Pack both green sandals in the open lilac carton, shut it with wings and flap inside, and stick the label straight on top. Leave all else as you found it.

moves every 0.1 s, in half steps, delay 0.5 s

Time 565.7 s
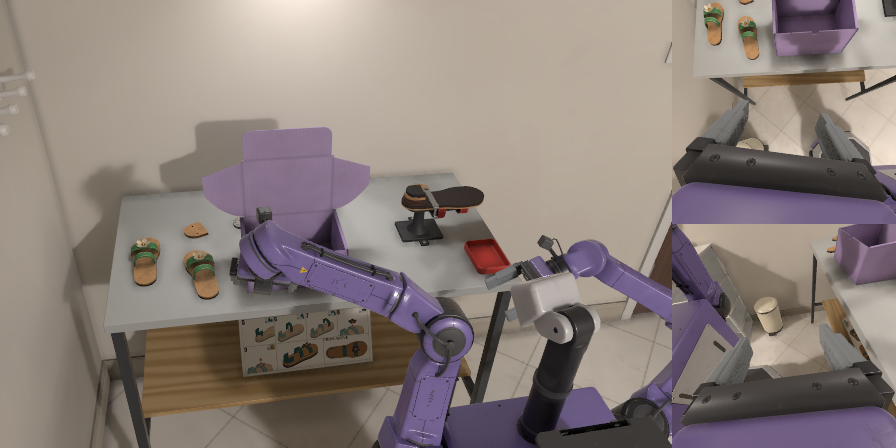C536 R598738506411542479477500597094e717751489 L473705479490582557599513499094e554697443

hold
R500496500 L500496500
R500488500e500488500 L500488500e500488500
R500476500e500476500 L500476500e500476500
R500462500e500462500 L500462500e502460502
R500450500e500450500 L500450500e500450500
R500438500e498442502 L500438500e499444496
R500434500e498440502 L500434500e497442495
R500436498e498442502 L500436498e497442495
R500440498e500444500 L500442500e498444498
R500444500e500444500 L500444500e498446500
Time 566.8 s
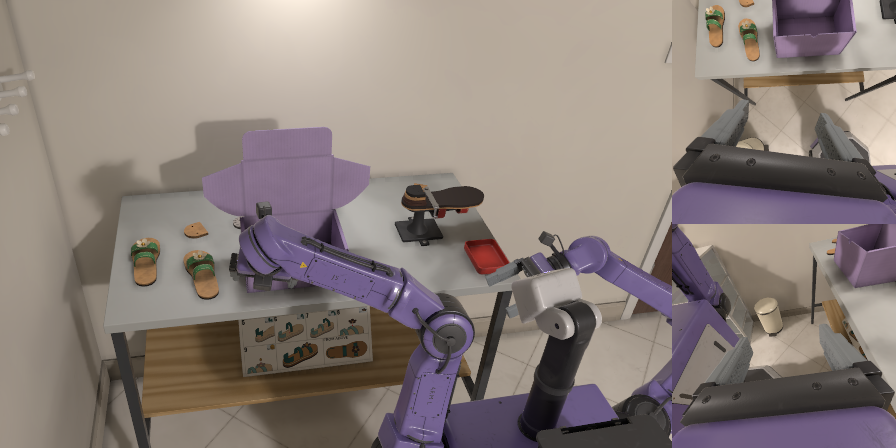C536 R598735507411542479477500597094e717747489 L473701479490582557599513499094e554694443

R500448500e500446500 L500448500e500448500
R500448500e500448500 L500448500e500448500
R500450500e500450500 L500450500e502448500
R500448500e500448500 L500448500e500448500
R500448500e500448500 L500448500e500448500
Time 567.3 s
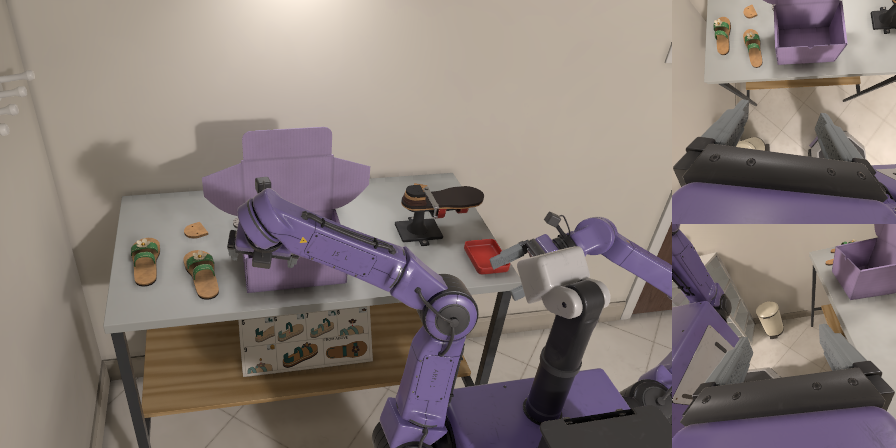C536 R598722506411542479477500597094e717735490 L473688479490582557599513499094e553682442

R500448500e500448500 L500448500e500448500
R500448500e500448500 L500448500e500448500
R500450500e500448500 L500450500e502448502
R500448500e500446500 L500448500e500446500
R500448500e500446500 L500448500e500446500
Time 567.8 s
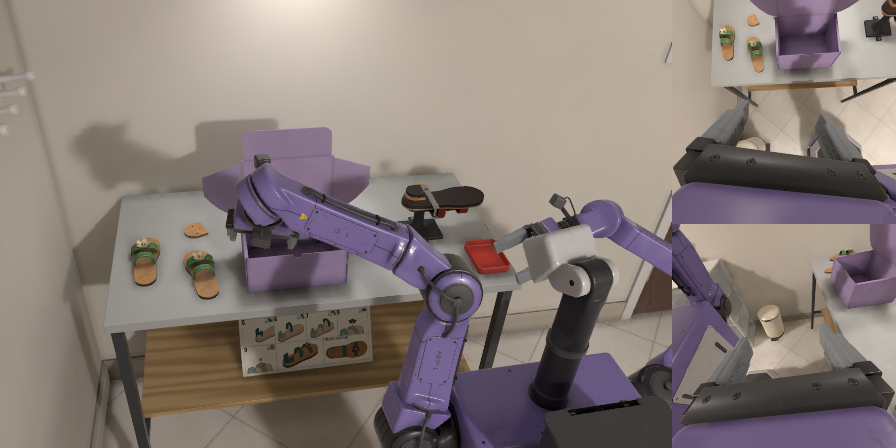C536 R598711506411542479477500597094e717724490 L474677479490582557599513499094e553671442

R500446500e500446500 L500446498e500446500
R500450498e502448498 L500450498e502448502
R500460500e502452498 L500460500e505450507
R500474500e502466498 L500472500e505464507
hold
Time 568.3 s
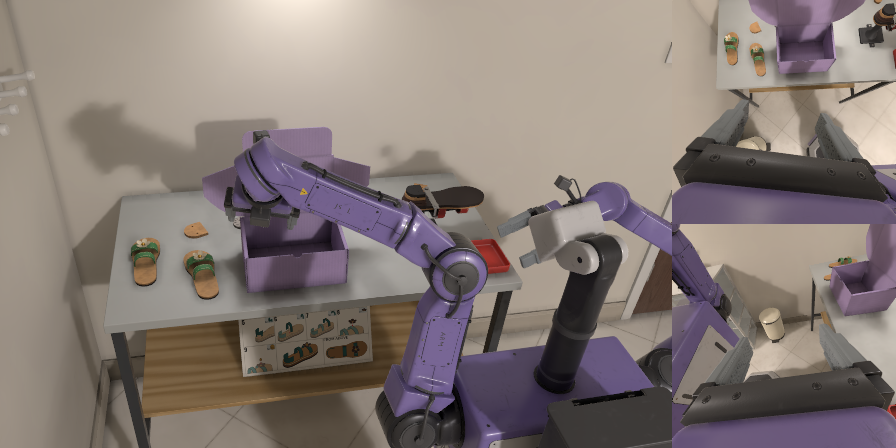C536 R598698507411542479477500597094e717711490 L474665479490582557599513499094e553658442

R500494500
hold
hold
hold
hold
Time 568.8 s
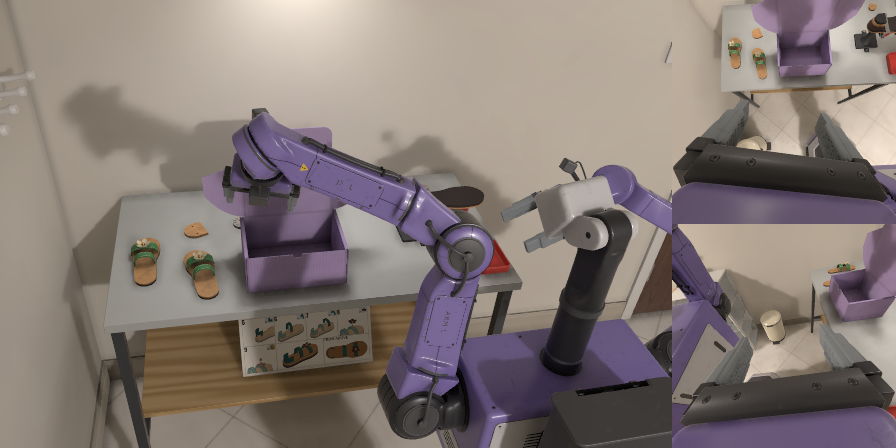C536 R598690506411542479477500597094e717703489 L473656479490582557599513499094e554649443

B500500501
B502500506
B504500515
B507500526
L496502501 B510500536
R496500501 L496502499 B513501545
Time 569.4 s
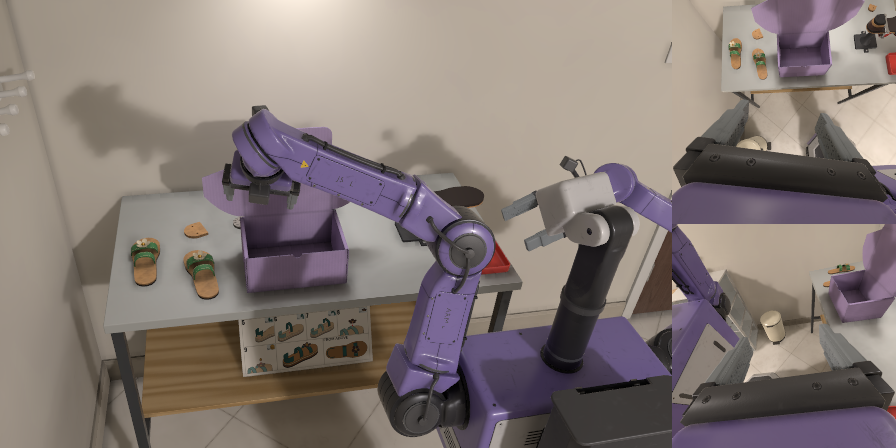C536 R598689506411542479477500597094e717702489 L473656479490582557599513499094e554649443

B516501554
L498500498 B518501560
B519501566
B520501572
B522502578
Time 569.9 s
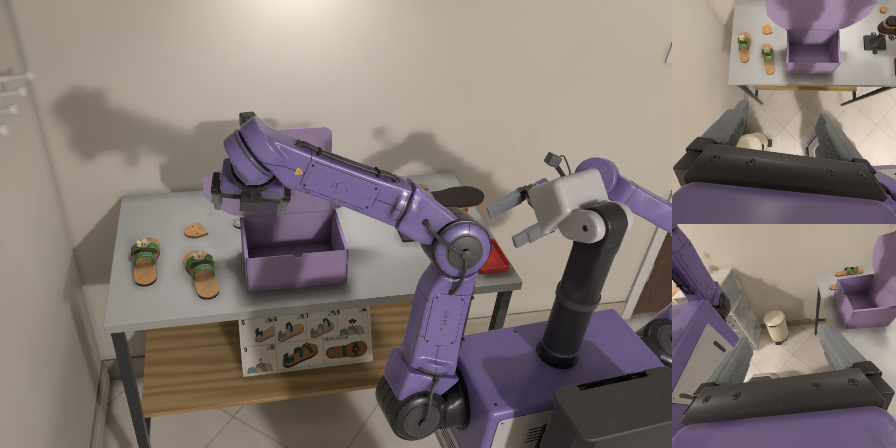C536 R590689509413542472469500595094e712702499 L468656471485582556599513507094e552649442

R498500498 B523502581
B524502582
B524502582
B524502583
B523502582
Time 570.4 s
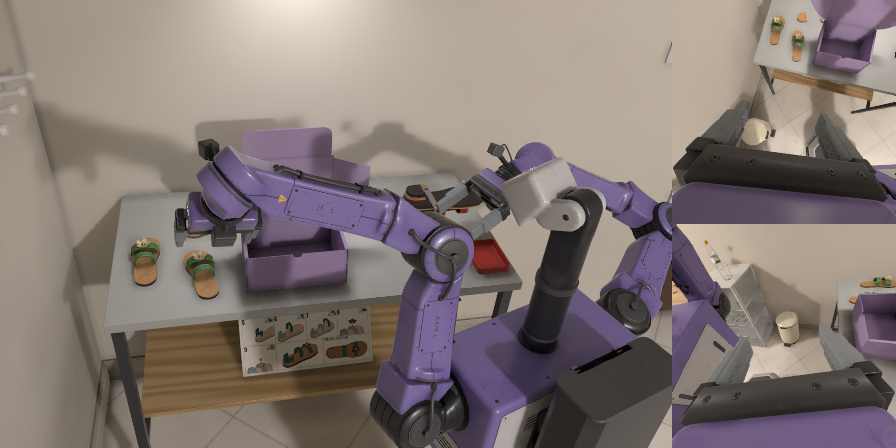C536 R565689512422541452448500585094e687702530 L456656447472582551594513530094e544649439

B523502579
L500500498 B522502575
B520502570
B518502564
B516501557
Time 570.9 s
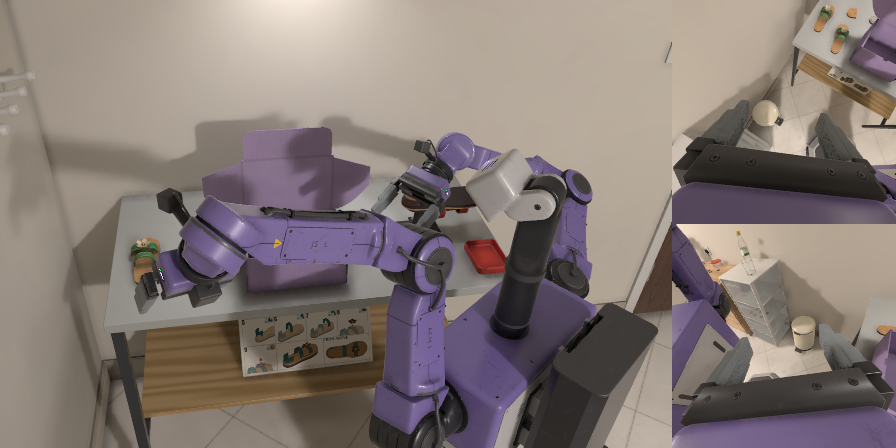C536 R534690508440542431424500566094e645702562 L449656412458582540581513557094e536649431

B514501549
L500498502 B512501541
B510501533
R502498502 B507501522
B503501512
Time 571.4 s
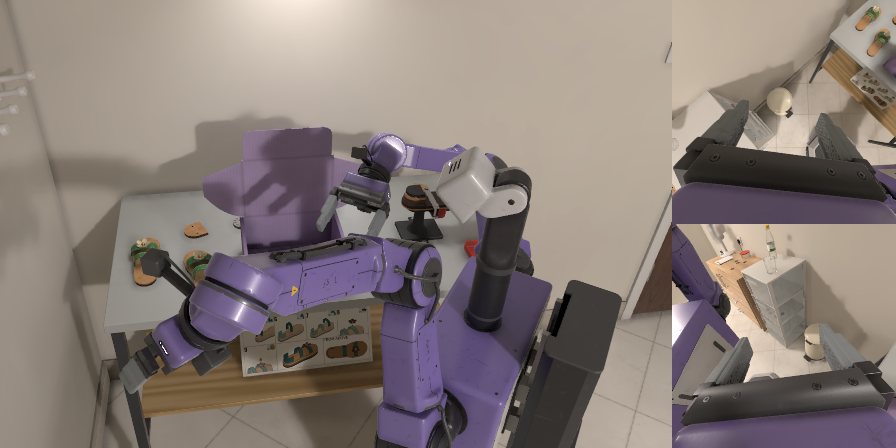C536 R509690497460542418410500544094e601702578 L452656382449582528563513576094e531649423

R504498503 L502500502 B501501502
B503501492
B507501480
B511500467
L493500505 B515500455
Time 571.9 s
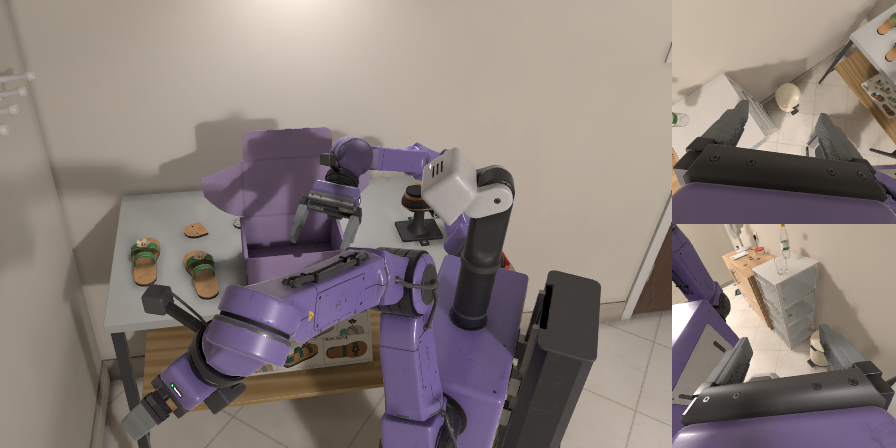C536 R498690489471542414405500532094e577702582 L455656369446582522553513584094e529649418

R499500504 B519500445
L499498504 B522499436
L499500504 B525499426
B527498420
B528498415
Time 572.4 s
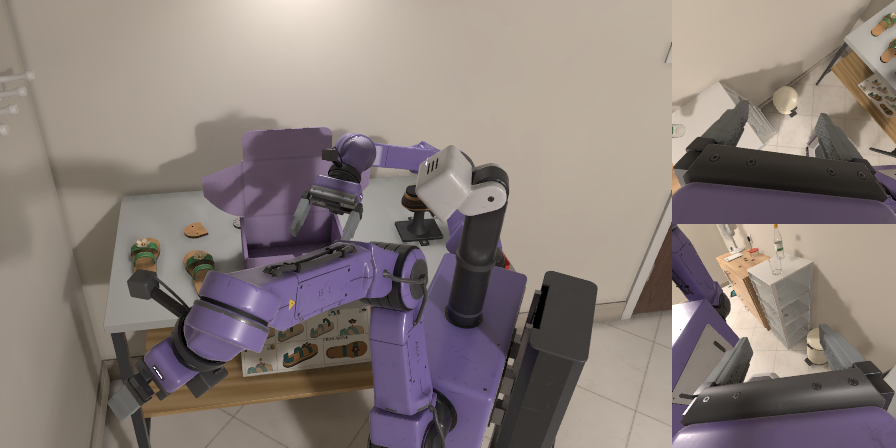C536 R498689495465542416408500538094e580702583 L448656378448581525558513580094e525649422

R502500502 B529498412
B529498412
B529497413
B528497415
B527498422
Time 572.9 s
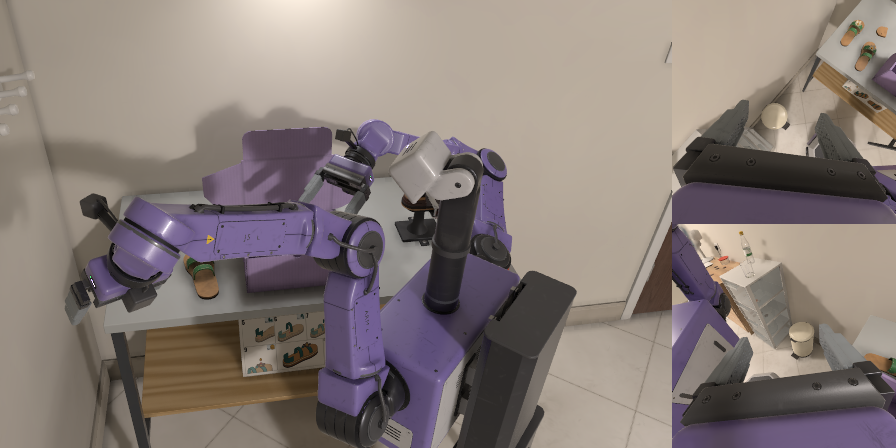C536 R501689519447542426419500559094e599702584 L424656417455582536575513564094e511649439

B524498430
R500500498 B522498437
B519498446
B515499458
B511499470
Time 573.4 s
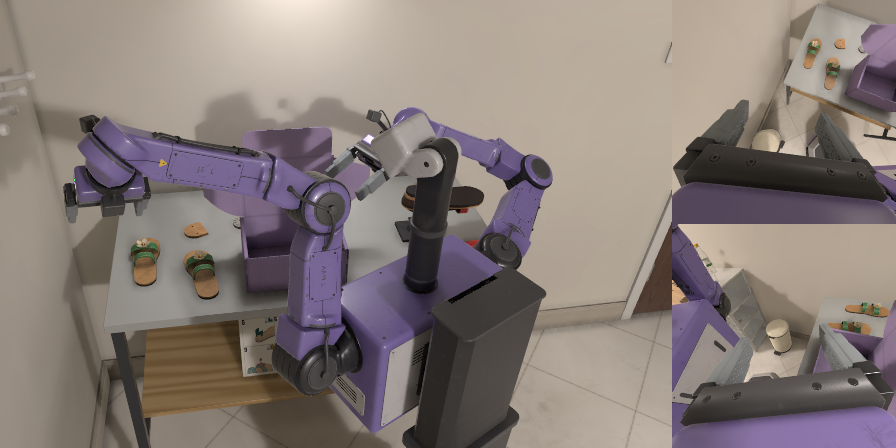C536 R514689548426542447442500581094e631702577 L409656475469582549592513537094e497649472

L499500494 B507499482
R499498496
R496500497 L499500494
hold
hold
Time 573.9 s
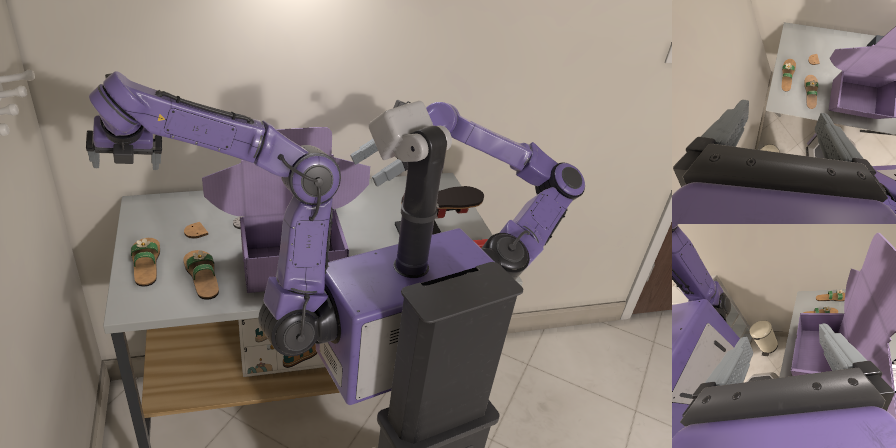C536 R525690562418541461458500591094e645702569 L408656509478582553597513520094e495649490

hold
hold
hold
B500500500
L498500500
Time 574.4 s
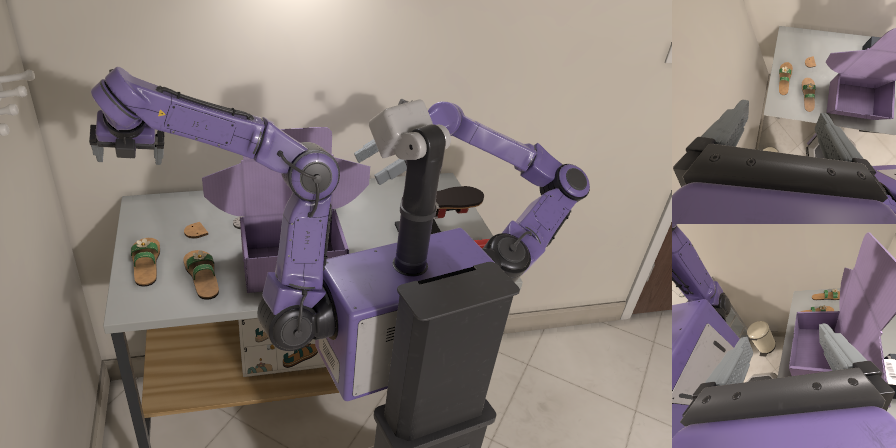C536 R525689562417542462459500591094e645702569 L408656511479582554597513519094e494649491

L493504507502500498500
L485510520504500499500
L473520534509502497500e484498500
L460530549513502496500e474496498
L448540563517500493500e466496497
L438550576520500491500e458498500
L432560589524498489500e450498498
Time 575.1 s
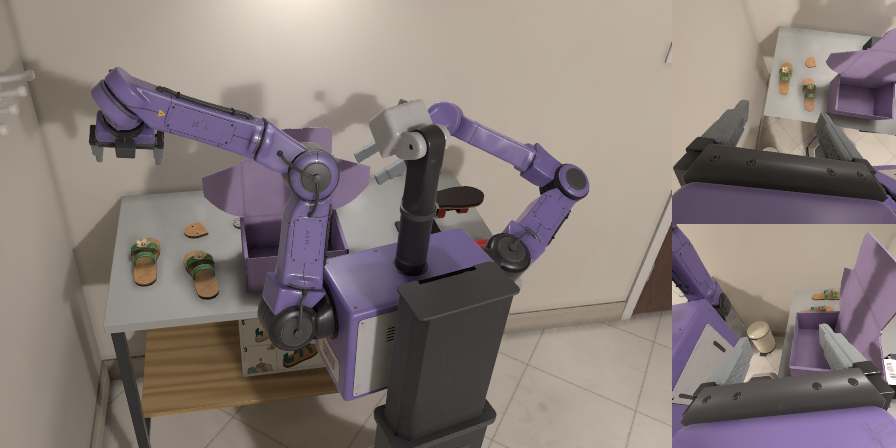C536 R525690562417542462459500591094e645702569 L408656511479581554597513519094e494649491

L426572600526496490500e444500498
L423582610528494488500e438502497
L424592616530490488500e432506498
L425602620532486487500e428508495
L431612623533482485500e424512494
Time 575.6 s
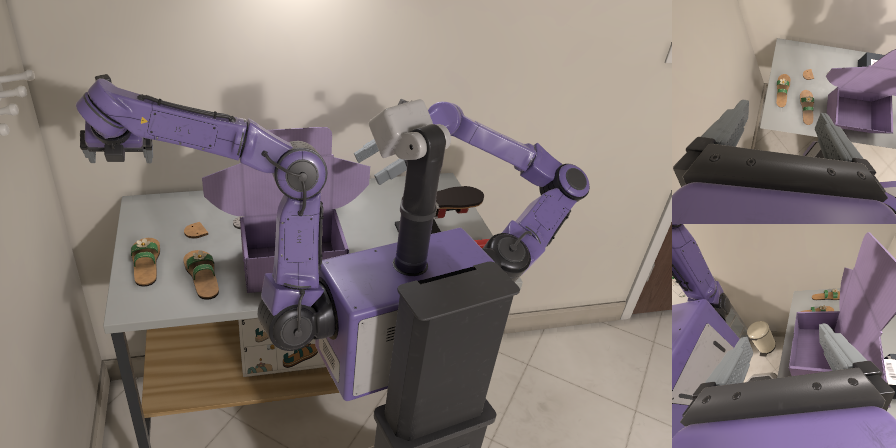C536 R525689562417542462459500591094e645702569 L400662522482577561598507519094e488648491

L437618622531478484500e420516492
L445622619529474484500e418520492
L456624615527470484500e417524487
L469624609523468481500e417528485
L483622601519466481500e418534481
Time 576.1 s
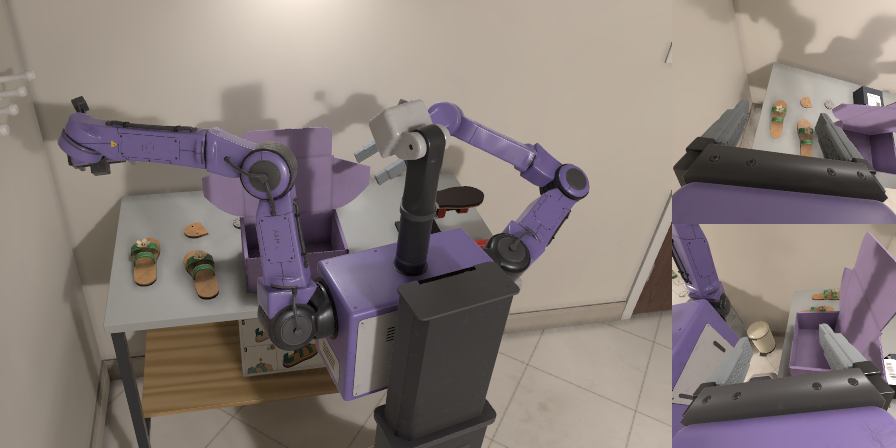C536 R525690562417542462459500591094e645702569 L384680544486565575597494524094e475649491

L494616590515462480500e420538480
L504606578511460479500e422540478
L513594563506460477500e425542474
L517584547502460476500e427546473
L516572529497460477500e432550469
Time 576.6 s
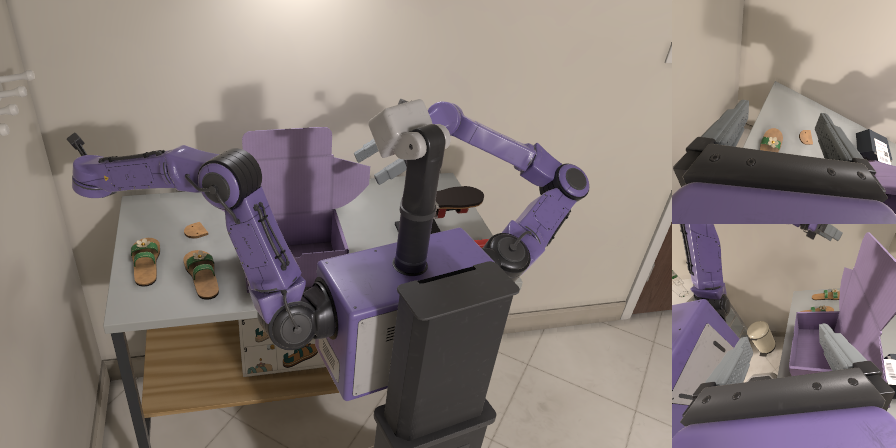C536 R525689562417542462459500591094e645702569 L373705569479551584590476537094e457653489

L513564510493462479500e436552468
L511556494487464478500e440552467
L509548481485464478500e446550468
L510542471483466477500e452550468
L511536465481470477500e458550469
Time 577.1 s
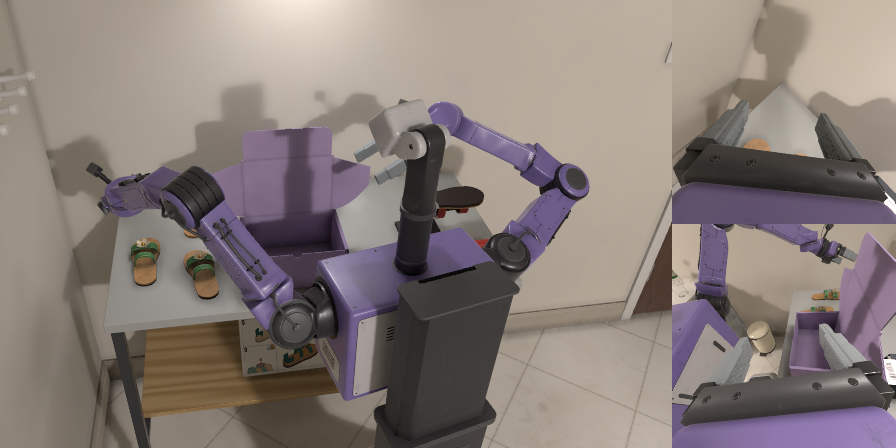C536 R525690562417542462459500591094e645702569 L373727586464549579571460558094e441662485

L512528461481474477500e462548468
L514522460484478475500e468544471
L516518460485480478500e472540473
L516514462485484478500e477534476
L515510466487486480500e481530479
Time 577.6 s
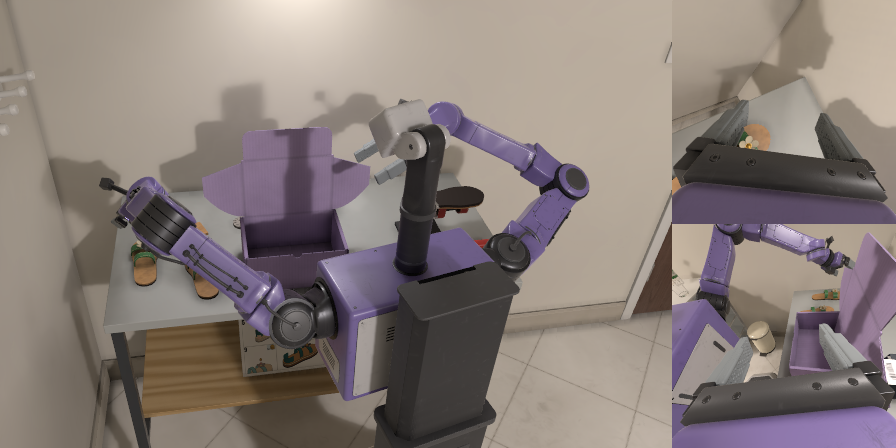C536 R525689562417542462459500591094e645702569 L376739585453562563546456577094e429672478

L513506470489490482500e486524484
L512504476492492487500e490520486
L509502483495494491500e493514491
L505502491497496495500e497508493
L503500496
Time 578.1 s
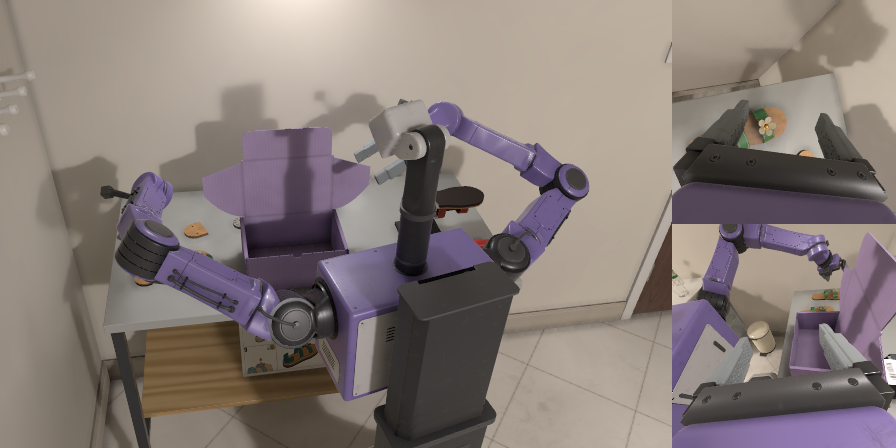C536 R525689562417542462459500591094e645702569 L379744577455576547525460588094e422681472

L500500498
hold
hold
L509502493494492499488
L522506487488480500460
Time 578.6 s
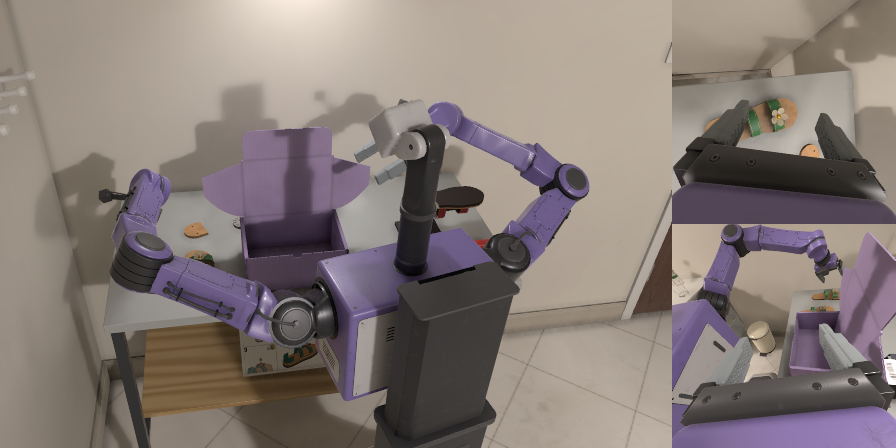C536 R525690562417542462459500591094e645702569 L381745572460583540516463592094e420686469

L538508479480464501460
L549510473473452502478
L553514472473446502500
L551520473477448503500
L531524482485462504500
L509524491
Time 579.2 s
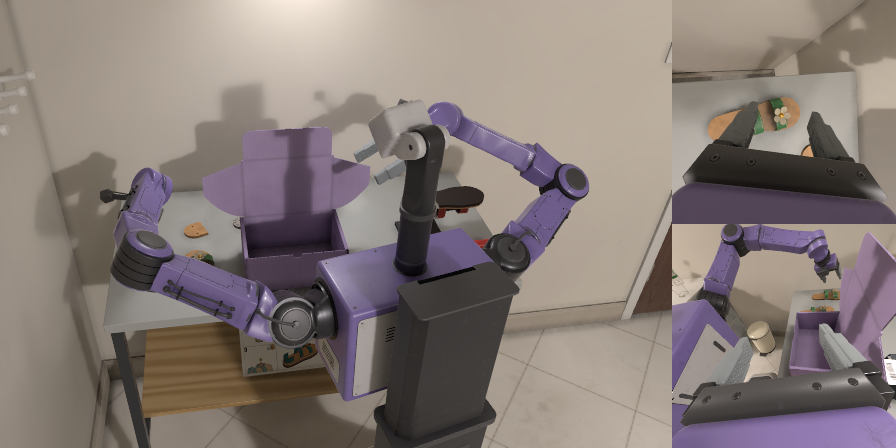C536 R525689562417542462459500591094e645702569 L382745571459584536512466593055e421684470

L496518497
hold
hold
hold
hold
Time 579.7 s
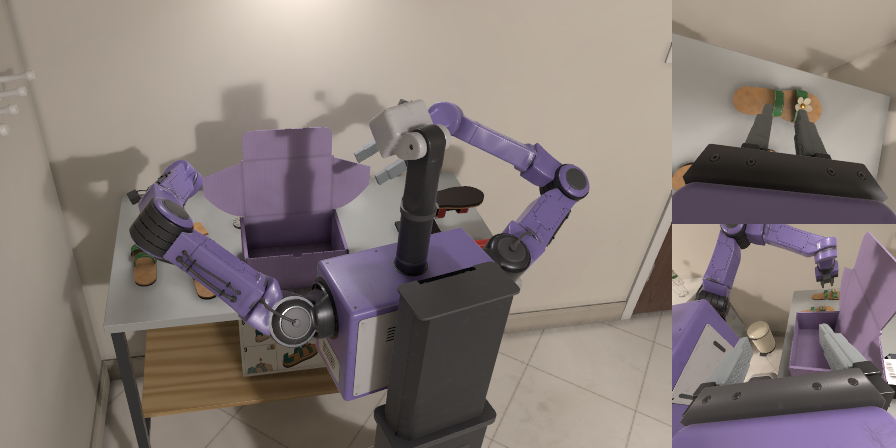C536 R525690562417542462459500591094e645702569 L392749566450587506479481596033e428675483

L492518497
L484536496
L475556494
L468562495
L470556497
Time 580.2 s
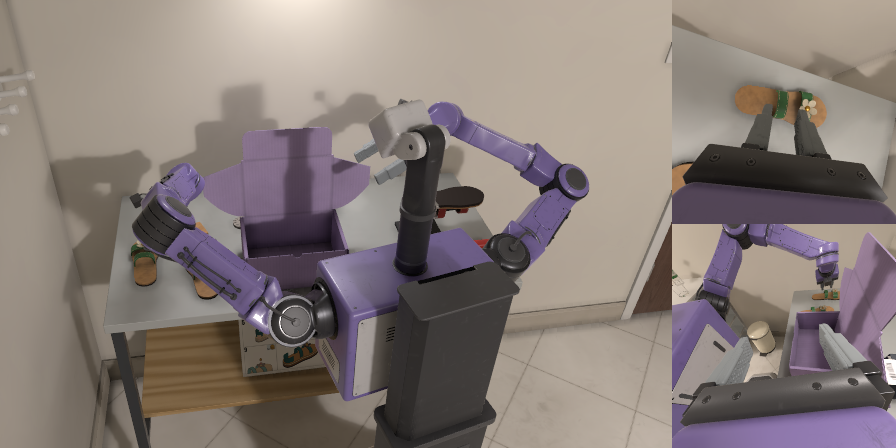C536 R525690562417542462459500591094e645702569 L391751565449586504476482596033e428676485

L478540499500502500500
L488522500
hold
hold
L500500500500500500479
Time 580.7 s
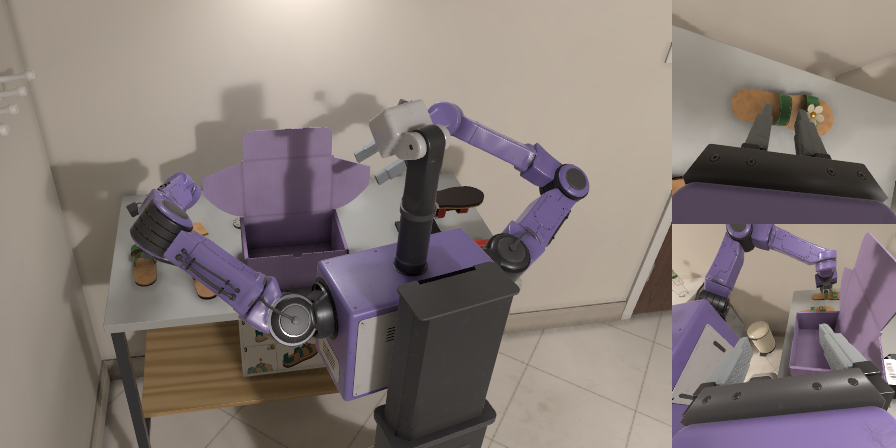C536 R525690562417542462459500591094e645702569 L388758565450586503476482596033e426679486

hold
hold
hold
hold
L500502498500500500494
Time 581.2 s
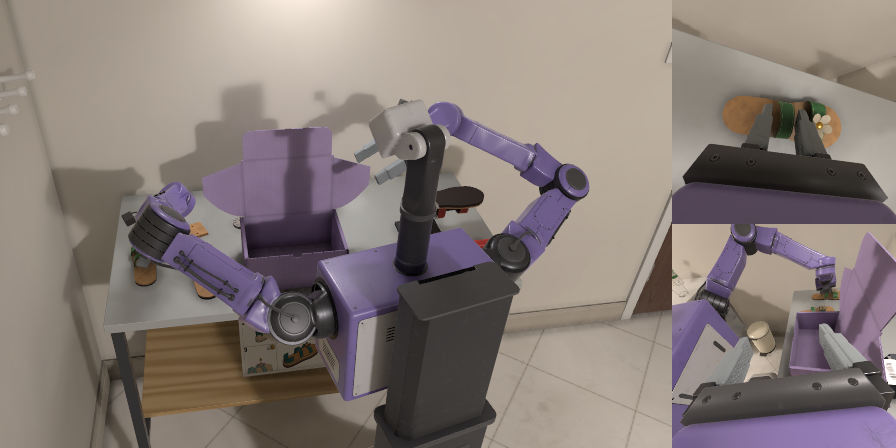C536 R525690562417542462459500591094e645702569 L385764565450586504477482596033e424682487

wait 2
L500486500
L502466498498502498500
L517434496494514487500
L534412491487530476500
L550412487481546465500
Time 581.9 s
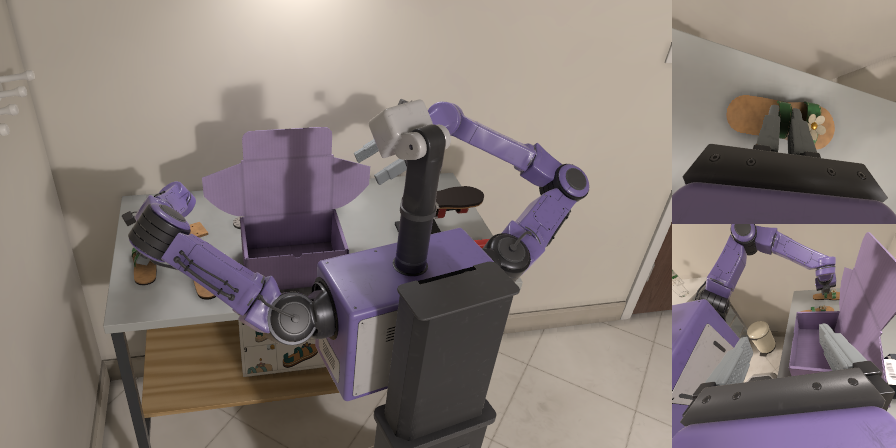C536 R525690562417542462459500591094e645702569 L385764565450586504477482596017e424682487

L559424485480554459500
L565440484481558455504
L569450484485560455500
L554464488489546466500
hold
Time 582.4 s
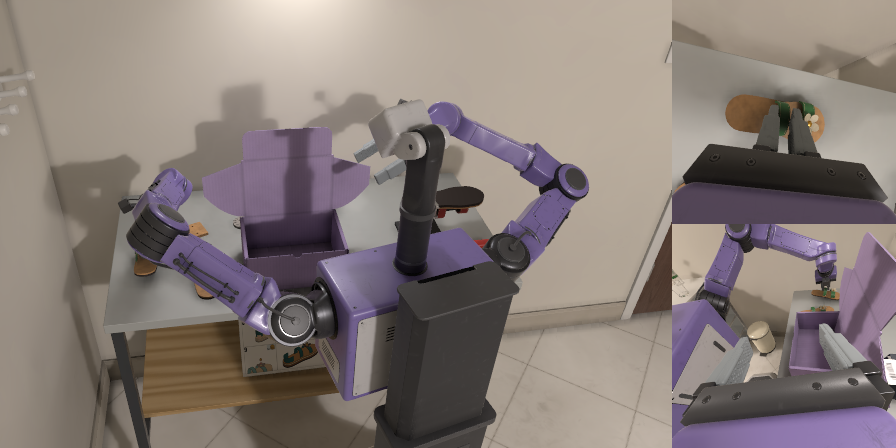C536 R525689562417542462458500591094e645702569 L389751563460591505489490599018e425678481

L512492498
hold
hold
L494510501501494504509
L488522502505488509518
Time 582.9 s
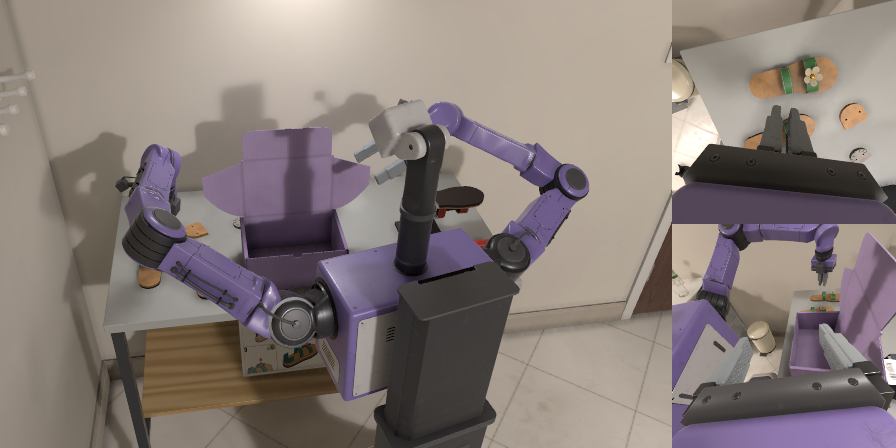C536 R525689562417542462459500591094e645702569 L401742560487599504524499597012e425677476

L483532504509478518500
L483534506513472524503
L483532506514466528500
L485528504516464531500
L487528504516464531500
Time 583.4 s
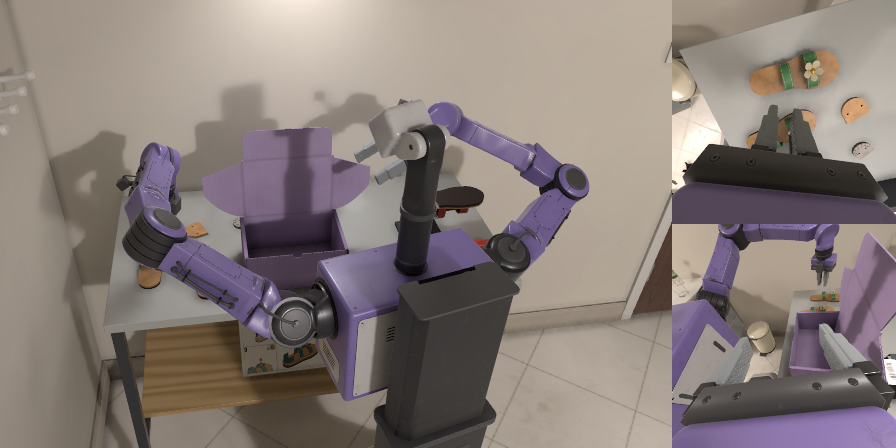C536 R525690562417542462459500591094e645702569 L401742561487599504523499597030e425677477

L485530504516466531500
L479540505514468528500
L473548506511472524500
L469558505508480515500
L467558505
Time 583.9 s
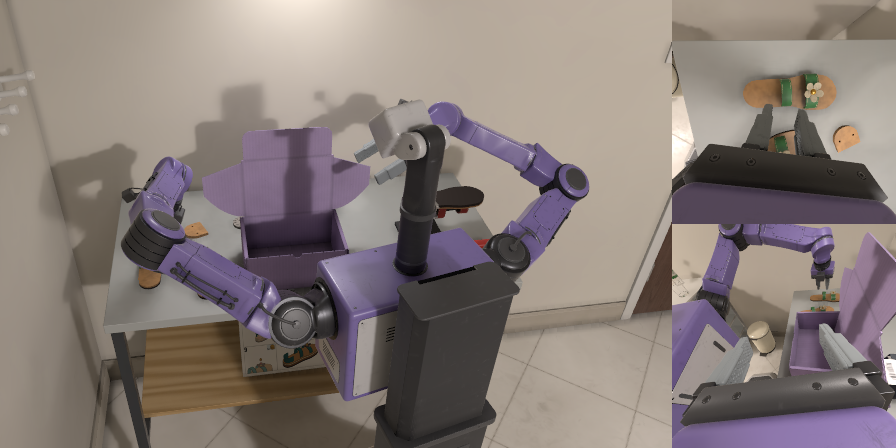C536 R525690562417542462459500591094e645702569 L398749562468594508502492600033e425678476

L473546502
L482530501
L490516500
hold
hold
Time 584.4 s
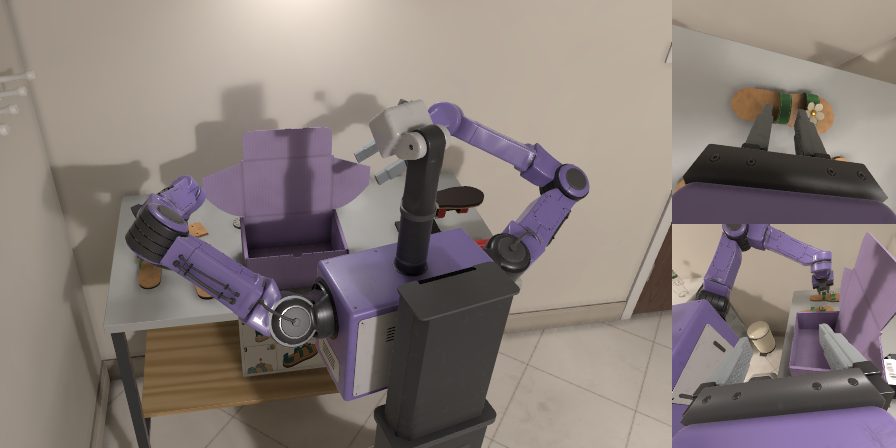C536 R525690562417542462459500591094e645702569 L393758563451587507484483597033e425678481

L500500500500500500479
hold
hold
hold
hold
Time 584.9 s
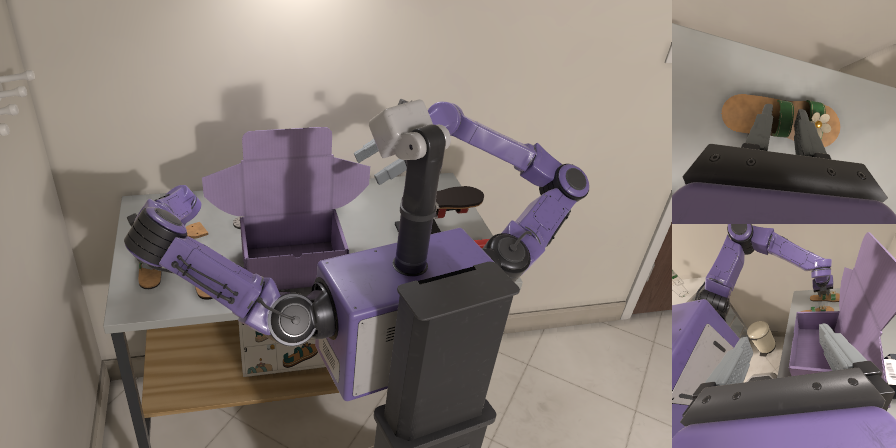C536 R525690562417542462459500591094e645702569 L389764563450586507483482597033e424682483

hold
L500484500
L502466498498504498500
L516440498493518491500
L531424495487534480500
L546424493482548471500
L552436492483558465500
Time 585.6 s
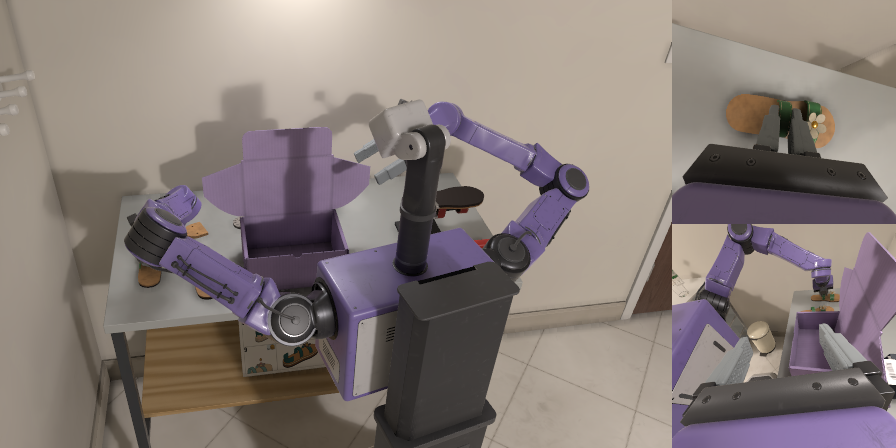C536 R525690562417542462459500591094e645702569 L389764563450586507483482597017e424682483

L556448492483562463500
L558452493486564461500
L562452491490566462500
L570450492494566461500
L578448492498566461500
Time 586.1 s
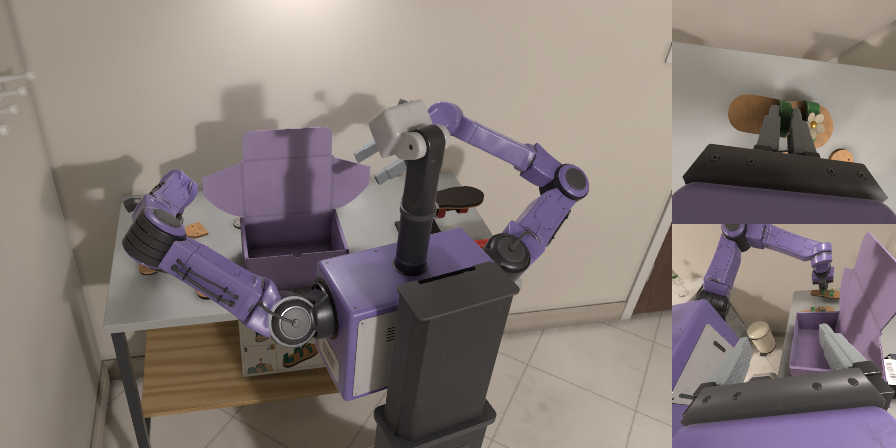C536 R525690562417542462458500591094e645702569 L393752562459591509497489599016e424679477

L588446491502566462500
L600442493509566465500
L616440495517566470500
L634440500524564477500
L647446506532560487500
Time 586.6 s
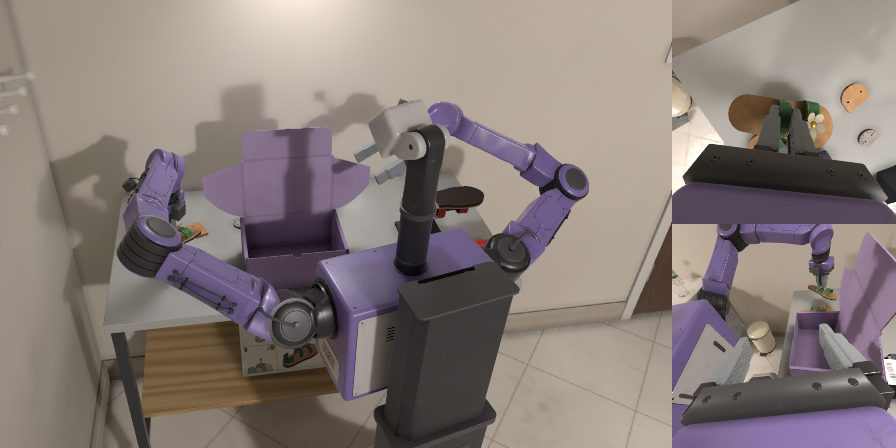C536 R525690562417542462459500591094e645702569 L406742561490599511540494591016e423679472

L653458517536552499500e489522478
L654472525541544510500e492514489
L652492537543534521500
L647510547544526529500
L638530553540518532500
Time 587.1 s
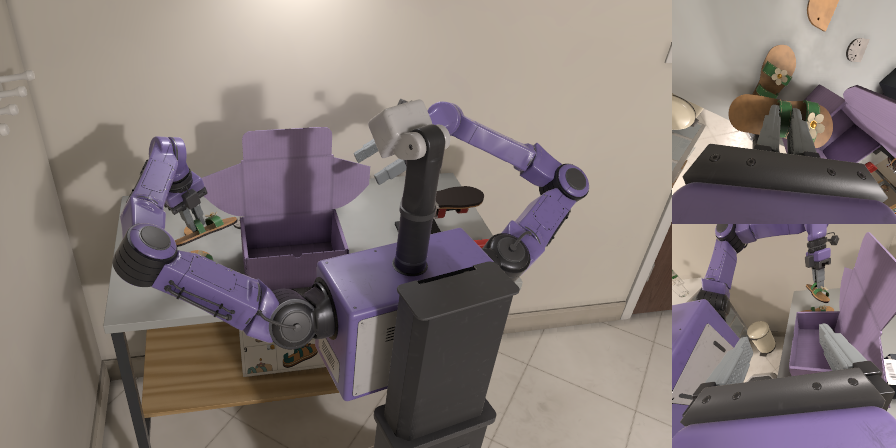C536 R525690562417542462459500591094e645702569 L427730559519597516575475562016e422681467

L623540555534514531500
L596536545523508524500
L570526533514506514500
L540514516
hold
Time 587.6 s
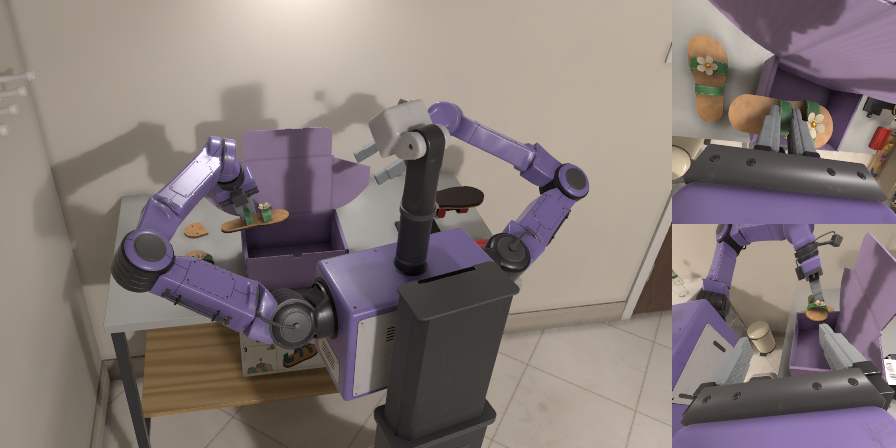C536 R525689562417542462459500591094e645702569 L458725565518591536592471528016e422681466

hold
hold
hold
L501520506500498500500
L500544512500496500500
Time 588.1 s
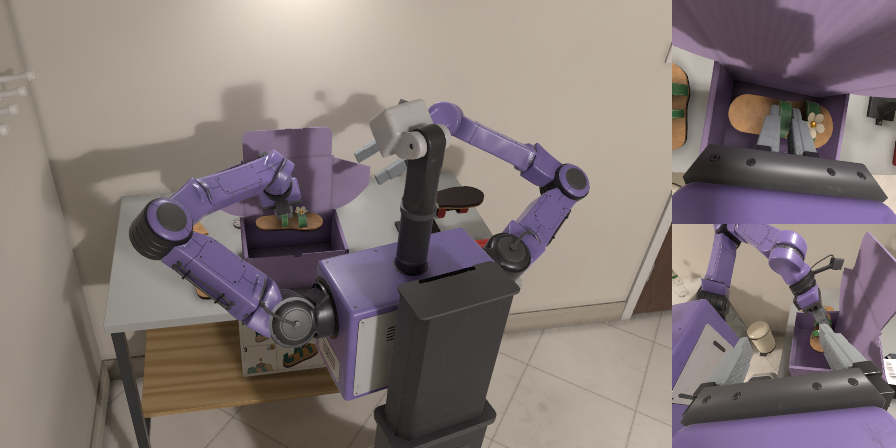C536 R525690562417542462459500591094e645702569 L478732574506587550597483517016e429672477

L499574518
L497592522500496500500
L497600522
L495600521
L497592518
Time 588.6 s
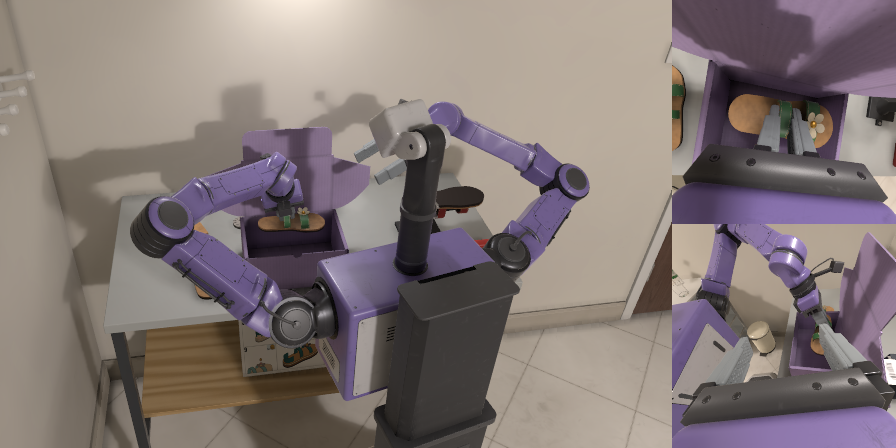C536 R525689562417542462459500591094e645702569 L478733574506586550597483518016e429672478

L498578512
L499556506
L500538502502500500514
L500520500
hold
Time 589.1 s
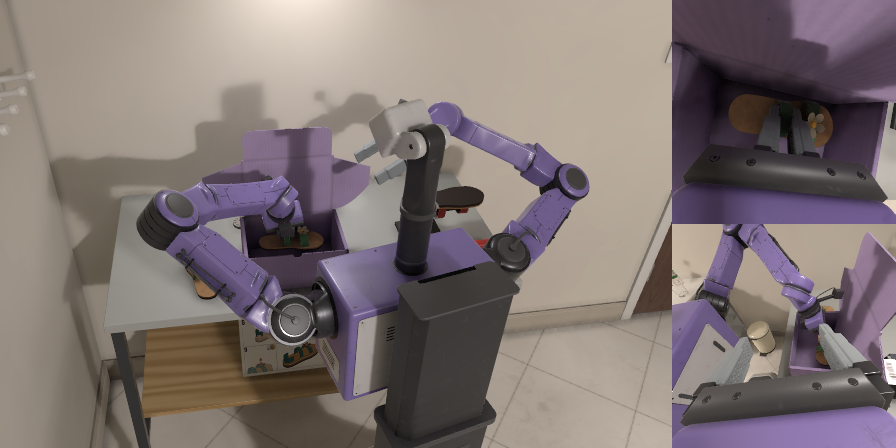C536 R525690562417542462459500591094e645702569 L478753579505587550596483520016e429675487

hold
hold
hold
L499486496
L499468492500502500500
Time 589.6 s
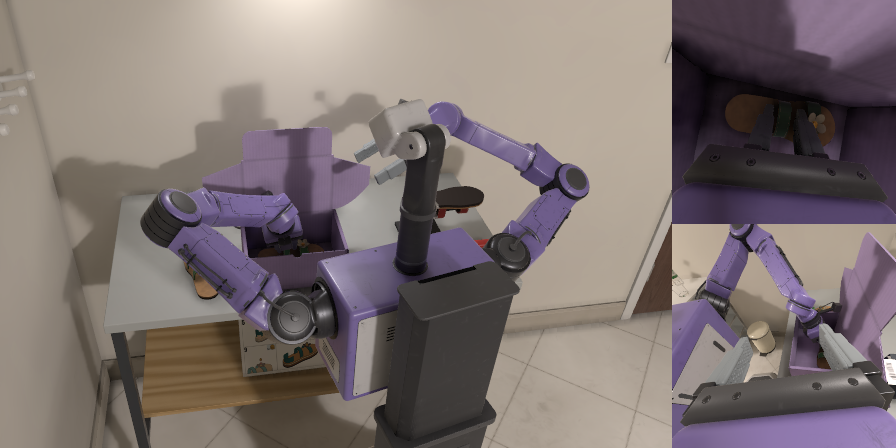C536 R525690562417542462459500591094e645702569 L477763580505586550596483520030e429678493

L501436480498510502500
L503410470497520504500
L500400460495538509500
L491404450494554513500
L474416445491566517500
L454430442491570519500
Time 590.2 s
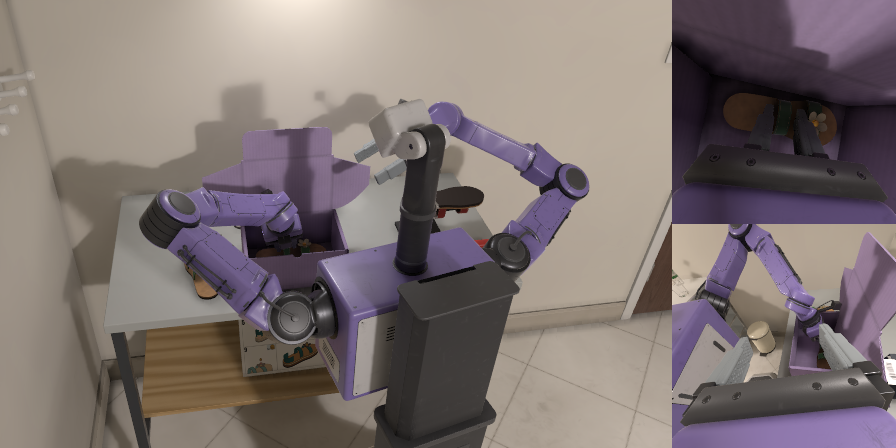C536 R525690562417542462459500591094e645702569 L477760580505586550597483519030e429678491

L430446443491572521500
L411460444490572523503
L397476448488572523500
L388490453488570524500
L381504456488570524500
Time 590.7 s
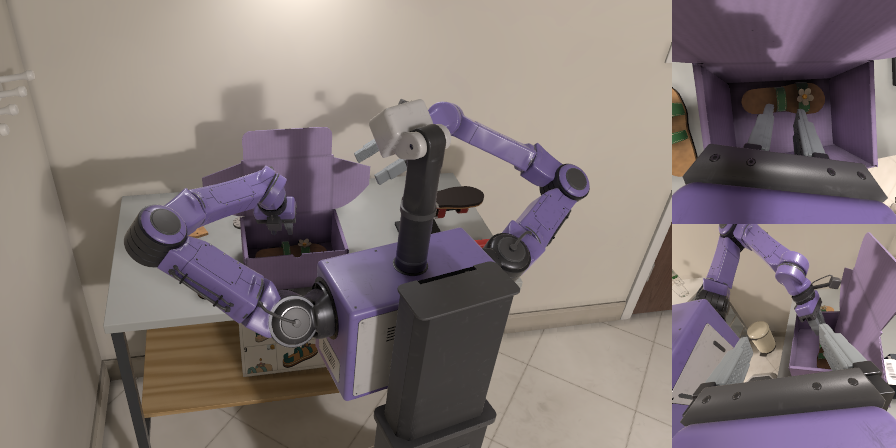C536 R525690562417541462459500591094e645702569 L475741570513589544599491488030e425677477

L376514461488570526500e485538479
L376526465488568526500e487534490
L377538469486566528500
L390558475488560526500
L407570484488550523500
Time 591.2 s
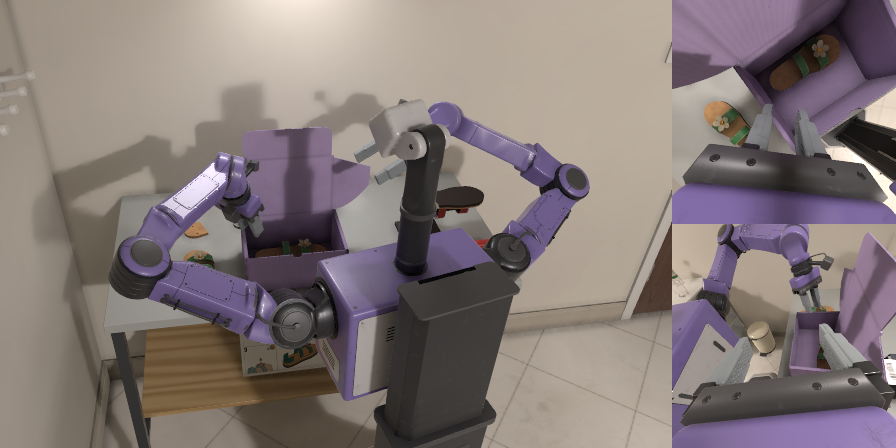C536 R525690562417542462459500591094e645702569 L455734559517594530580504441033e420684464

L441566491492532515500
L468548497
L490528500
hold
hold
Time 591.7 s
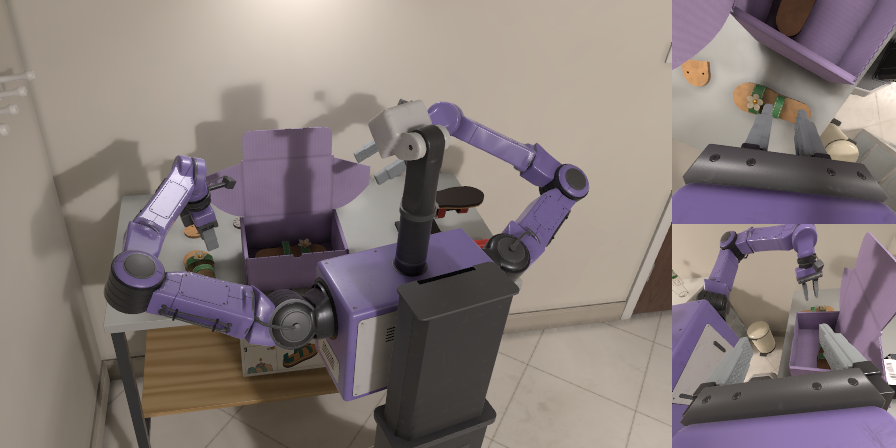C536 R525690562417542462459500591094e645702569 L431741553511598515543510410033e418690461

hold
L501518504
L502538510
L504560515
L506570515
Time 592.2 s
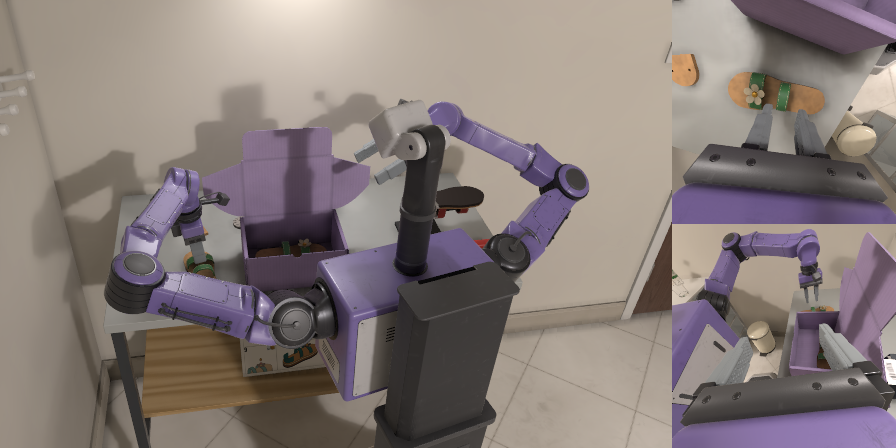C536 R525690562417542462459500591094e645702569 L425749553507599512533509406033e417692462

L504564511
L503548507
L501526504
hold
hold
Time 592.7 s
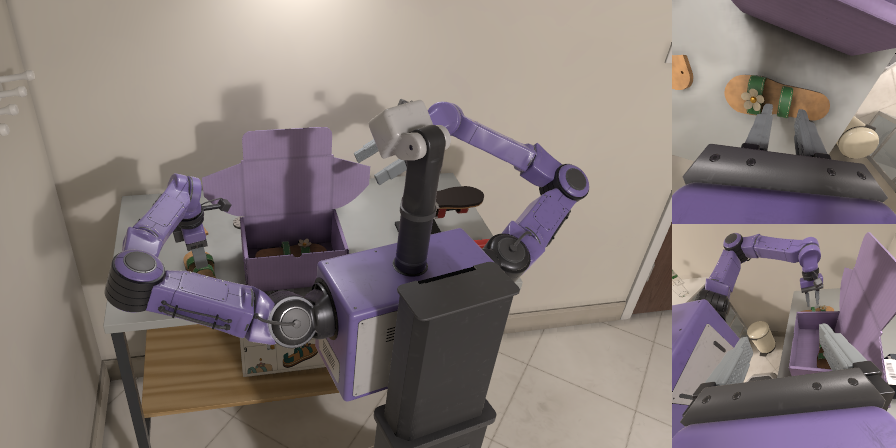C536 R525690562417542462459500591094e645702569 L426756554507599511533509406033e417693464

L500500500500498500479
hold
hold
hold
L500500500500500500494
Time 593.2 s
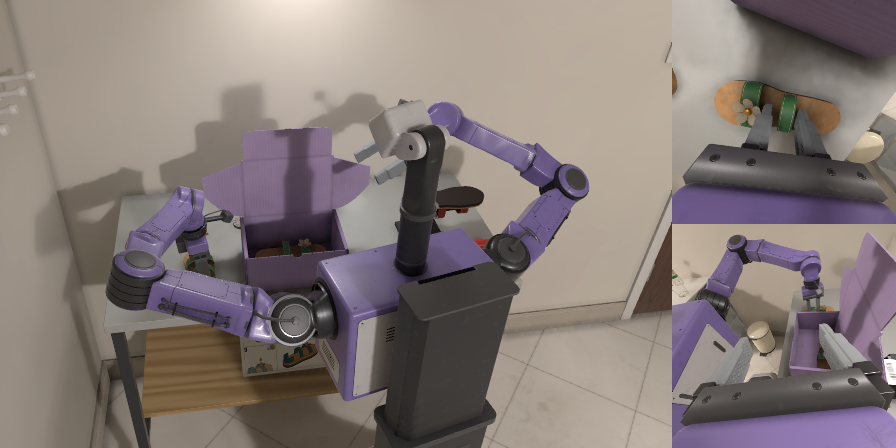C536 R525690562417542462459500591094e645702569 L426764556507599512533509406033e416694467

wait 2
L500482500
L503460496498498498500
L512422488489488490500
L524390473476474482500
L540372464465458476500
L554370462461446478500
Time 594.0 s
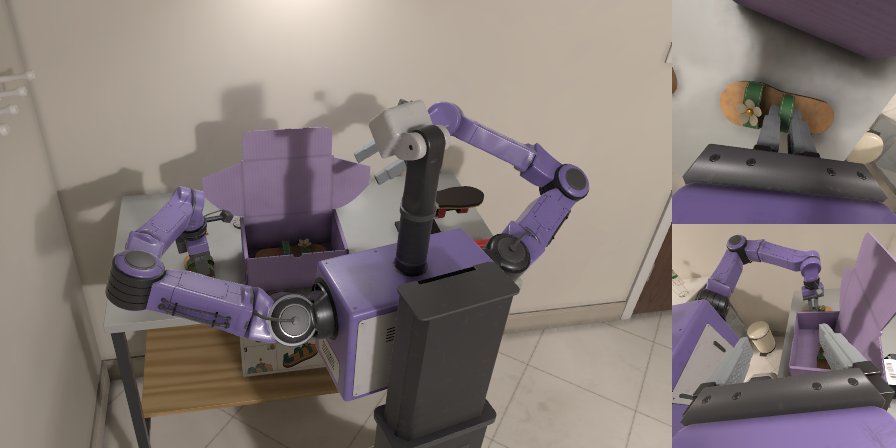C536 R525690562417542462459500591094e645702569 L426764556507599512534509406016e416694467

L572376464462436486500
L587384471466430495500
L604402481475426506500
L616422495483424516500
L625454513493424521500
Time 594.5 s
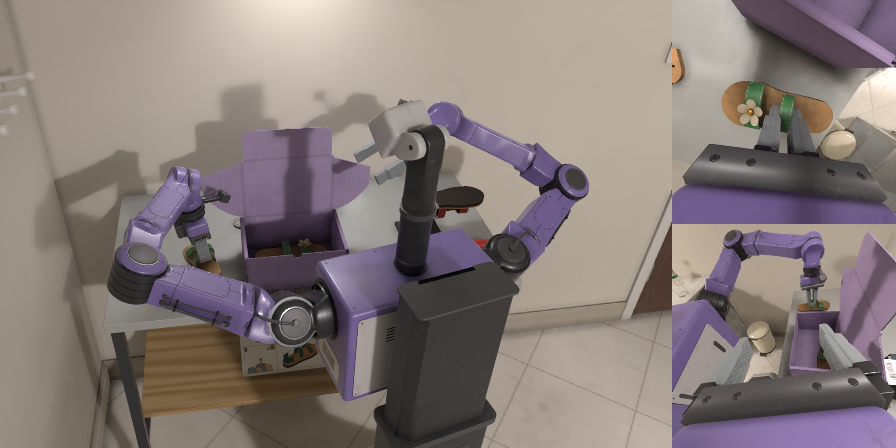C536 R525690562417542462459500591094e645702569 L429748552514599503545496411016e418689467

L627480529500426526500
L625508541508426528500
L622526551514428528500
L615540556520432529500
L609546557522440528500
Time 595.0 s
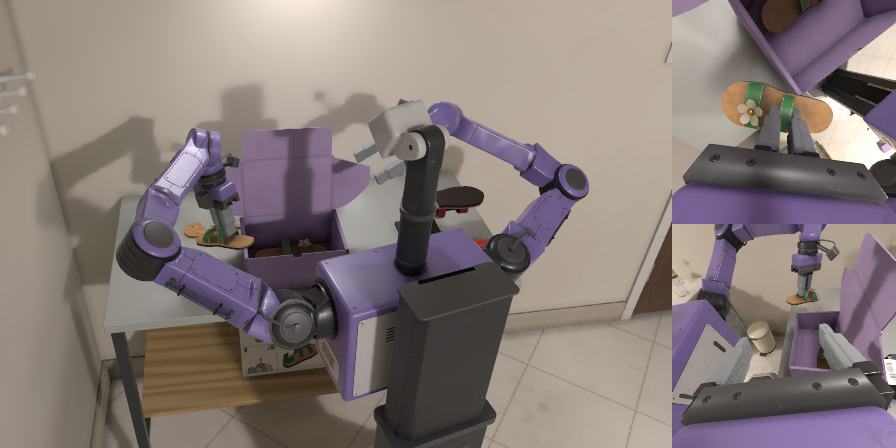C536 R525690562417542462458500591094e645702569 L448726547519598490582479447016e425677469

L588540548519456521500
L567528537514472512500
L537516522
hold
L504502503
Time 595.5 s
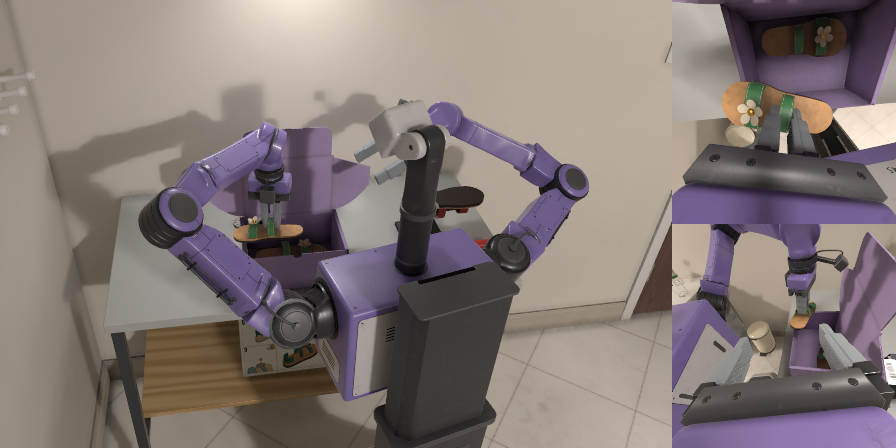C536 R525690562417542462459500591094e645702569 L473726555500600500600500496016e434667480

hold
hold
L502520500
L502544500
L502574500
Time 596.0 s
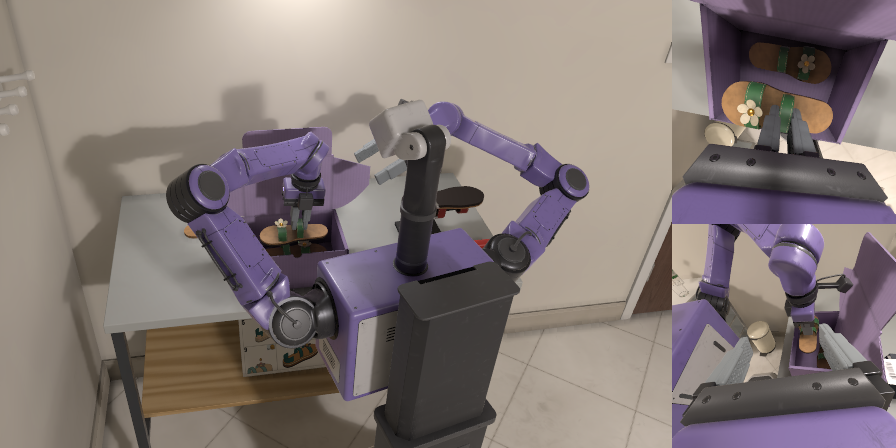C536 R525690562417542462459500591094e645702569 L486732562489599508598509518016e443663491

L502594500e495518532
L502604500500498500500
L502604500
L500592500
L500578500
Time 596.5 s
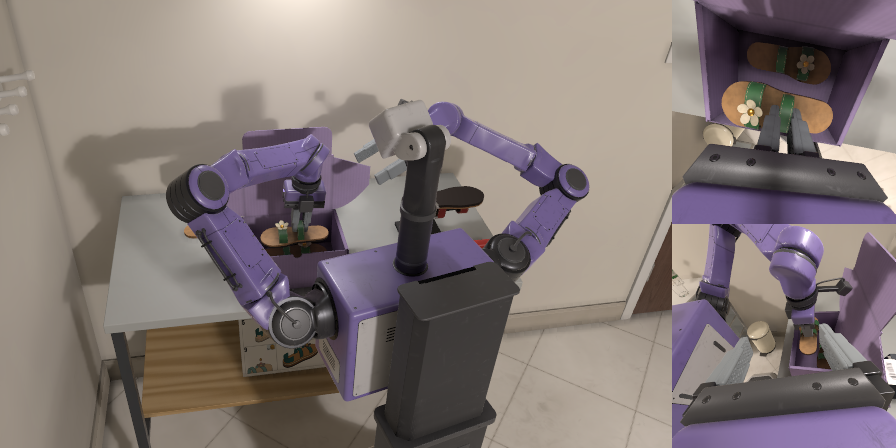C536 R525690562417542462459500591094e645702569 L487735562490599509598509518016e443663492

L500556498
L500538498500500500514
hold
L500508500
hold
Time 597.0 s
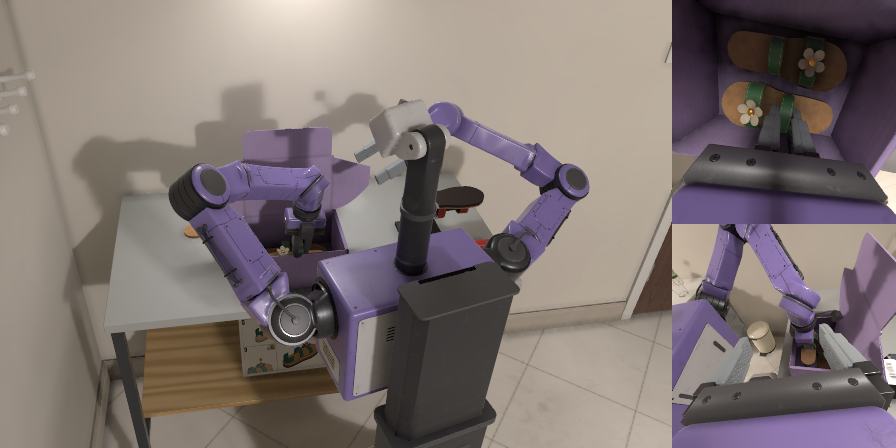C536 R525690562417542462459500591094e645702569 L487755563489599508598509518016e442668500

hold
hold
R501502508500500498500 L500486500
R502504516501502494492 L500466498500502500500
R502510529504504486500 L499430494500508498500
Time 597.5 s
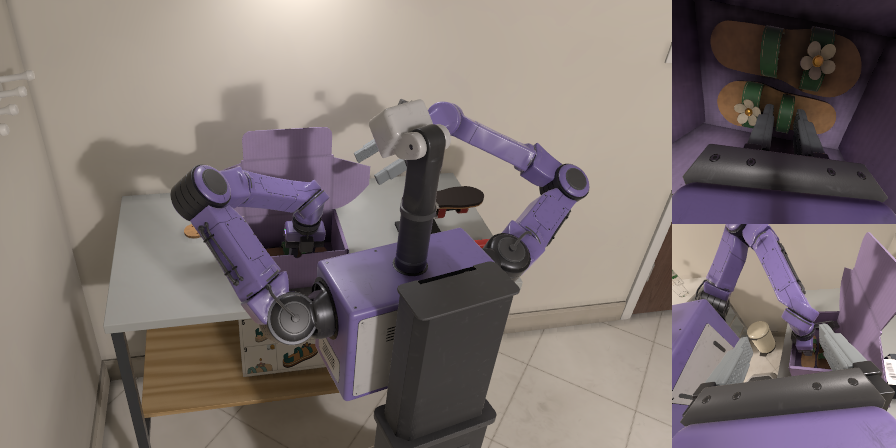C536 R525690562417542462459500591094e645702569 L487763562489599508598509518030e442671503

R504514539507506479487 L496402487499518494500
R505516547508508471500 L485388479500536490500
R508518552509510465486 L470390473498554486500
R508518556512512461500 L454400469499566482500
R507516558512512461487 L442410469499572482500
R509514560512510461500 L429416475501574482500
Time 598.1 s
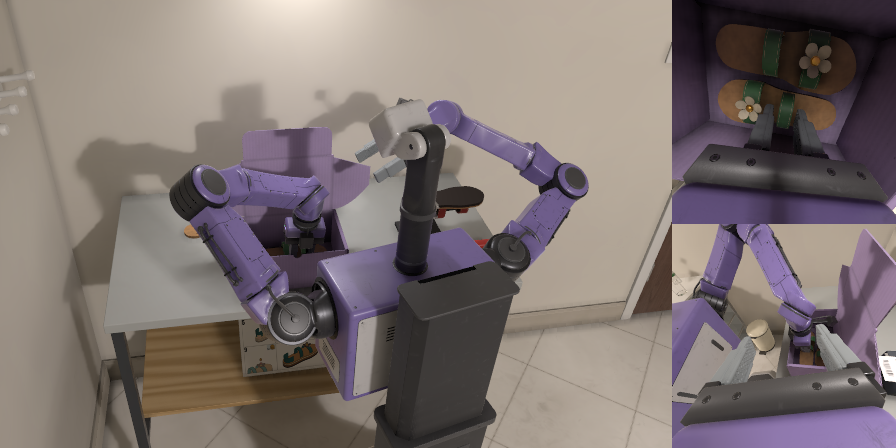C536 R525690564418544463459501591086e645701569 L487759562490599508598509517030e442669501

R509512558512510461488 L418418481502574484500
R511512558512510461500 L406418492504574486500
R509510558514510460494 L394416502506574489500
R510510556514510460500 L386416517507574491500
R510510556514510460500 L380416532509572491500
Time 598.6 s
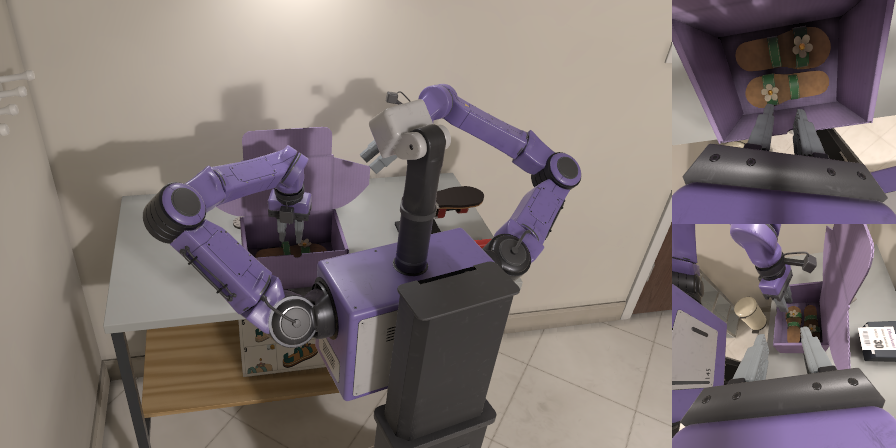C536 R527694575429565472466503594046e639695572 L481737557503599509598499480030e432670483

R510512554514510462500 L377422548511568496500
R508514552514510462500 L379426563510566498500
R507520546512510463500 L383432577510562502500
R504526539511508467500 L389442590510558503500
R500530526507506479500 L406466597509548505500
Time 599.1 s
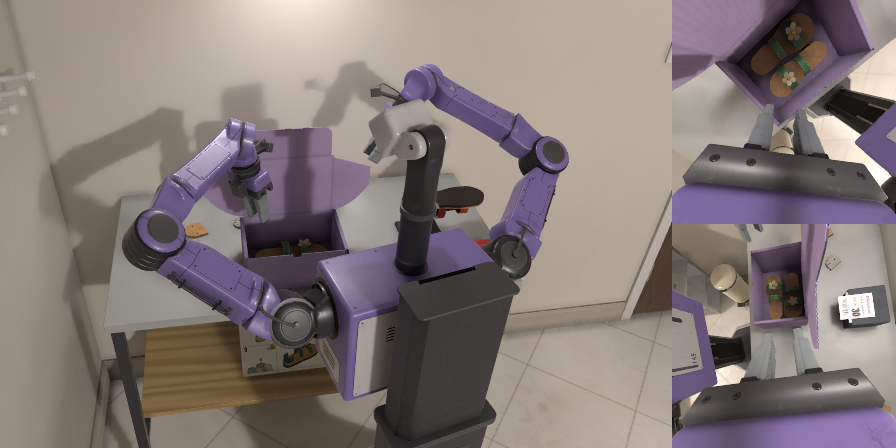C536 R529696588449584483474504596028e629685573 L461719556518598507573491432030e426676472

R498528514 L427494594507536505500
R497522506503500496500 L458516566505522505500
R498516500 L482524536
R498508498 L496520512
L500510502
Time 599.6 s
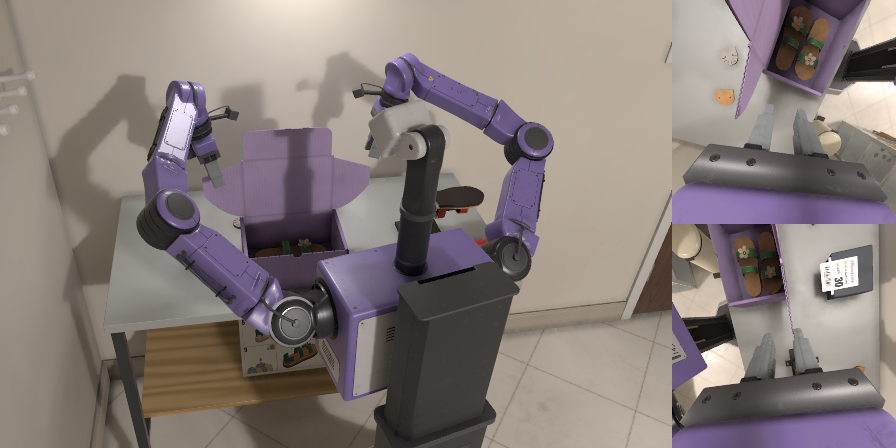C536 R531700598473596494481501598028e618677572 L436703569524597504534496406030e432671486

hold
hold
hold
hold
R496510499 L500512500
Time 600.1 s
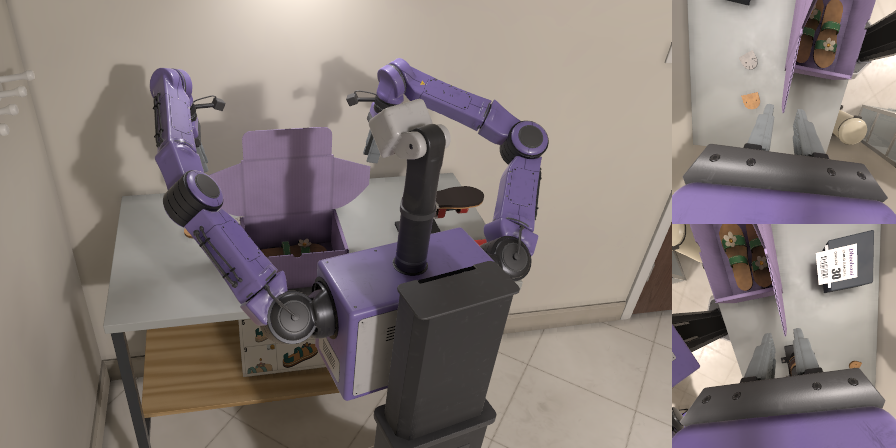C536 R530705600478597496482500598028e617677573 L427704581523597504518500402030e438674502

R494524501 L504524499
R490538500 L508540501
R488546500 L510546502
R490540498 L508540501
R494528499 L506528499
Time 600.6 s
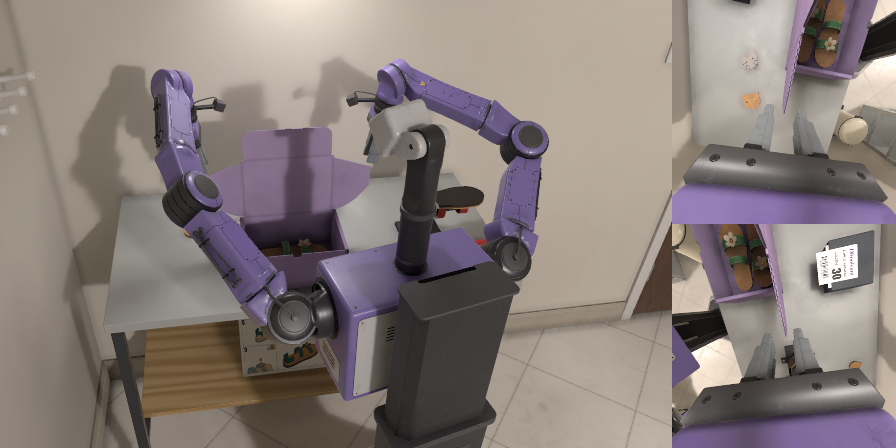C536 R530705600478597496482500598028e617677573 L427705581522597504518500402030e438674502

R498516500
hold
R500502500
R500500500500500500472 L500500500500498500470
hold
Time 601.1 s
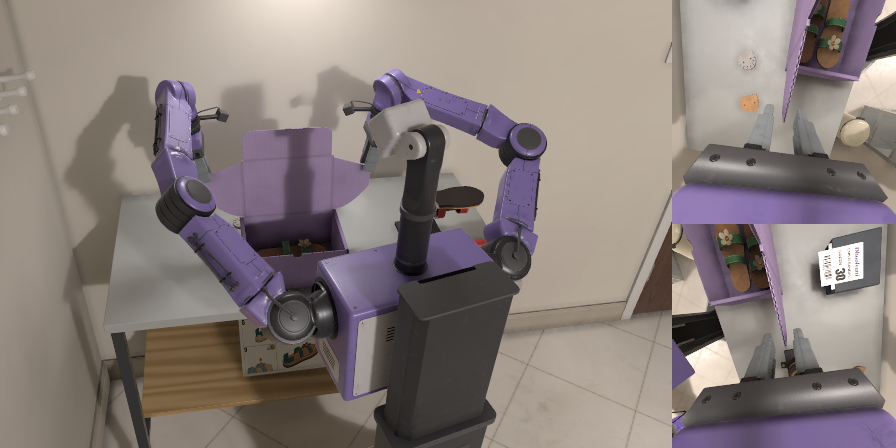C536 R528712600478597496482500598028e617679575 L428712582522597504518500402030e435676499

hold
hold
hold
hold
R501500494500506500500 L501500494500492500500
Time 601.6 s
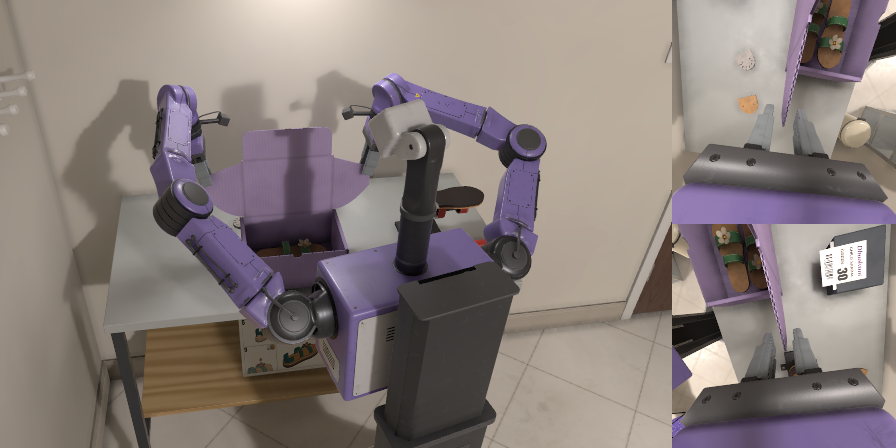C536 R528714600478597496482500598014e617680575 L429714581522597504518500402018e434676499

R502500486500516500500 L504500488500484500500
R502500474500532500500 L508500477500468500500
R501500464500546500500 L511500467500454500500
R498500457500556500500 L518500460500444500500
R495500455500560500500 L522500459500440500500e478496430
R491498454498562500500 L526500460500438500500
R487498455498562500500 L530500462498438500500
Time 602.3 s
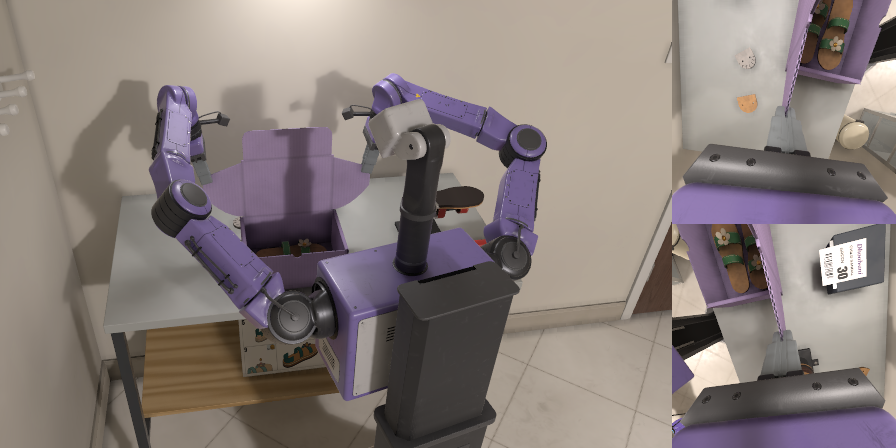C536 R528714599478597497485500599002e617680575 L429714581522597505522500402002e433676497

R483498455498562500500 L534500465498438500500
R478498456500560500500 L535500469498440500500
R474498458500560500500 L537500471500440500500
R472498461500560500500 L538500473500440500500
R467500465500560500500 L542500478500440500500
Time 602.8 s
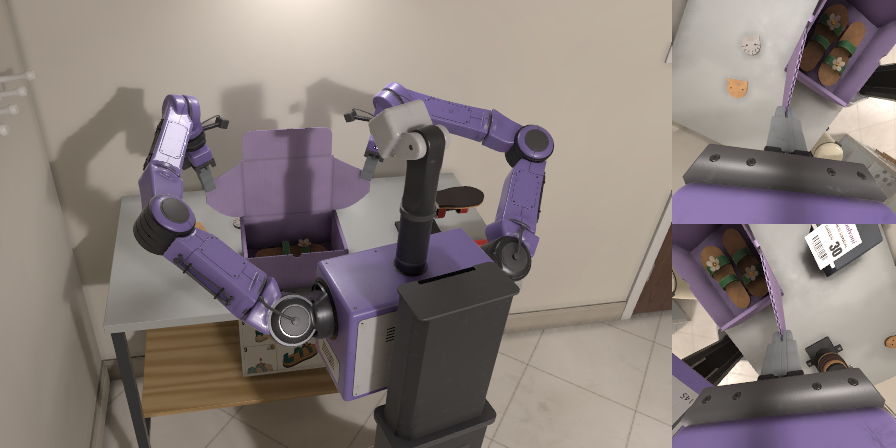C536 R527714590478597507528500596002e620678573 L433714572518597515561501421002e427676481

R465502466500562500500 L543500480500440500500
R463502466502562500500 L547502483502440498500
R462504468504560503500 L547504485504440499500
R460506468510558503500 L549508485510440500500e494506485
R463512466513556506500 L547512483514442498500e486518484
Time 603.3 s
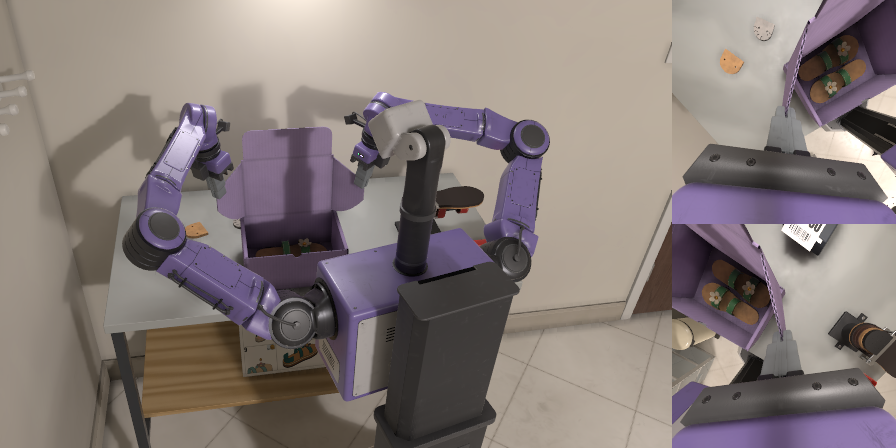C536 R523714581483597516567500574002e614674571 L440714566510597521589501455002e426676472

R465520464523552510500 L546520479524448500500e473540476
R472528459530544513500 L540530474533456499500e467554465
R482540457540530514500 L529542466542470500500e459582447
R494548457547516513500 L520550463548482503500e460600433
R501544464541506510500 L511546465542494504500e467600436
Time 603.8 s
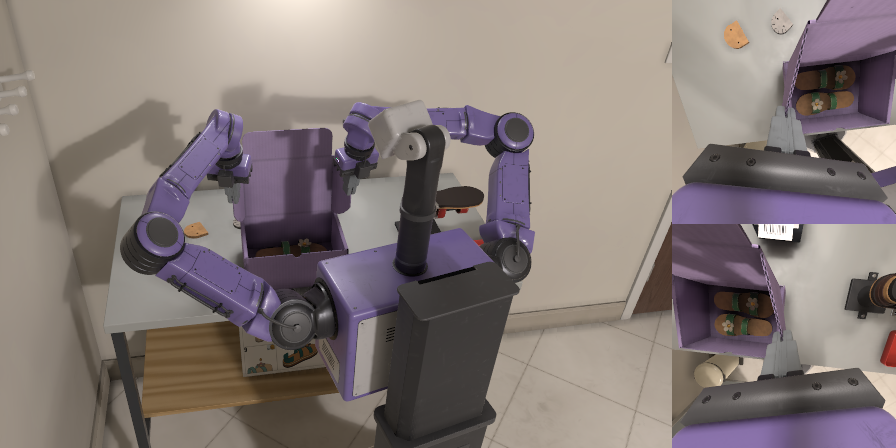C536 R516714575490597524591499541002e604669569 L449714563500597526600501494002e426675469

R504534472531502507500 L508536473532498505500
R502520486518500503500
L503512494506500501500
hold
hold
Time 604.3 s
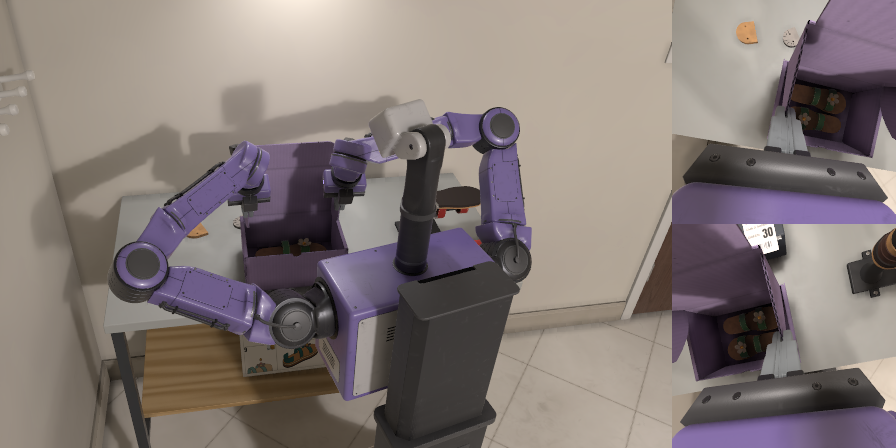C536 R511721567492587549599502513002e595664565 L456721557489587548597499523002e419688460

hold
L500500500500500500524
hold
L500500500
hold
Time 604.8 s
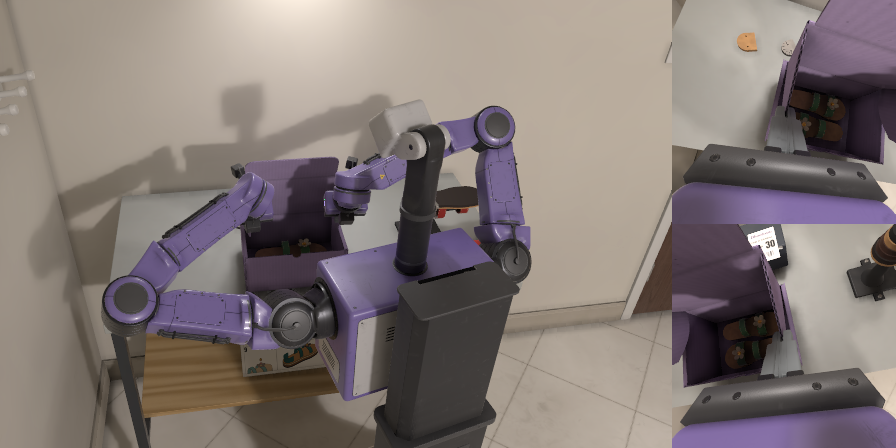C536 R511726564490579561599502513002e592662562 L457725554487579561597497524002e416699454

L500496498
R500502498502500500500 L503478494
R503504496504500501500 L504452486498498498500e502490500
R503510494510498502500 L510414477497496495500e503480507
R503514492512498502500 L515382468497494493500e508466511
R503516492514496502500 L526364463496490487500e513452518
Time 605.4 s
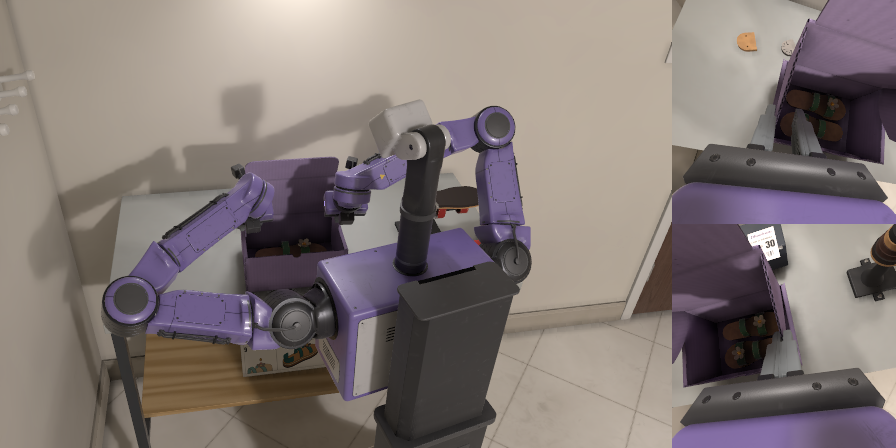C536 R511725564490579561599502513002e592662562 L457726554487579561597497524026e416699454

R503516492514496502500 L536356465496486483500e518440525
R503514494512498502500 L544356476496478475500e527424536
R503510496508498501500 L552358492495468469507
R502506498 L554372520494452463500
L554392547492438458509
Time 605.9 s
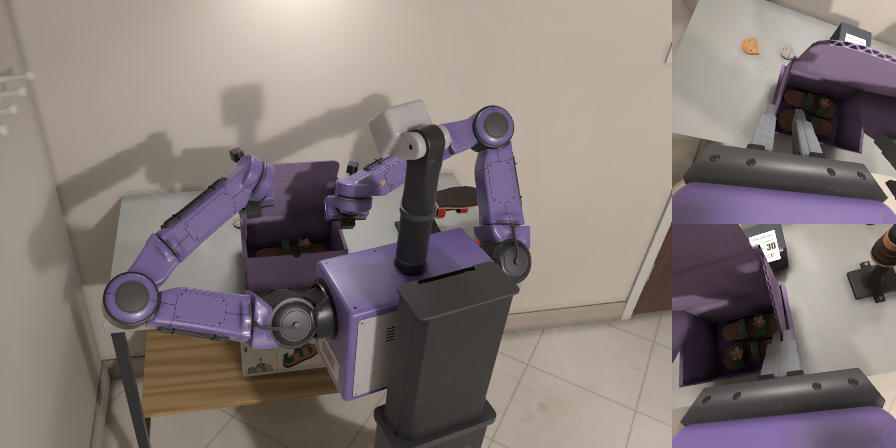C536 R511727563489576565599502514002e591661561 L459711550488580559596495526026e417696454

L545424576492428458500
L534456596492422460510
L518496608491420466500
L507528612490418470515
L495562602486416472500
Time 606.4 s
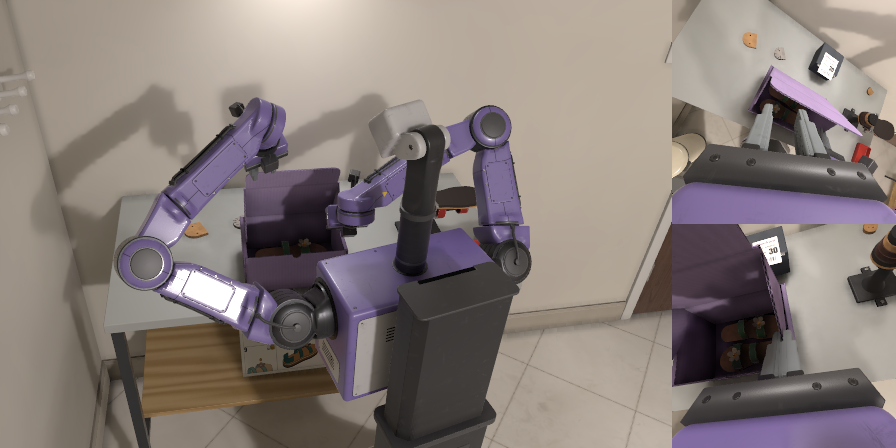C536 R512729562488571569599502516002e589660559 L468682548492584554585478547042e423680462

L489584583482418473503
L493586543476426470500
L505570507475436468500
L516540488478452470500
L522516487483468477500
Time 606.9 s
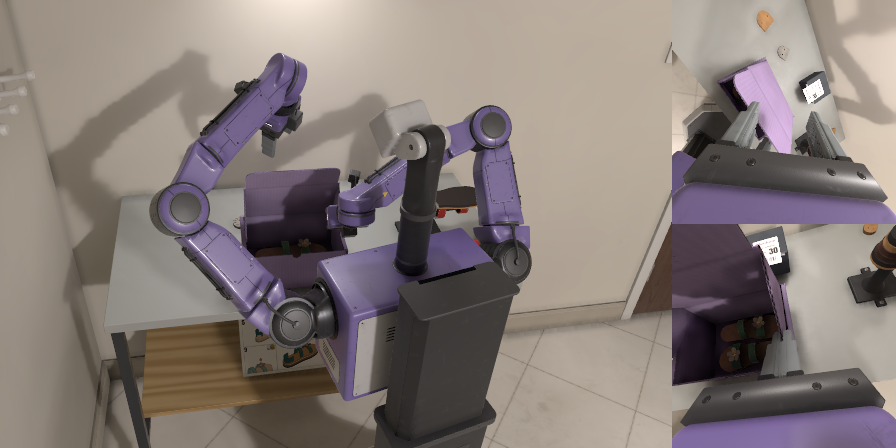C536 R512729562488571569599501516002e589660559 L474678570487591540533466588067e439664485

L519502493490484486500
hold
hold
hold
hold
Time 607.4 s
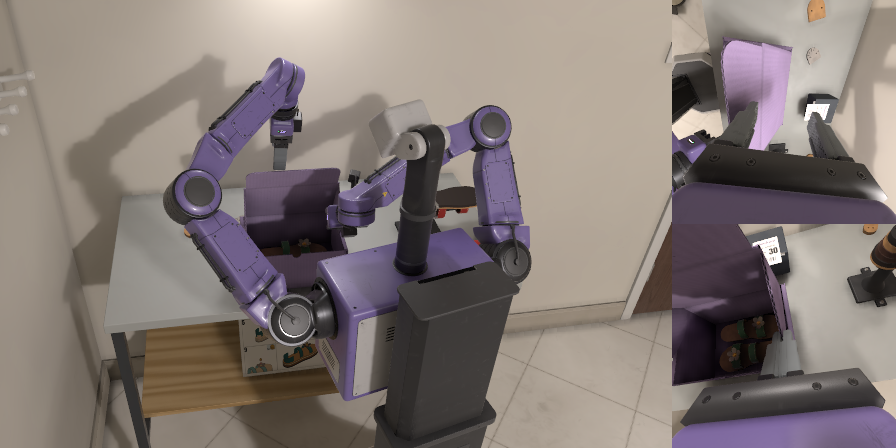C536 R512729562488571569599501516002e589660559 L474691574493598520487479597070e440666494

L502506490
L505514479
L507524467496500497500
L508532461492500497500
L506542462490500498500
R500500500 L505548466490500498500
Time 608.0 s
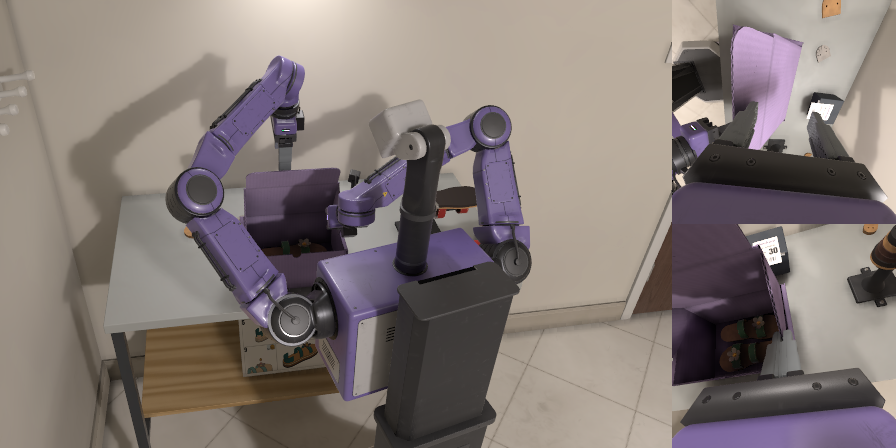C536 R512729562488571569599501516002e589660559 L476691573496598517482483597070e441667495

L504554472490500498500
L503558480488500498500
L502562490488500498500
L500562498488500498500
L499562506488500498500
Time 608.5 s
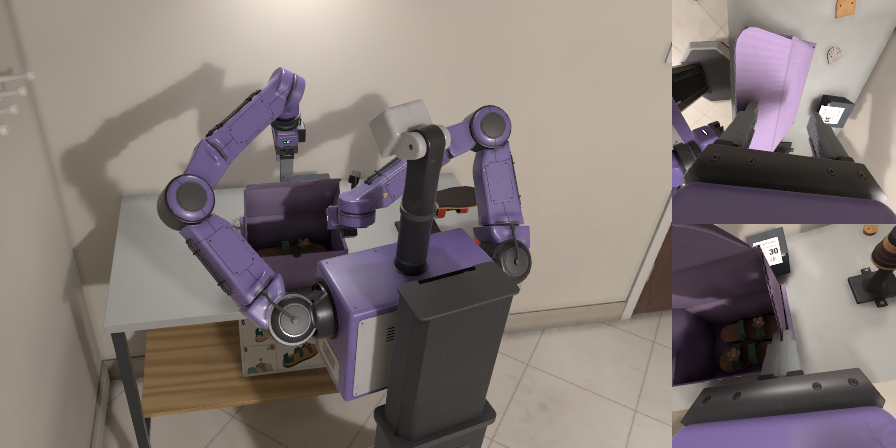C536 R512730562487571570599501516002e589660559 L478696567497599514482486597070e437669492

L496560514486500498500
L495554517482500497500
L495544517480500497500
L496532516482502497500
L498522512484500498500
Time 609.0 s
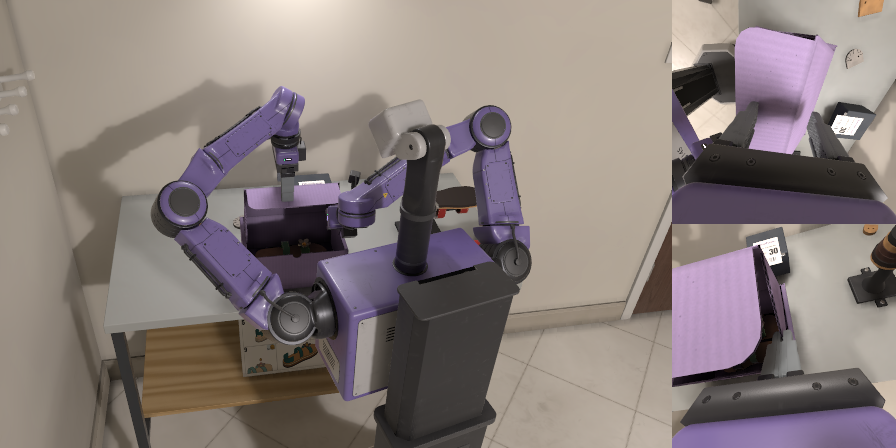C536 R512730562488571570599502516002e589660559 L478708564499600506481494598070e433673493

L499514508
hold
hold
L500502502502500500489
hold
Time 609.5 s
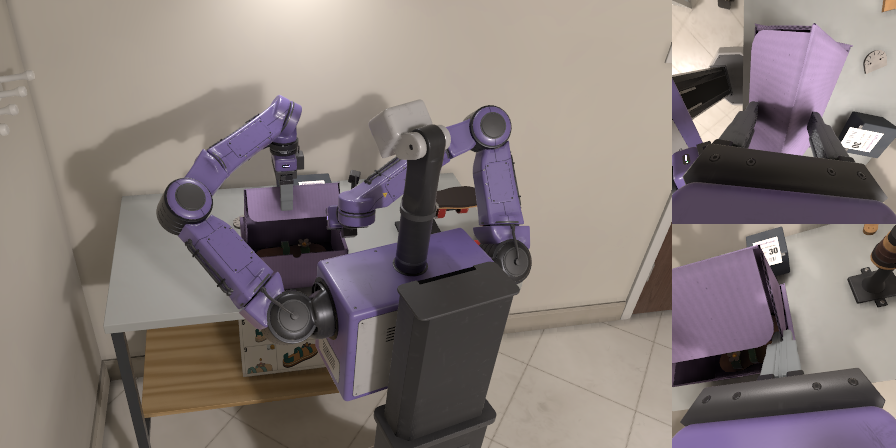C536 R512730562488571570599502516002e589660559 L478717566502600493482508598070e434676499

hold
R500500500500502500500 L500502500
hold
hold
hold
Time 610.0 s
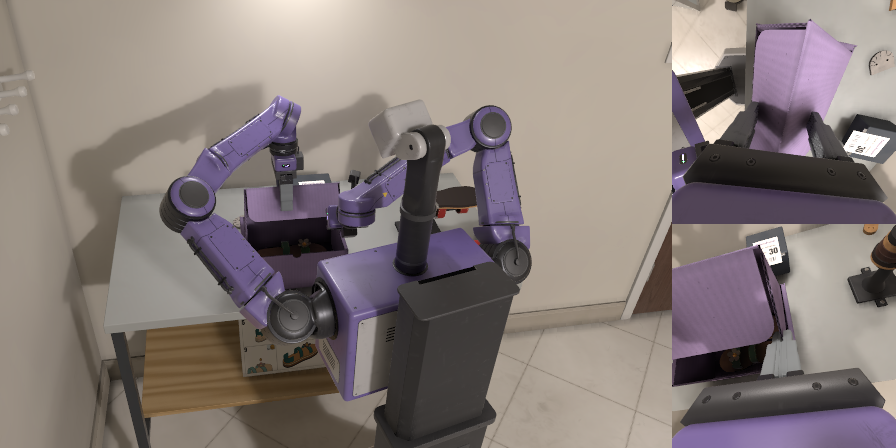C536 R512730562487571569599502516002e589660559 L478718567502599490481510598061e436676501

R500500500500500500524
hold
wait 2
R503502494494498497500
R505504483487494490500
R509512467472482482500
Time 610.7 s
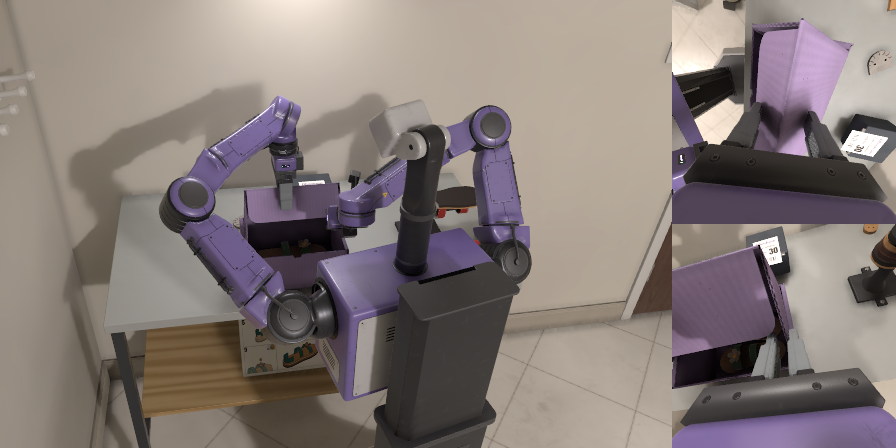C536 R512730562488571569599502516026e589660559 L478718567502599490481510598060e435676500

R513524453458468471500
R518530450450454468506
R519526456450442468500
R520516473458432473505
R521502493467424479500
R527488520482418485505 L500504500502500500500
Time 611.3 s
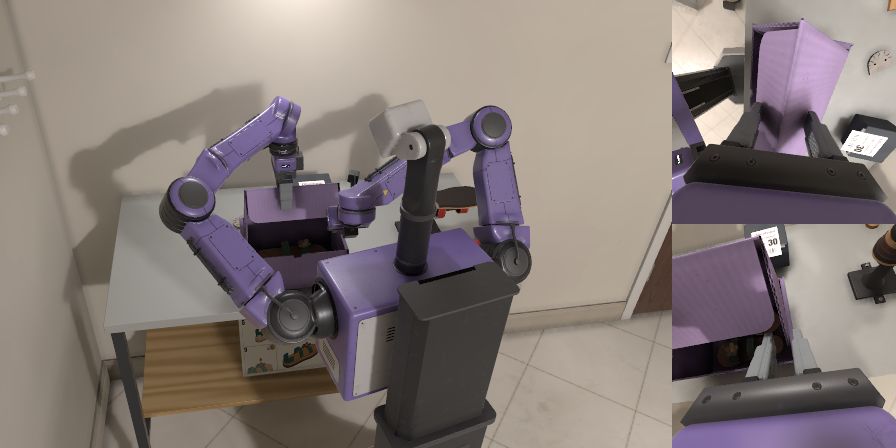C536 R513731559489578562598497522026e590663563 L478718567502600490481510598060e435676500

R532476545498416490500 L501508496506500501500
R540466571513416492505 L502516488514500504500
R547460588528420492500 L503526480525500506497
R555452603540424492500 L504534474533502507509
R566448611550430487500 L505540470537502508500
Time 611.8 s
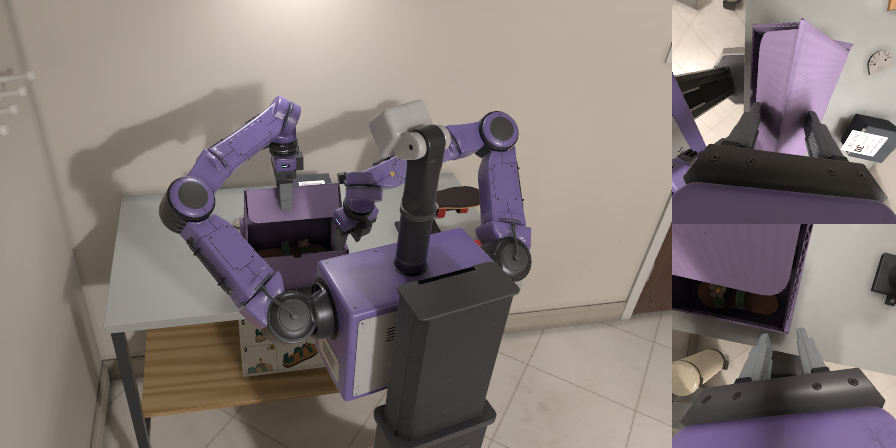C536 R516735552487594531580491559037e598671571 L478718567502600490482510598060e435676500

R572444610555436482500 L504540472539502508500
R579444605556444478500 L504540474537500508500
R572454586548454477503 L505534481532500505500
R557470561535466481500 L504526486522500503500
R537484536521478485500 L503516492512502502500
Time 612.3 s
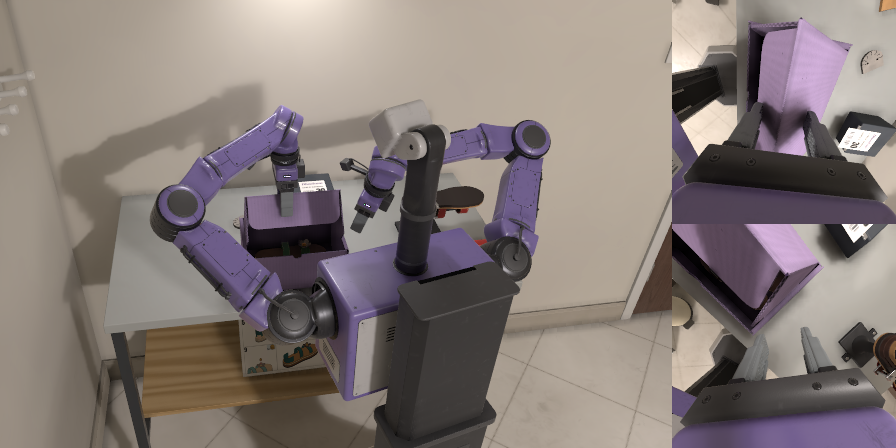C536 R526727569475592531527476593047e624677570 L478722564499600506481494598060e428680493

hold
hold
L500502500
hold
hold
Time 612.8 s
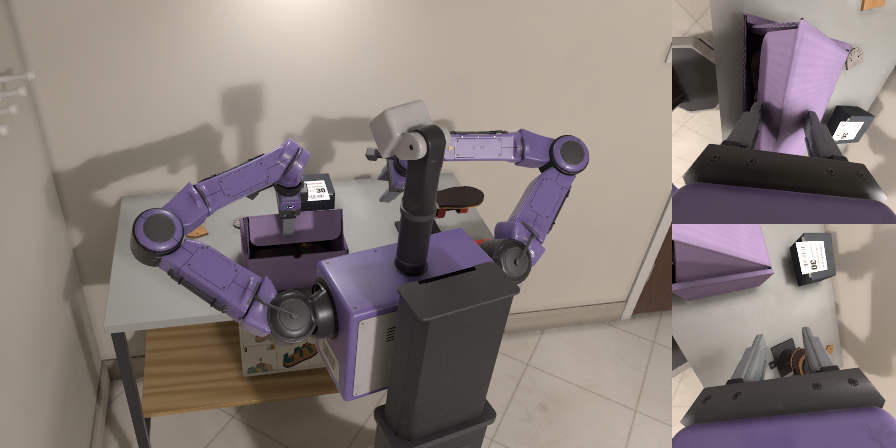C536 R540718586472582550491446584050e639681564 L479728559494596529482471594060e423685485

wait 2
L500506498504500501500
L501514496510500502500
L501524492518500503500
L502532490522500503504
L502538484510500502500
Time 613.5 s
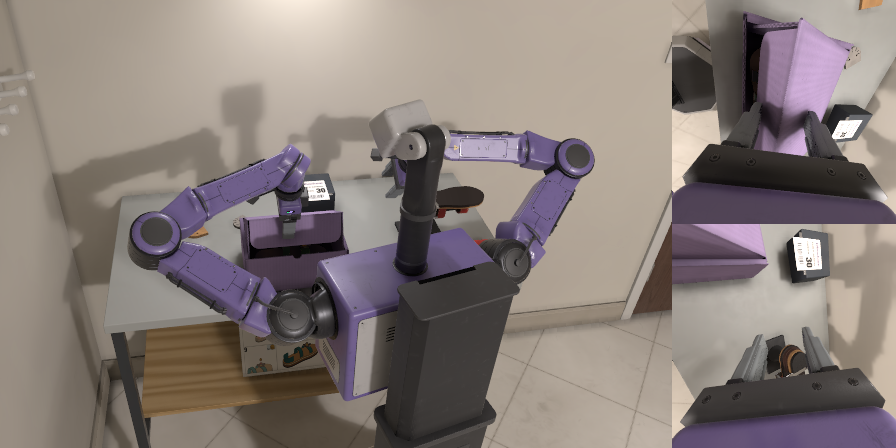C536 R542717588473581552485443581050e641681563 L479729559494595531483469593060e422685484

L503540480492502499508
L503542478472500496500
L503540478460500494500
L503538482457500491500
L502536488459500492500
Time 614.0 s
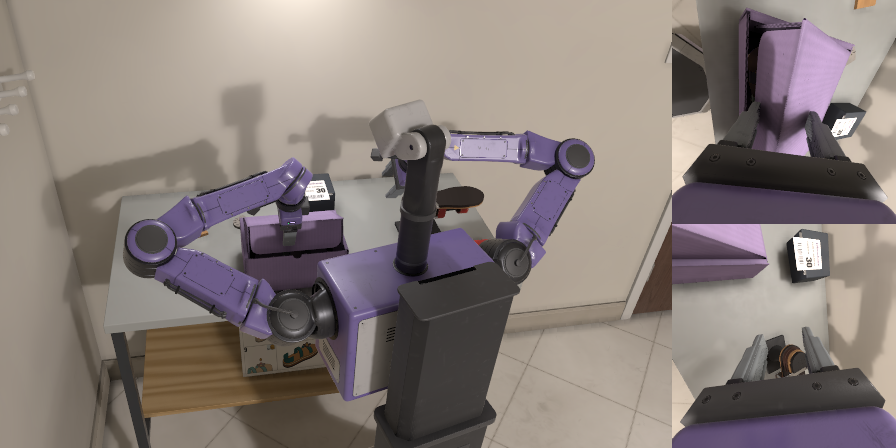C536 R542717588473581552485443581050e641681563 L479733558492591541483459589065e420688481

L501530492467500493500
L501520496478500497500
L500510498488500498500
hold
hold
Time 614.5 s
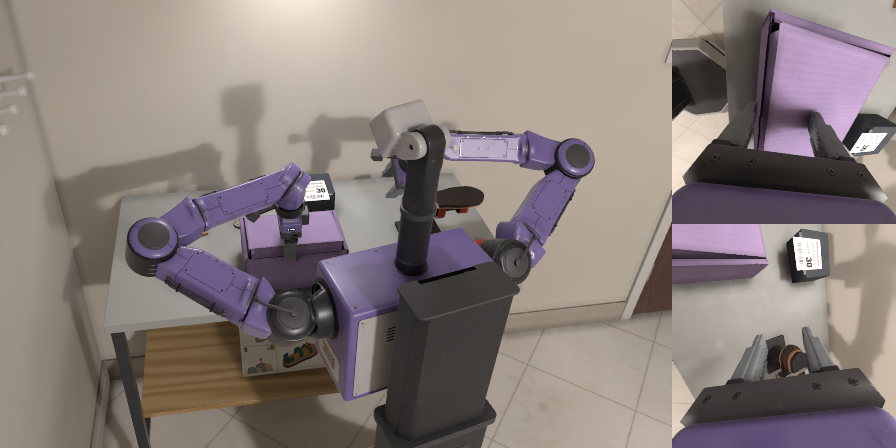C536 R542717588473581552485443581050e641681563 L480741554496598521482478596072e420689484

hold
R484512514 L500488500
R463524529500500498500 L494472497
R431544552501500496500 L471446494504498501500
R404556570501500496500 L437428486510494502500
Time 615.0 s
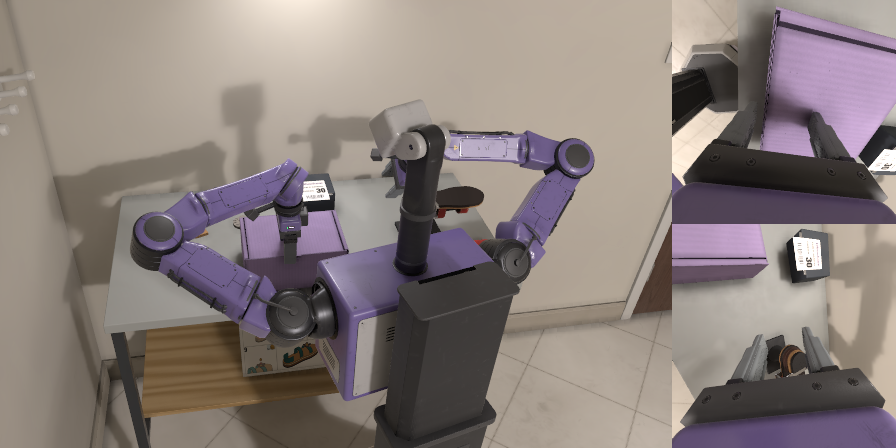C536 R542717588473581552485443581050e641681563 L480744553498600509482491598072e422689489

R386564582e382496559 L402430479514492504500
R376564584500500498500e374508558 L378442475517492507500
R374564584 L364454475517494511500
R374562582501498504500 L358458478516494515500
R384568582 L355458480513496518500
R401570576503498507500 L355456482513498522500
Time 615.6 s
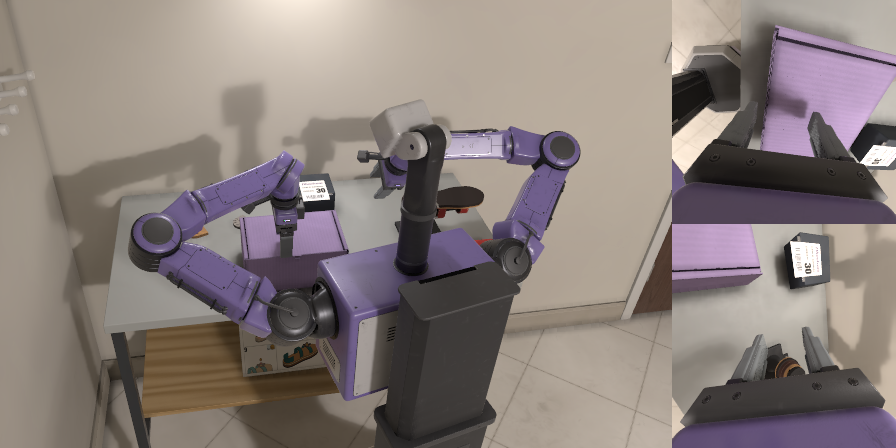C536 R533723595474582552484444581050e631679568 L476737552498599511481489598072e421688484

R434560559 L363454485513500524500
R464544537 L375454487511502524500
R485522518 L404462490507502519500
L434472492
L464484497
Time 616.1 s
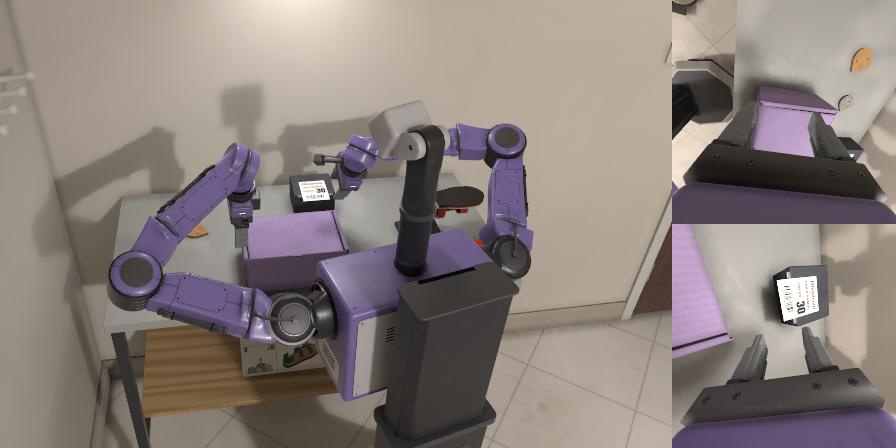C536 R508736613475582552484444581050e605682578 L449726547490597522478476594072e416694463

hold
L494498499
hold
hold
hold
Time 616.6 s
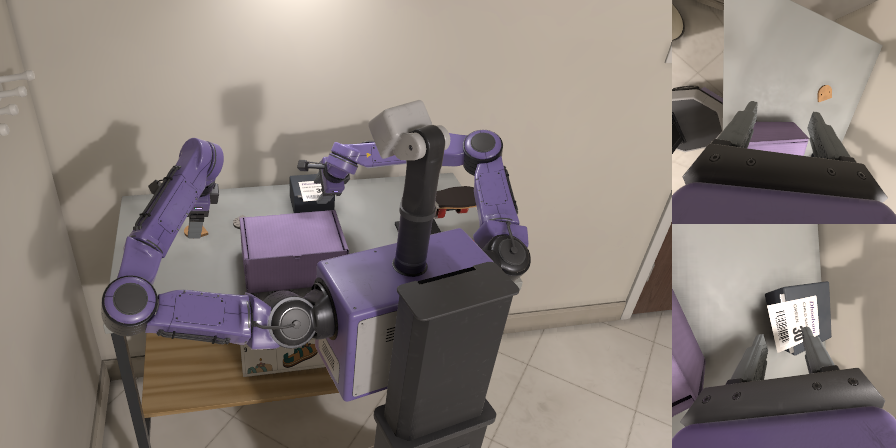C536 R499745621473581552484443581050e596688581 L425718545478593529482467593072e416699455

R497510508
R493520517
R490534525
R488540528
R488536524
R491526519500500502488
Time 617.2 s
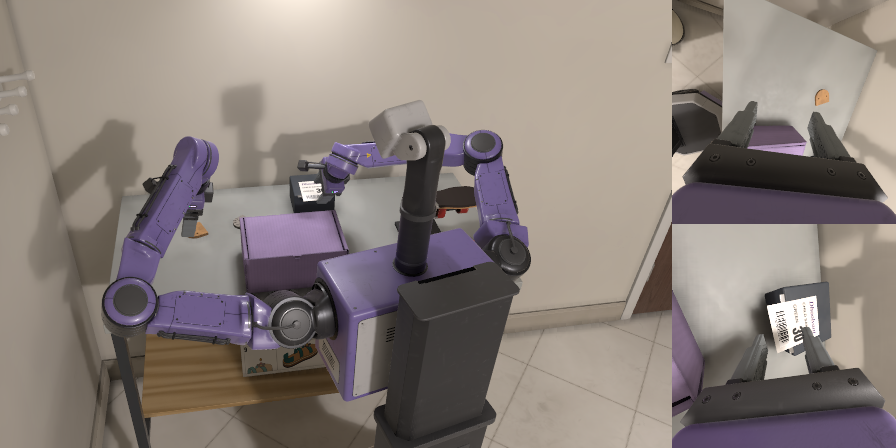C536 R499745621473581552484443580050e596688581 L423717544477593529483467593072e416700454

R495510509
R498498502500500502483
R500488498
R500488500500500500487
R500484498
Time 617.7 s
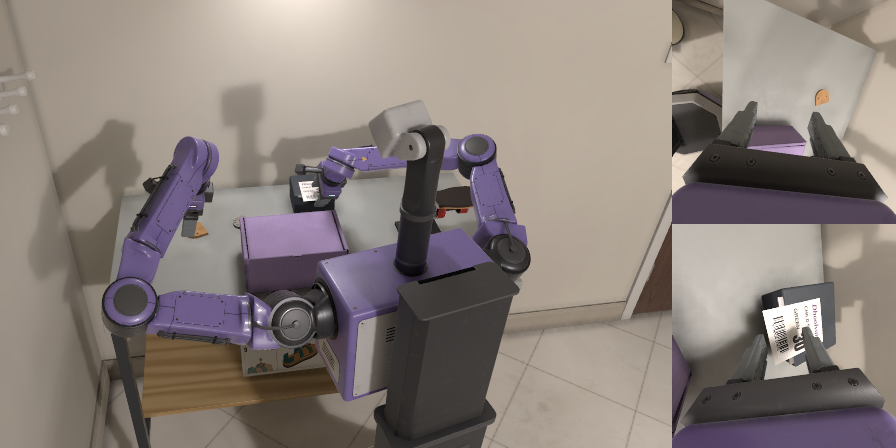C536 R496752626473581552484443580050e593692583 L423717545477593529483467593072e416700454

R500488500500500500485
R500486498
R501496496
hold
hold
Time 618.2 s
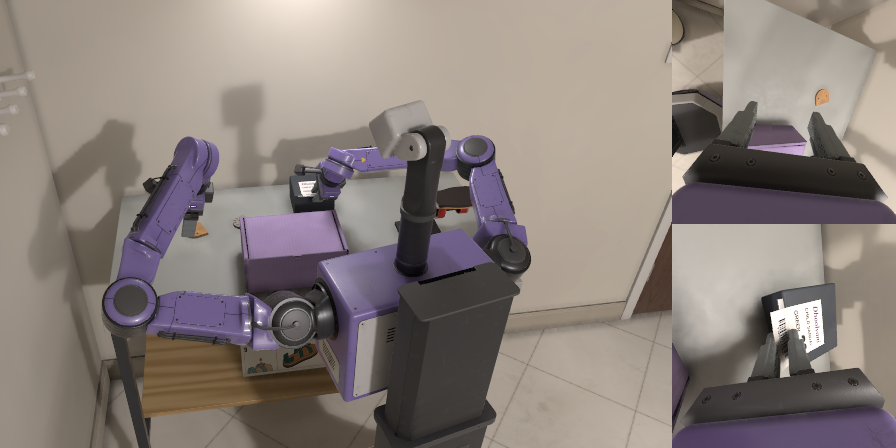C536 R496751626472581552485442580015e593692583 L423717544477593529483467593072e416700454

hold
hold
hold
R500484500
R499466504
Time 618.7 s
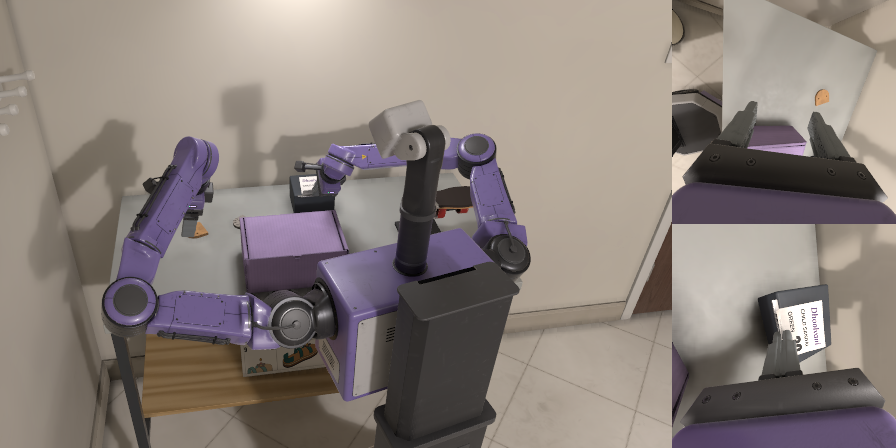C536 R496749626472580553485442580000e593691582 L423717544477593529483467593072e416700454

R499440506
R497420506
R492408487504502499500
R486406459510504500500
R478422418518508501500
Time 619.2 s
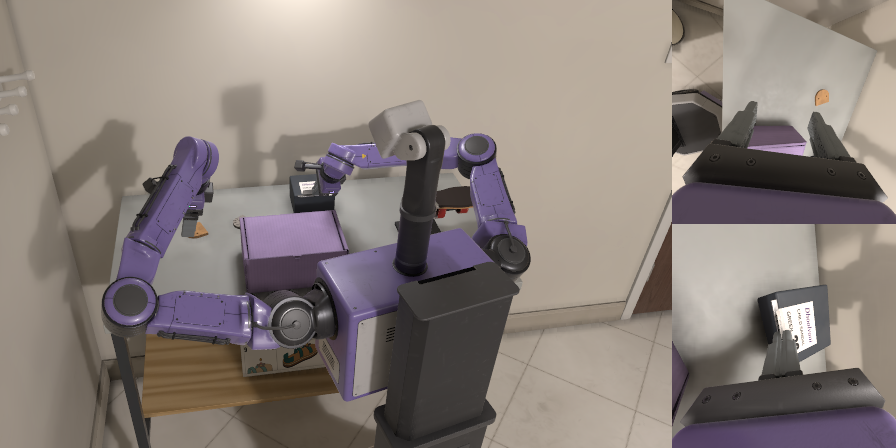C536 R496747626472580552485442580000e593690582 L423717544477593529483467593072e416700454

R471440384524510502500
R466460361526508502500
R466472353526506502500
R466482349522502503500
R467488347518498503500
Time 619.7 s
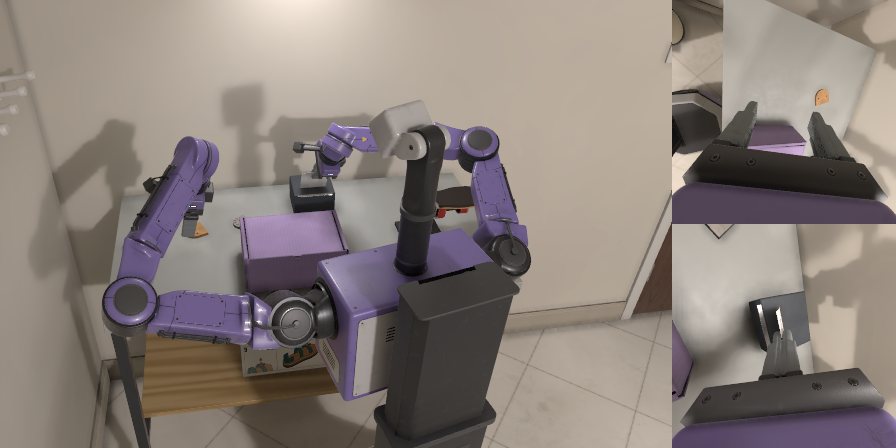C536 R495731623473579555486440579000e592681578 L423717545477593529483467593072e416700454

R470498350512492504500
R475506359508490503500e453480463
R485514388504490503500
R491514424
R496510461
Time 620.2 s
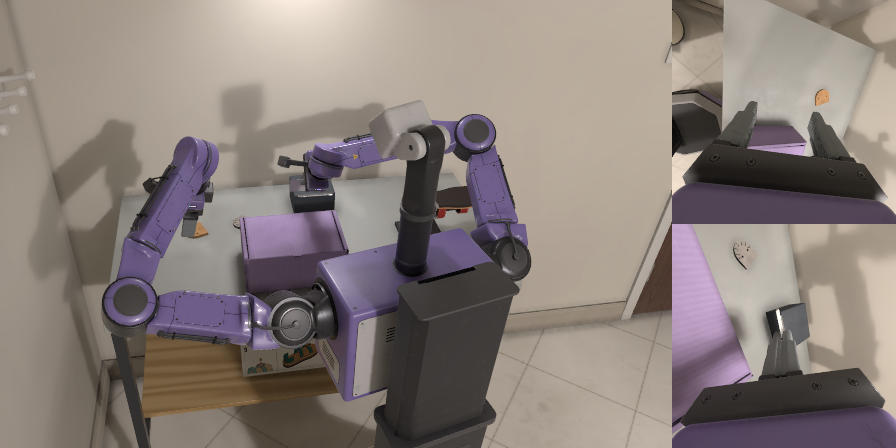C536 R488723597475568569490428568000e585671569 L423717544477593529483467593072e416700454

R499504482
hold
hold
hold
R502500502
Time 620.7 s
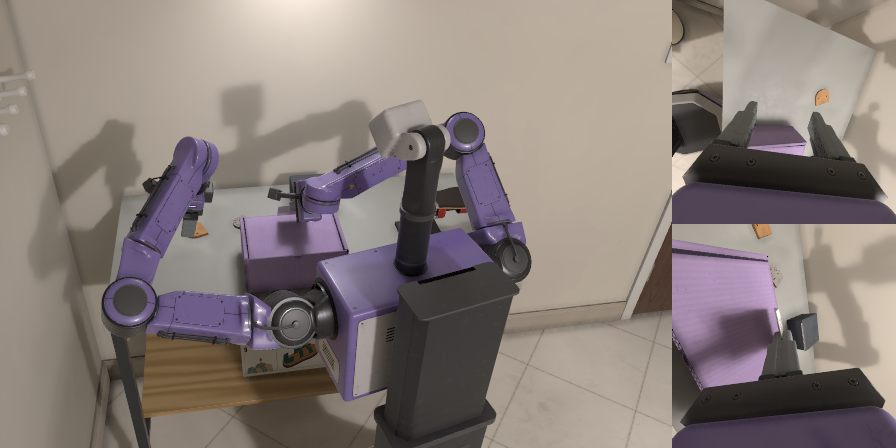C536 R483724571469563571488423563000e576666561 L423717544477593529483467593072e416699454

R500504502
R500508500
R499516496
R500524490
R502530484
R503534478
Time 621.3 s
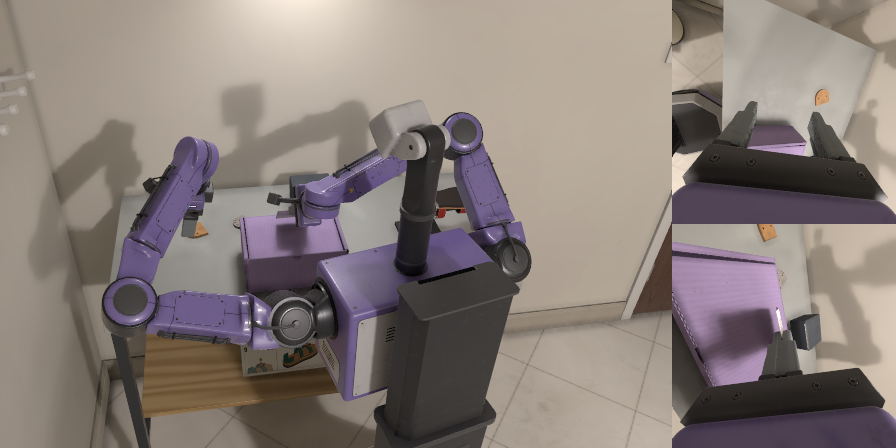C536 R483724568469563571488423563000e575666561 L423717544477593529483467593072e416700454

R505536479
R505540479
R505538483
R502536486
R501528492
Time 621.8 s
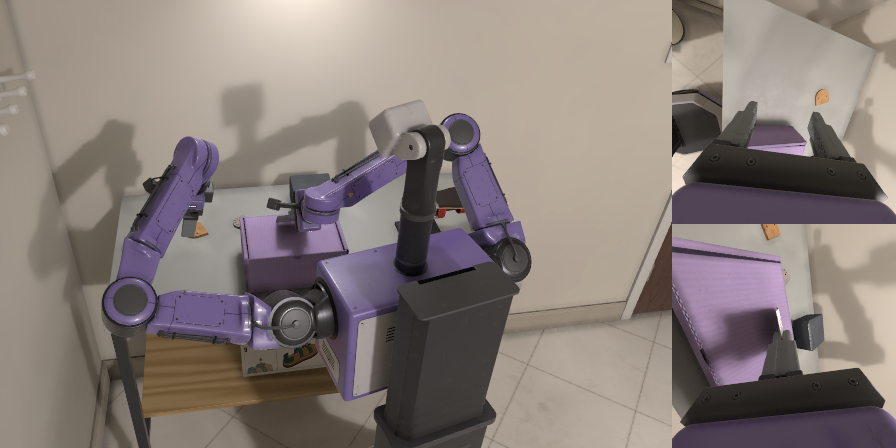C536 R483728567469563571488423563000e573667561 L423717544477593529483467593072e416700454

R501522496
R500512498500500500515
hold
hold
hold
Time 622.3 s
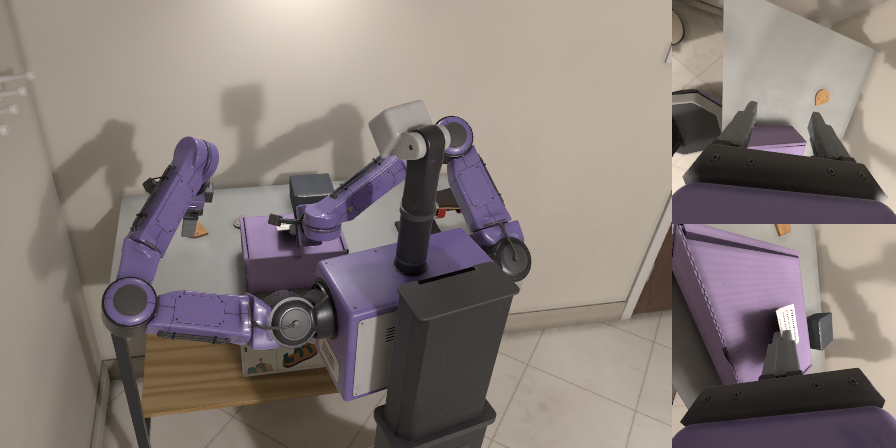C536 R484737563469563571488423563000e569669560 L423717544477593529483467593072e416700454

R501498496496500499500
R503494490492500499500
R505488481484500498500
R507484469474500496500
R507482465471500494500
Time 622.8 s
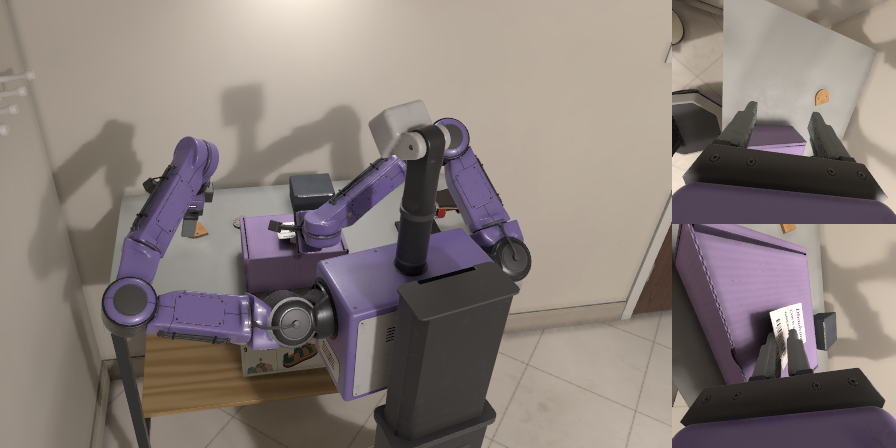C536 R484739562469563571488423563015e568670560 L423717544477593529483467593072e416700454

R507484469473500494500
R505488479483500495500
R502494490490500498500
R501498496
hold
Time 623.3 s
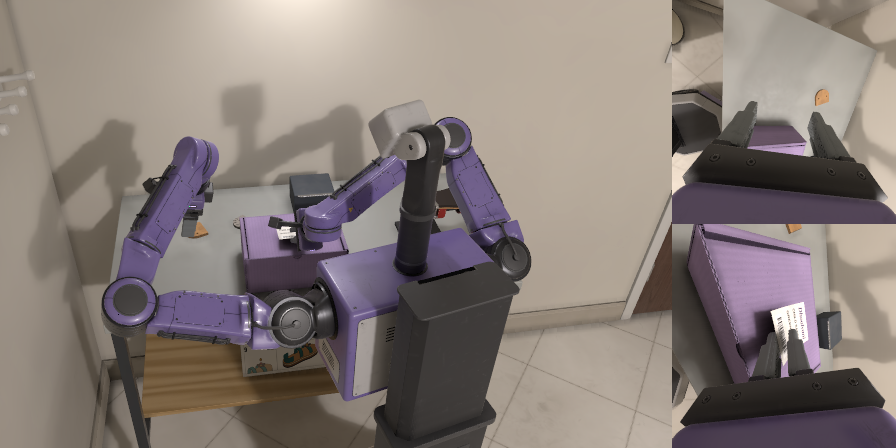C536 R485737560470569566487429569015e570670562 L423717544477593529483467593072e416700454

hold
R490500511484500498494
R481504521470500495485
R471516532457500491500
R469530532457498491500
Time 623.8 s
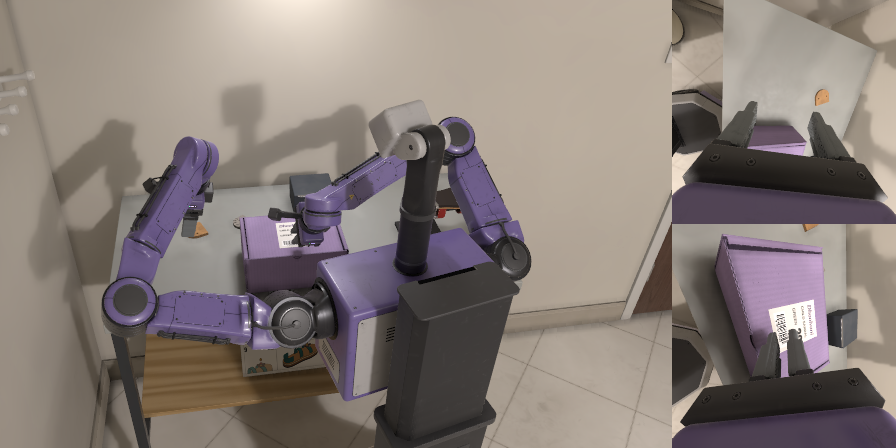C536 R485735555472578556485438577015e572671564 L423717544477593529483467593072e416700454

R478538525469500493500
R488538512
R497526504
R500512500
R500490502
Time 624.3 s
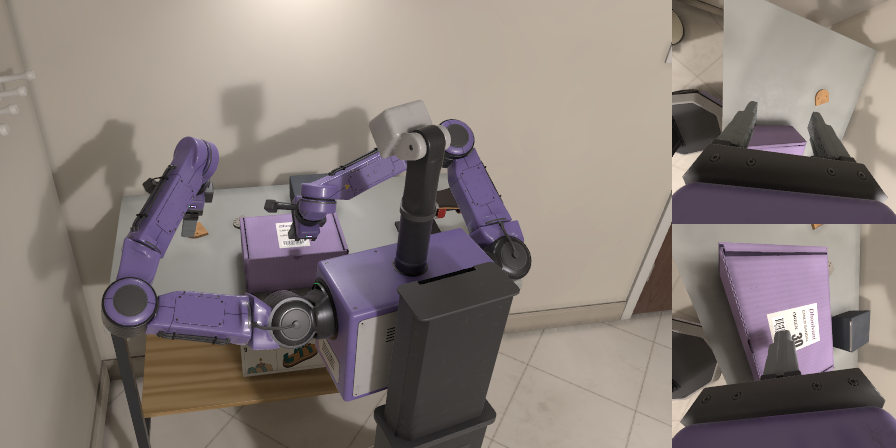C536 R483736558474585545484450585000e572675568 L423717544477593529483467593072e416700454

R498478510
R495478534
R490490553
R490510549
R493522531
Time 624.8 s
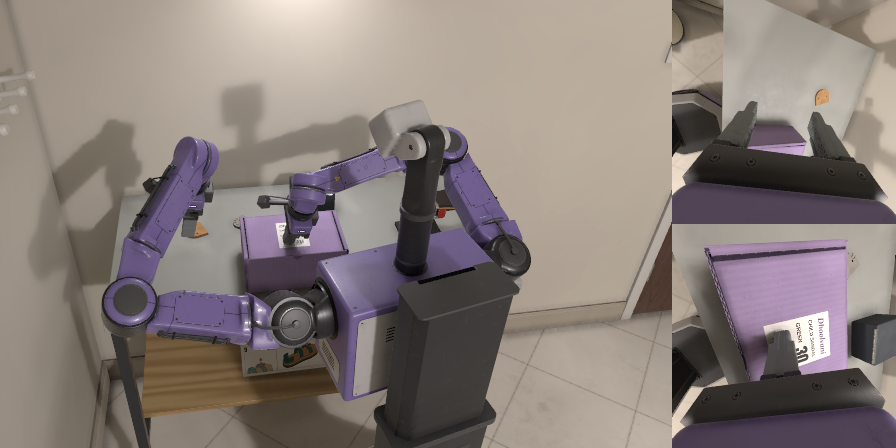C536 R480742561476591533483462591000e571682572 L423717544477593529483467593072e416700454

R498520512
R502508502
R502490502
R498478510
R495478534
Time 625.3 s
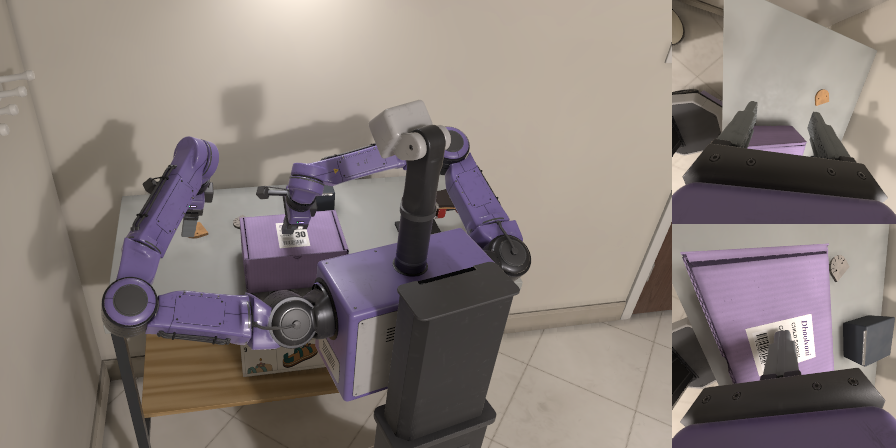C536 R479740568476591533483462591000e572682573 L423717544477593529483467593072e416700454

R490490553
R490510549
R493522531
R498520512
hold
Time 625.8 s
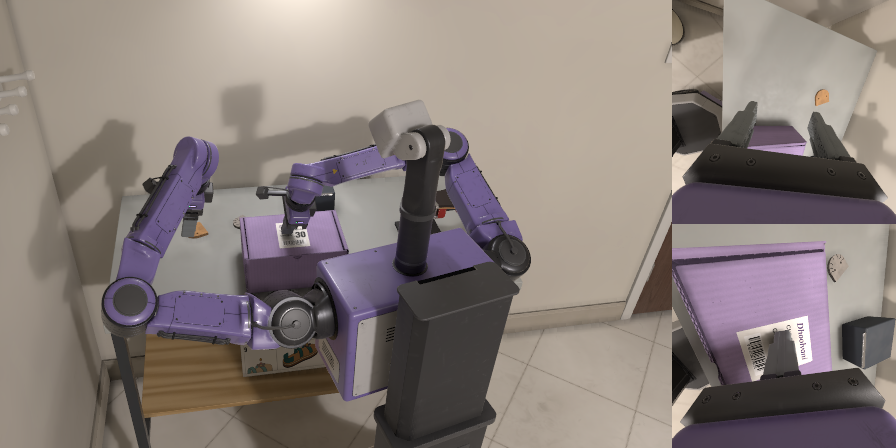C536 R478741570476591533483462591000e572683573 L423717544477593529483467593072e416700454

hold
hold
R502504498498500500500 L500500502
hold
R502496498
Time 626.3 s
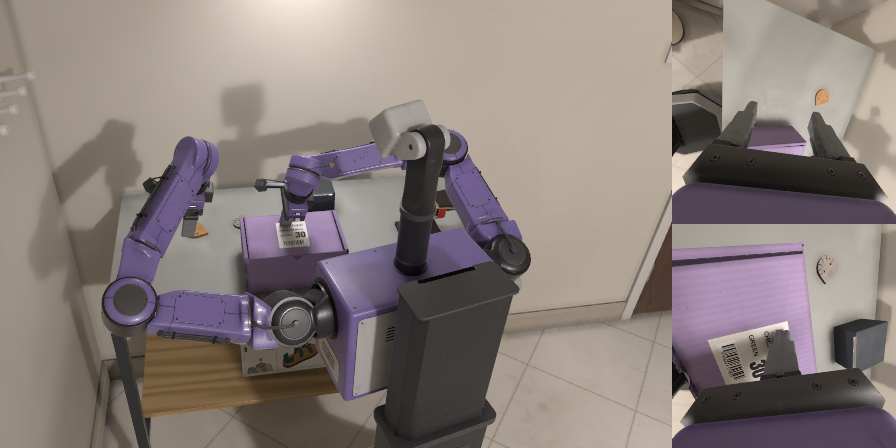C536 R477742577476591533483462591000e572685574 L423717545477593529483467593072e416700454

R500482500
R514454490502500500518
R534420473504500501500
R560398452504500501531
R581394435504500501500
R588398428500500500506
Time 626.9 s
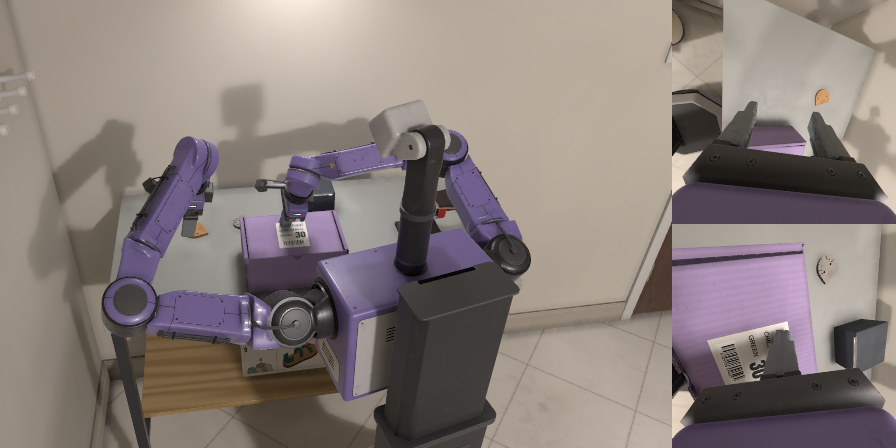C536 R477741577476591533483462591000e572685574 L423717545477593529483467593072e416699454

R586404428
R572416438496500497500
R554436454496500497500
R535460471
R516480486
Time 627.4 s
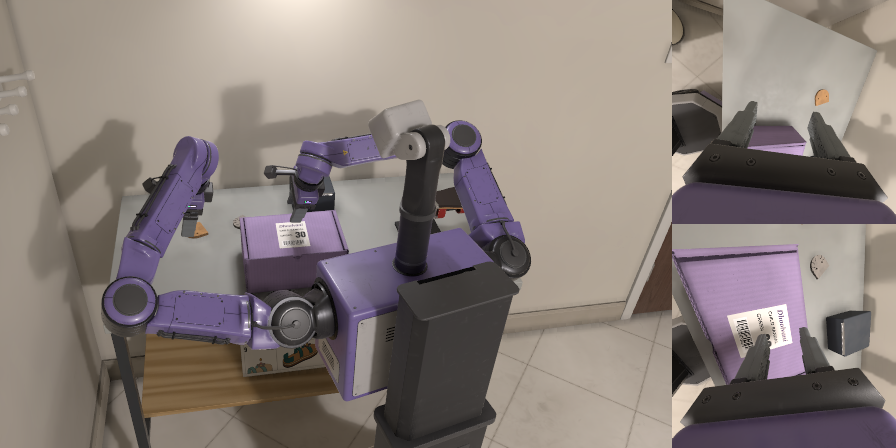C536 R485726571475590535483461590043e580676572 L423717545477593529483467593072e416699454

hold
hold
hold
hold
hold
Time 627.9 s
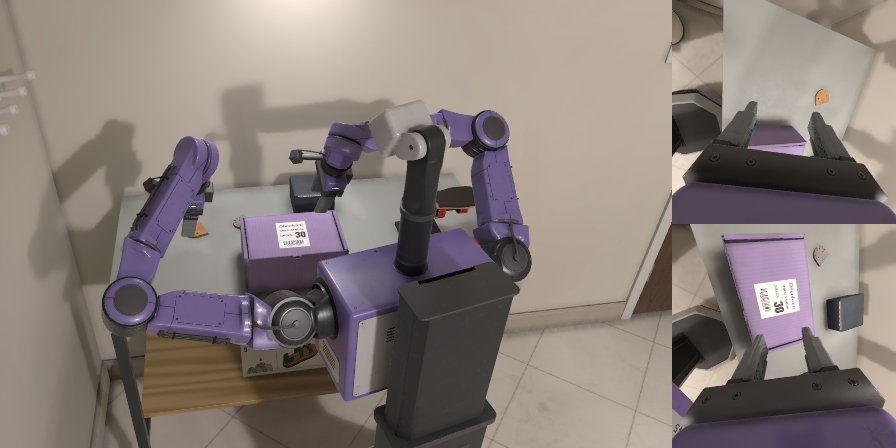C536 R499710559476591534483462591050e591668568 L423717544477593529483467593072e416699454

hold
hold
hold
hold
hold
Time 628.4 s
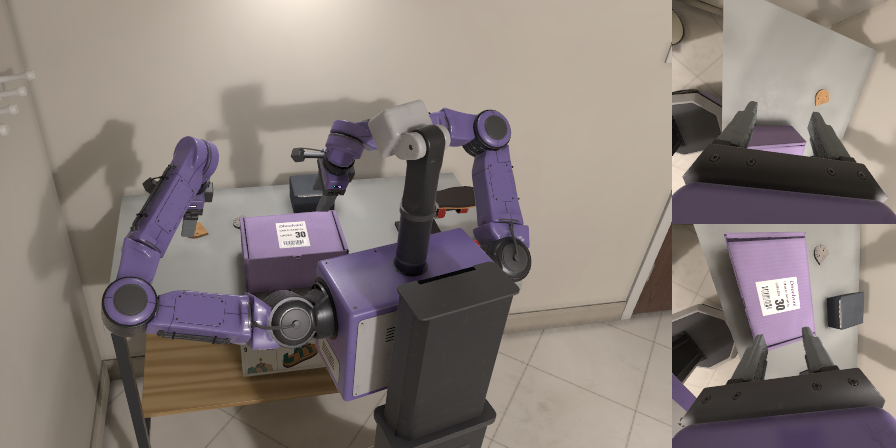C536 R499709559476591533483462591050e591668568 L423717545477593529483467593072e416699454

hold
hold
hold
hold
hold
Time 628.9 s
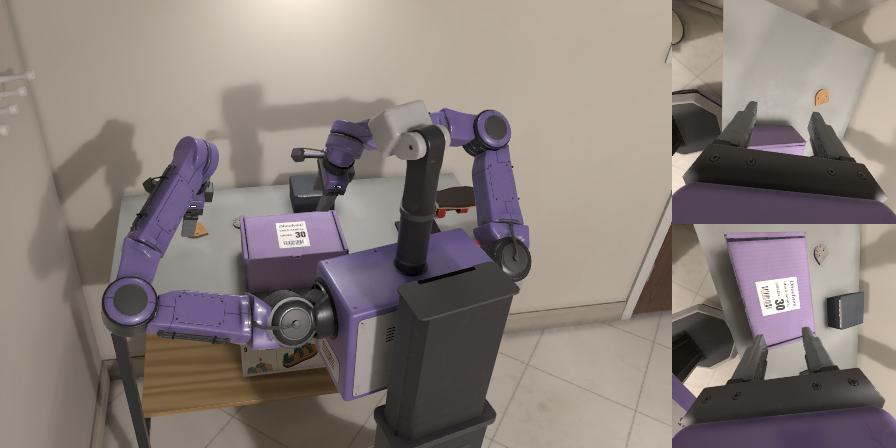C536 R499709559476591533483462591050e591668568 L423717545477593529483467593072e416699454

done
